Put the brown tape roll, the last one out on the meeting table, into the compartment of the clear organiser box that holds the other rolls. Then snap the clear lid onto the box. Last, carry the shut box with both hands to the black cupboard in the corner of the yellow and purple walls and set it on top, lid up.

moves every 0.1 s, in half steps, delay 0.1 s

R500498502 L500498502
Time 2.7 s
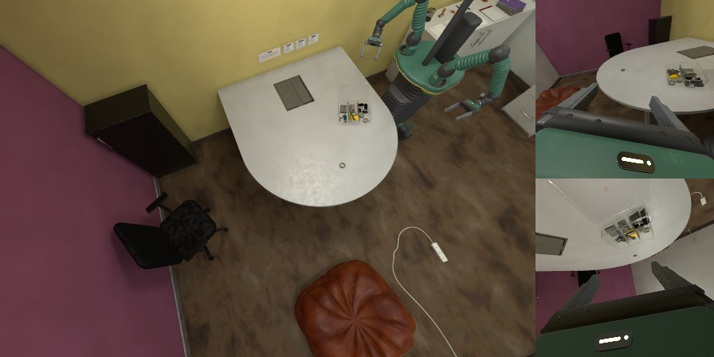C568 R687852663467550420593503463110e754758695 L808855508409531474486537592110e837769555

B500503497
B501511490
B502521480
B502532469
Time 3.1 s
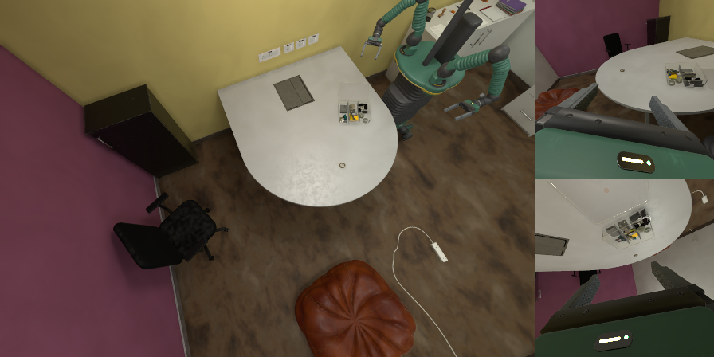C568 R688853665464550421592502460110e757758692 L805854506408531476489538592110e836769550

B503541460
B505549453
B506555447
B506560441
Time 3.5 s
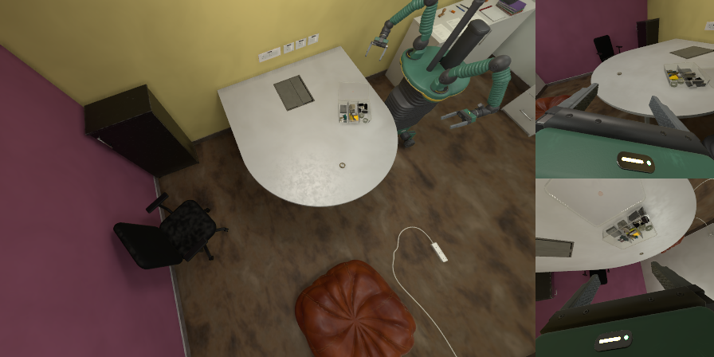C568 R699852659454550427585503448110e770758678 L791855485406531490502537593110e828770526

B507563438
B508565436
B507565436
B507563438
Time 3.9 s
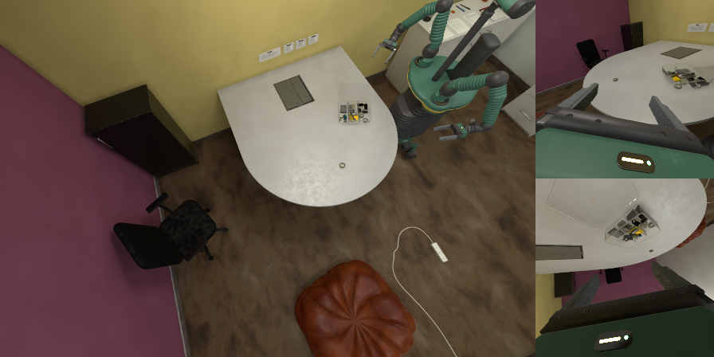C568 R710852652440550438573503432110e784758657 L767855463405531509521537591110e811769497

B507560442
L500496502 B506555447
B504548453
B504540461
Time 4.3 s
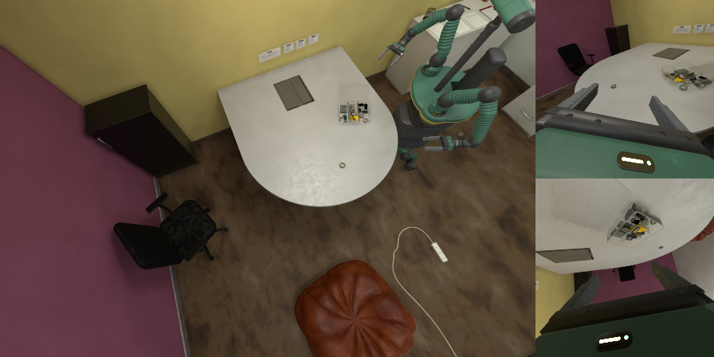C568 R718852643431550449561503421110e792758637 L743856447408531524536537586110e792769474

B503531470
B502521479
B500510489
hold
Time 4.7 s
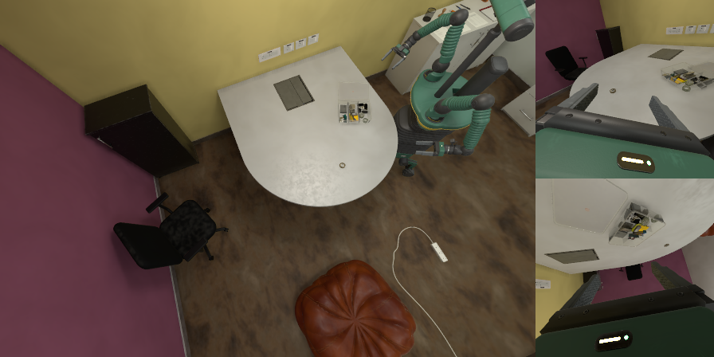C568 R721852640427550453555503417110e794758629 L732856443410532531541537583110e783769467

hold
hold
hold
hold
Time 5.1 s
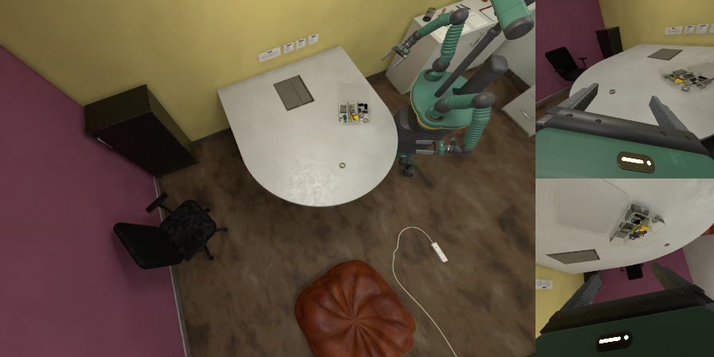C568 R722852642427550453555502417110e794758629 L733855445410531530541537583110e784769467

hold
hold
hold
hold
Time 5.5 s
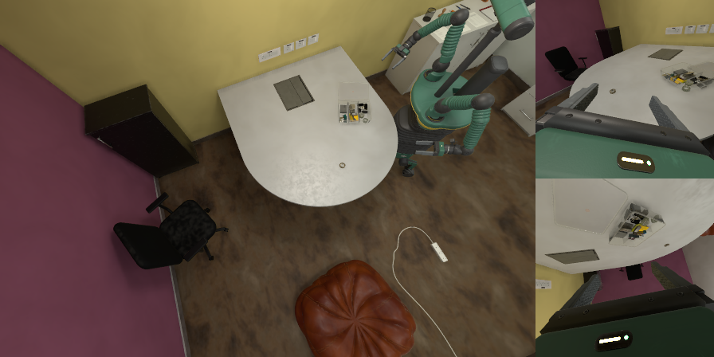C568 R722852641427550453555503417110e795758628 L733855444410531531541537583110e783769466

R498500502502500498500 L492502503500498498468
R496502500 L478510503502494496500
R492502497504502496500 L456520503505490492500
R490504499508504495500 L438530504505486490500
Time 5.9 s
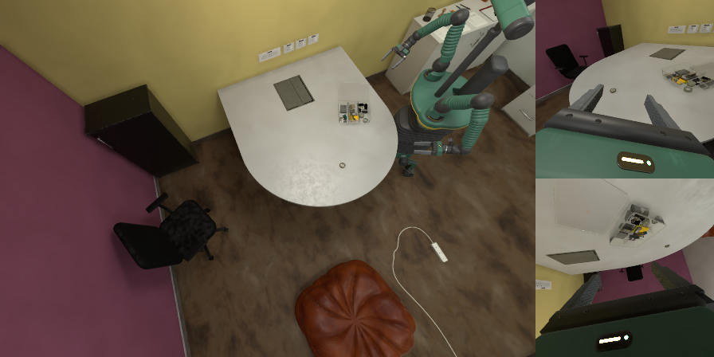C568 R721853641428552455555503417110e795758627 L728858444410534528539534585078e781769467

R486506497511504493500 L422540505507480486500
R484508497511504491500 L410546504509476483500
R480508497513506489500 L405548506509476483500
R478508497515506489500 L403548506507474482500
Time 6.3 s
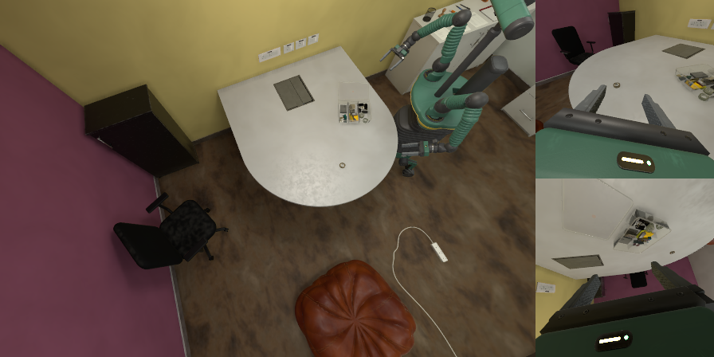C568 R717855640430561462553507415110e796757623 L709868445411542517529525592078e773769468

R480508497515506489500 L406550504507474480500
R480508497515504489500 L406550504509474481500
R480508497515504489500 L406548504509474483500
R480510495515506487500 L405548506509472483500
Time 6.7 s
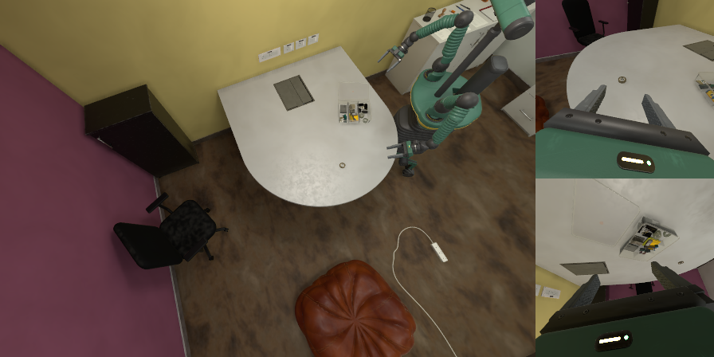C568 R712857639435570471551511414110e797756619 L688879446415553504514516598078e762771470

R480508495515506487500 L405550506509472481500
R480508497517506489500 L407548506507474480500
R482508497517506489500 L407548506507474482500
R482508497515506489500 L407548506509474483500
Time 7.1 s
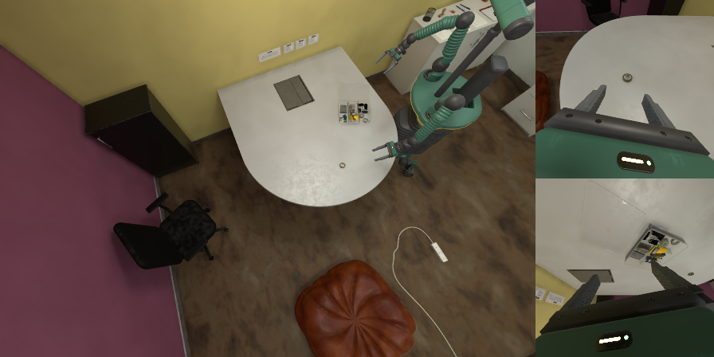C568 R707860638441579482548517414110e797755616 L668891447423564493498508600078e748777473

R482508497515504489500 L407548506509474483500
R482508497515504489500 L407546508507474482500
R482506497513506489500 L407546510507474482500
R484506497513506491500 L407544508507474482500e423560541
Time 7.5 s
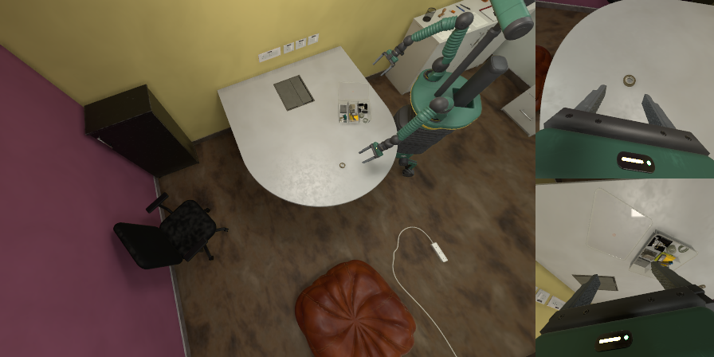C568 R703862637447585493547522414110e795756615 L648902449435574485480502598078e733786478

R486504497511504493500 L413542506507476484500e432566534
R490502499509504493500 L424536505507480486500e449568515
R494500500506502494500 L446524504505484490500e468554502
R496500500504502496500 L466512504502490494500e480538499
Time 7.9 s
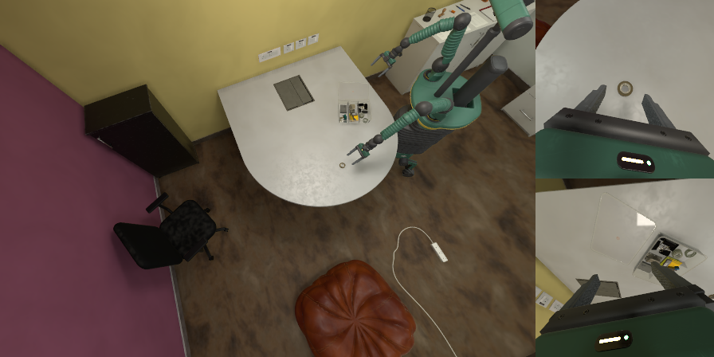C568 R700863636452588500546525415110e792756615 L632911450446582481466500594078e722800481

R500500500504502498500 L478502499e488526499
L486502501500496500500e492520499
R502498502 Le494512500
L500496500
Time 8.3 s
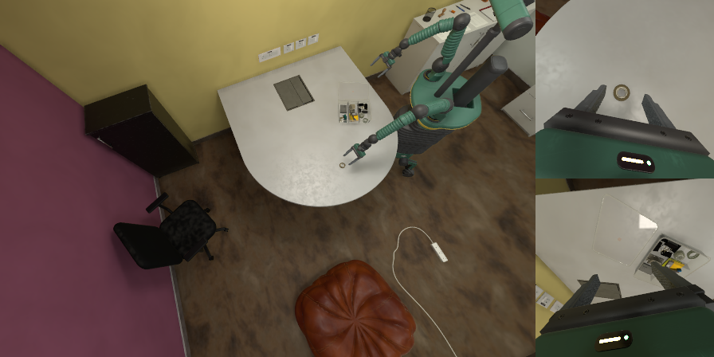C568 R699863636453588502545526415110e791756615 L628912450448583479463500593078e720803480

hold
hold
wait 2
R504496502 L504492500
R506494502
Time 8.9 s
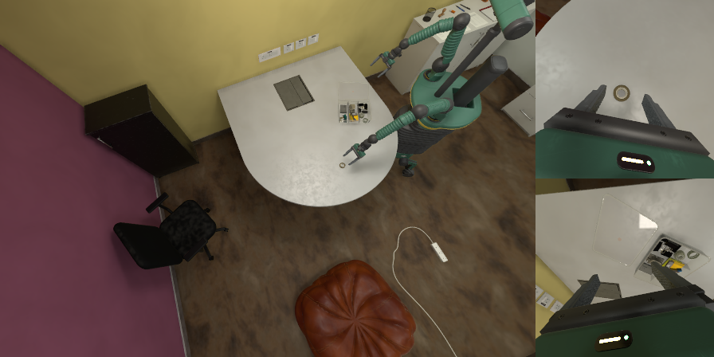C568 R699863636453588502545526415110e791756615 L628912450447582479463500593078e721803480

hold
hold
hold
L494512498
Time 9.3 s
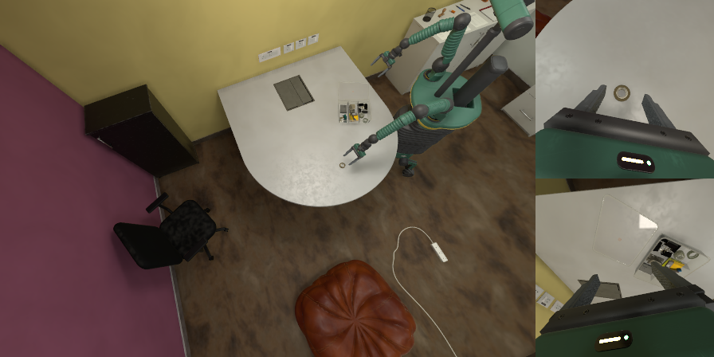C568 R699863636453588502545526415110e792756615 L628912450447582479463500593078e721803480

L486532493
R502498500 L481548491
L479554489
L483552491
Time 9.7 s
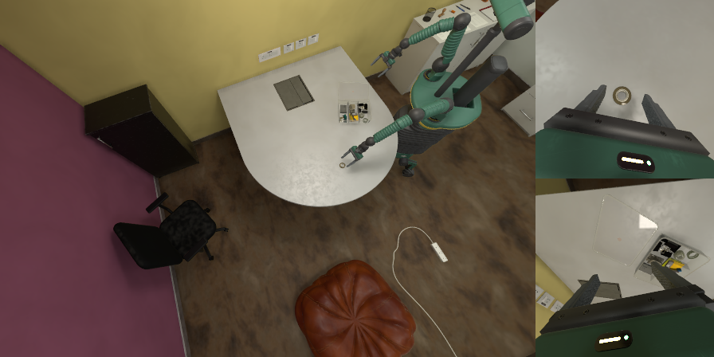C568 R699863636453588502545526415110e792756615 L624922448448583479463500593078e718814478

L488544495
L494534498
L498528498
L500514500
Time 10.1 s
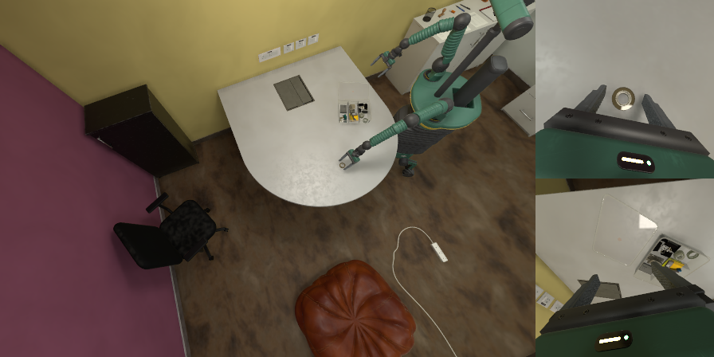C568 R699863636453588502545526415110e792756615 L622931447448583479463500593078e716824477

hold
hold
L502496500500500500494
hold
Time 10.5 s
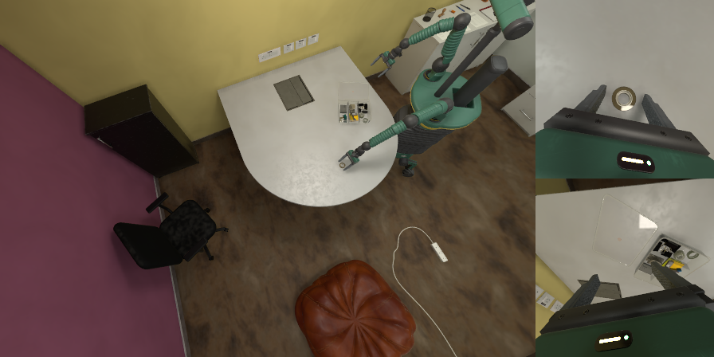C568 R699863636453588502545526415110e792756615 L622931447447583479463500593076e716825477

hold
L502496502500500500494
hold
L502496502500500500494
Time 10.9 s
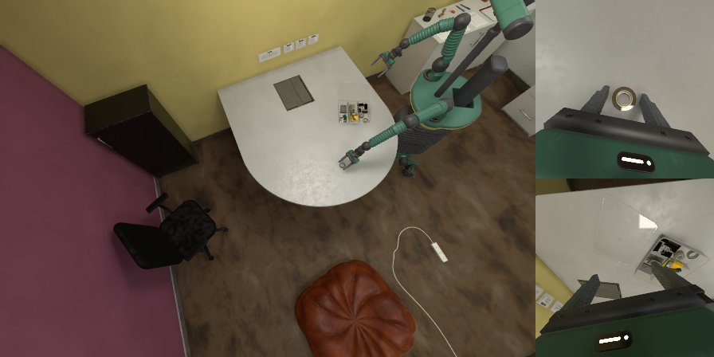C568 R699863636453588502545526415110e792756615 L622931447448583479463500593066e716825477

hold
L502496500500500500494
hold
L502496502500500500494
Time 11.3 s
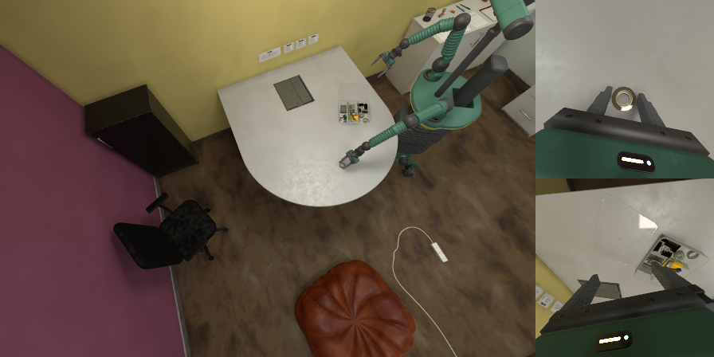C568 R699863636453588502545526415110e792756615 L622931447448583479463500593054e716825477

hold
L502496502500500500494
hold
hold
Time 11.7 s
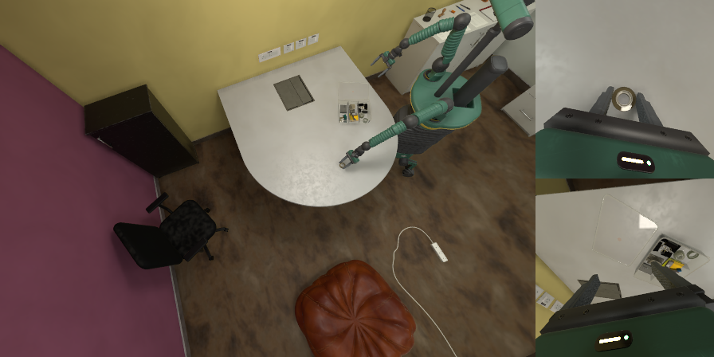C568 R699863636453588502545526415110e792756615 L622931447448583479463500593048e716825477

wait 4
Le507506488
Le511510479
Le514514473
Le514516473
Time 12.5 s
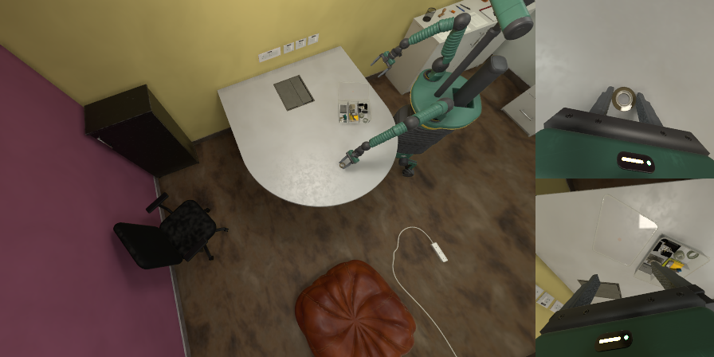C568 R699863636453588502545526415110e792756615 L622931447448583479463500593048e717826475

L502488500e518510473
L502466502500502502500e520490473
L505442512500506502500e515460483
R504496502500500500500 L516426531500510500500
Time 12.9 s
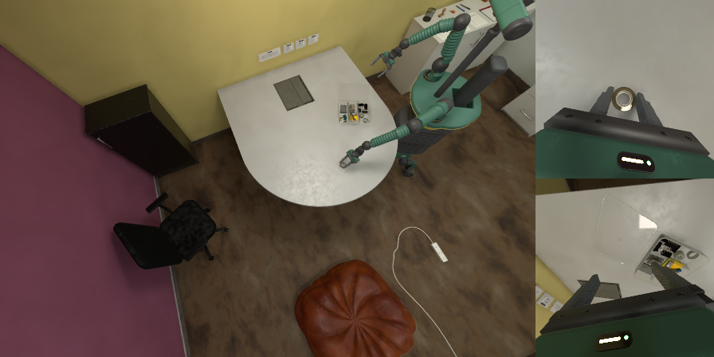C568 R699863636453588502545526415110e792756615 L622926447447582480465500594048e722823468

L528432556500512500500
L539452583498512500500
L546472599500510500500
L551484604500510498500e496436556
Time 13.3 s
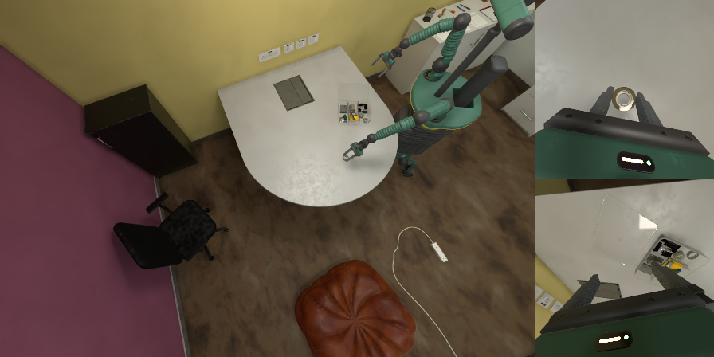C568 R700863636453588502545526415110e792756615 L629915463445582484473500596048e722804477

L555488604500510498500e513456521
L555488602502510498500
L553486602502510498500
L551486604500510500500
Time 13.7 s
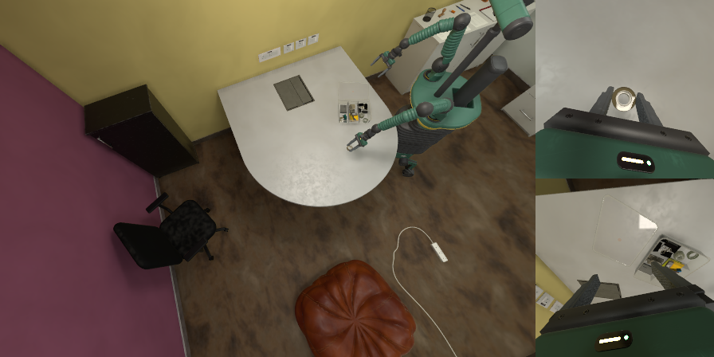C568 R700863636453588502545526415110e792756615 L640913484445583489480500598048e725796479

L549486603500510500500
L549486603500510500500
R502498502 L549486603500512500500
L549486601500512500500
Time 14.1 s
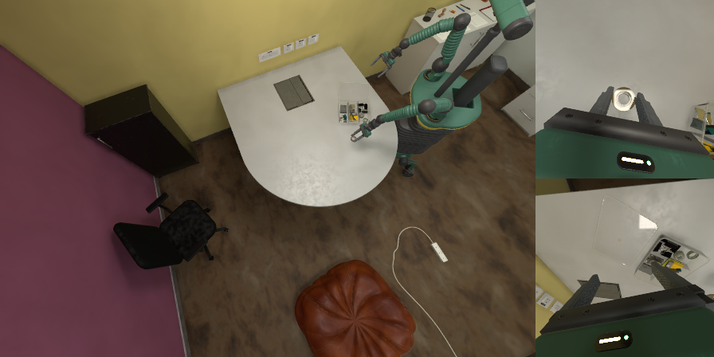C568 R699863636453588502545526415110e792756615 L650910506443582493488500599042e726792482

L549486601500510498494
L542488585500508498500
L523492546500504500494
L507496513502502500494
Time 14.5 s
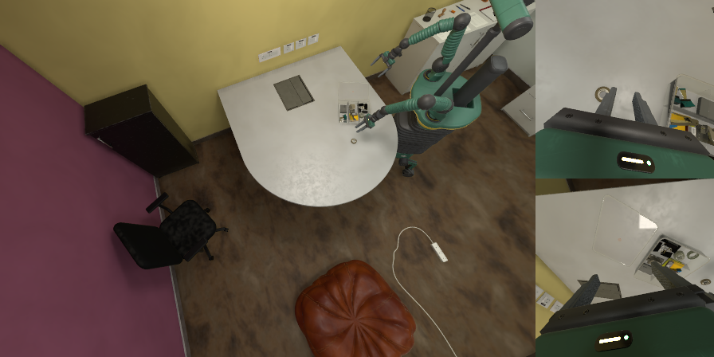C568 R699863636453588502545526415110e792756615 L658908522443582495493501600033e725790488

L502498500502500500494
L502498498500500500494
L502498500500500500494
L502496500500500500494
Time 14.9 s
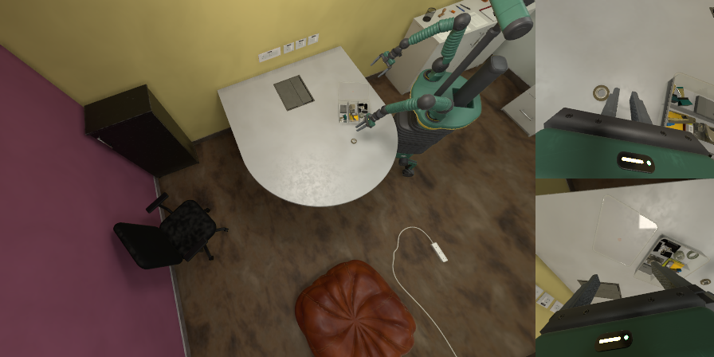C568 R699863636453588502545526415110e792756615 L658908522443582496493500600021e725790487

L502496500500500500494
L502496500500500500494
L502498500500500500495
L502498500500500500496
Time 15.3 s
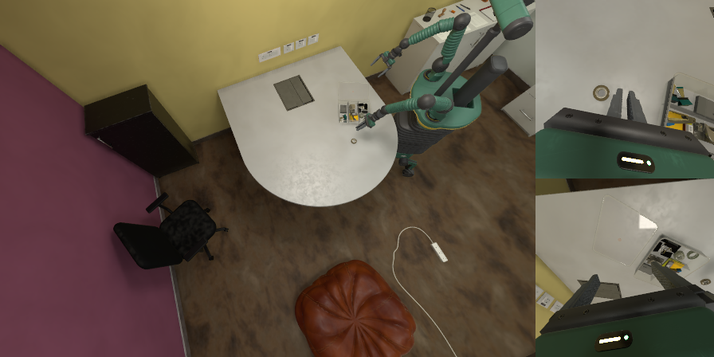C568 R699863636453588502545526415110e792756615 L658908522444582496493500600010e725790488

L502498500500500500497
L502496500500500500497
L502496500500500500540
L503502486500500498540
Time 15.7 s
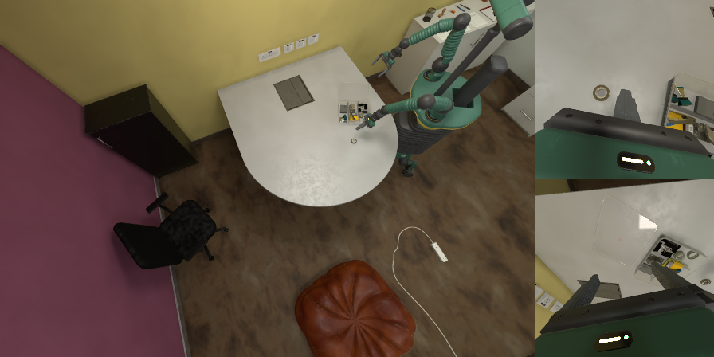C568 R699863636453588502545526415110e792756615 L658908522444583496493500600000e725789488

L506510468501502492540
L509518449501502486540
L510522435501502482540
L508516440501502484536
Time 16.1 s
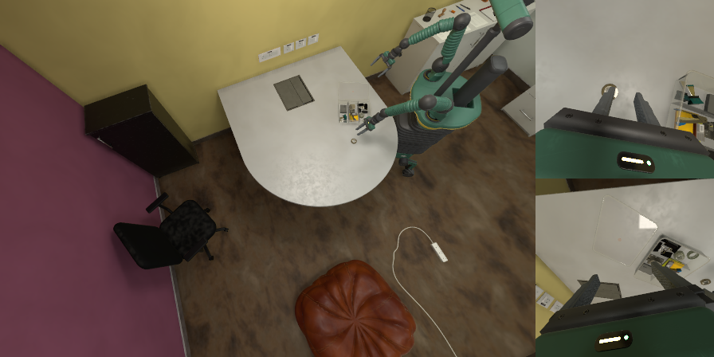C568 R699863636453588502545526415110e792756615 L659913512451587497494500600043e727789485

L505510458501502488500
L505506478
hold
hold
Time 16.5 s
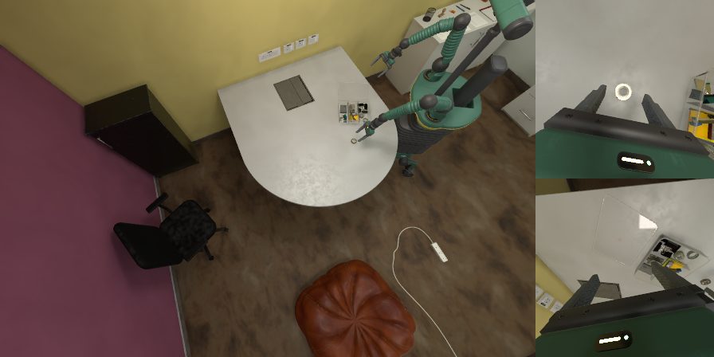C568 R699863636453588502545526415110e792756615 L660914506456590498495500600078e727788486

hold
hold
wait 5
L494514502
L486530501
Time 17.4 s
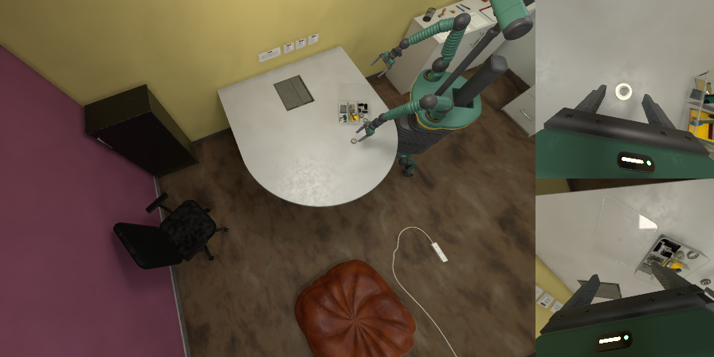C568 R700863636453588502545526415110e792756615 L659916506456590498495500600078e726789486

L482542501
L482546501
L486544501
L492538501
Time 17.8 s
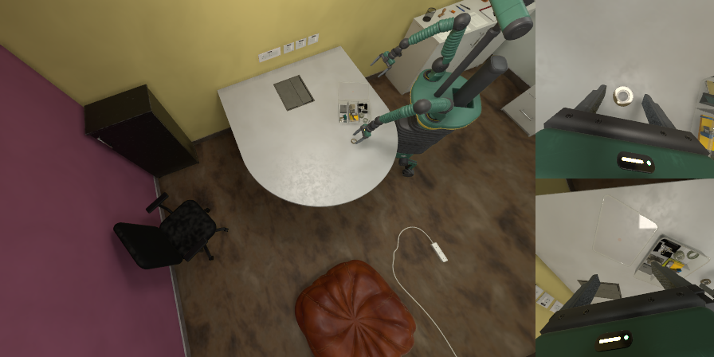C568 R699863636453588502545526415110e792756615 L655926506457590498495500600078e721799484

L496532500
L496526500
L500514500
L502504502
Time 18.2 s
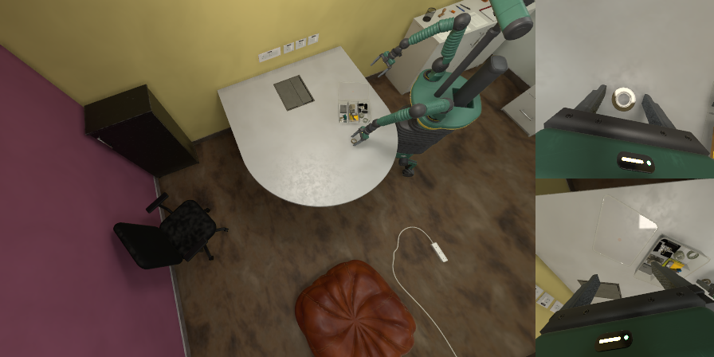C568 R699863636453588502545526415110e792756615 L654932506456590498495500600078e719805483

hold
L502500500500500500494
hold
hold
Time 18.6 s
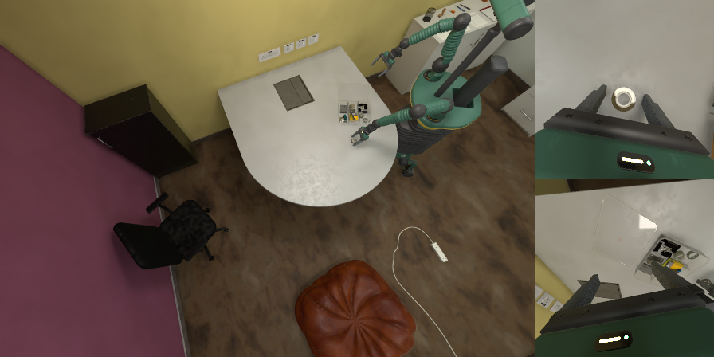C568 R700863636453588502545526415110e792756615 L654932506456590498495500600072e719805482

L502498502500500500494
hold
L500498500500500500494
hold
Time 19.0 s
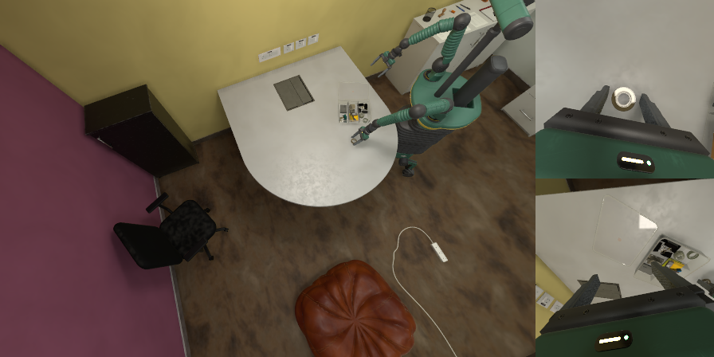C568 R699863636453588502545526415110e792756615 L654932506456590498495500600060e719805482

L502498500500500500494
hold
L502498502500500500494
hold
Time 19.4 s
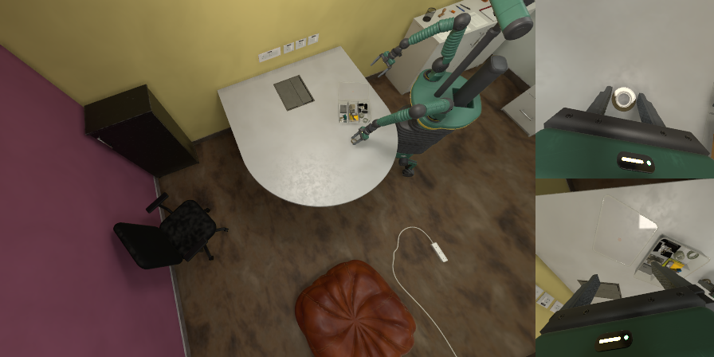C568 R699863636453588502545526415110e792756615 L654932506456590498495500600049e719805482

L502498500500500500494
hold
hold
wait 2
L502478502
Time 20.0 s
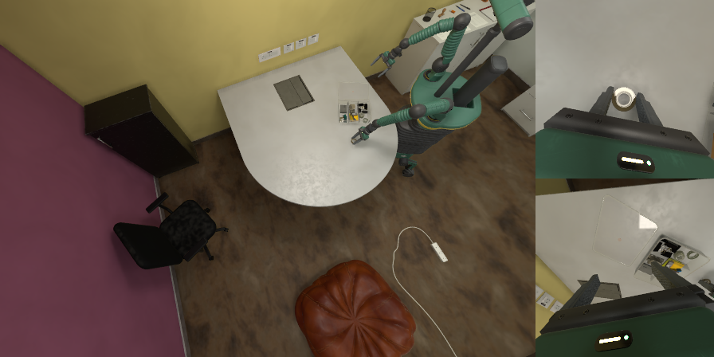C568 R699863636453588502545526415110e792756615 L654932506456590498495500600048e719805482

L502454504500502500500
L507430516500504500500
L516420533500506500500
L528430560498506500500
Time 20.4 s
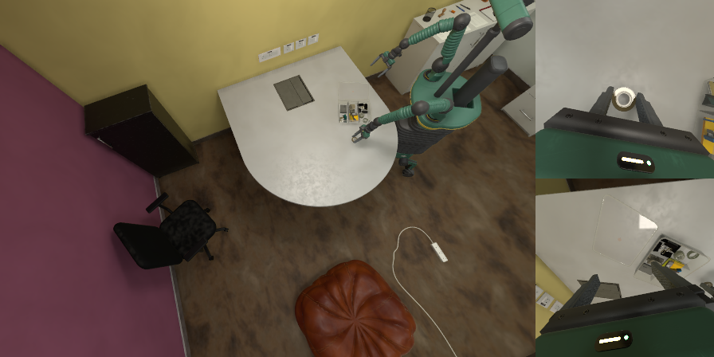C568 R699863636453588502545526415110e792756615 L655922509456590499497500600048e723793487

L537448583498506500500
L538460591500506500500
L540464593500506498500
L542470595500506498500
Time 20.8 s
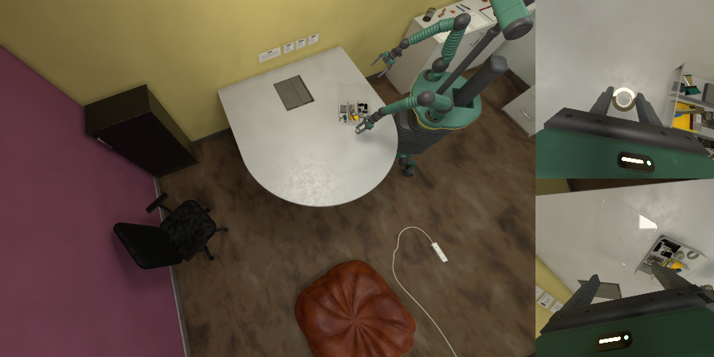C568 R699863636453588502545526415110e792756615 L662911525456590501502500600048e726785496

L542478595500504500500
L542488597500504500500
L542494597500506500500
L542498597500506500500
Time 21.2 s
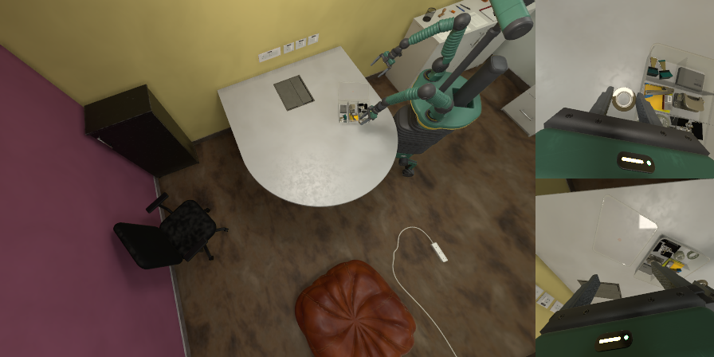C568 R700863636453588502545526415110e792756615 L671908546456590502505501600048e725783506

L542500597502506500500
L538506591502506500500
L535514578
L523526548500502500500
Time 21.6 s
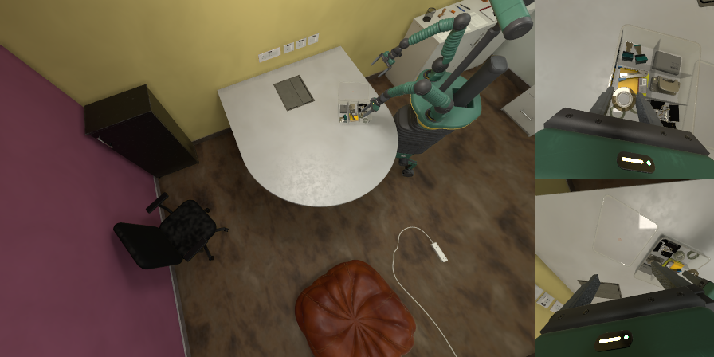C568 R700863636453588502545526415110e792756615 L679909566456590504509500600048e722787517

L509530519
L502520502
L500506496
hold
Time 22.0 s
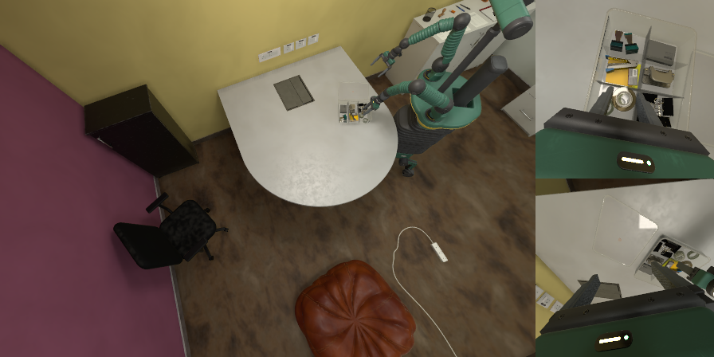C568 R699863636453588502545526415110e792756615 L681914570457590504510500600048e720791520

hold
hold
hold
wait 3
L500512498
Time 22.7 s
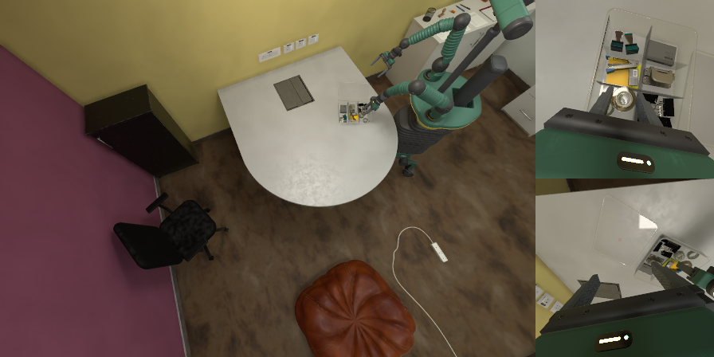C568 R699863636453588502545526415110e792756615 L681914570456590504510500600048e720791520

L500526498
L502534498
L502534498
L502532498
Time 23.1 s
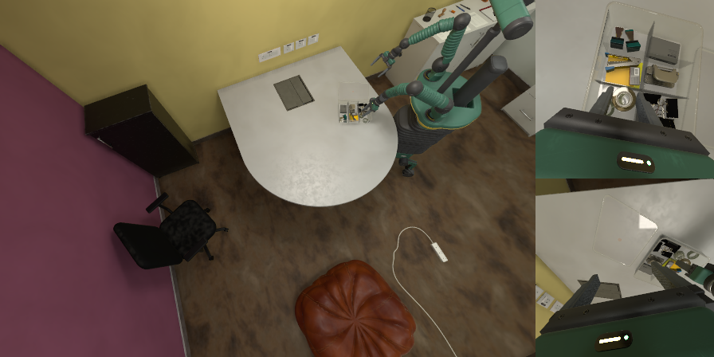C568 R699863636453588502545526415110e792756615 L681920570457590504510500600048e717797521

L502526498500500500510
L502514500500500500508
hold
hold
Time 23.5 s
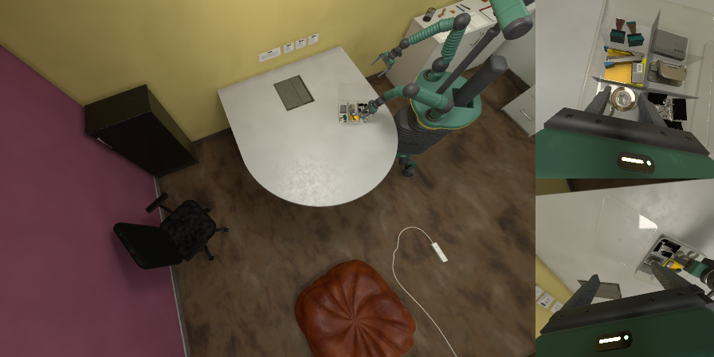C568 R700863636453588502545526415110e792756615 L681925570457590504510500600056e715800521

hold
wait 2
R502502500500498498460 L502478498
R504508500502494498460 L502454498
R508514501502490496460 L500432500502500500500
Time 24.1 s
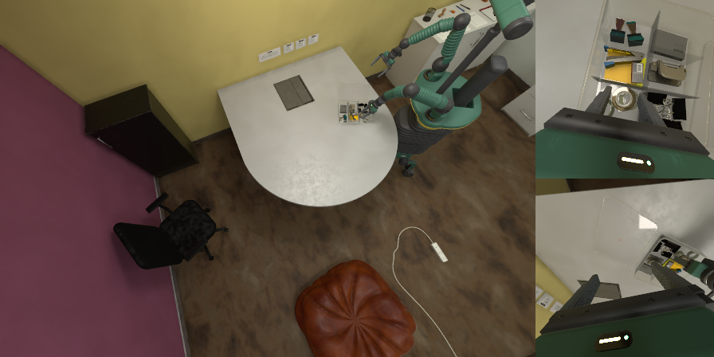C568 R699864636454589502547526415098e791757615 L681922569457590504510500600056e717796521

R510520501502488494460 L500424502506502498494
R510528501503484492460 L495428508516504493500
R510532503505482490468 L491438513527504490500
R510536503505480488500 L487452515535506488500
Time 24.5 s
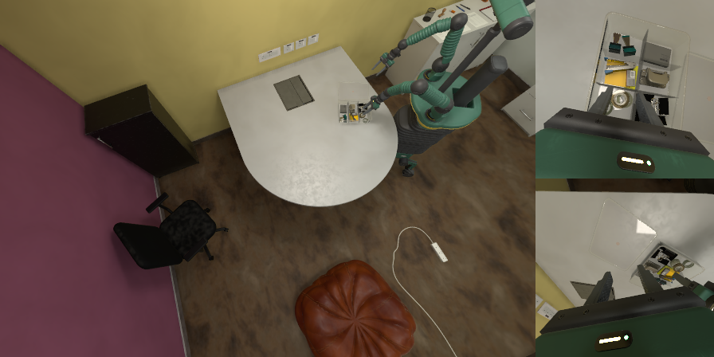C568 R701869637458591499556525421040e787758618 L680908571459591513511491599050e724785513

R512536503505480488500 L489462515537506486500e510492437
R512536503505480488500 L489468517537506486500e504504438
R512536503507478488500 L489470517537506486500e496520432
R512536503507478488500 L491472517537506488500e486550407
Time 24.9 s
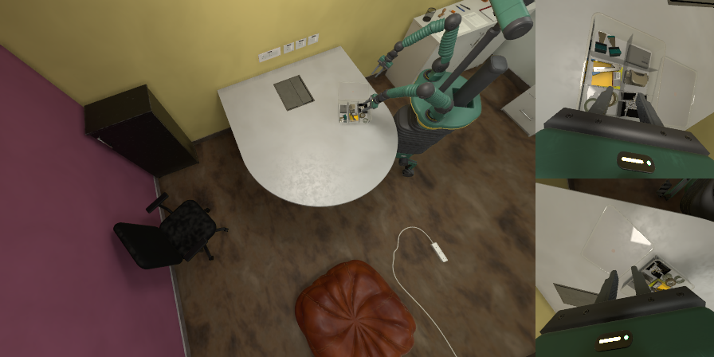C568 R703878638467594496569522431030e780761622 L677900575469588537513465593050e725785500

R512536503505480490500 L491470517537506488500e482584383
R512536503505480490500 L491468515537508486500e484612377
R512536505505480488500 L489466515537508488500e491628387
R512534505505480488500 L491468515537506488500
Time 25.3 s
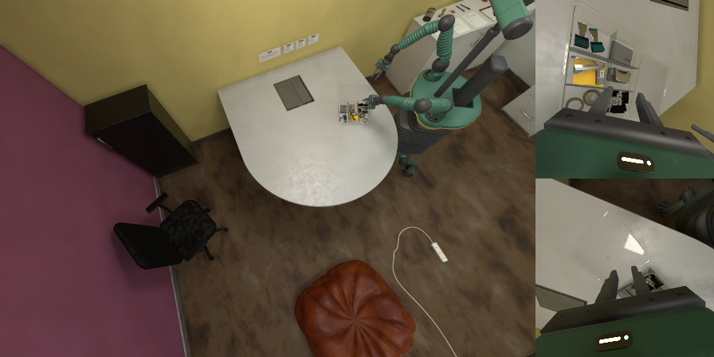C568 R705886638475597495581518444030e773764625 L675894578479577560513441580050e722805476

R512536505505478488500 L493468516537506486500
R514536507505478488500 L493466518537508486500
R514536507505480488500 L493466516537508488500
R514536507505480490500 L493466516537506488500
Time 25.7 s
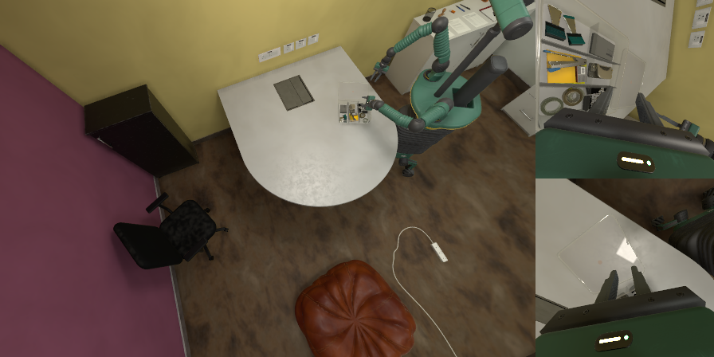C568 R708894640485599495590512458030e767768627 L672887581489560579509421561050e724832464

R512538507507480490500 L491466515537506488500
R512540507507478488500 L491466515537506488500
R512544507505478488500 L491464515537506488500
R512552507505480490500 L491464515535506488500
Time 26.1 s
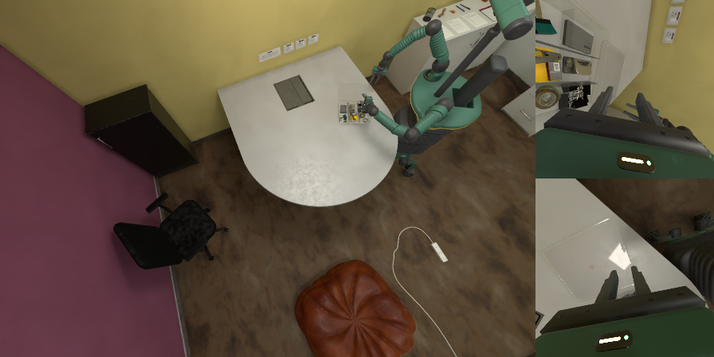C568 R710903641494600498596506474030e759774629 L670880584497538593504407538050e726853466

R512560505505482490500 L491464513535506486500
R508564505502488494500 L489462513535506488500
R506562504502494496500 L489464511533506490500
R504554502 L493472510525504492500
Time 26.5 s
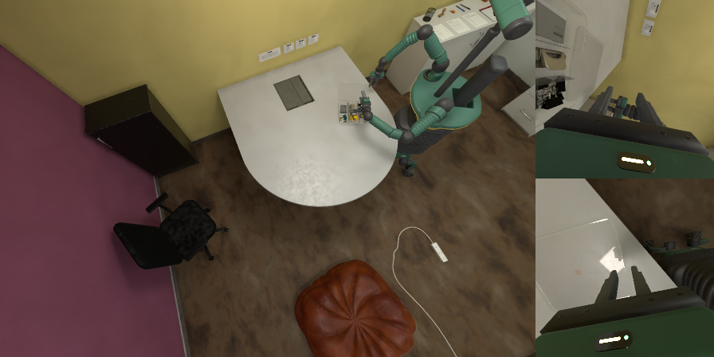C568 R711917642500600499599500484030e750783630 L667873587504513599496401513050e727866473

R504544500 L496480506518504493500e500530528
R502530500500500502500 L500484504512502497500e500526524
R502520500 L500490502506500498500e503520516
R502510500 L502494502502500498500
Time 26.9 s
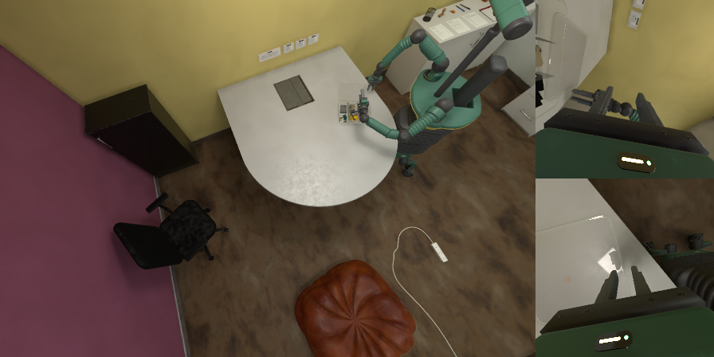C568 R711926642501600500599499485030e746789631 L666869588506501600492400501050e727871477

hold
hold
L502496500
hold
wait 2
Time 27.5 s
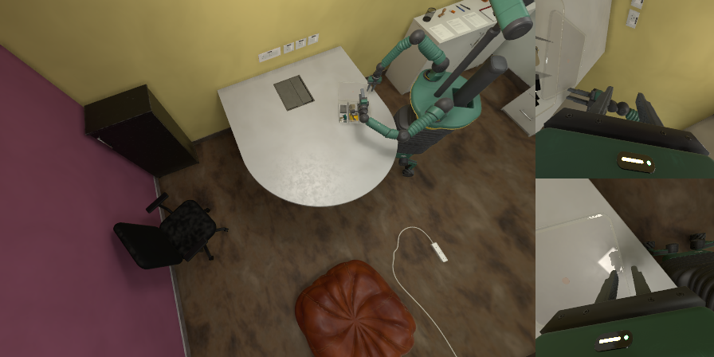C568 R712927642500600500599500485030e746789632 L666869588506500600491400501050e727871478

L504496502
hold
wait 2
R502510500
R502524498
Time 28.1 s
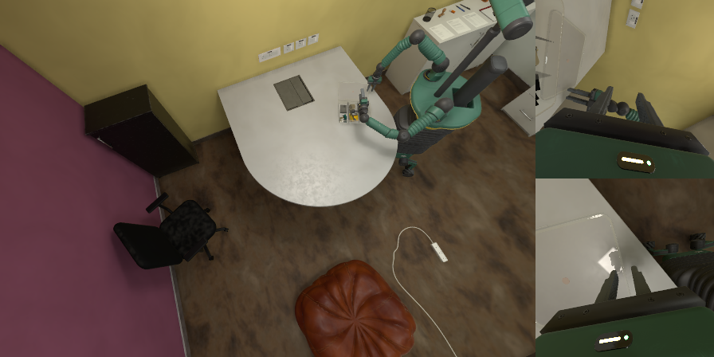C568 R712927642500600500599500485030e746790632 L666869588506500600491400501050e727871478

R502528498
R502524500
R502514500
R502504500
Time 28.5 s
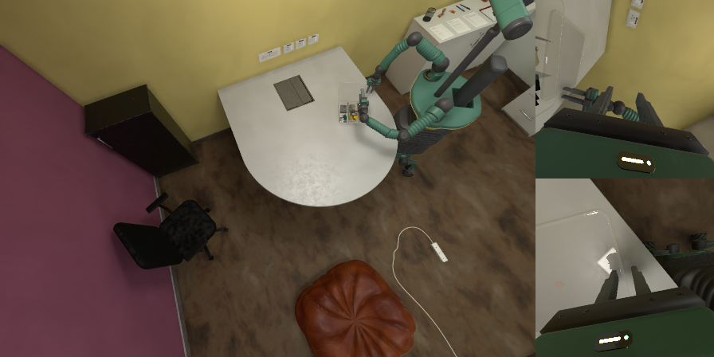C568 R712933642500600500599500485030e743793632 L666869588506500600491400501050e727871478

R502502500500500500471 L502498500
hold
hold
hold
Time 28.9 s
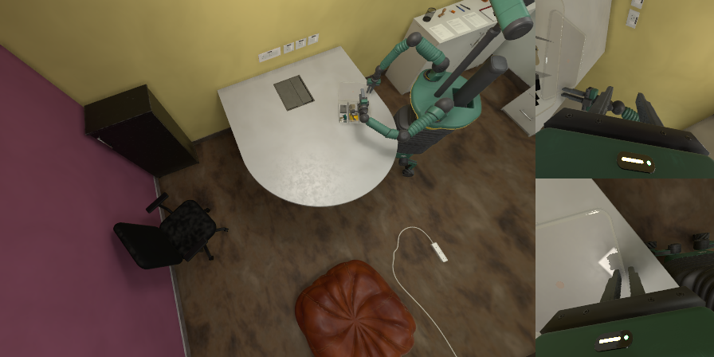C568 R711933642500600500599500485005e743793632 L666869588506500600491400501050e727871478

hold
hold
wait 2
R504488500
R504474500
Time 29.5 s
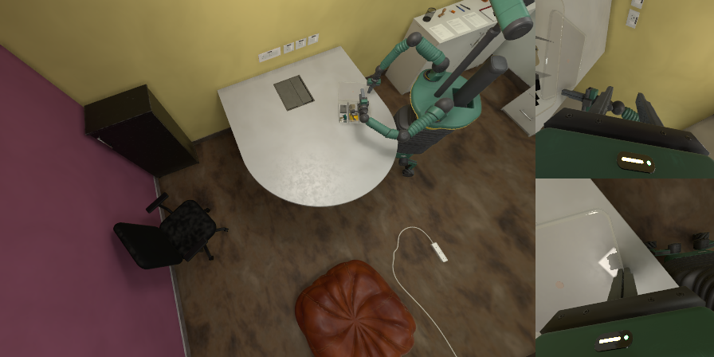C568 R711933642500600500599500485001e744793632 L666869588506500600491400501050e727871478

R502464500
R502460500
R502456500
R502450500e524470500
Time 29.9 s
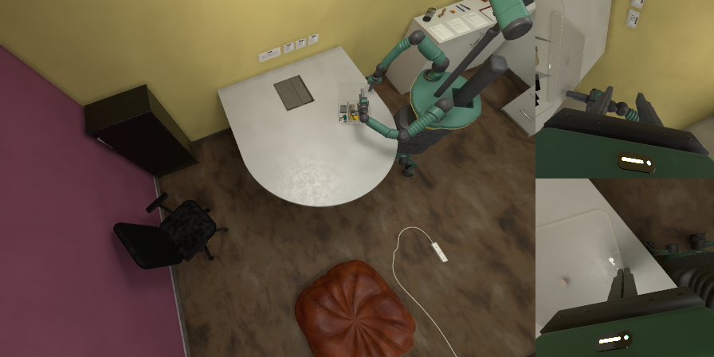C568 R712926642500600500599500485001e747787631 L666869588506500600491400501050e727871478

R502440500e530464500
R500432500
R500434500
R502438500
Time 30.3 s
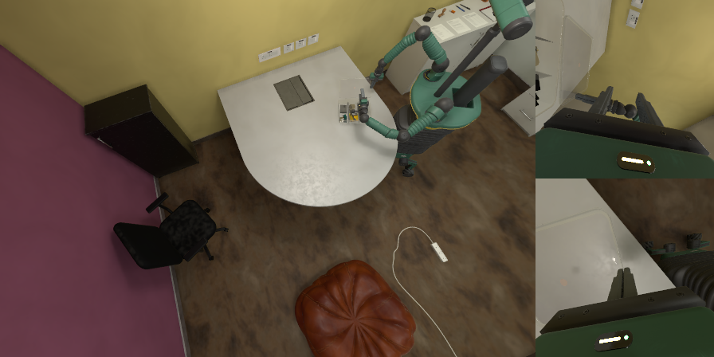C568 R712913642500600500599500485001e754779629 L666869588506500600491400501050e727871478

R500426500
R498410498
R497404488500498500500
R494404476500496500500
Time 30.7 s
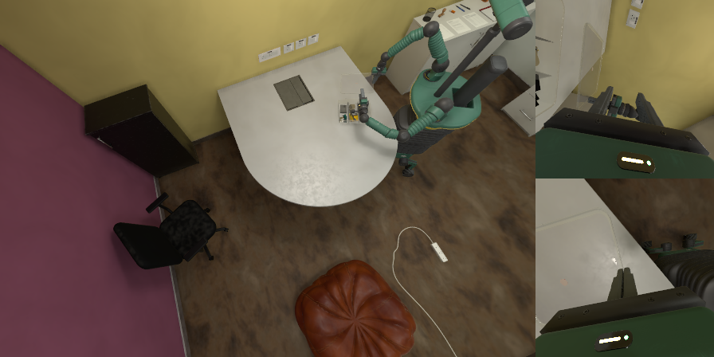C568 R711897641500600500599500485001e764770625 L666869588506500600491400501050e727871478

R485404461500494500500
R479408451500494500500
R478414444500492502500
R479424447500492502500
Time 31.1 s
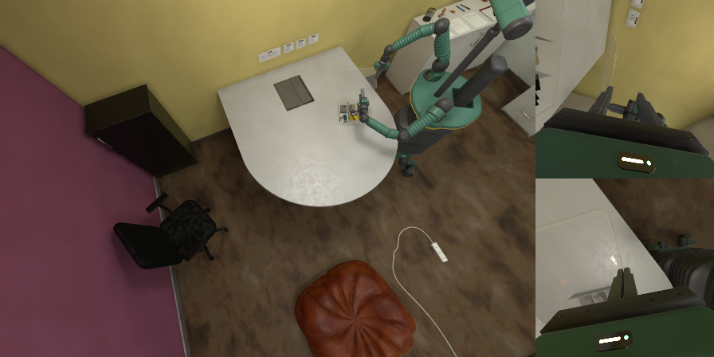C568 R708877633501600500599499490001e772764619 L666869588506500600491400501050e727871478

R483442457500494500500
R488462471
R495480488
hold
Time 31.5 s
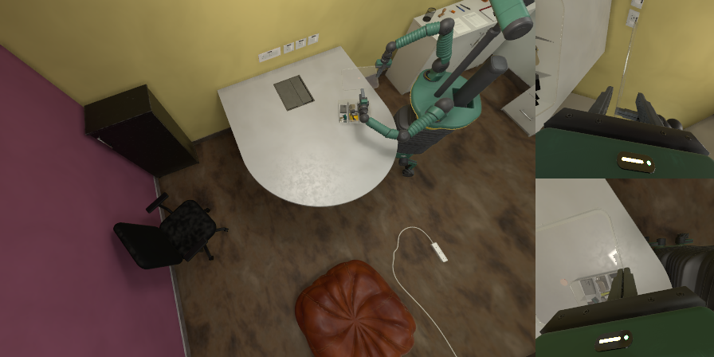C568 R704867624501600500600499493001e773763616 L666869588506500600491400501050e727871478

R502496500
hold
R502496500500498502500 L504496504500500500486
R502498502 L505500520500500498500
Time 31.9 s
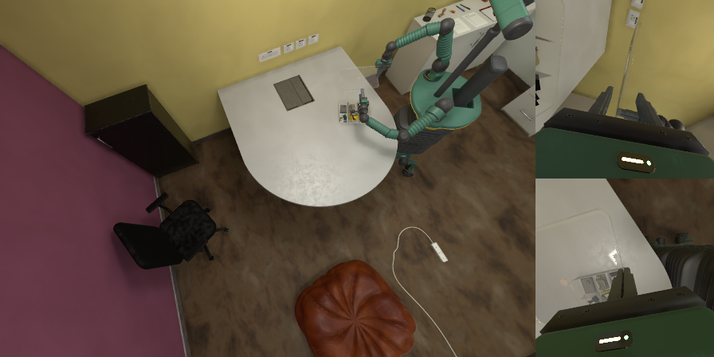C568 R704866624501600500600499493001e773763616 L666869588506500600491400501050e727871478

R502498502500500502500 L505504538500500496500
L505504548
L505500552
L505498546
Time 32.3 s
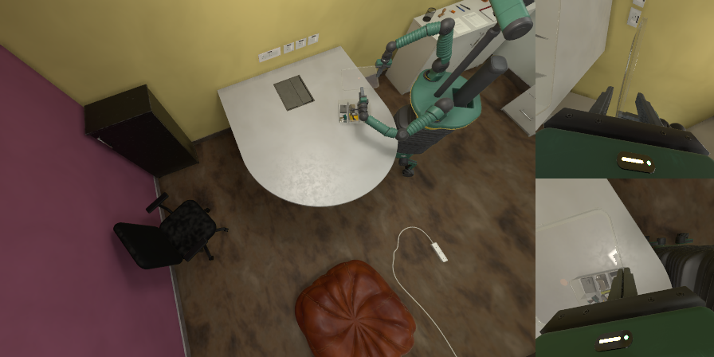C568 R704867624501600500600499494001e773763616 L666870596507500600489401501036e724872483

L506498536
L505498520
hold
hold
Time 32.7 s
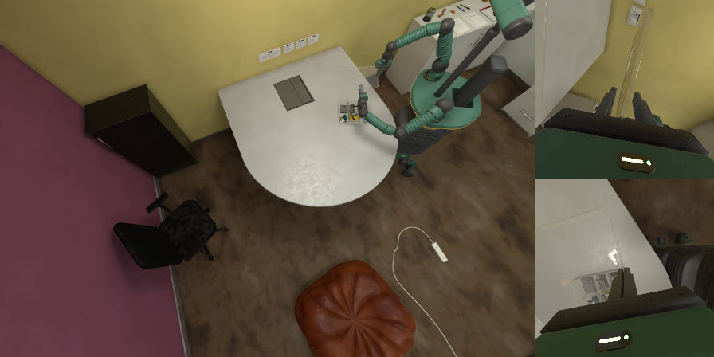C568 R704867624501600500600499494001e773763616 L667870603506500600489401501036e723872485

L502496500500500500464
hold
hold
hold
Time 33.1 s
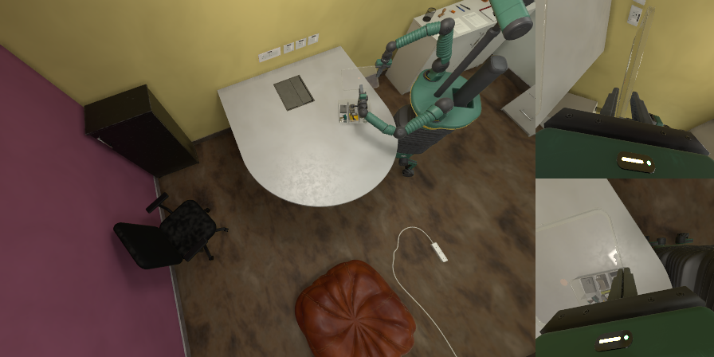C568 R704867624501600500600499494001e773763616 L667870603507500600489401501012e723872486

hold
hold
R502496500498500502500
hold
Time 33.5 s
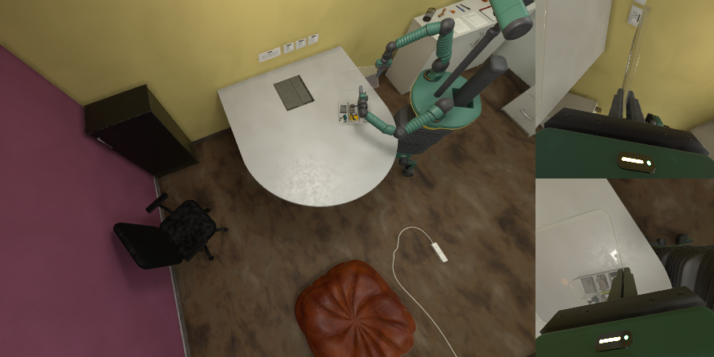C568 R704867624501600500600499494001e773763616 L667870603506500600489401501009e723871485

hold
R502496500500500500515
hold
hold
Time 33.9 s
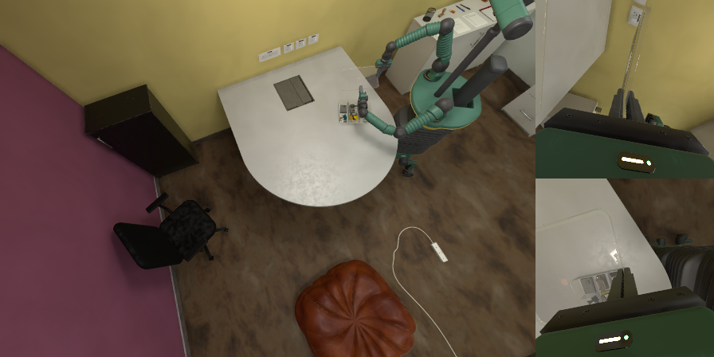C568 R704867624501600501600499494016e773763616 L667870603506500600489401501009e723872485

hold
R504494500
R504480500
R508464501
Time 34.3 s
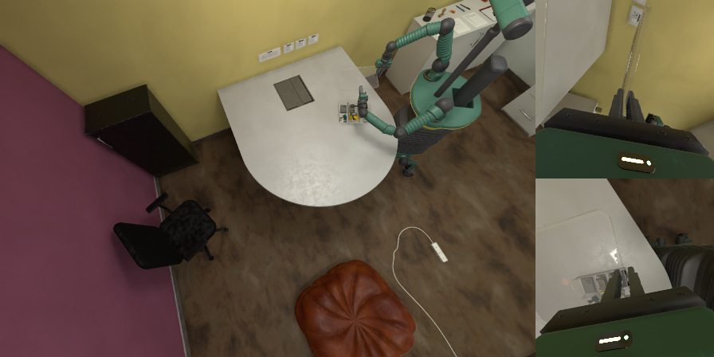C568 R704865624501600500600499494016e774762616 L667870603507500600489401501009e723872485

R530460498
R554462498
R568472496 L504496500
R570482497 L504496500500500496500
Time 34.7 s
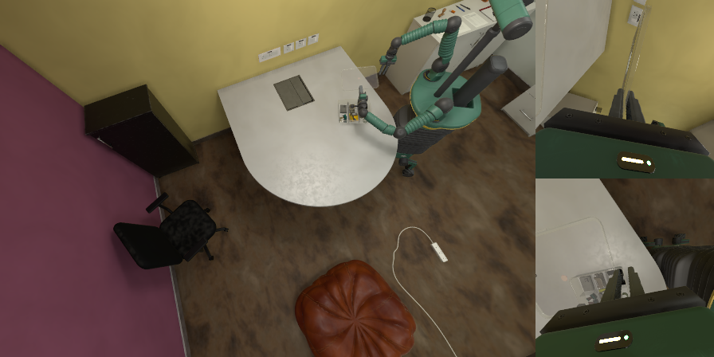C568 R713858624500600500600500494016e785758613 L667870603507500600489401501009e723872485

R554488498 L502496500499500482500
R536492498498500500538 L500498500499500462500e502504504
R518494499498496500500 L500498500496500438500e502506504
R508494501498490500500 L502496500495500420500e502504502
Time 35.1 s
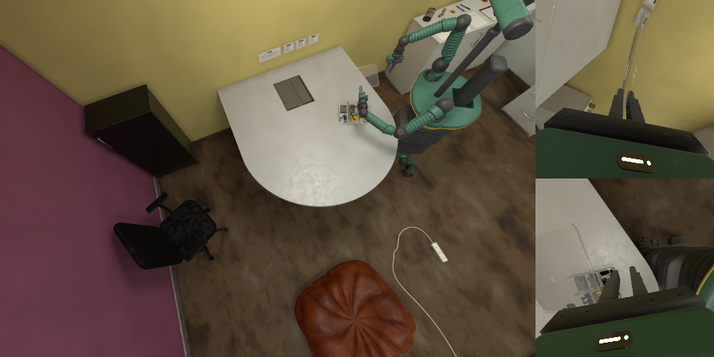C568 R721856623499600500600501495037e793756612 L667871603507501600462407503009e723872486

R502492500498480500500 L504496500496500408500e500500500
R502490498496472502500 L504496500496500404500e500500502
R502488498494466502500 L502496500494500403500e500500502
R502486500494464502500 L502496500494500403500e500500502
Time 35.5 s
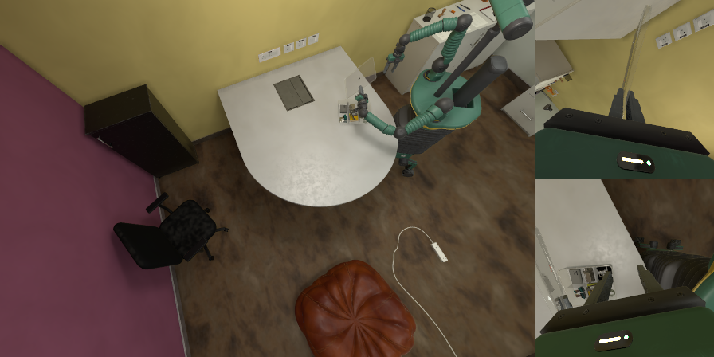C568 R721855623499600497599501514054e793756612 L667871603507500600412454506008e723871485

R502488500494464502500 L502496500494500401500e500500502
R502488498494464502500 L502496500494500401500e500502502
R502488498494464504500 L502496500494500401500e500502502
R502486498494464504500 L504496500494500403500e500500502
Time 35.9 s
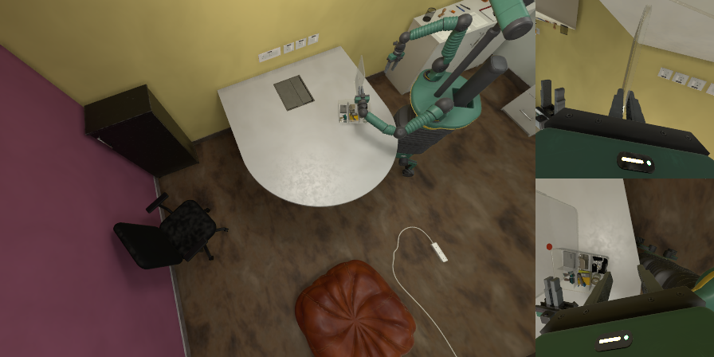C568 R721853623499600492592504540054e794756612 L667871603506500600403525506008e723871485

R504486498496462502500 L504496500494500403500e500500504
R504488498496462502500 L502496500494500403500
R502488498494464502500 L502496500496500408500
R502488500494466502500 L502496500497500418500
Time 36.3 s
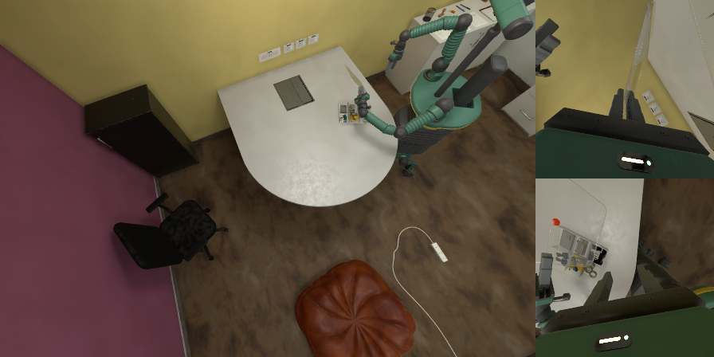C568 R721850622500599488577507563054e793756613 L667870603507501600443582503008e722869484

R504490500496472502500 L502496500498500440500
R504492498496478502500 L502496498497500460500
R502492498498486502500 L503498490497500478500
R500496498498492500500 L503504480501500490500
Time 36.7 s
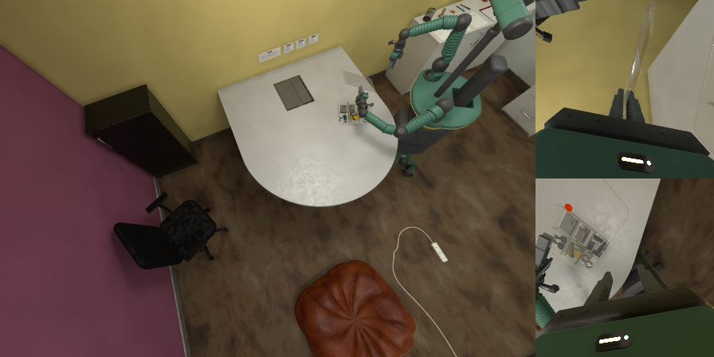C568 R721849622501599485565510575054e793756613 L667871602507501600474596501008e721866483

R491500491498492500500 L500510466500500494500
R477504480498490502500 L499516454499500492500
R456510465498486502500 L498520444499500488500
R439514452498480502500 L498522436499500488500
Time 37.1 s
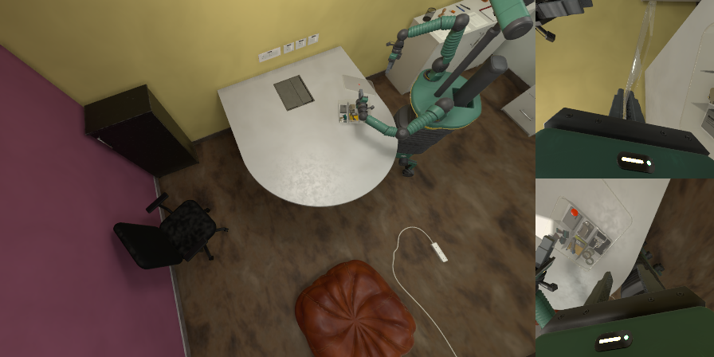C568 R716850618502599484559512580054e787757614 L666875593507501600480598500008e724867478

R428518443496474502500 L496524434499500488500
R422518439496472502500 L496524432499500486500e517510479
R418520436496472504500 L496524432499500486500e515510483
R418520434496472504500 L498524434499502486500
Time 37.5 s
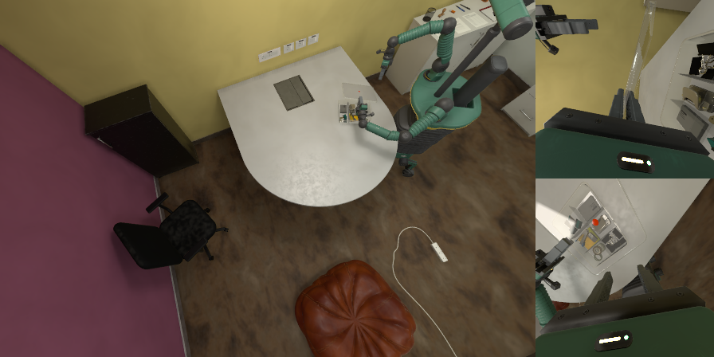C568 R699855605505598482542514590054e771764616 L665881578507502600490600499008e728868472

R420520437494472504500 L498526436497502488500
R418520436494472504500 L498530440497500488500
R418520438494472506500 L499534458499500492500
R422518441496474506500 L502538476500500496500
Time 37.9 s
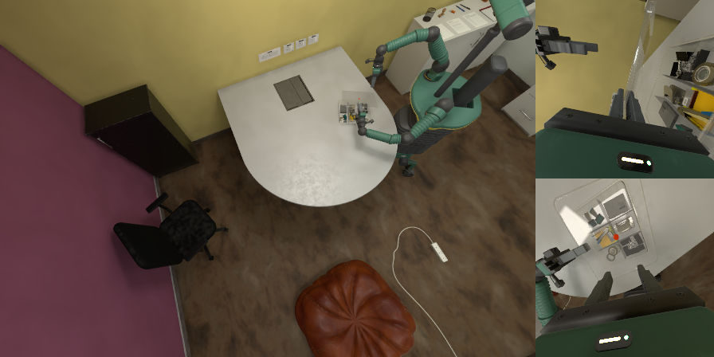C568 R683859593508598480525517595054e757773615 L664887566507503600499600497008e730868470

R435514450496478504500 L503532492500500498500
R450512461496482504500 L502522500
R468506476498488504500 L504510502
R483502489500494502500
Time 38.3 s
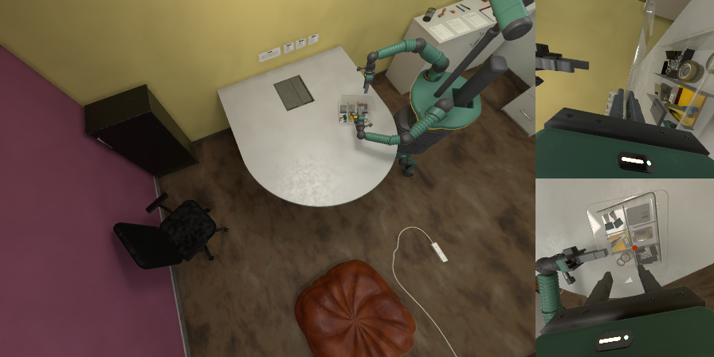C568 R669863583509597479509520598054e741791609 L664894564507503600500600497008e731871472

R496498498500498502500
R502498500
hold
hold
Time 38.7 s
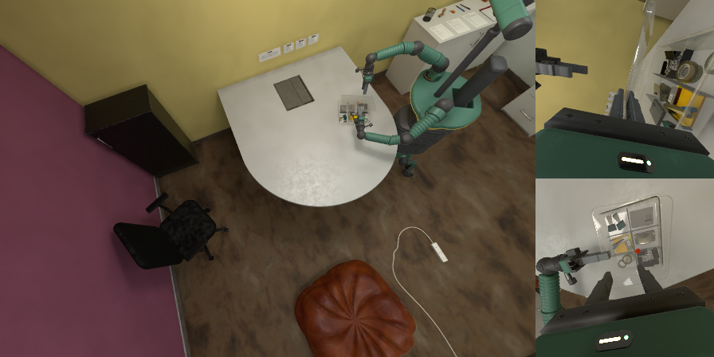C568 R668863582509597479507520598054e740792608 L664894564507503600500600497008e731871471

L496506496500494502500
L495516490502488502500
L497520490502488502500
L498520494
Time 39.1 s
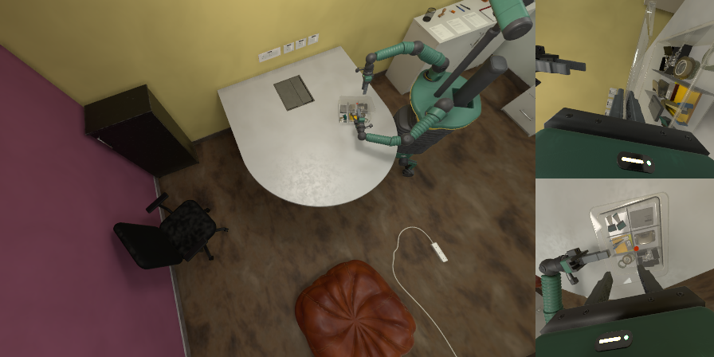C568 R668863582509597479507520598054e740792609 L663897562501503600499600497008e734873470

L500522494500496500500
L502524496
L502528496
L500532494
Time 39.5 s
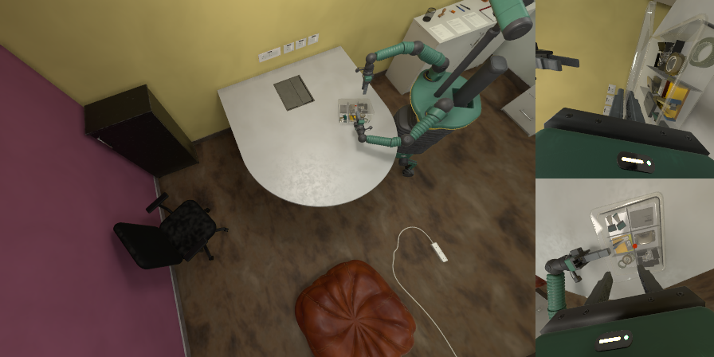C568 R668863582509597479507520598054e740792609 L662903561499503600499600497008e734875472

L501536492
L500536494e496518526
L502530494498500502500e498518524
L502522494e499514520
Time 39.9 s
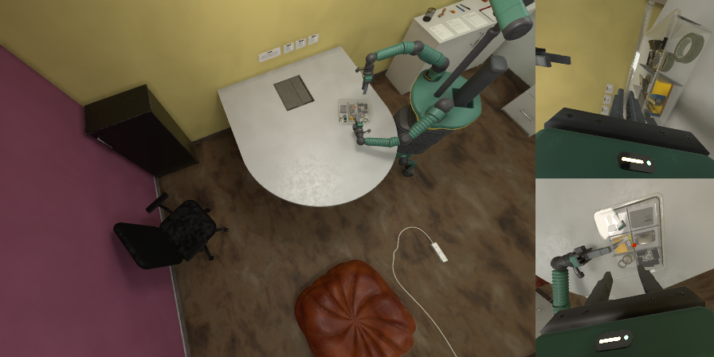C568 R668863582509597479507520598054e740792609 L662911559500502600499600498008e734879477

L502512496
hold
hold
L502496500
L502496500500500502510
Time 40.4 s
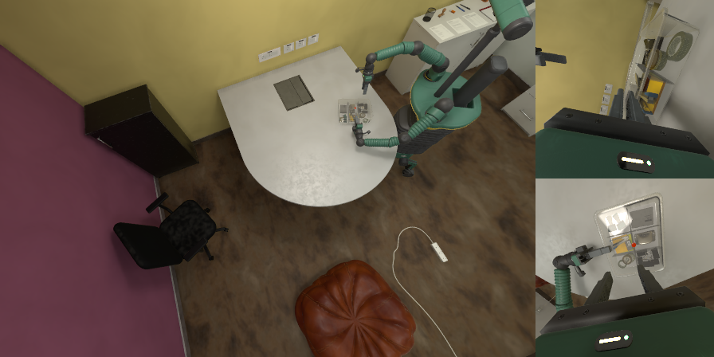C568 R668863582509597479507520598054e740792608 L662913559500503600499600497008e734880478

L502494500500500502506
L502492498
hold
hold
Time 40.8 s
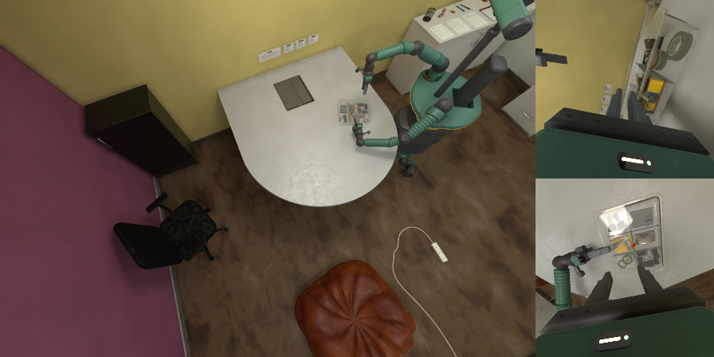C568 R668863582509597479507520598054e740792609 L662912558500503600498600497015e734880478

hold
L502496502
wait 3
L502496494
L503496486
L501496478
L502496476
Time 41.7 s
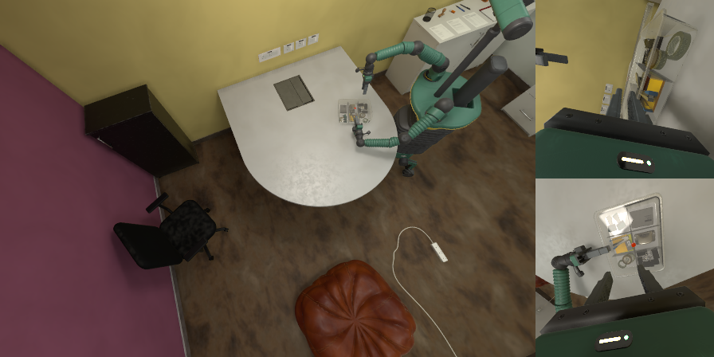C568 R668863582509597479507520598054e740792609 L662912556500503600498600497015e734879477

L501496480
L501496484
L501496490
L502496496
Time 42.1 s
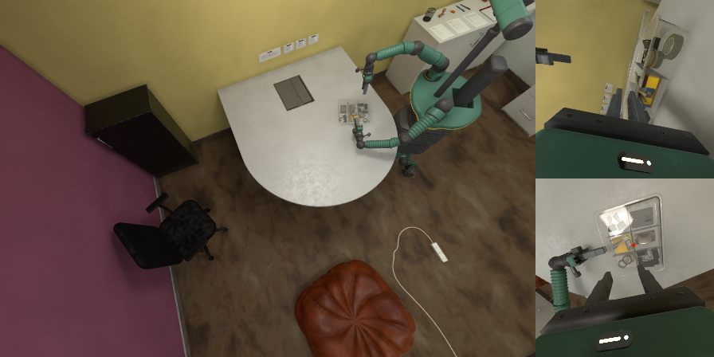C568 R668863582509597479507520598054e740792609 L661912552500503600498600497015e733879477

L504500498
L504506500
L504510500
L502512498
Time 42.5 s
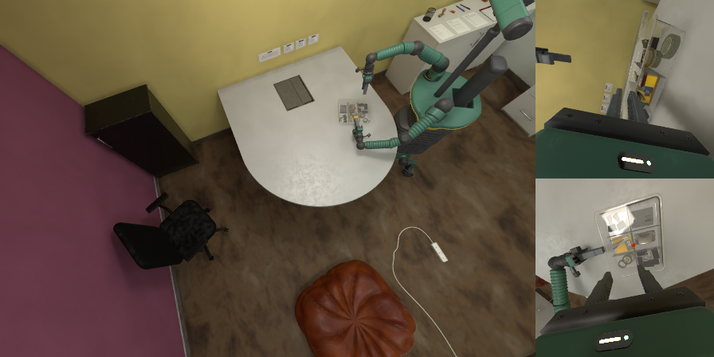C568 R668863582509597479507520598054e740792609 L662914551500503600498600497015e733879478

L501506488e497504514
L501500482e499504510
L503496486
hold
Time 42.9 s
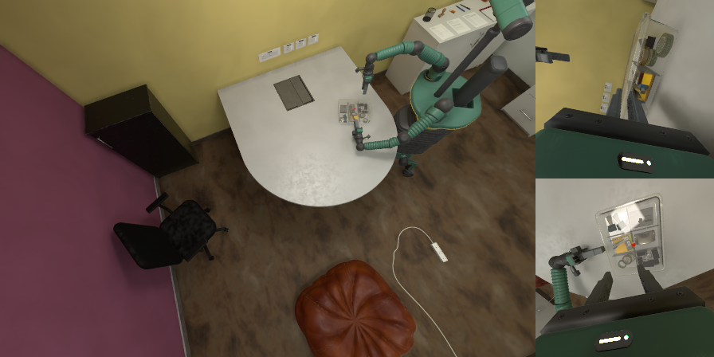C568 R668863582509597479507520598054e740792609 L661916548499503600498600497014e733880479

hold
hold
hold
R504502504498500500500 L502492500486500499540
R504506506496500500500 L502488500472502500500
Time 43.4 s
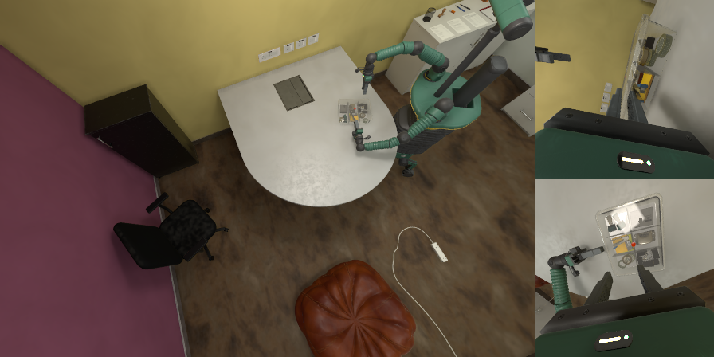C568 R668863582509597478508521598054e740792609 L661915548500506600499600494020e733879477

R503512510494500502500 L504482496466502500500
R503518514494500502500 L504478496462504499500
R503524518492500503500 L504472498460504501500e483412447
R503528520490500503500 L504468500460504501500e469368450
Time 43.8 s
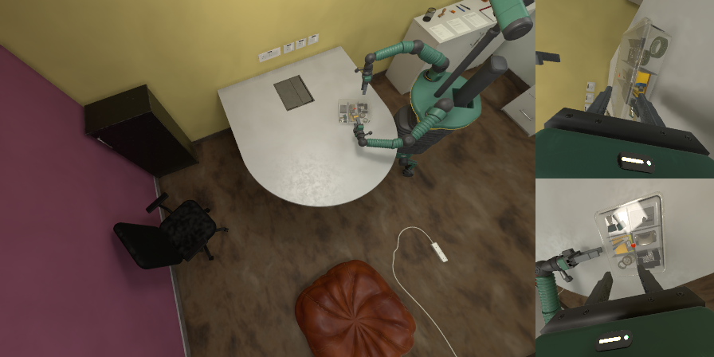C568 R668868585508596474507525596054e740792612 L661911547502533594498594467054e733867465

R502532524490502503500 L508476507460504501500e456348473
R502538528488502503500 L507486514460504501500e452346505
R502540528488502503500 L507498518462506505500e456372527
R502540528488502503500e495518542 L507506516463510510500e461392542
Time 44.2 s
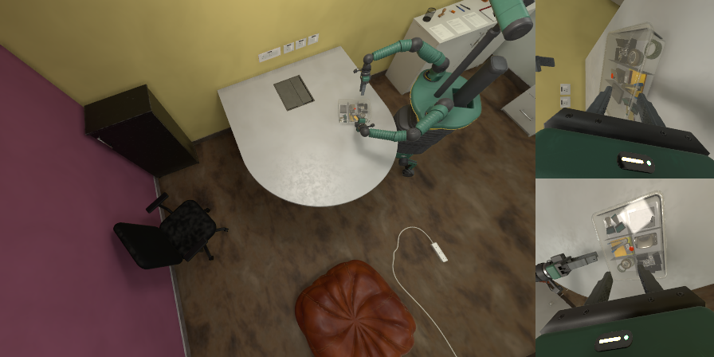C568 R668876590506594466508534594054e740793619 L662909550504559581495581442054e724836464

R502540526486500503500e495522542 L505508512465514514500e469412552
R500540528486500505500e496524538 L504504506469518518500e475430548
R500540528488502505500 L504502504482532531500
R502540526488502503500 L504498502495550546500
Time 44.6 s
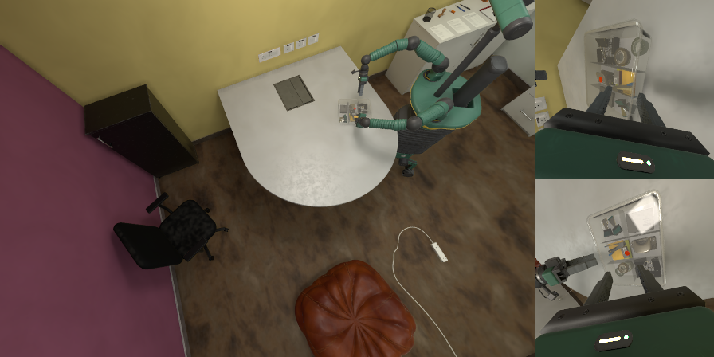C568 R668884595504591458507542591054e740796626 L663911551505574567479566428054e720823471

R502540526488502503500 L504496500502566558500
R500540526488502503500 L502498500504576566500e509548479
R502540528486500503500 L502498500505580571500
R502540528486500505500 L502496500505582571500
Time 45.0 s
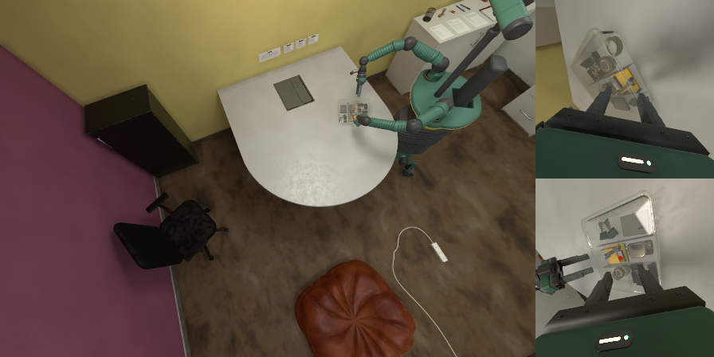C568 R668895601501586448507551586054e739804635 L663911551505575566417539461054e721830468

R502540528488502505500 L502496502505582573500
R502540528488502503500 L502496502505582573500
R502538528488502503500 L502496502505580571500
R500538526488502503500 L502498500505580571500
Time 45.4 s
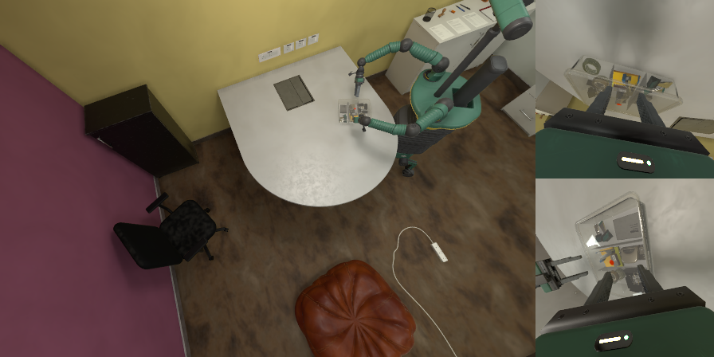C568 R668904607498580441506559580054e739813642 L663911551505575566402490520054e723837466

R500536524488502503500 L502498500505580573500
R503534520490500503500 L502496500505580573500
R503530514494500504500 L502496502504576566500
R501526508496502502500 L502498502504568560500
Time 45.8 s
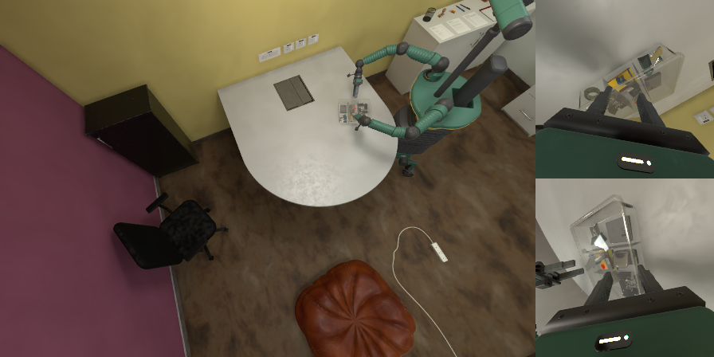C568 R668912611496576435505565576054e739823646 L663911551505575566446447565054e724843465

R502524504 L504506502503552546500
R502524500498500502500 L504514504502538532500
R502524496 L502524506502530526500
R502522496 L502530506502528524500
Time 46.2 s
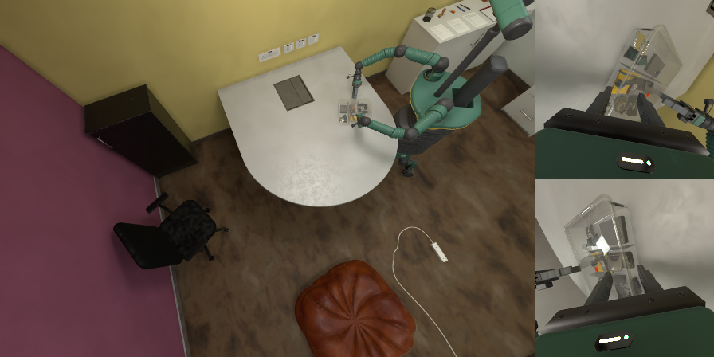C568 R667917611496574433505567574054e738827646 L663913552505575566482436575054e725847465

R502518496 L504528506501524522500
R502514498 L504522504501518518500
R502510500 L502516502501510510500
R502508500 L502510500500504504500
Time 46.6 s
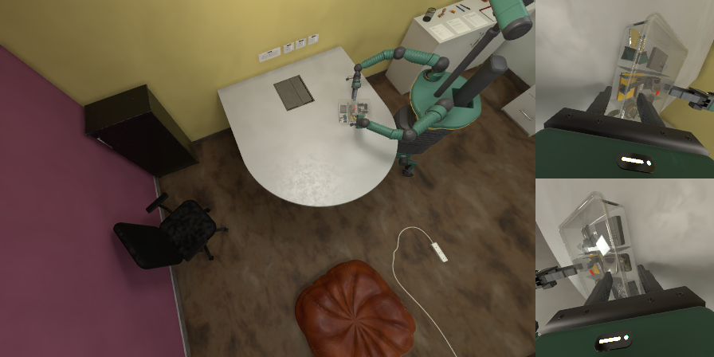C568 R667921611496574433505567574055e738831645 L663920553505575566505434575054e725852467

L502504500
R502504498
R502504496 L500502498
L500504498
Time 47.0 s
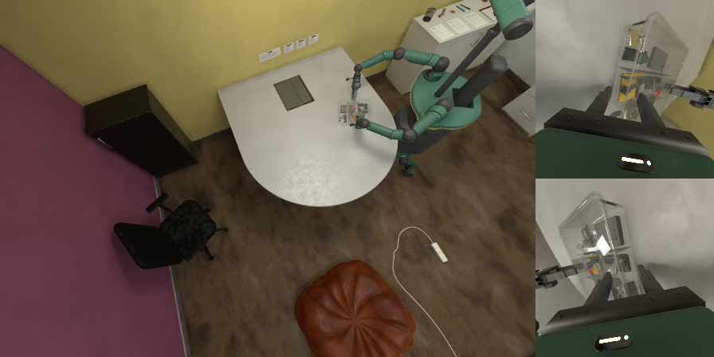C568 R667922611495574433505567574055e738832645 L663920552505575566506434575055e725853467

R502508496 L500508498
R502512498 L502512498
R502516498 L502516500
R502518498 L502518502
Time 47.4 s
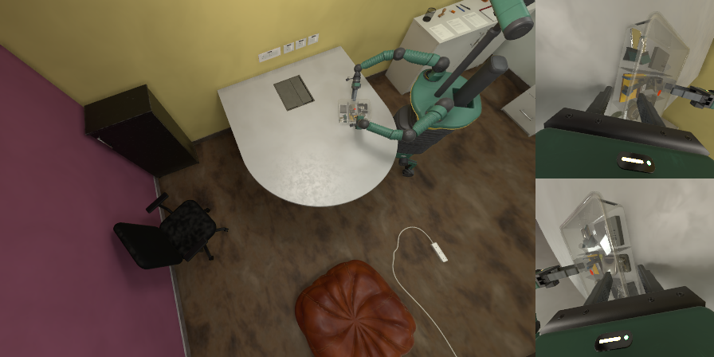C568 R667922611495574432505568573056e738833645 L663921552504574567506433574055e725854467

R502522500 L502524502
R502526500 L502528504
R502526498
R502524498
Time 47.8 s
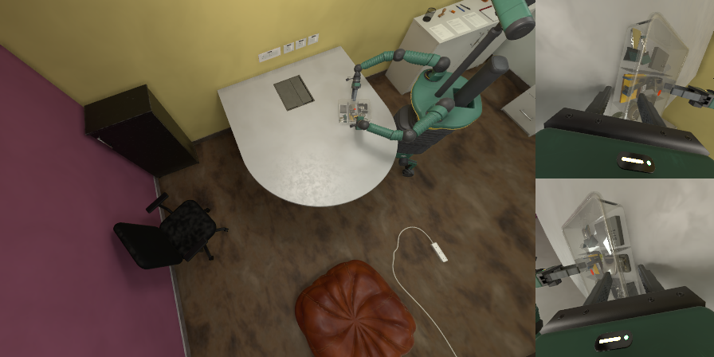C568 R667922611494572431505569572057e737835645 L663922552504573568506432573057e725855468

R502514498 L500514502
R502504498 L500502502
R502502500 L500502502
R502502500 L500502502
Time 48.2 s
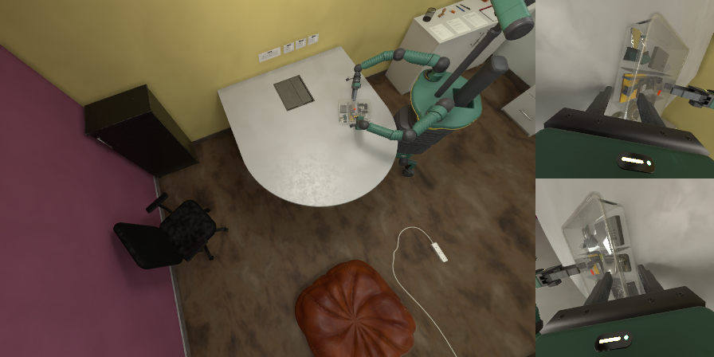C568 R667922611495573432505568573055e738833645 L663922552505574567505433574055e725854467

hold
hold
R502498498 L502498504
R502492494 L502492506
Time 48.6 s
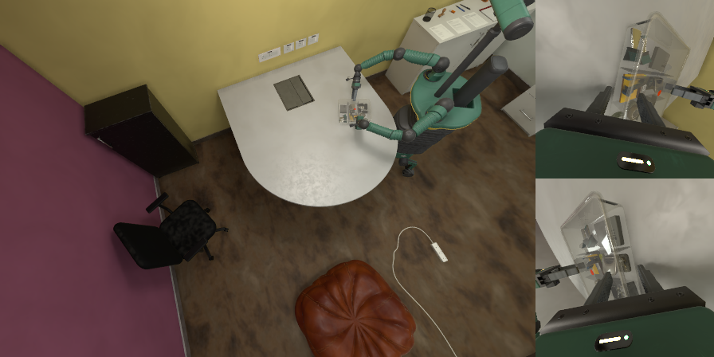C568 R667922611495574433505567574055e738833645 L663922552505575567506433574055e725854467

R501492484 L503492516
R502494474 L504494524
R502496474 L504498526
R502500476 L505500522
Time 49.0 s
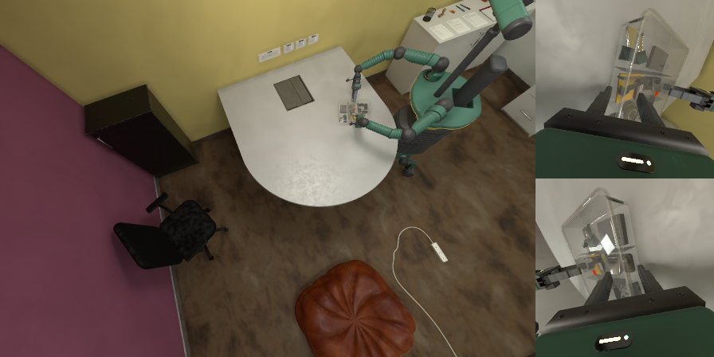C568 R667921606496575434505567574054e737830644 L663921557505575566505434575054e723853469

R501500482 L503500520
R501498482 L503498516
R503498482498500500490 L503498518502500500489
hold
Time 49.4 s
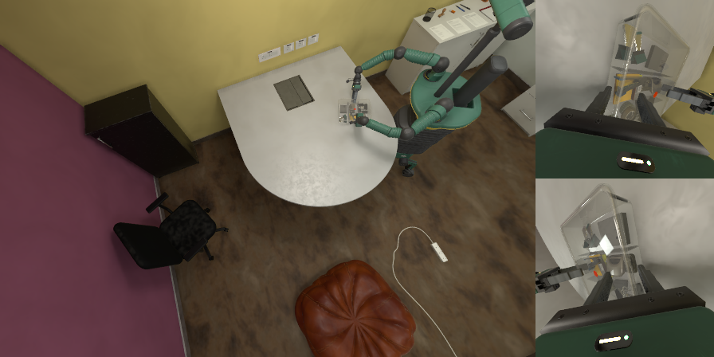C568 R667922605495576435506565576055e737828643 L663921558505577564505436576055e723852470

R503496480
R502500476
hold
L507500522
R502500476494498500505 L507500522506500498505
hold
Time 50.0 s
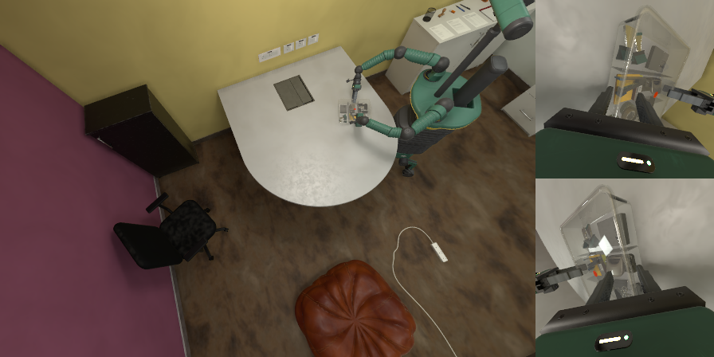C568 R667921606495576436506565576050e737828643 L663921558504577564505436577050e723852470

hold
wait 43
R504496476 L507498522
R504482476 L507484522
R504466476 L507470522
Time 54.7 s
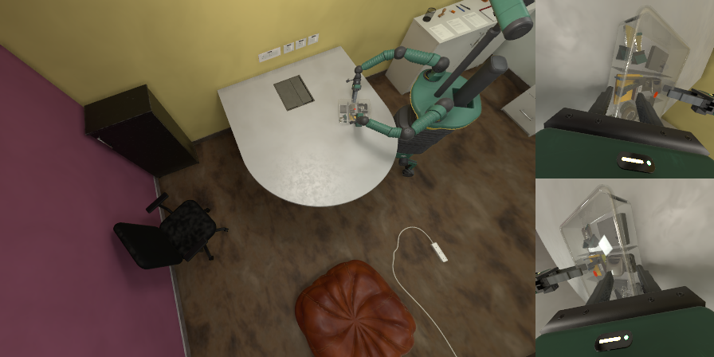C568 R667921606495577436506564576050e737827643 L663921558504577564505436577050e723851470

R506452472 L507456520
R508448466492500499500 L511450517506502500500
R515450453492502499500 L512452507
R522456435490504501500 L514458497506504500500
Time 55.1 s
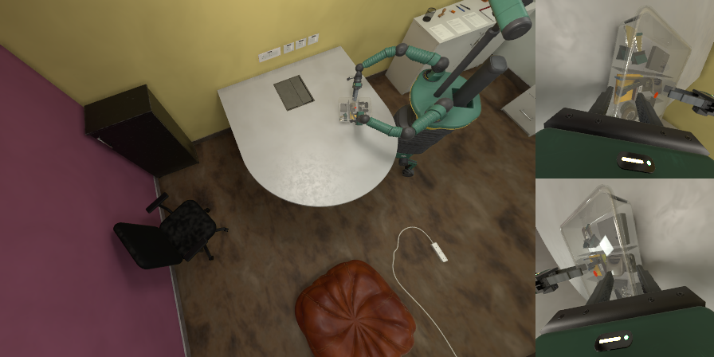C568 R667913605495577437506563577050e738818644 L663914557505577563505436577050e723847467

R532466414490506501500 L520466477508508499500
R539472396490508499500 L527470462508510499500
R541474388490508499500 L529474454508512499500
R541474388490508499500 L531474452510512499500
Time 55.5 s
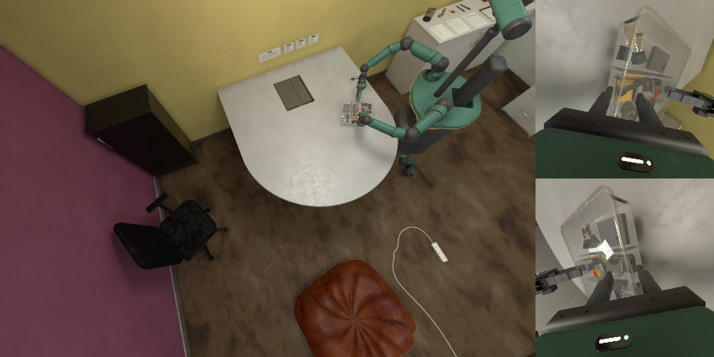C568 R673909593490578438512563577051e742805642 L666909545508578562510437577050e727844461

R541476388488508499500 L531476452510512497500
R541476388488508499500 L531476452510512497500
R541476390490508499500 L531476452510512499500
R541474390490508501500 L531476452510512499500
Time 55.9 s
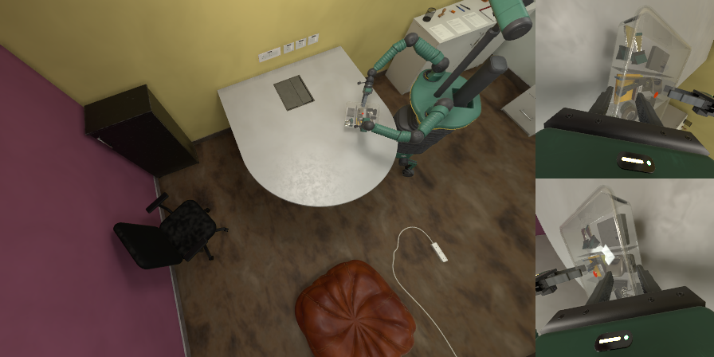C568 R681905576485578439518563576051e744797638 L670905529514578561516437576050e733843455

R541474392490510501500 L531476452510512497500
R541476394490510501500 L531476452510514497500
R541476394490508501500 L531478452508514497500
R539476396490508501500 L533478452508512497500
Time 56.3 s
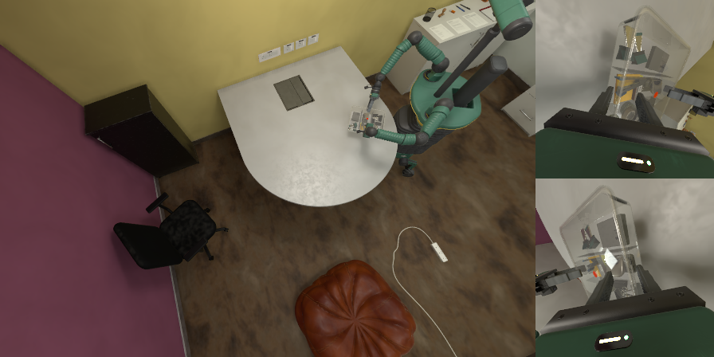C568 R689902559479577440524563573051e745791633 L674902513519578560523437574049e737840451

R534476406490508501500 L531480460510510497500
R527478418492506501500 L528482470510510497500
R518482437 L521484487
R509486454492500503500 L516488503508504497500
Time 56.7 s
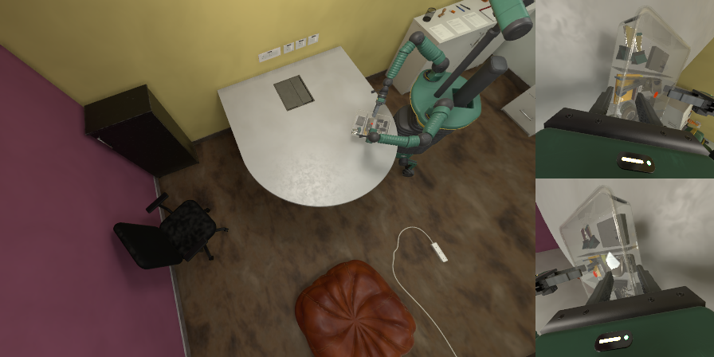C568 R695899544476577441529563572050e745789627 L678899500523578558528437573049e740839449

L513490517508504497500
L513492523
R499490480492498503500
hold
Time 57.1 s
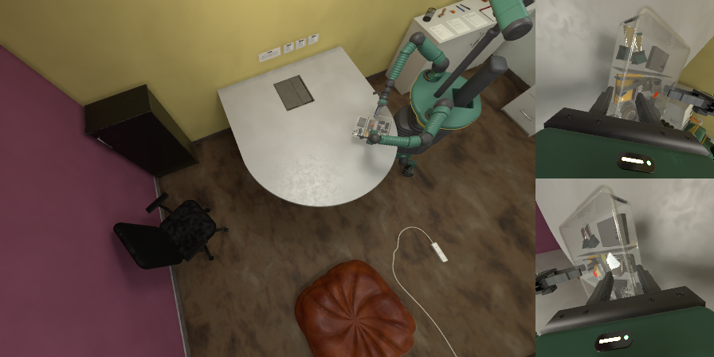C568 R696899543476577441530564571050e745789626 L678899498524578558529437572049e740838449

hold
B493501500
B480504500
B466506500
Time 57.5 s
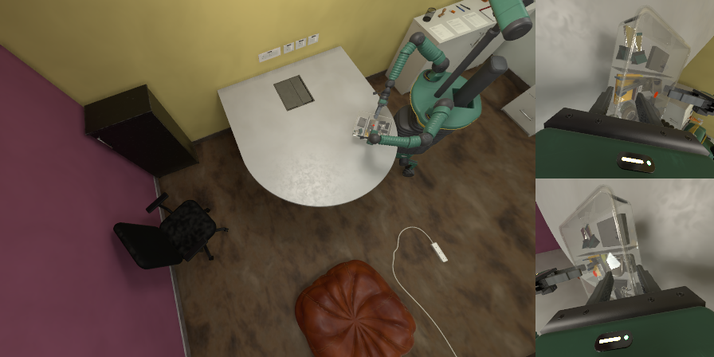C568 R699900542476577441530564571050e748789625 L681899497524578558528437573049e744839448

B455508500
B447509500
B443510500
B442510500
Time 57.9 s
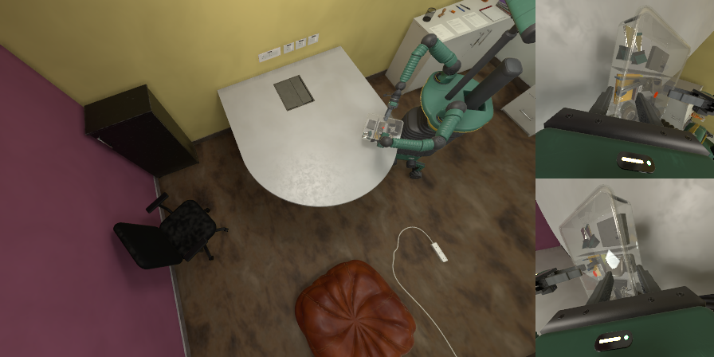C568 R721899532476577441530564571050e769789616 L703898488524578558529437572049e765839439

B445509500
B452508500
R495492482 B463506500
B475504500
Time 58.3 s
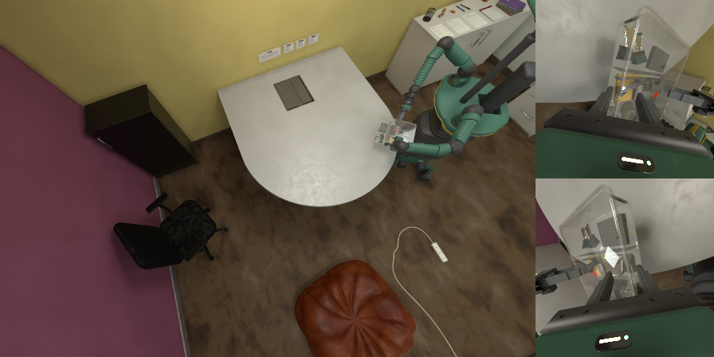C568 R742898524475577441529564571050e789789608 L724898479523578558529437572049e785839431

B488502500
B499502504
B504504513
B505508525
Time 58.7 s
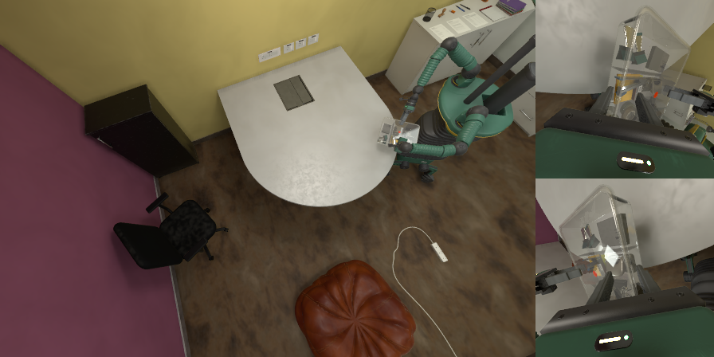C568 R743899521477577440528564572050e790789605 L726899476523578558527438573049e788839428

B507512535
B509515545
B510518554
B511520561
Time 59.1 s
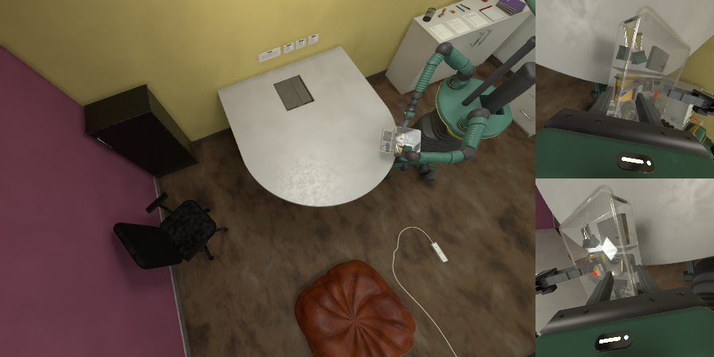C568 R742899500485577438518564575050e777789590 L731898453515578561517438576049e799839414

B512522567
B513524573
B513525576
B513525577
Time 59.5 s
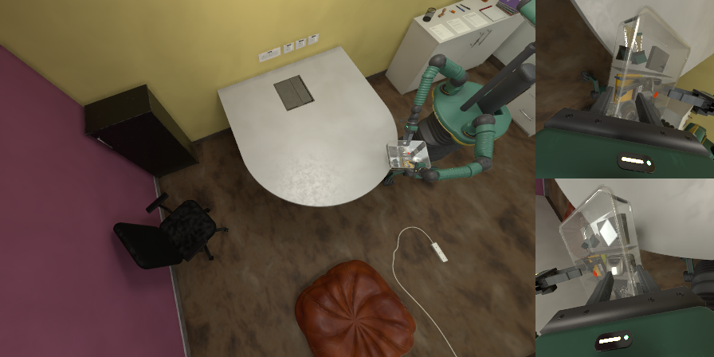C568 R746899466499577436501564577050e760789561 L745899418501578563500437578049e821839395

B513525576
B513524574
B512523570
B511521565
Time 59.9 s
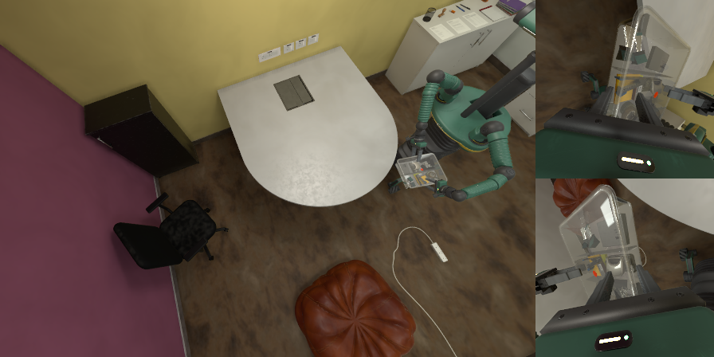C568 R758899432514577438484564576050e750789529 L768899385487578561483437576049e847839380

B510519559
B509516551
B508513541
B506510531
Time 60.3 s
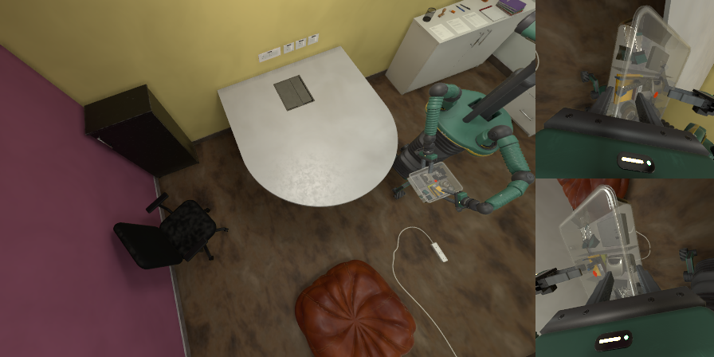C568 R771899411523577441472563572050e747789506 L789899366477578558471437572049e867838374

B504506520
B502503509
B508502504
B521505505
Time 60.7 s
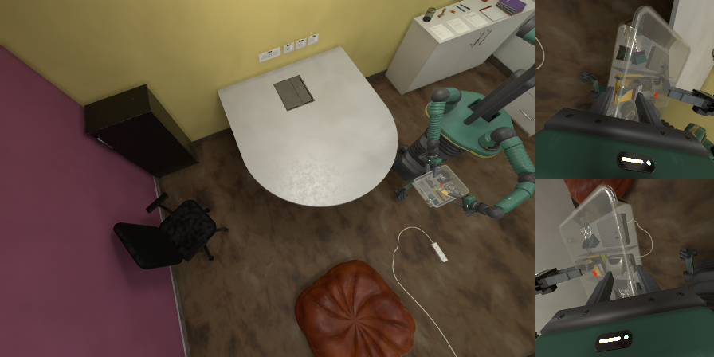C568 R774899406526577442469564571050e746789499 L794898362474578557468437571049e871838372

B533507508
B536508509
B529507507
B515504503
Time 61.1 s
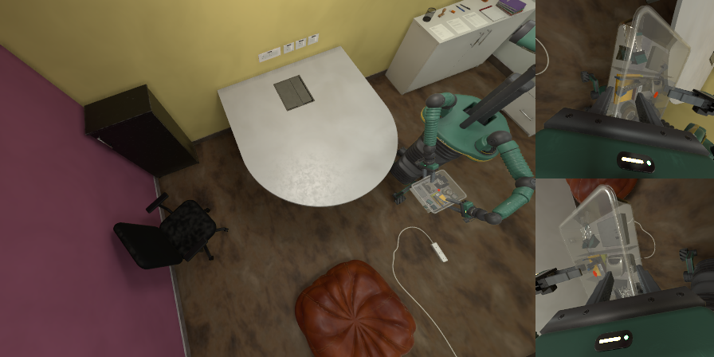C568 R765900392528577443468563570050e737789486 L785900349474578557466437570049e864839363

hold
hold
B500500500
B502500501
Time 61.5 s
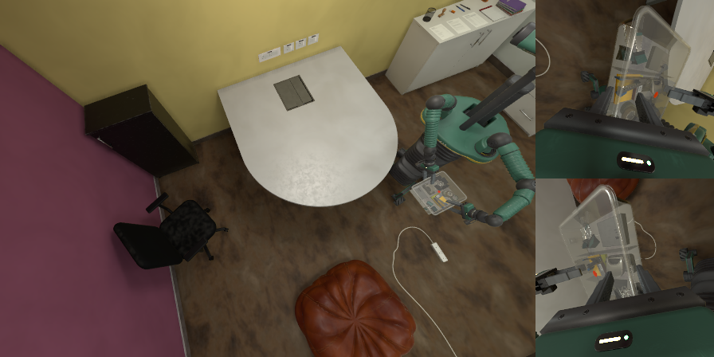C568 R766898394527577442467564570050e736789485 L787898350473578556466438570049e864838362

B503501501
B504501501
B504501501
B504501501
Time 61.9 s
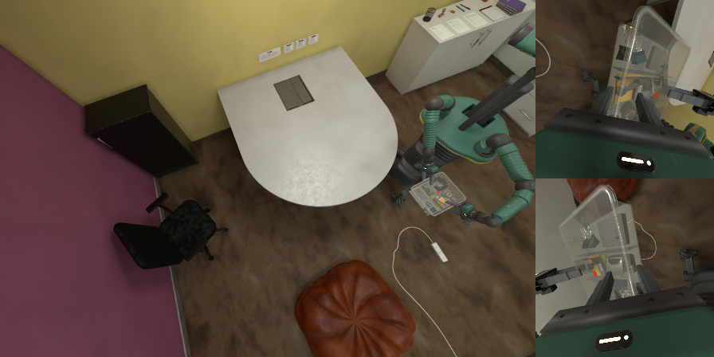C568 R765899391527577443467564570050e735789483 L785899348473578557466437570049e863839361

B505501501
B506501501
B506501502
B506502502
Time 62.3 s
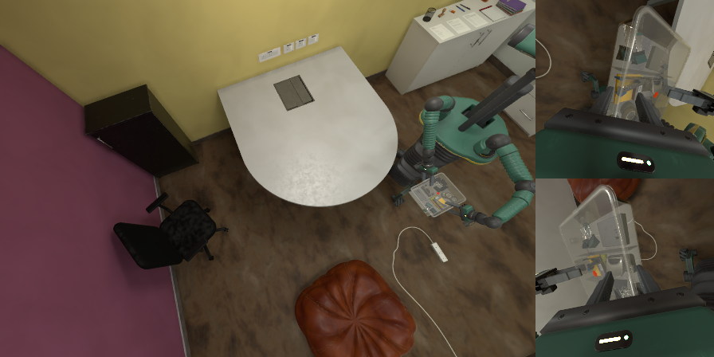C568 R763899389528577443467564570050e733789481 L784899346473578556465437570049e862838359

B507502502
B507502502
B508501502
B508502502
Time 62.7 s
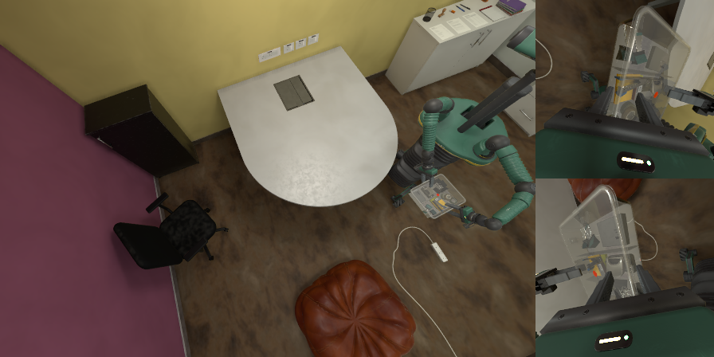C568 R762899386528577443466564569050e731789478 L783899343472578556465437570049e860839357

B509502502
B509502502
B509502502
B509502502
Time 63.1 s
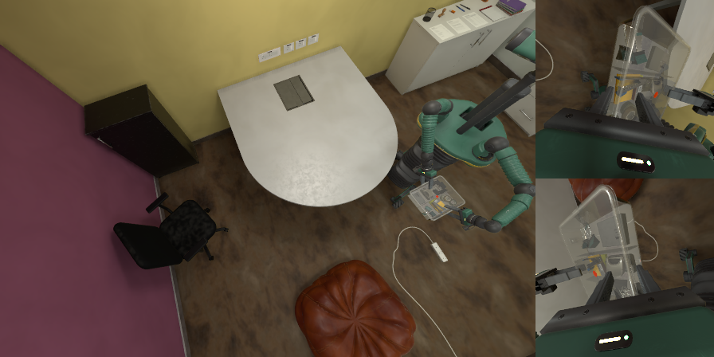C568 R760899383528577443466564569050e728789475 L781899340472578556465437569049e858838354

B510502503
B510502503
B510502503
B510502502
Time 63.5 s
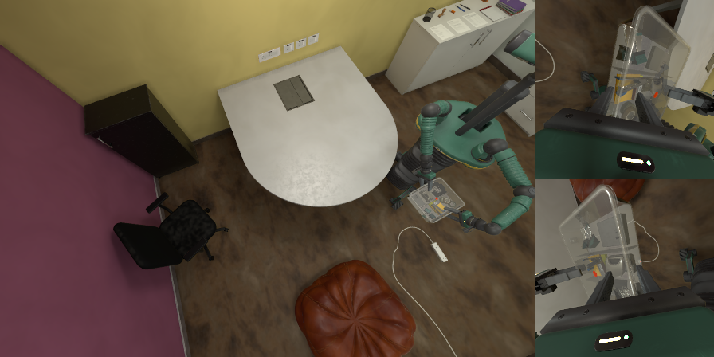C568 R757899379529577443465564569050e725789470 L779899336472578556464437569049e857838351

B511503502
B511503503
B510502503
B510502503
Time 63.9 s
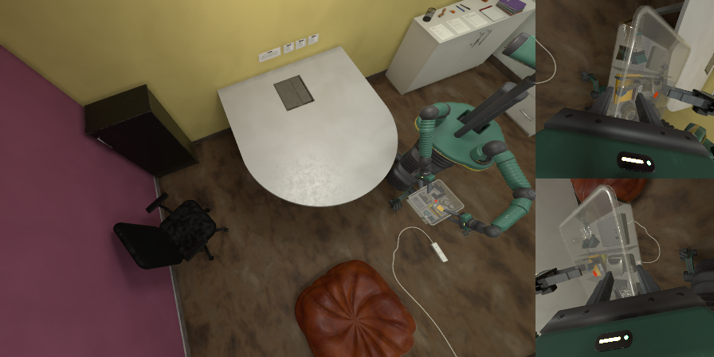C568 R755899375529577444465564569050e722789466 L777899332471578556463437569049e854838348

B511502503
B511502502
B510503502
B510503503
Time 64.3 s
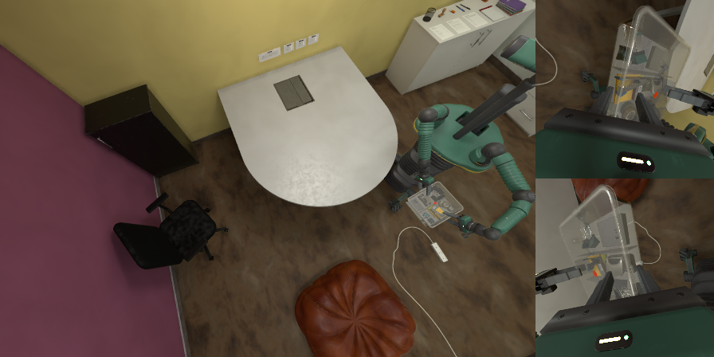C568 R753899371530577444464564568050e719789462 L775899328471578555463437569049e852838344

B510502503
B510502503
B509502502
B509502502
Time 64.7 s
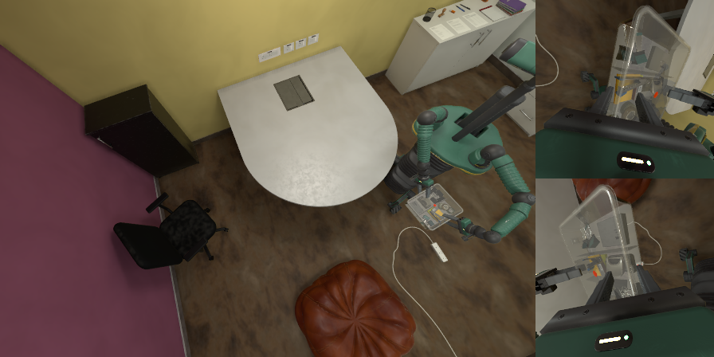C568 R751899367530577444464564568050e717789457 L774899324470578555462437568049e851838341

B509502502
B509502502
B508502502
B508502502
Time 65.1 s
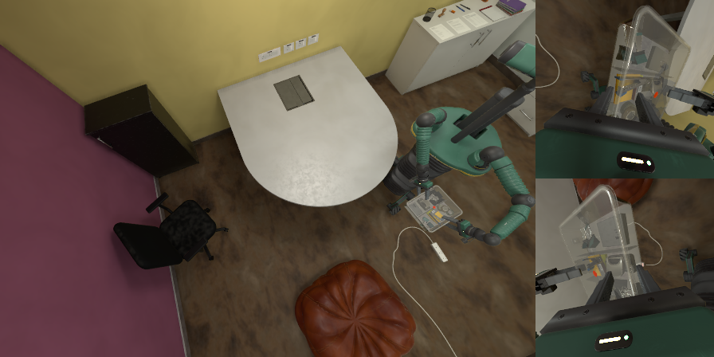C568 R749899363531577444463564568050e714789454 L772899321470578555462437568049e849838338

B507502502
B507501502
B507501502
B506501502
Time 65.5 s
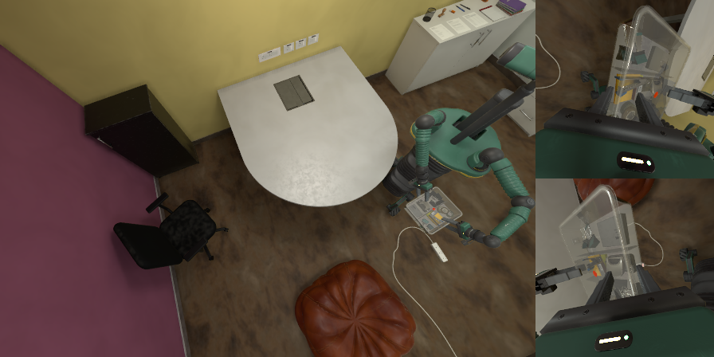C568 R747899360531577444463564568050e712789450 L771899318470578555462437568049e847838336

B505502501
B505501501
B505501501
B504501501
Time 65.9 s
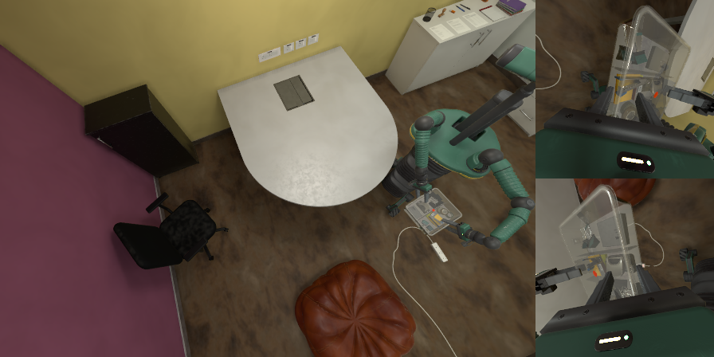C568 R746899358531577444463564567050e711789448 L770899316469578555461437568049e847838334

B503501501
B503500501
hold
B501501500
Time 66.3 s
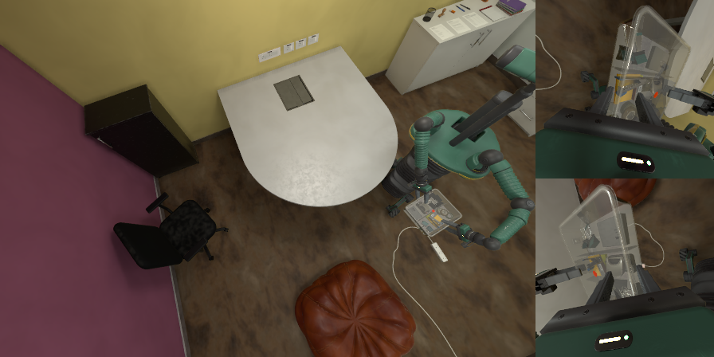C568 R746899357531577445462564567050e710789447 L770899315469578555461437568049e846838333

hold
B502500501
B511502503
B525506507
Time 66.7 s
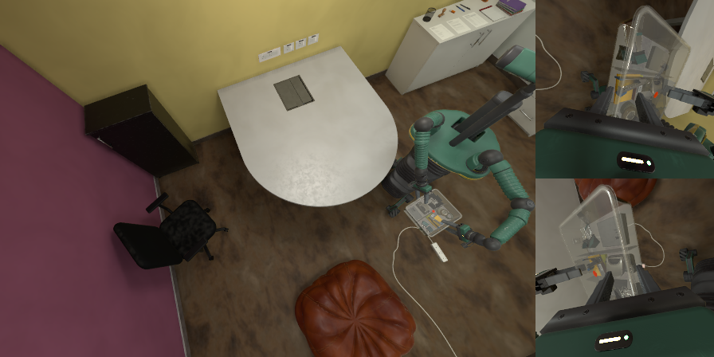C568 R746898356531577444462564567050e709789445 L769898314469578554461437568049e845839332

B536508509
B536508509
B525506506
B510503503
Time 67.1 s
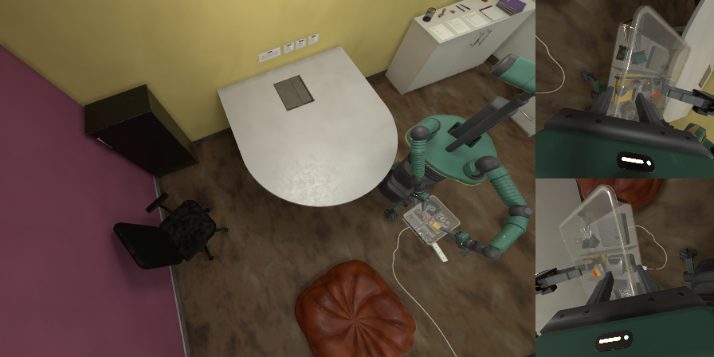C568 R738900342533577446461563567050e702789433 L763900301468578554459437566049e840839323

hold
B500499500
hold
B502500500
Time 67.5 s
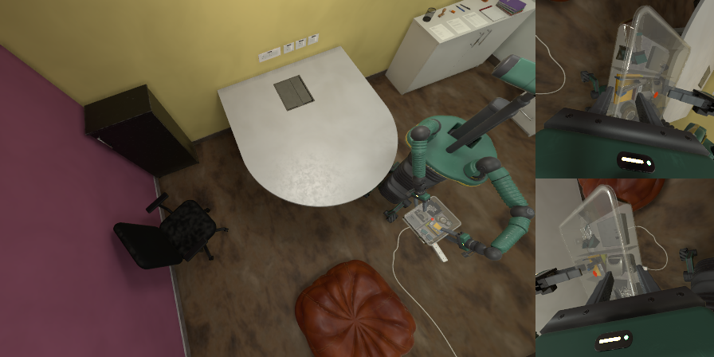C568 R739898343533577445460564566050e700789431 L764898302467578553459438567049e840838321

B503501501
B504502501
B504502501
B505501501
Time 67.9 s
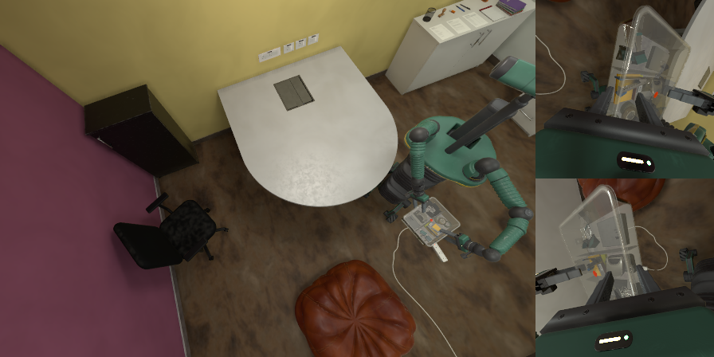C568 R738899340533577446460564566050e699789429 L763899299467578554459437566049e839838320

B505501501
B505501502
B506501502
B507501502
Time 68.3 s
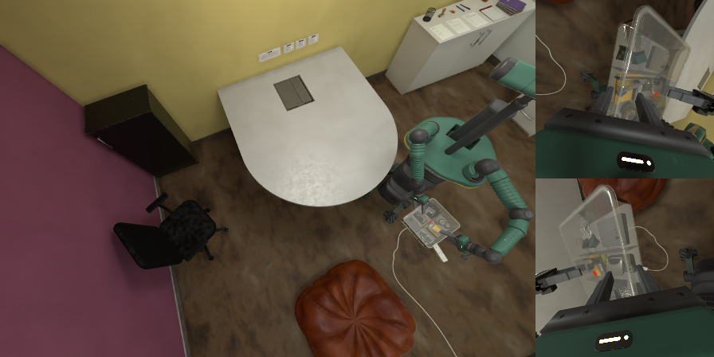C568 R737899338533577446460564566050e698789427 L762899297467578553459437566049e838839319

B507502502
B507502502
B508502502
B509502502
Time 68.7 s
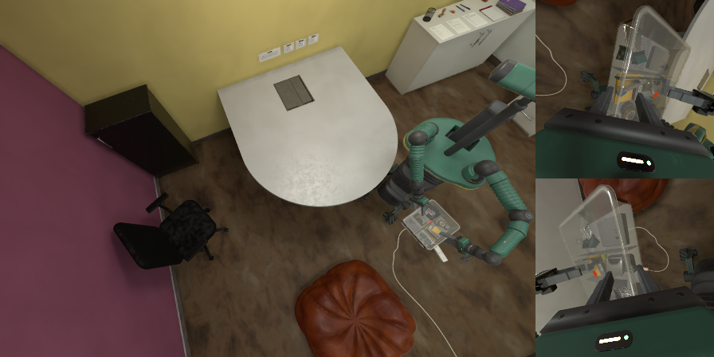C568 R736899335534577446460564566050e696789423 L761899294467578553458437566049e837839316

B509502502
B509502502
B509502502
B509502502
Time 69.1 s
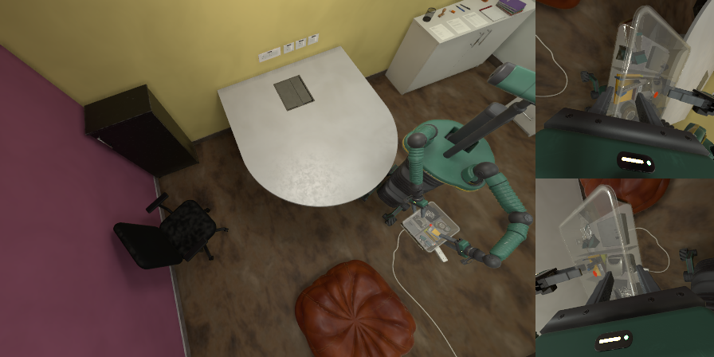C568 R734899331534577446459564565050e693789419 L760899291467578553458437565049e835838313

B510502503
B510502503
B510502503
B510502502
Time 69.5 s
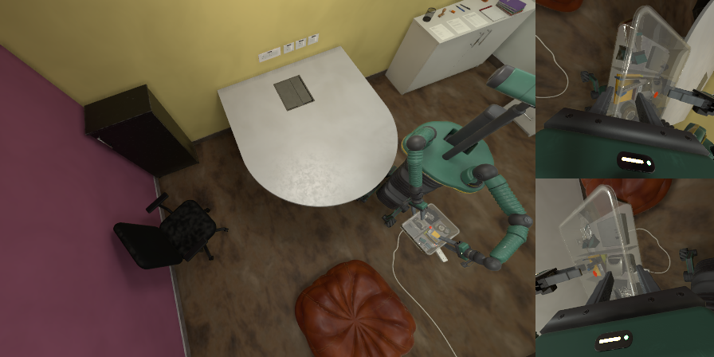C568 R732899327535577446459564565050e691789415 L758899287466578553457437565049e834838309

B511502502
B511503503
B511503503
B510502503
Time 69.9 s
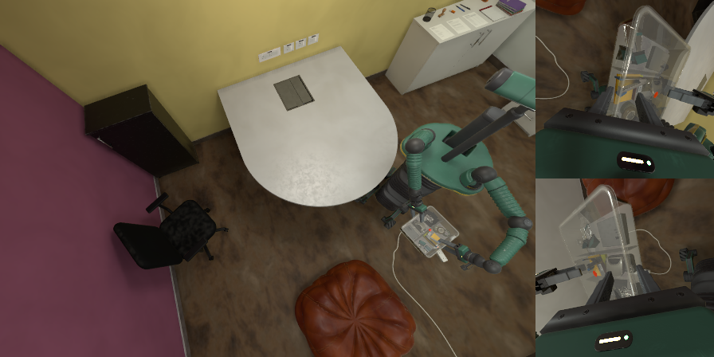C568 R730899323535577447458564565050e688789410 L757899282466578552457437565049e832838306

B510502503
B510502502
B510502502
B510502503
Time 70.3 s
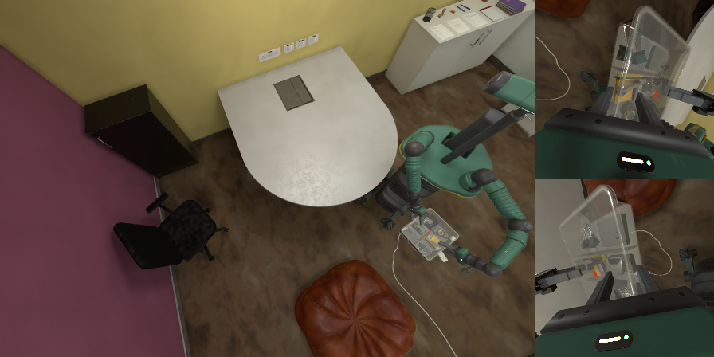C568 R728899319535577447458564564050e686789406 L755899279465578552456437564049e830838302

B510503503
B510503502
B510502502
B509502503
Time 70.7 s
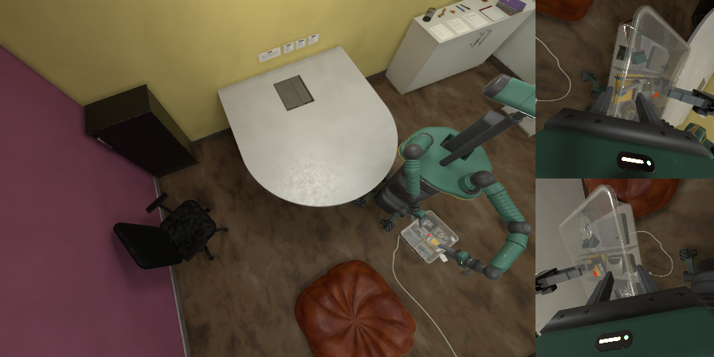C568 R727899314536577447457564564050e683789401 L754899274465578552456437564049e828838299

B509502503
B509502502
B508502502
B507502502
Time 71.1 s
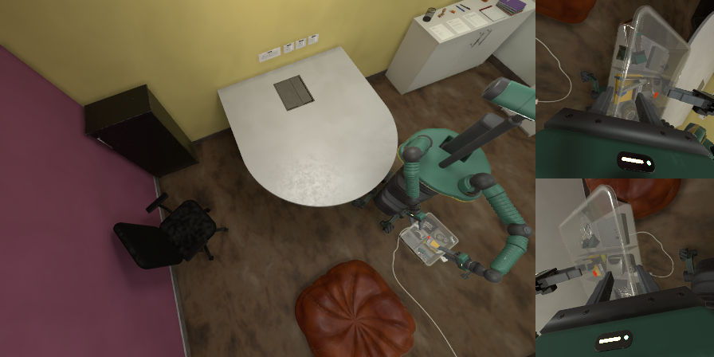C568 R725899311536577448457564564050e681789397 L753899271464578552455437564049e827838296

B507501502
B507501502
B507501501
B506502501
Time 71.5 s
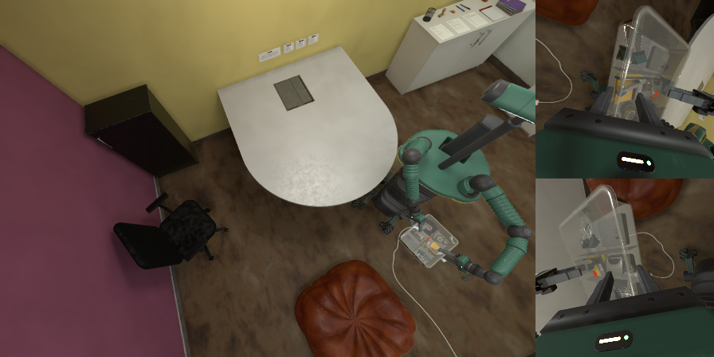C568 R724899308536577448456564563050e680789395 L752899269464578551455437564049e826838294

B505502502
B505501501
B504500501
B504501501
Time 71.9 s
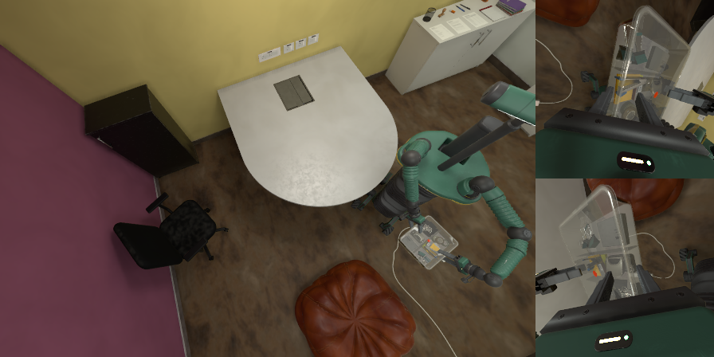C568 R723899306537577448456564563050e679789392 L751899266464578551455437563049e825838292

hold
B502501501
B502500501
hold
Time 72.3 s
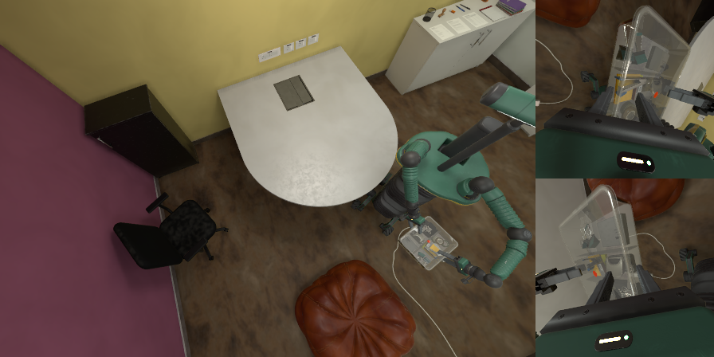C568 R723899305537577448456564563050e678789390 L751899265464578551454437563049e825838291

hold
B504501501
B516504504
B530507508
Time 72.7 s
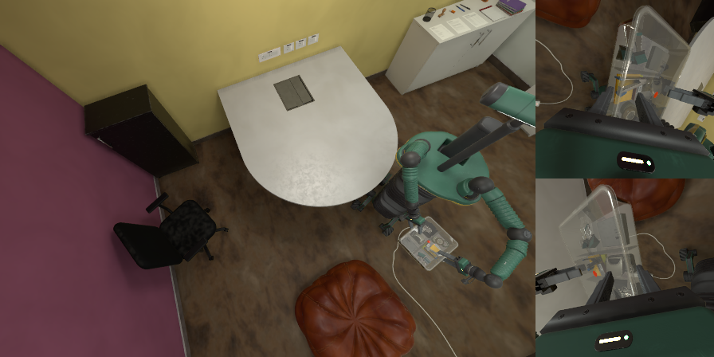C568 R722898303537577448455564563050e676789387 L750898264463578550454438563049e824838289

B540509510
B542510511
B536509509
B521505505
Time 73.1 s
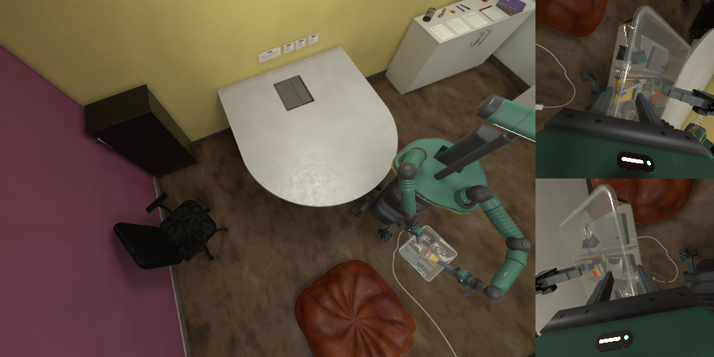C568 R715900284539577450454563562050e668789369 L745900246462578550452437561049e818839275

hold
hold
hold
hold
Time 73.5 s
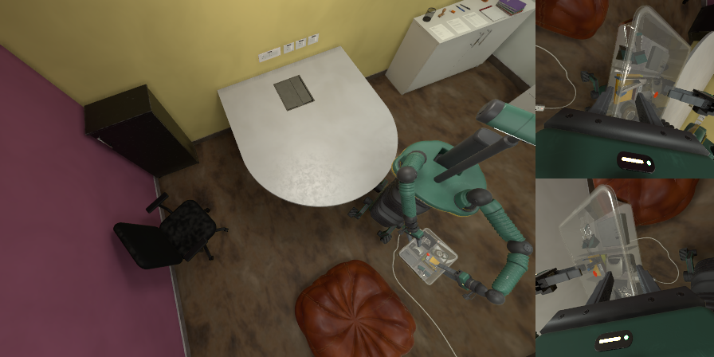C568 R716898285539577449453564561050e667789368 L745898246462578549452438562049e818838274

hold
hold
hold
hold
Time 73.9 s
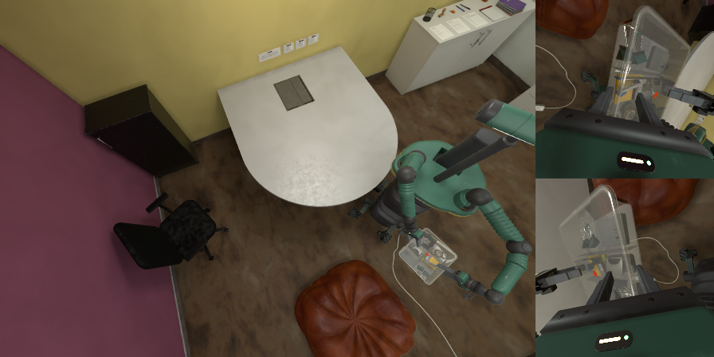C568 R715899284539577449453564562050e667789368 L745899246462578550452437561049e818838274

hold
hold
hold
R517486487 L484490523
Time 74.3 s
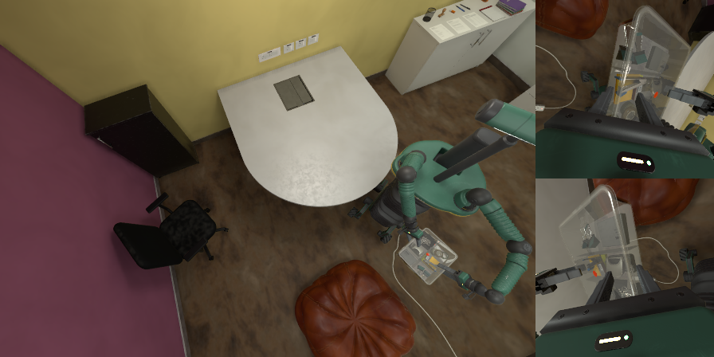C568 R715899284539577449453564561050e667789368 L745899246462578550452437561049e818838274

R517480489e486510495 L484482523e494502498
R517470489e484502495 L484472523e494492498
R517462487e482494495 L484464523e494482498
R517456487e486486493 L484458523e494476498
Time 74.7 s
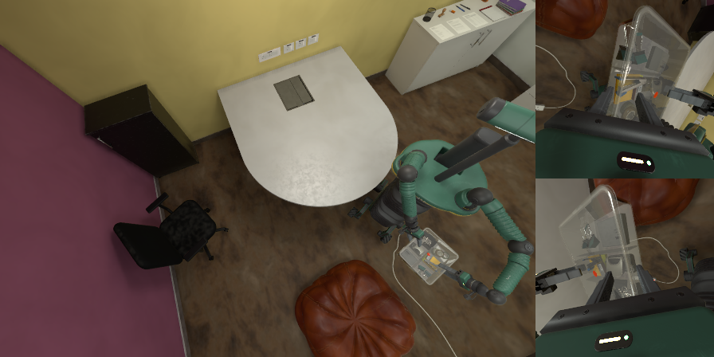C568 R715895284539577449453564562050e667785368 L745895246462578550452437561049e818835274

R517448487e488478495 L485450521e494472498
R517442487e490472497 L484444523e494468498
R517440489e490470497 L484444523e494466498
R517444489e488474495 L484446523e494466498
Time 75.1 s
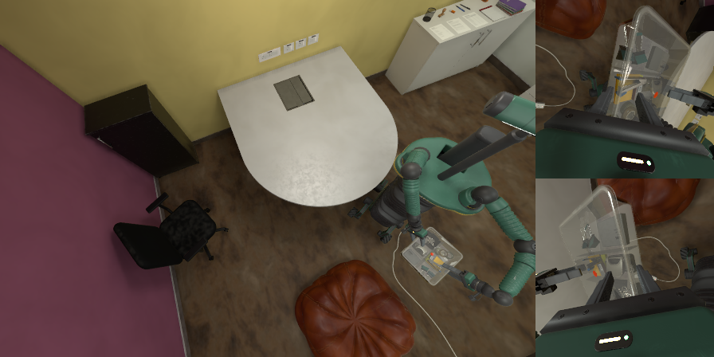C568 R715885284539577449453564562050e668775369 L745885246462578550452437561049e818825274

R517448487e486478493 L485450521e494470498
R517448487e486478495 L485450521e494468498
R517450487e486480495 L484452523e494470498
R517454489e484482493 L486456523e494474498
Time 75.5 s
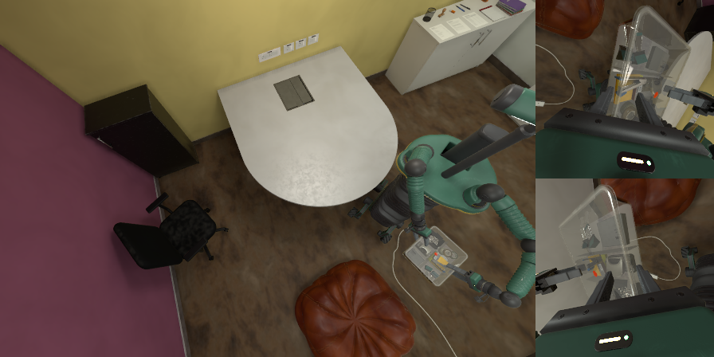C568 R715876284539577449453564561050e668766369 L745875246462578550452437561049e818816274

R517452489e484480493 L484452523e494472498
R517448487e486476495 L484450523e494468498
R517448487e486478495 L484450523e494470498
R517450489e486478493 L484452523e494472498
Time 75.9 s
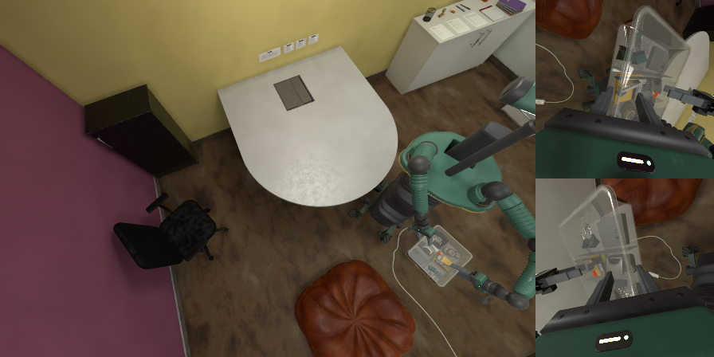C568 R715867284539577449453564561050e668757369 L745867246462578550452437561049e818807274

R517448489e486478493 L484450523e494470498
R517446489e488476495 L484448523e494468498
R517450487e486480493 L484454523e494472498
R517450487e486480493 L484454523e494470498
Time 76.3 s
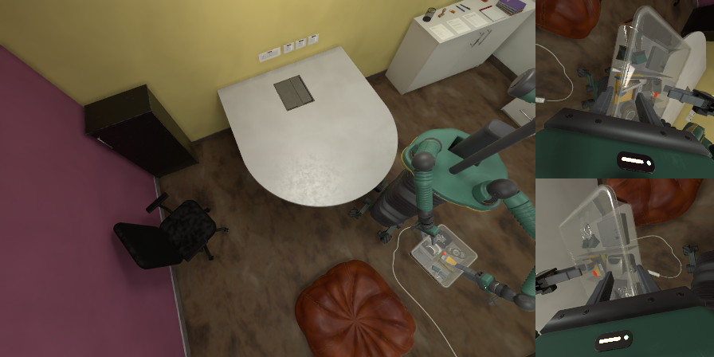C568 R715858284539577449453564561050e668748369 L745857246462578550452437561049e818798274

R517450487e486480493 L484452523e494470498
R517448489e486478495 L484450523e494470498
R517450489e486480493 L484452523e494472498
R517450489e486478493 L484452523e494470498
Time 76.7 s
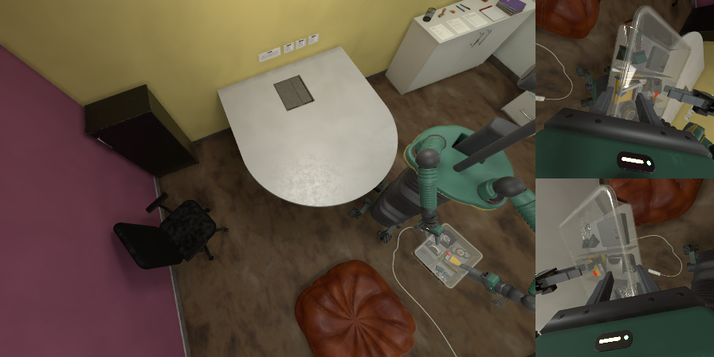C568 R715849284539577449453564561050e668739369 L745849246462578550452437561049e818790274

R517448489e486478493 L486450523e494468498
R517448489e486478493 L484450523e494468498
R517448489e486478495 L484450523e494468498
R517450489e486480495 L484452523e494470498
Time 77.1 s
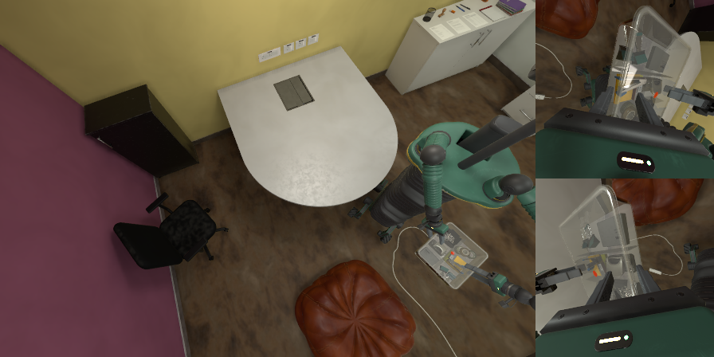C568 R716840284539577449454564561050e668730369 L745840245462578550452437561049e818780274

R517452489e486482493 L484454523e494474498
R517452487e486482493 L484454523e494474498
R517452487e486482493 L484454523e494474498
R517452489e486480493 L484454523e494472498
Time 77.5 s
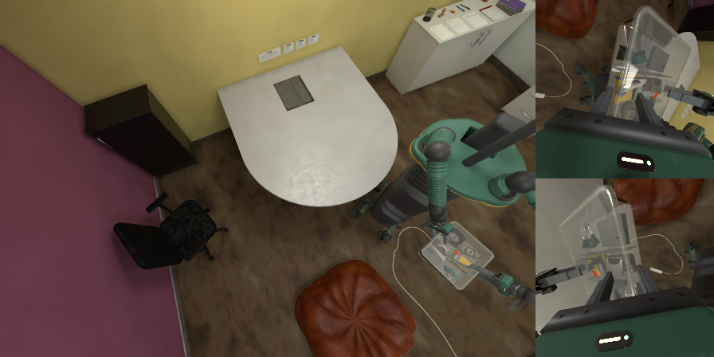C568 R716831284539577449453564561050e668722369 L745831245462578550452437561049e818772274

R517450489e486480493 L484452525e494472498
R517454489e484482493 L484456525e494474498
R517460489e483490491 L484462525e492476497
R517470489e481498489 L484472523e492484497
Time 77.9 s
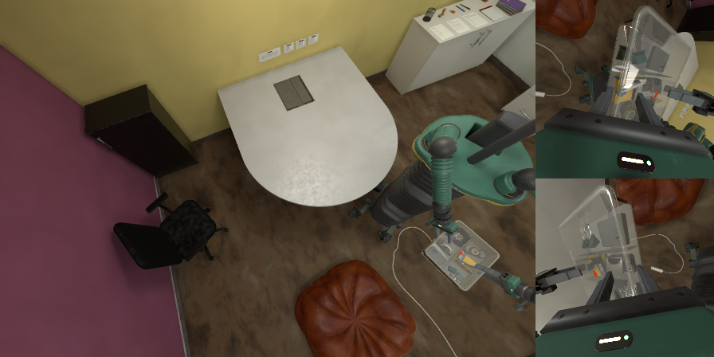C568 R716824284539577449453564561050e667714368 L745823246462578550452438562049e818764274

R517478487 L484480523e492496497
hold
hold
R517488489
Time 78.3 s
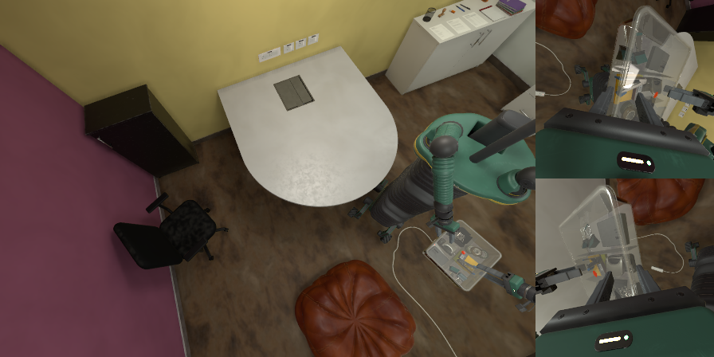C568 R715822284539577449453564561050e667712368 L745822245462578550452437561049e818762274

hold
hold
B501500500
B510498500
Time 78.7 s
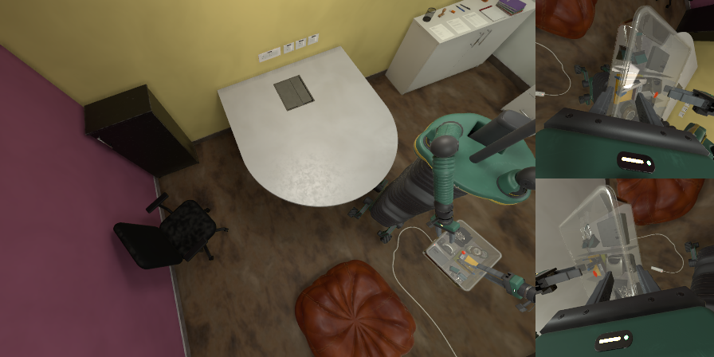C568 R716822284539577449453564561050e667712368 L745822246462578550452437561049e818762274

B525496500
B539493500
B547492499
B551491499
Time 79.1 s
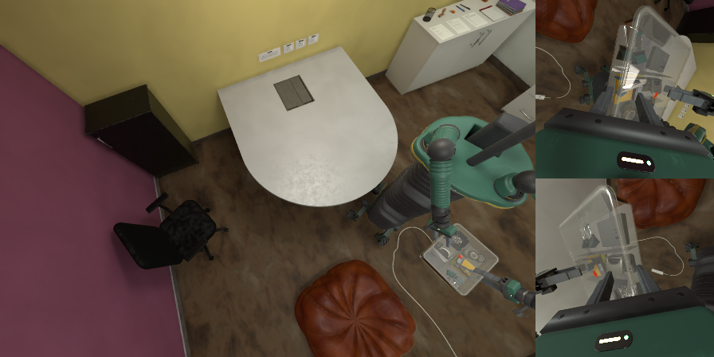C568 R704822275538577449453564561050e655712359 L733822237462578550452437562049e805762265

B548492500
B538493500
B523496499
B510499498
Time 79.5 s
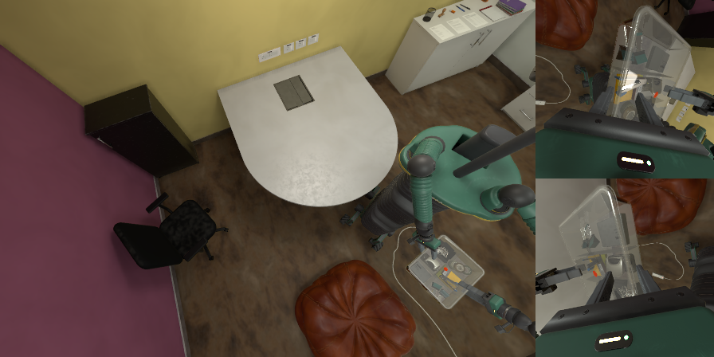C568 R687823263539577450454564562050e641712349 L716823224463578550452437561049e792762254

B508500489
B517499473
B529497458
B538495446
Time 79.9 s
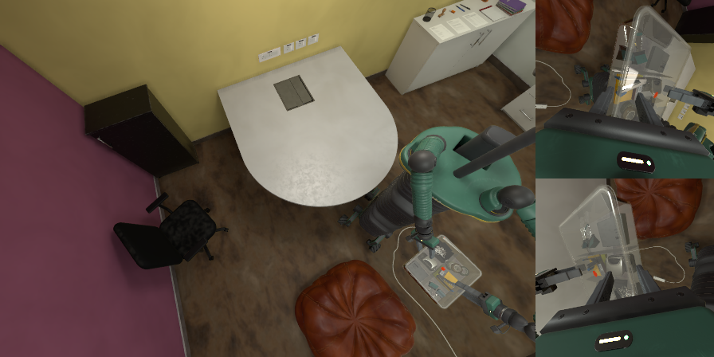C568 R679821264533577446458564565050e634712350 L705821224465578552458437565049e777762245

B543494438
B546493434
B546493435
B542495441
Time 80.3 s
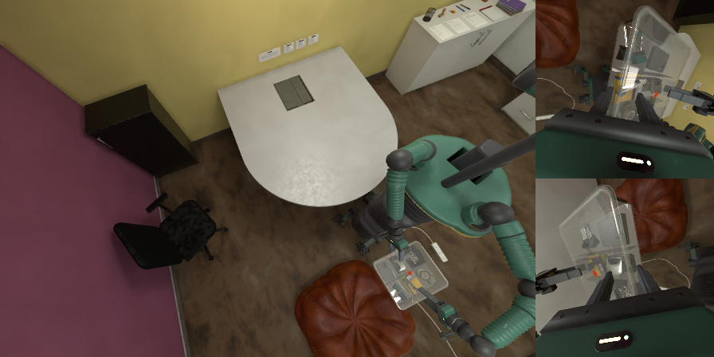C568 R638823263524577441472563572050e616712359 L656823218478578559470437572049e735762227

B534496452
B524497465
B512499481
hold
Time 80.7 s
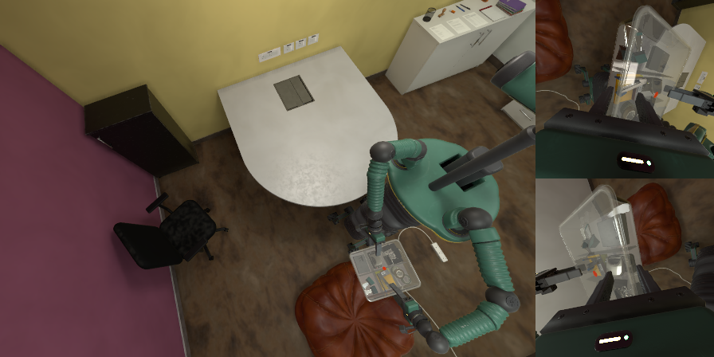C568 R618822269517577438481564574050e607712365 L631822222484578560479438575049e712762221

B500501500
B501500500
B502500500
B502500500
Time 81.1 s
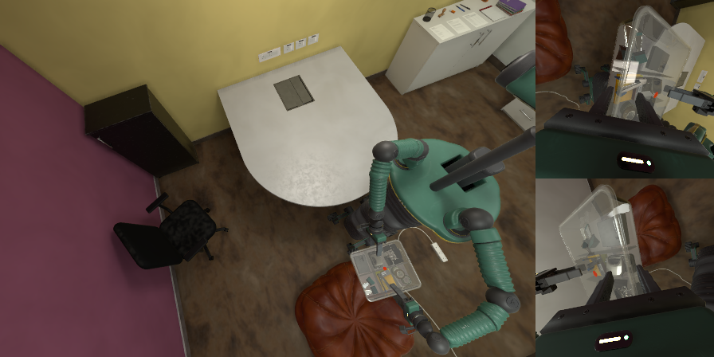C568 R621822268516577439480564575050e607712364 L633821222483578561479437575049e711762220

B503500500
B505499500
B505499499
B505500499
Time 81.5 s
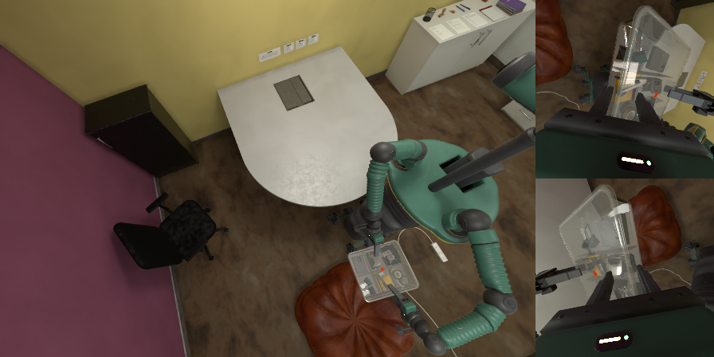C568 R617822268517577439480564575050e605712364 L630822221484578561479437575049e709762220

B506501499
B507500499
B507500499
B507500499
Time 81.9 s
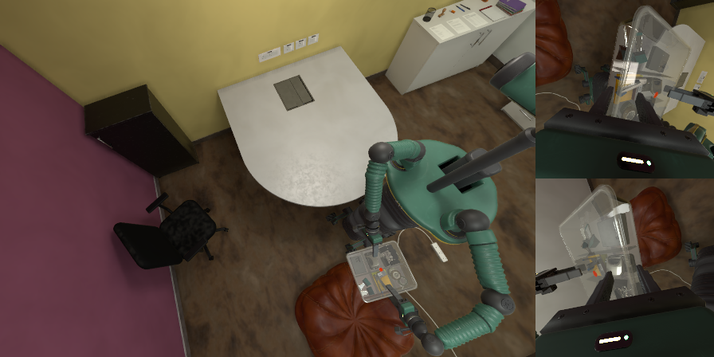C568 R615822267516577438481564575050e603712363 L627822220484578561479437575049e706762219

B508500499
B509500499
B509500499
B509500499
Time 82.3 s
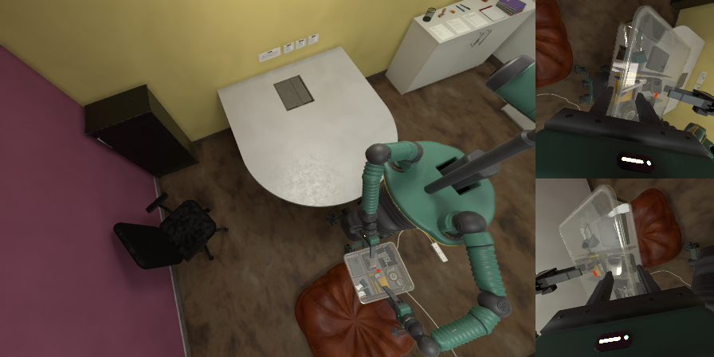C568 R611822265516577438481564575050e599712362 L623822219484578561479437575049e702762217

B510500499
B510500498
B510500498
B510500499
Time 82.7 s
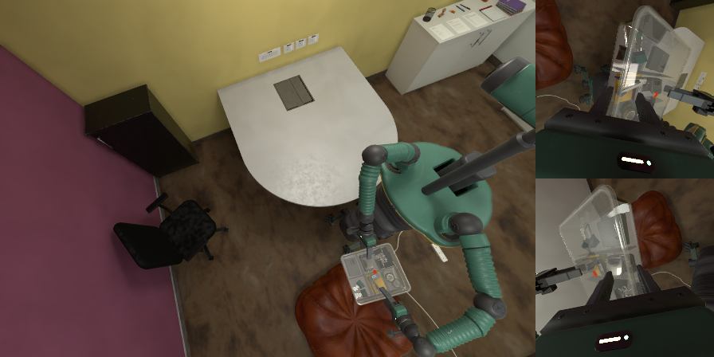C568 R607822264516577438481564575050e595712360 L619822217485578561480437575049e697762215

B510500499
B511500498
B511500498
B511500499
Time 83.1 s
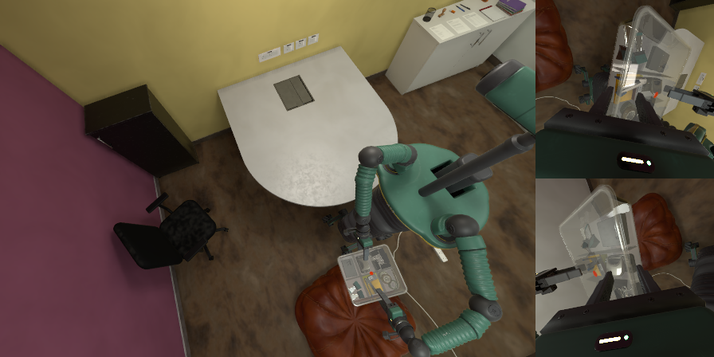C568 R603822263516577438481564575050e592712359 L615822216485578561480437575049e694762214

B510500499
B511500498
L496492528 B511500498
B510500499
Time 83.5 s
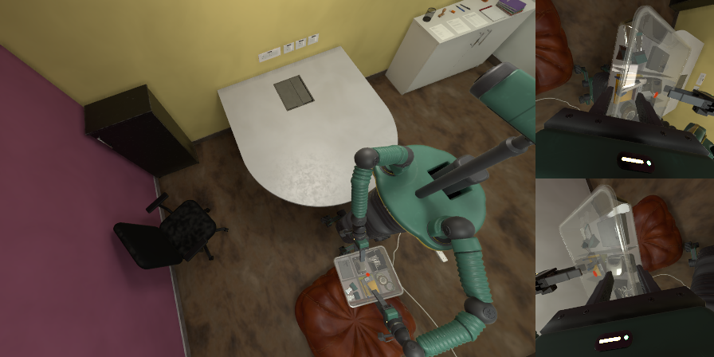C568 R597822261515577438482564575050e587712357 L609822214485578561481437576049e687762211

B510500499
B510500498
B510500498
B509500499
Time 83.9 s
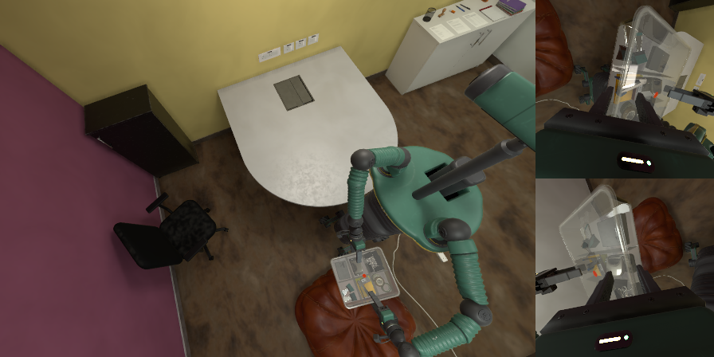C568 R593822259515577438482564575050e583712356 L604822213485578561481437576049e683762209

B509500499
B508500499
B508500499
B508500499
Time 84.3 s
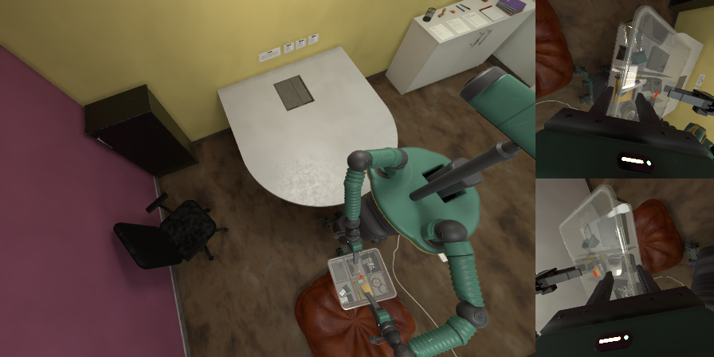C568 R589822258515577438482564575050e579712355 L600822211486578561481437576049e679762208

B507500499
B506500499
B506500499
B506500499
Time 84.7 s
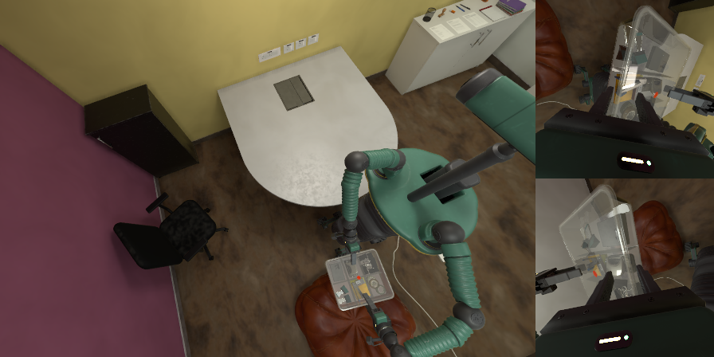C568 R586822257515577438483564575050e577712354 L597822210486578561481437576049e676762207

B505500499
B504500500
B504500500
hold
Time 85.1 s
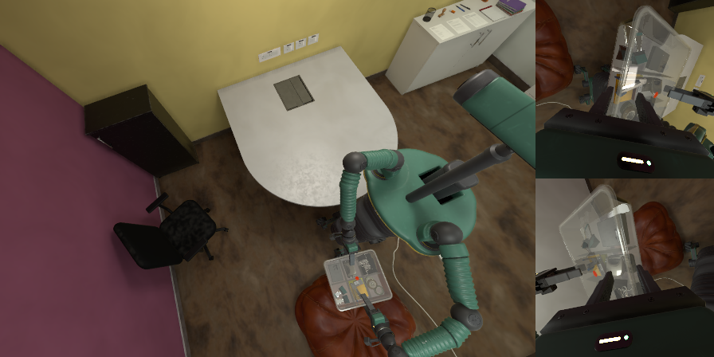C568 R584822257514577438483564575050e575712353 L595822210486578561481437576049e674762206

B502500499
hold
hold
B502500500
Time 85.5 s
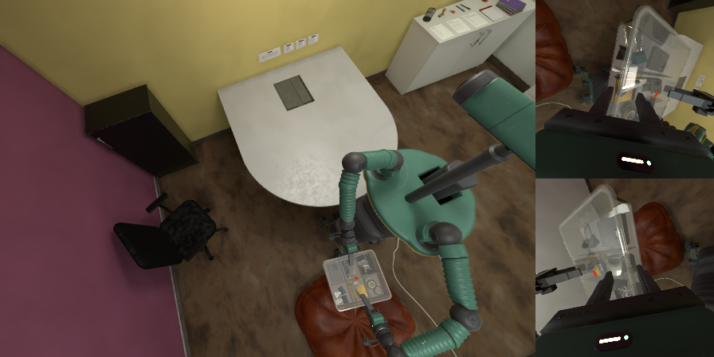C568 R583822256514577438483564575050e574712353 L594822210486578561482437576049e673762206

B507500499
B514500498
B522500497
B529500496
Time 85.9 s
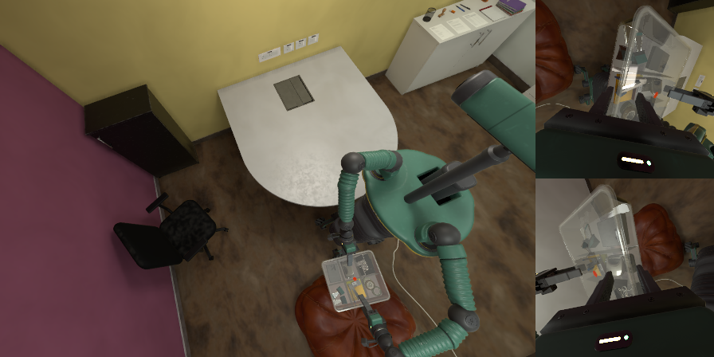C568 R579822255514577438483564575050e569712351 L590821208486578561482437576049e667762203

B536500495
B543500494
B549500493
B554500493
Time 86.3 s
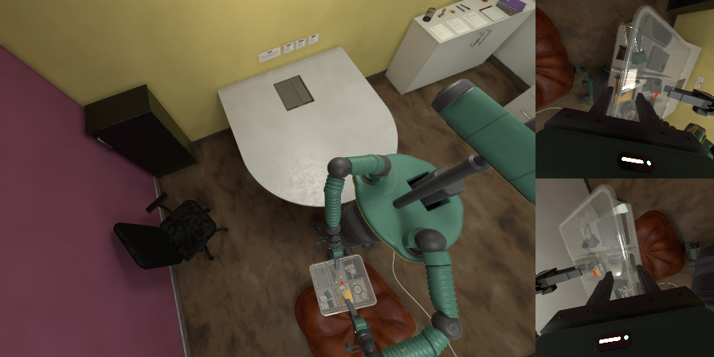C568 R559822249513577438485564576050e552712346 L569822202487578561483437576049e647762196

B559500492
B562499491
B565499491
B568500491
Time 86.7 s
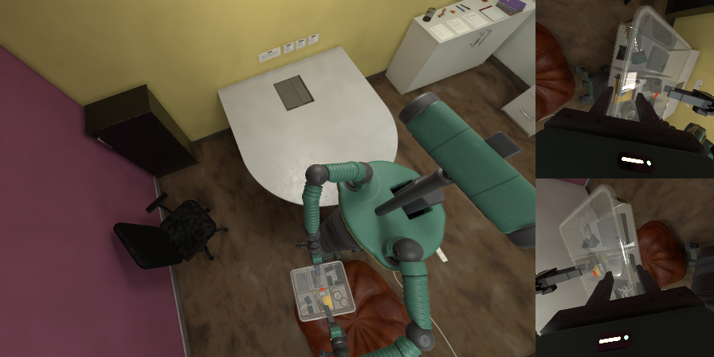C568 R535822243511577437486564576050e534712341 L544822195489578562485437576049e626762189

B570500490
B570499490
B569499490
B568499490
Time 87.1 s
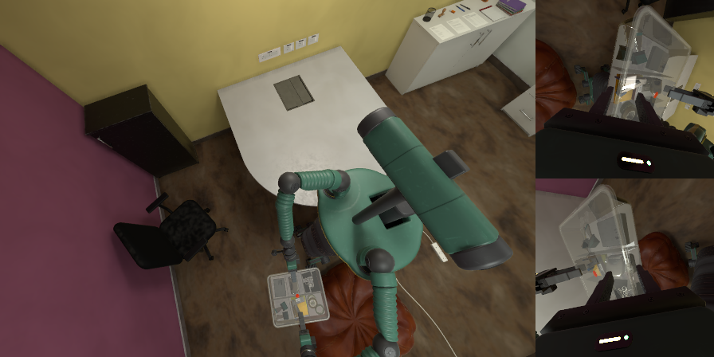C568 R500822234509577437489564576050e499712332 L507822186491578562488437577049e585762176

B566500490
B563500491
B560500492
B555499492
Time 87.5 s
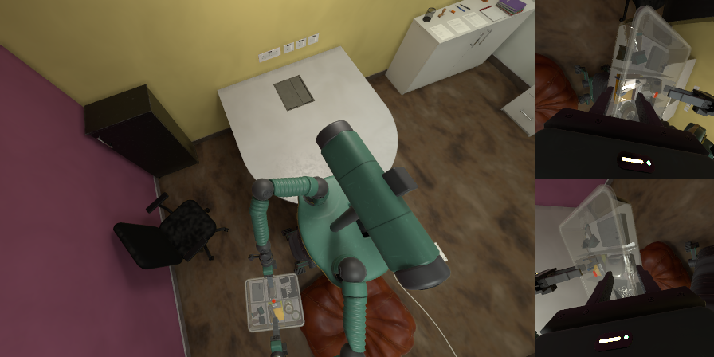C568 R471822228508577437491564577050e472712326 L476822180493578562490437577049e554762168

B550499493
B544500494
B538500495
B531500495
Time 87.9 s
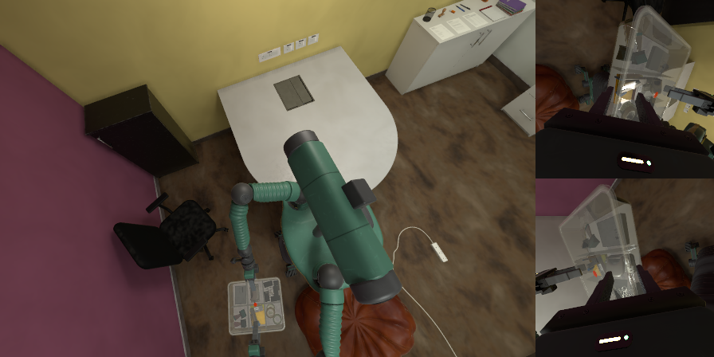C568 R450822225507577437493564577050e454712322 L454822177494578562491437578049e533762163

B523500496
B516500498
B508500499
B504499497
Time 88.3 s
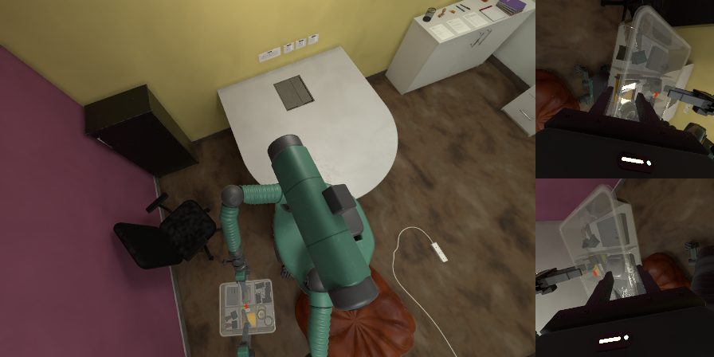C568 R442822223506577437494564577050e446712321 L446822175495578562492437578049e524762161

B508496488
B516491475
B524486462
B531481451
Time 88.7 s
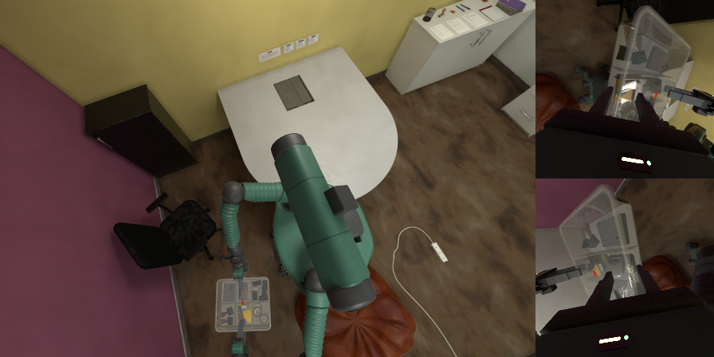C568 R433821231500577437498563577050e442712329 L434821183498578563498437578049e508762164

B538477442
B543474434
B545472429
B546472427
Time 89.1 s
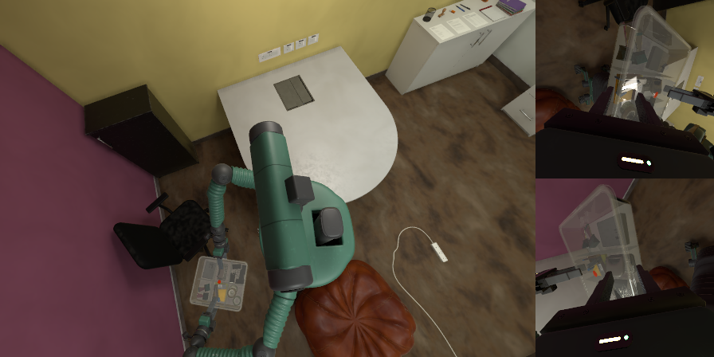C568 R400822261489577437514564576050e431712355 L392822214512578562513437577049e463762179

B546472428
B544473430
B540476436
B535479443
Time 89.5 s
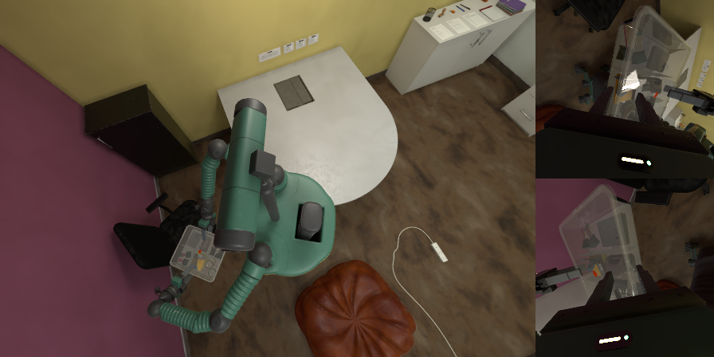C568 R376822299476577441530564571050e426712383 L358822254525578557529438572049e420762204

B530482453
B523487464
B515492477
B506497490
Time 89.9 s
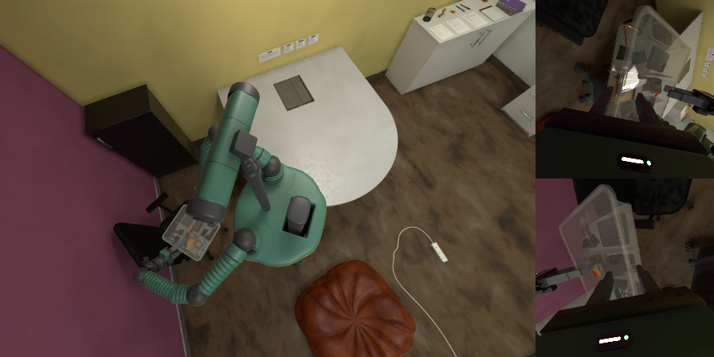C568 R366822321469577444538564567050e425712398 L343822279531578554537438569049e399762222

hold
hold
hold
hold
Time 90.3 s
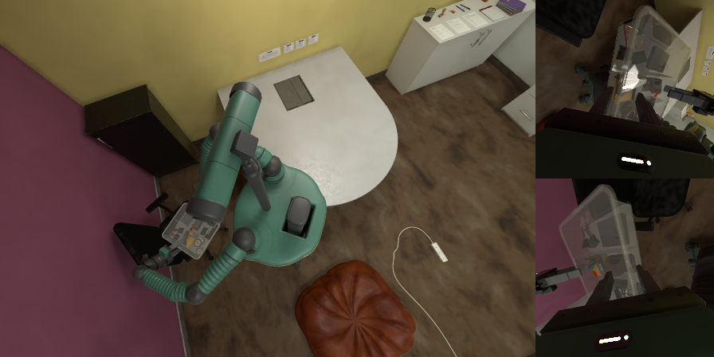C568 R367822320468577445538564567050e425712398 L344822278531578555538437568049e399762222

hold
hold
hold
hold
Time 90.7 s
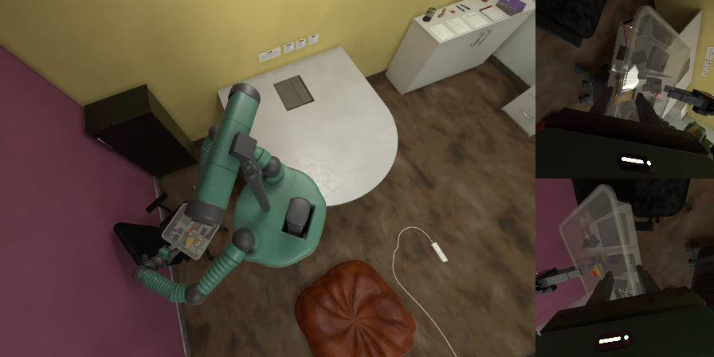C568 R367822321469577444538564567050e426712398 L343822279531578554537437568049e399762222

hold
hold
hold
hold
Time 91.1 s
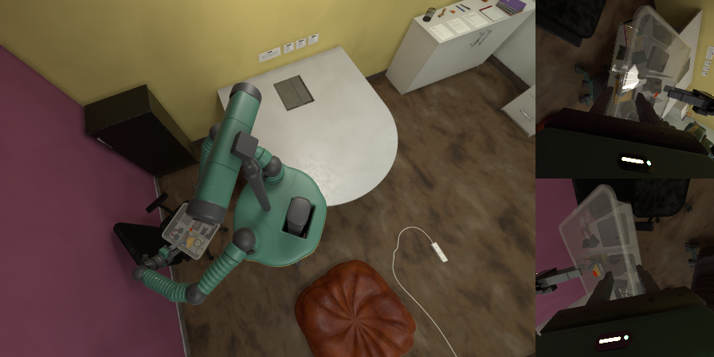C568 R367822320469577445538564567050e425712398 L343822278531578555538437568049e399762222

hold
hold
hold
B508498500
B521496499
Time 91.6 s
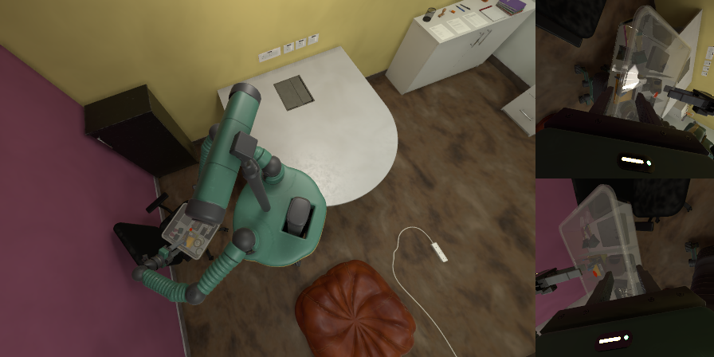C568 R367822320469577445538564567050e425712398 L343822278531578555538437568049e399762222

B536494499
B546492499
B552491499
B551491499
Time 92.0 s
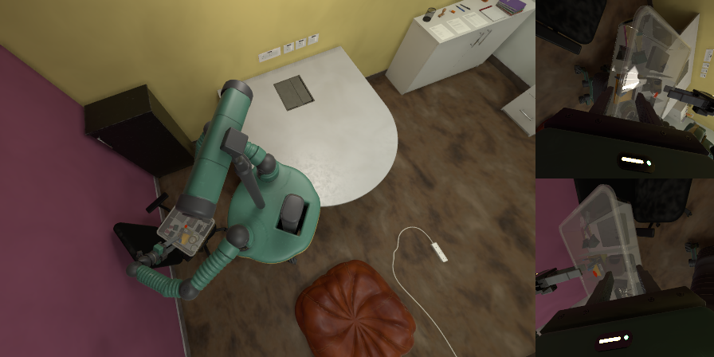C568 R352822329468577445538564567050e408712408 L329822287531578555538437568049e380762233

B544493499
B532495500
B517497500
B505500495
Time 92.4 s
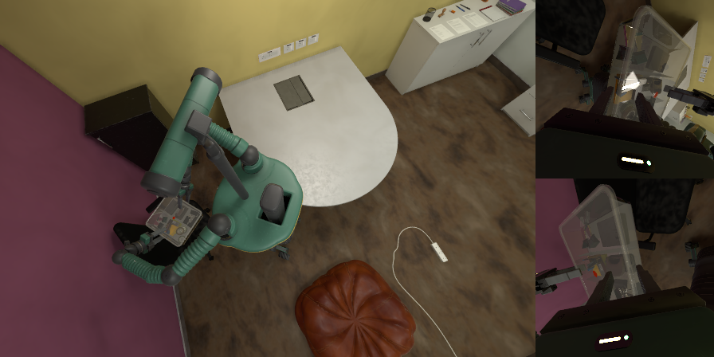C568 R335823340469577444539564566050e395712416 L311822298532578554538438568049e368762240

B503502483
B507503467
B511503453
B513503442
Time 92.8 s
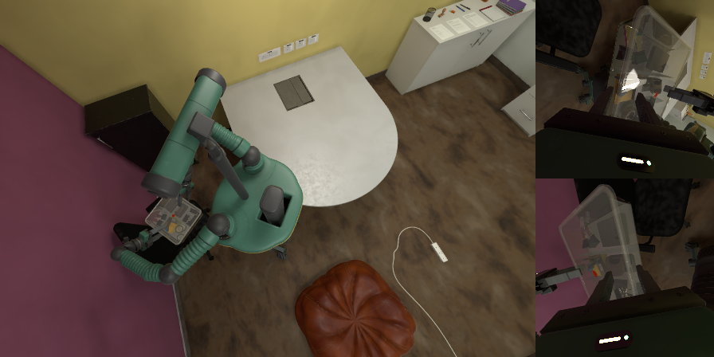C568 R336821345464577448543564564050e399712420 L309821305534578553543437565049e356762248

B515503435
B516504433
B516504435
B514504441
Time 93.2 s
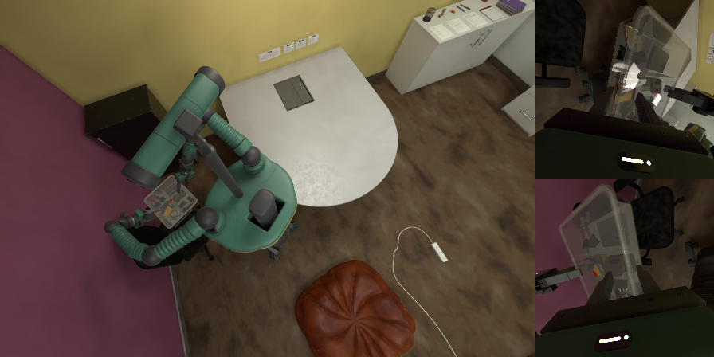C568 R330822371455577455555564554050e410712431 L296822337545578544555437556049e332762271

B511503452
B508502467
B504501483
B503501495
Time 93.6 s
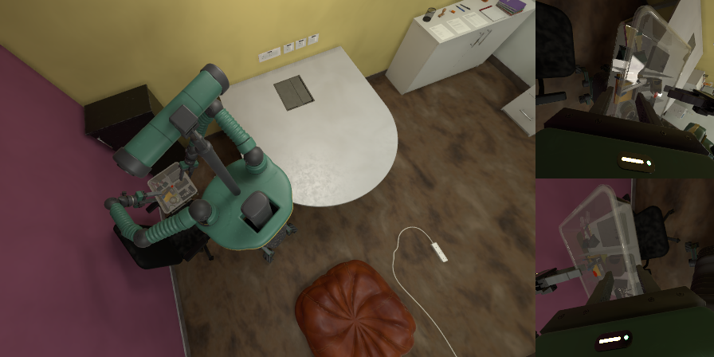C568 R332822387449577461562564546050e417712435 L294822358550578538562438548049e322762284

B507500499
B513500498
B520500496
B527500495
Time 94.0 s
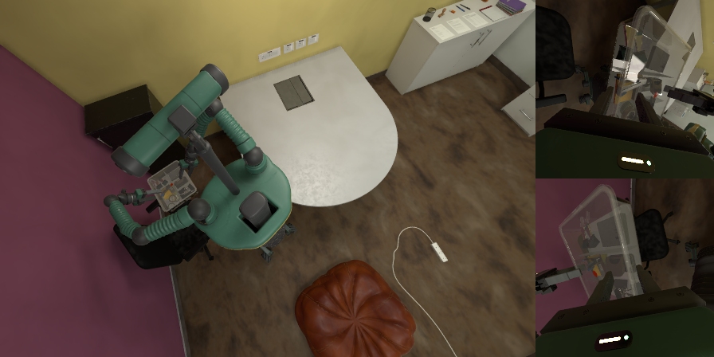C568 R330822389449577462562564546050e413712439 L292821360550578538562437547049e318762289

B534499494
B539499492
B545500491
B550500490
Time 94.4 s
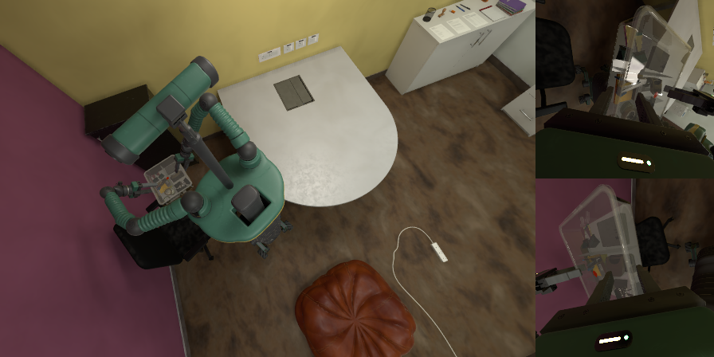C568 R319822404448577463563564545050e403712451 L280822376551578536563437546049e304762304

B555499489
B559499489
B562499488
B565499487
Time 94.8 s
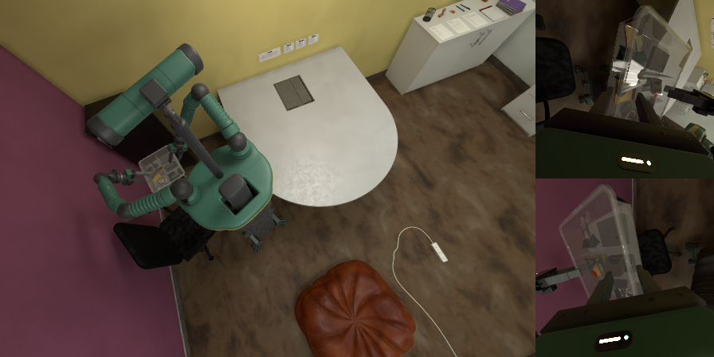C568 R303822425447577465564564543050e389712470 L263822398552578535564437544049e284762327

B568499486
B570498486
B570498486
B571499486
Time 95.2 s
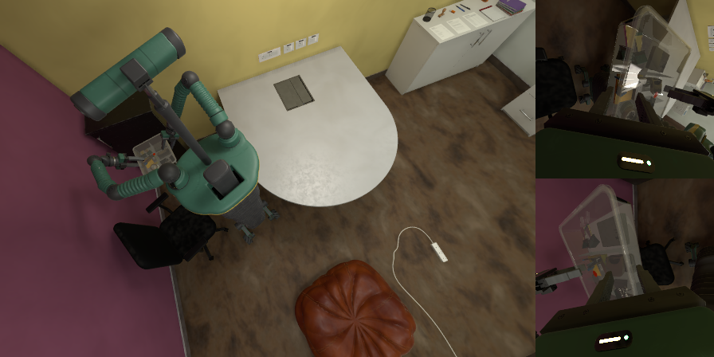C568 R285822452446577467566564540050e372712494 L244822427554578532566437541049e262762355

B571499486
B570499486
B568499486
B566499487
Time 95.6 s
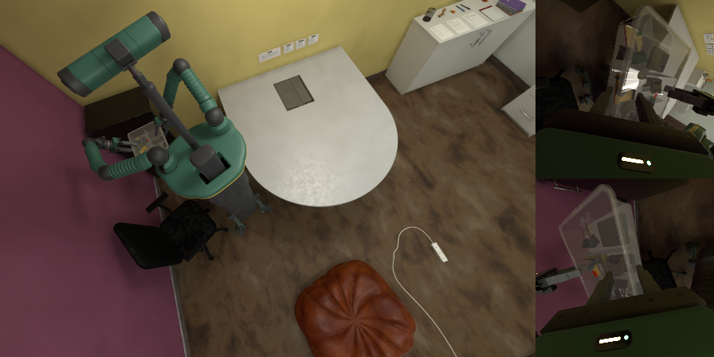C568 R270822477444577469568564537050e360712513 L228822454555578530568437539049e245762377

B563498487
B560498488
B556499489
B552500490
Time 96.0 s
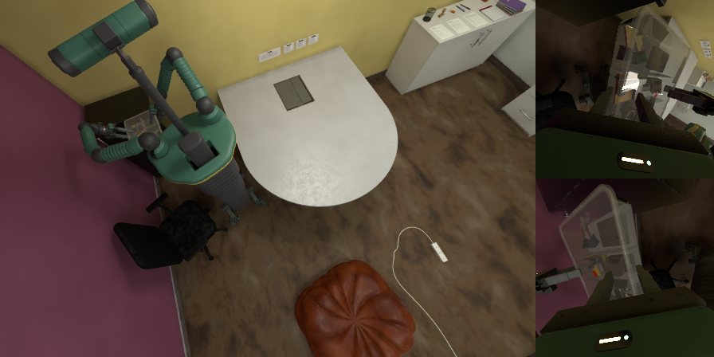C568 R253822507443577472569564534050e344712541 L210822485556578528569437536049e223762410

B546500491
B541499492
B535499492
B529500494
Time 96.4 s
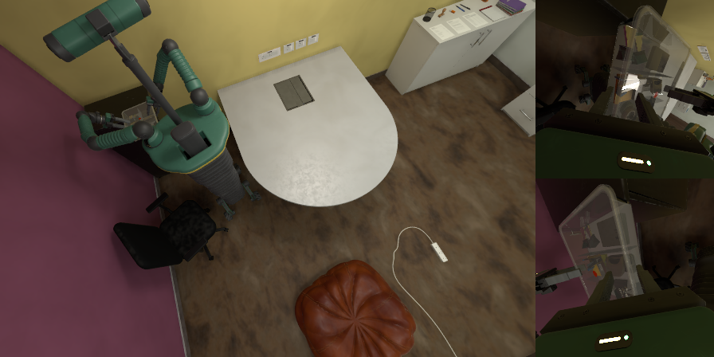C568 R243822526442577473570564532050e336712556 L200822506557578526570437534049e211762429

B523500496
B516500497
B509500498
B505500498
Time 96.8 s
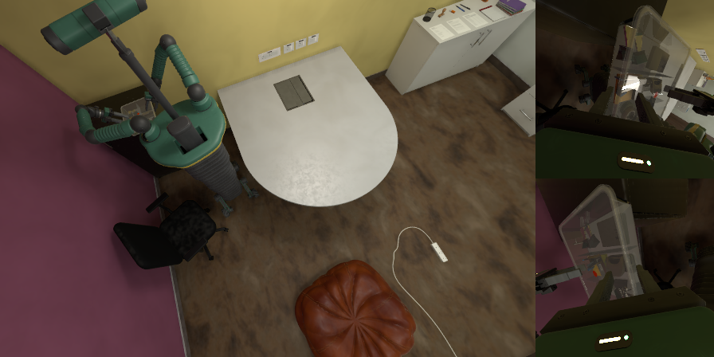C568 R239822535442577474571564531050e333712562 L195822515557578525571437533049e207762436

B511503495
B524507489
B538511483
B547513479
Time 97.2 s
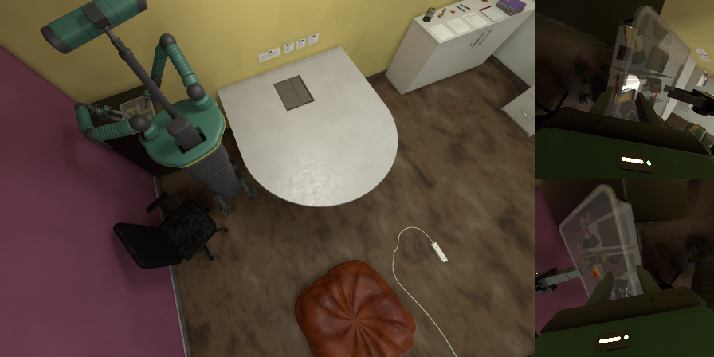C568 R237821540441577476571564530050e328712569 L193820521557578525572438530049e198762448

B552514476
B553514476
B549513479
B539510483
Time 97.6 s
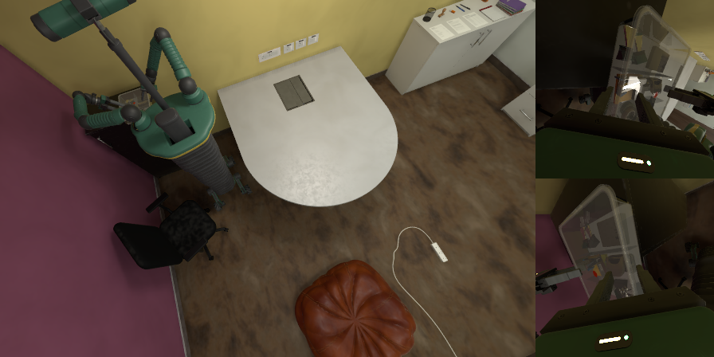C568 R222823565440577479573563524050e317712584 L176823550560578520573437526049e179762473

B525507488
hold
hold
hold
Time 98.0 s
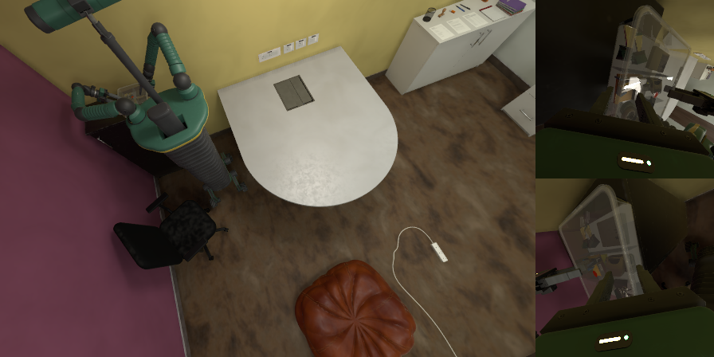C568 R218823574439577481574564522050e316712589 L172822560560578518574437524049e174761480

hold
hold
hold
hold
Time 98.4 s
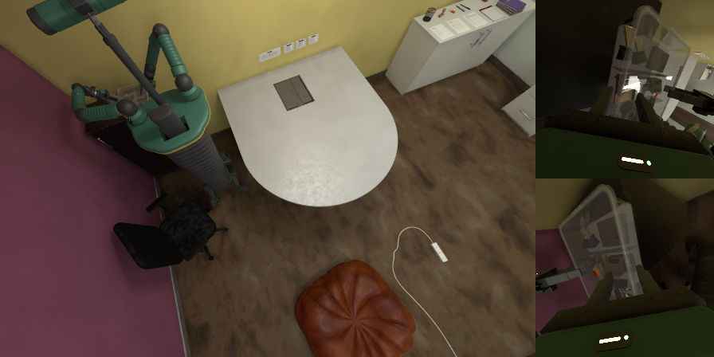C568 R220822573439577481574564522050e315712589 L174821558560578518574438524049e175762480

hold
hold
hold
hold
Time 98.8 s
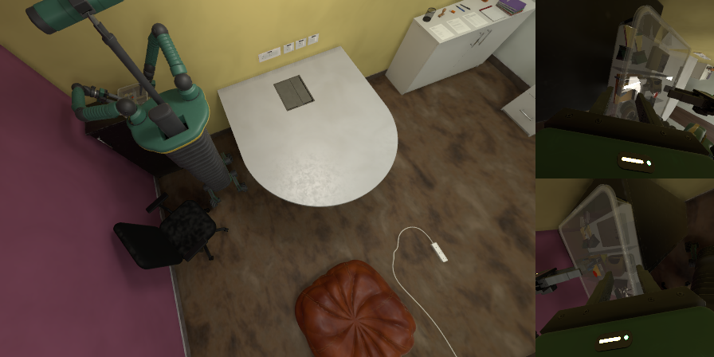C568 R219822573439577481574564522050e315712589 L173822559560578518574437524049e174762480

hold
hold
hold
hold
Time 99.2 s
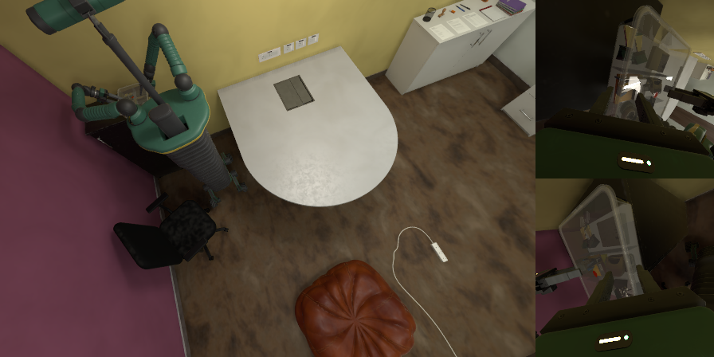C568 R219822573439577481574564522050e315712589 L173822559560578518574437524049e174762480

hold
R466494498497496508500 L511496513505498490500
R447498511497492508500 L491500521505494490500
R430502521497490508500 L472506528503490490500
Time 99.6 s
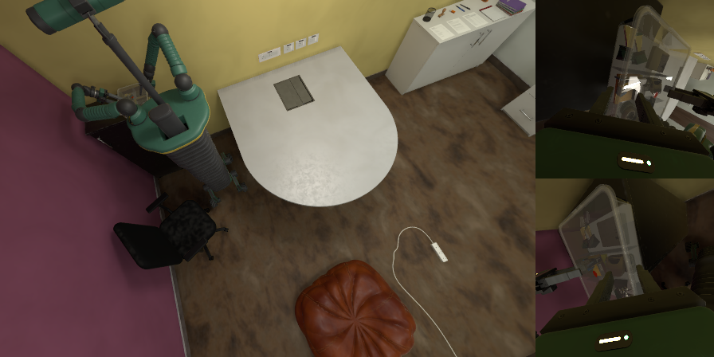C568 R217822574439577480573564523050e311713588 L171822560560578520574437525049e174762483

R420506527497488508500 L462510534503488492500
R418506529497486508500 L460512535503486492500
R424504525497488508500 L466512532504488494500
R439504516499490508500 L484510523504492494500
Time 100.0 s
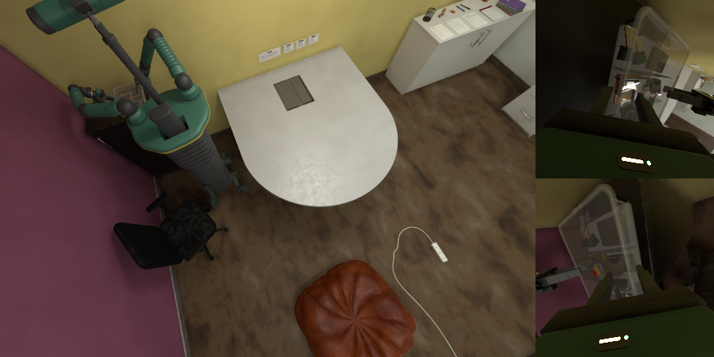C568 R203825583441577475571564529049e300721586 L158825565559577525570436531049e175764495

R454506505499492508500 L503508516
R468506496 L515508511502498494500
R479506491 L521508509
R483506487 L525508510
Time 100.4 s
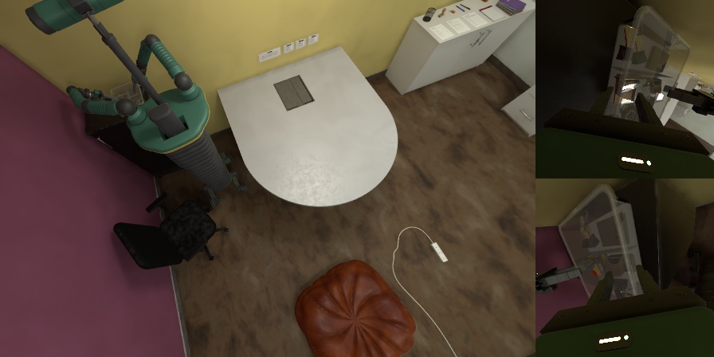C568 R197829587443577473570563532049e295727586 L153829566557577527570437534049e176765500

R483506485 L526510508
R483508485 L528510508
R485508485 L528510508
R485508483 L528508508
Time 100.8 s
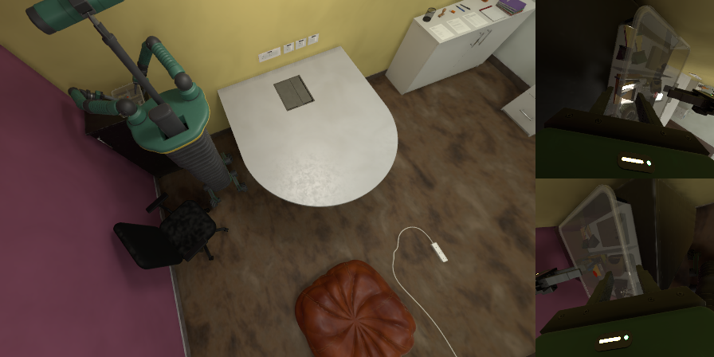C568 R197833587442577473570564532049e294730587 L153833567557577527570437534049e177767501

R485504483 L528506508
R485506483 L528506508
hold
R485506485496498506500
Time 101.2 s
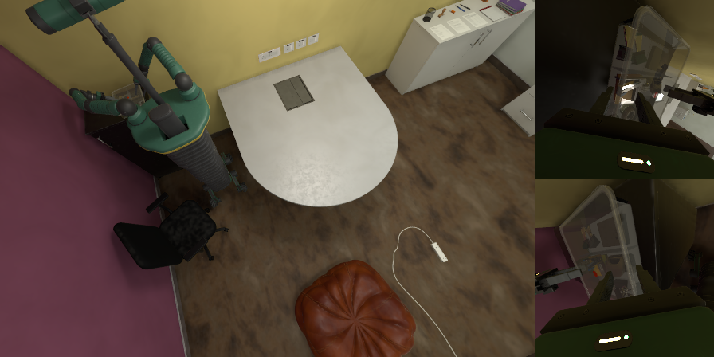C568 R197834587442577473569564532049e294731588 L153834567557577527570437534049e177768502

hold
hold
R485504483496500506531 L527504510503502492531
hold
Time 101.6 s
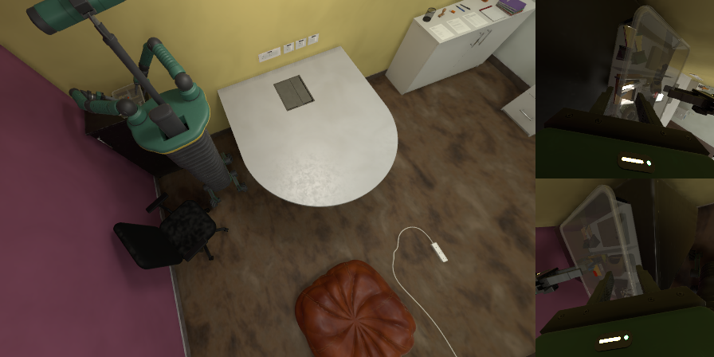C568 R197834587442576473569565532050e294732588 L153834566557577528570437533049e177768502

hold
L516504503
R500498500500500502500
hold
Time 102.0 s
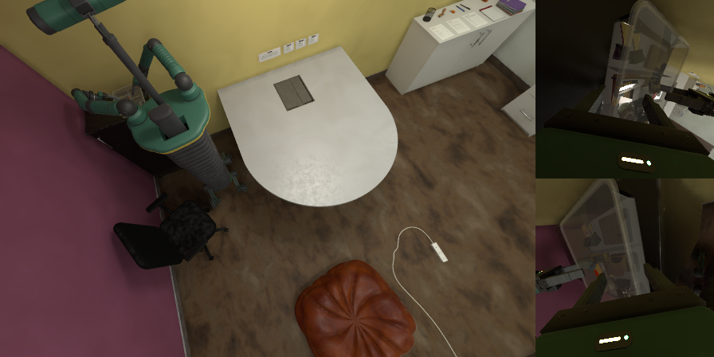C568 R195835585440575471568566531080e294733588 L156835568559576527568434532080e177769502

hold
hold
hold
hold
L506496496
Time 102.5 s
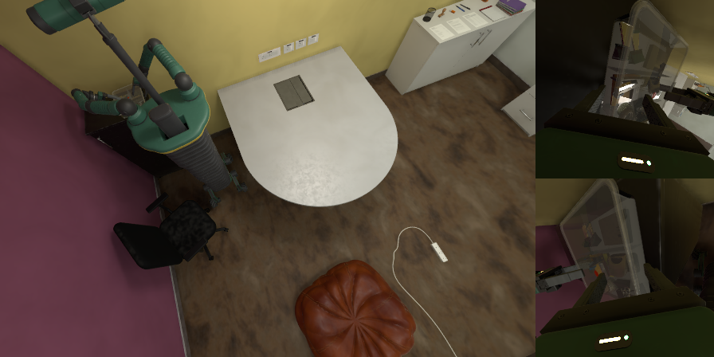C568 R195835586440575472568566532080e294733588 L156835568560575528568434532080e177769502

hold
hold
L506494496
hold
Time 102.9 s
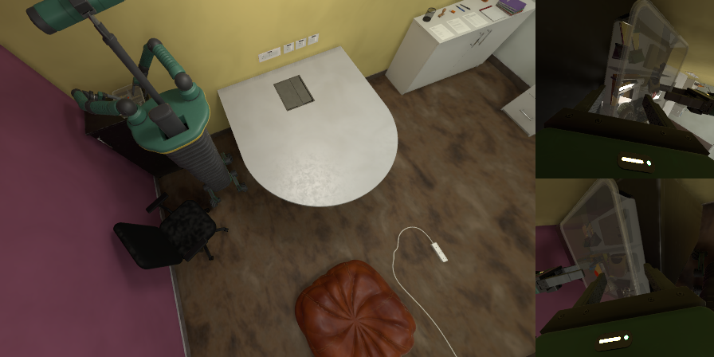C568 R195835586440575472568566532080e294733588 L156835568560575528568434532080e177769501

R504496498500500502510 L504496496500500500510
R518494501 L495494488
R532492504 L485490479
R530476500 L491476477
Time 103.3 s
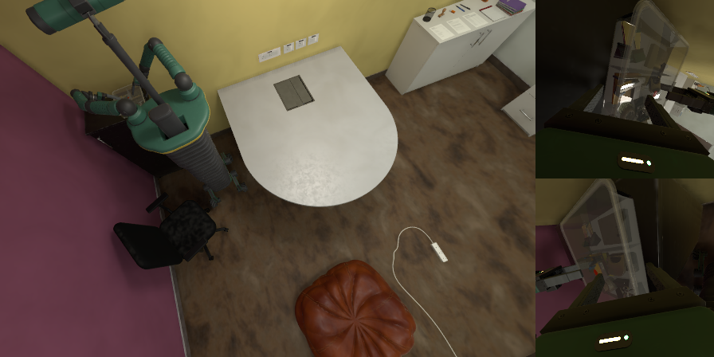C568 R197834586440575472568566532090e297732590 L154834566560575528568434532090e177769502

R523460489 L505458478
R522438477 L514438471
R524422468 L517422461
R531418456 L523416451
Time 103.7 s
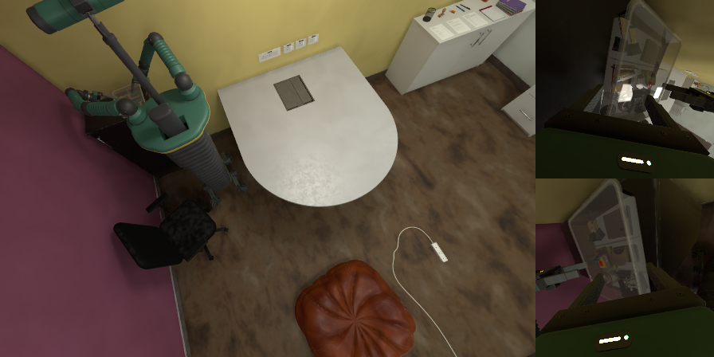C568 R202823582440575472568567532090e302720587 L155823560560575528568434533090e175763491

R535422448 L528420444
R536430446 L530430444
R531442450 L530440448
R525458462 L525454460
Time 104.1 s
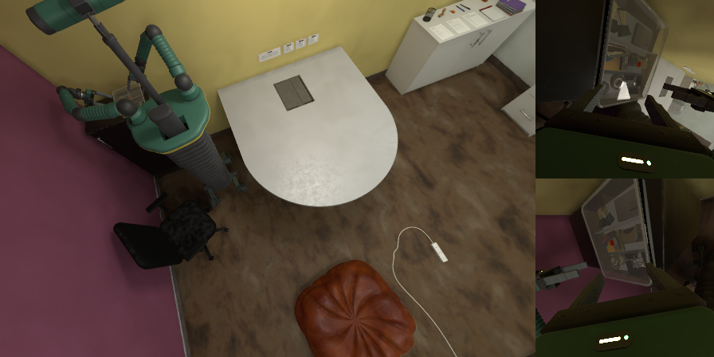C568 R208808571440575472568566532090e309706581 L160808549559576528568434532090e175756474

R518470473 L516468473
R509484487 L509484487
hold
hold
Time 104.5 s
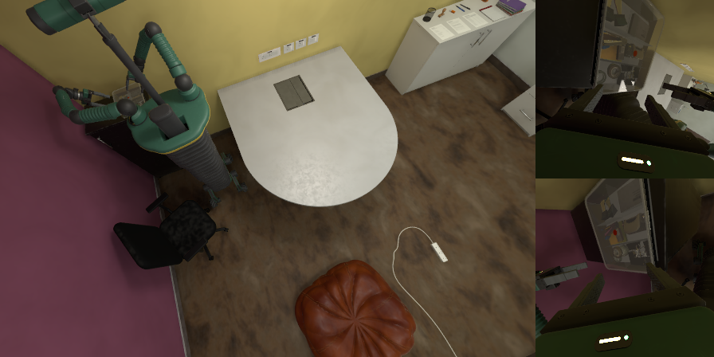C568 R210804568440575472568567532090e311703579 L162804545560575528568434532090e176754470

R504498500
hold
hold
R506496496
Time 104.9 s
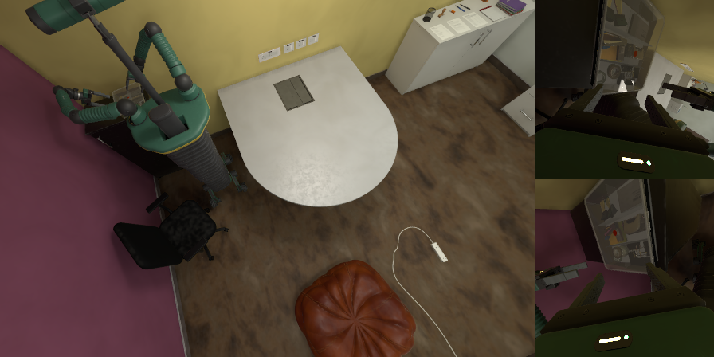C568 R210805568440575472568567532090e311703579 L161805545560575528568434532090e176754470

hold
L504496500
R504496500
hold
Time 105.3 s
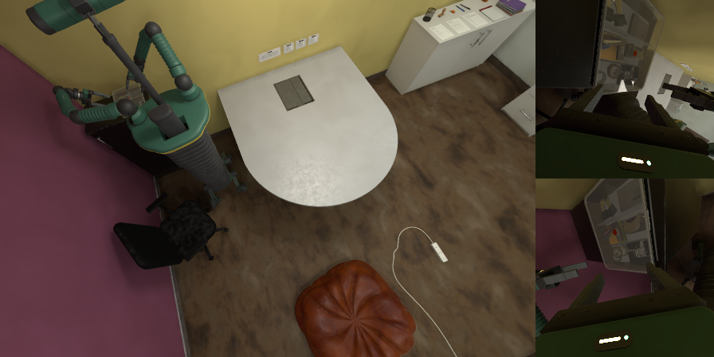C568 R210804568440575471568567532090e311703579 L162804545560575528568434532090e176754470

hold
hold
hold
hold
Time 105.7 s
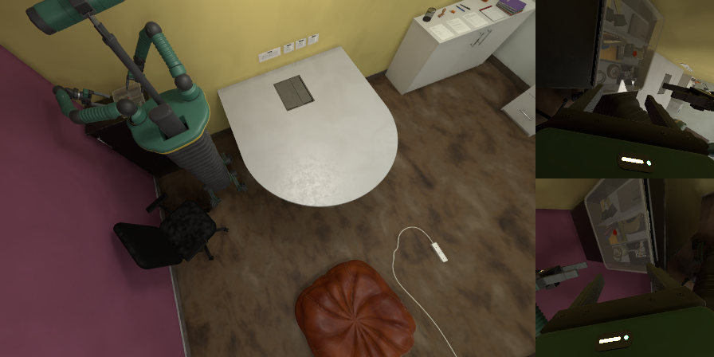C568 R210804568440575472568567532090e311703579 L162804545560575528568434532090e176754470

hold
hold
hold
hold
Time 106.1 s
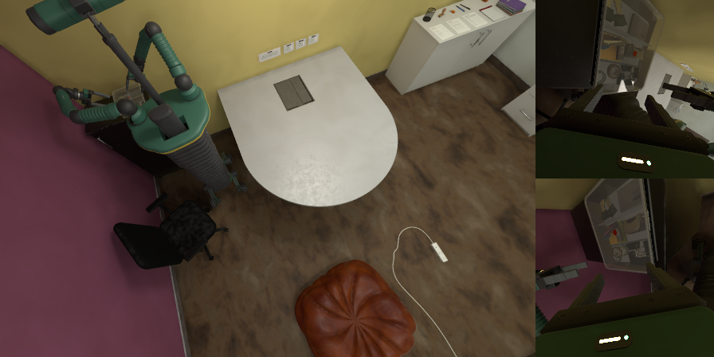C568 R210804568440575472568567532090e311703579 L162804545560575528568434532090e176754470

done
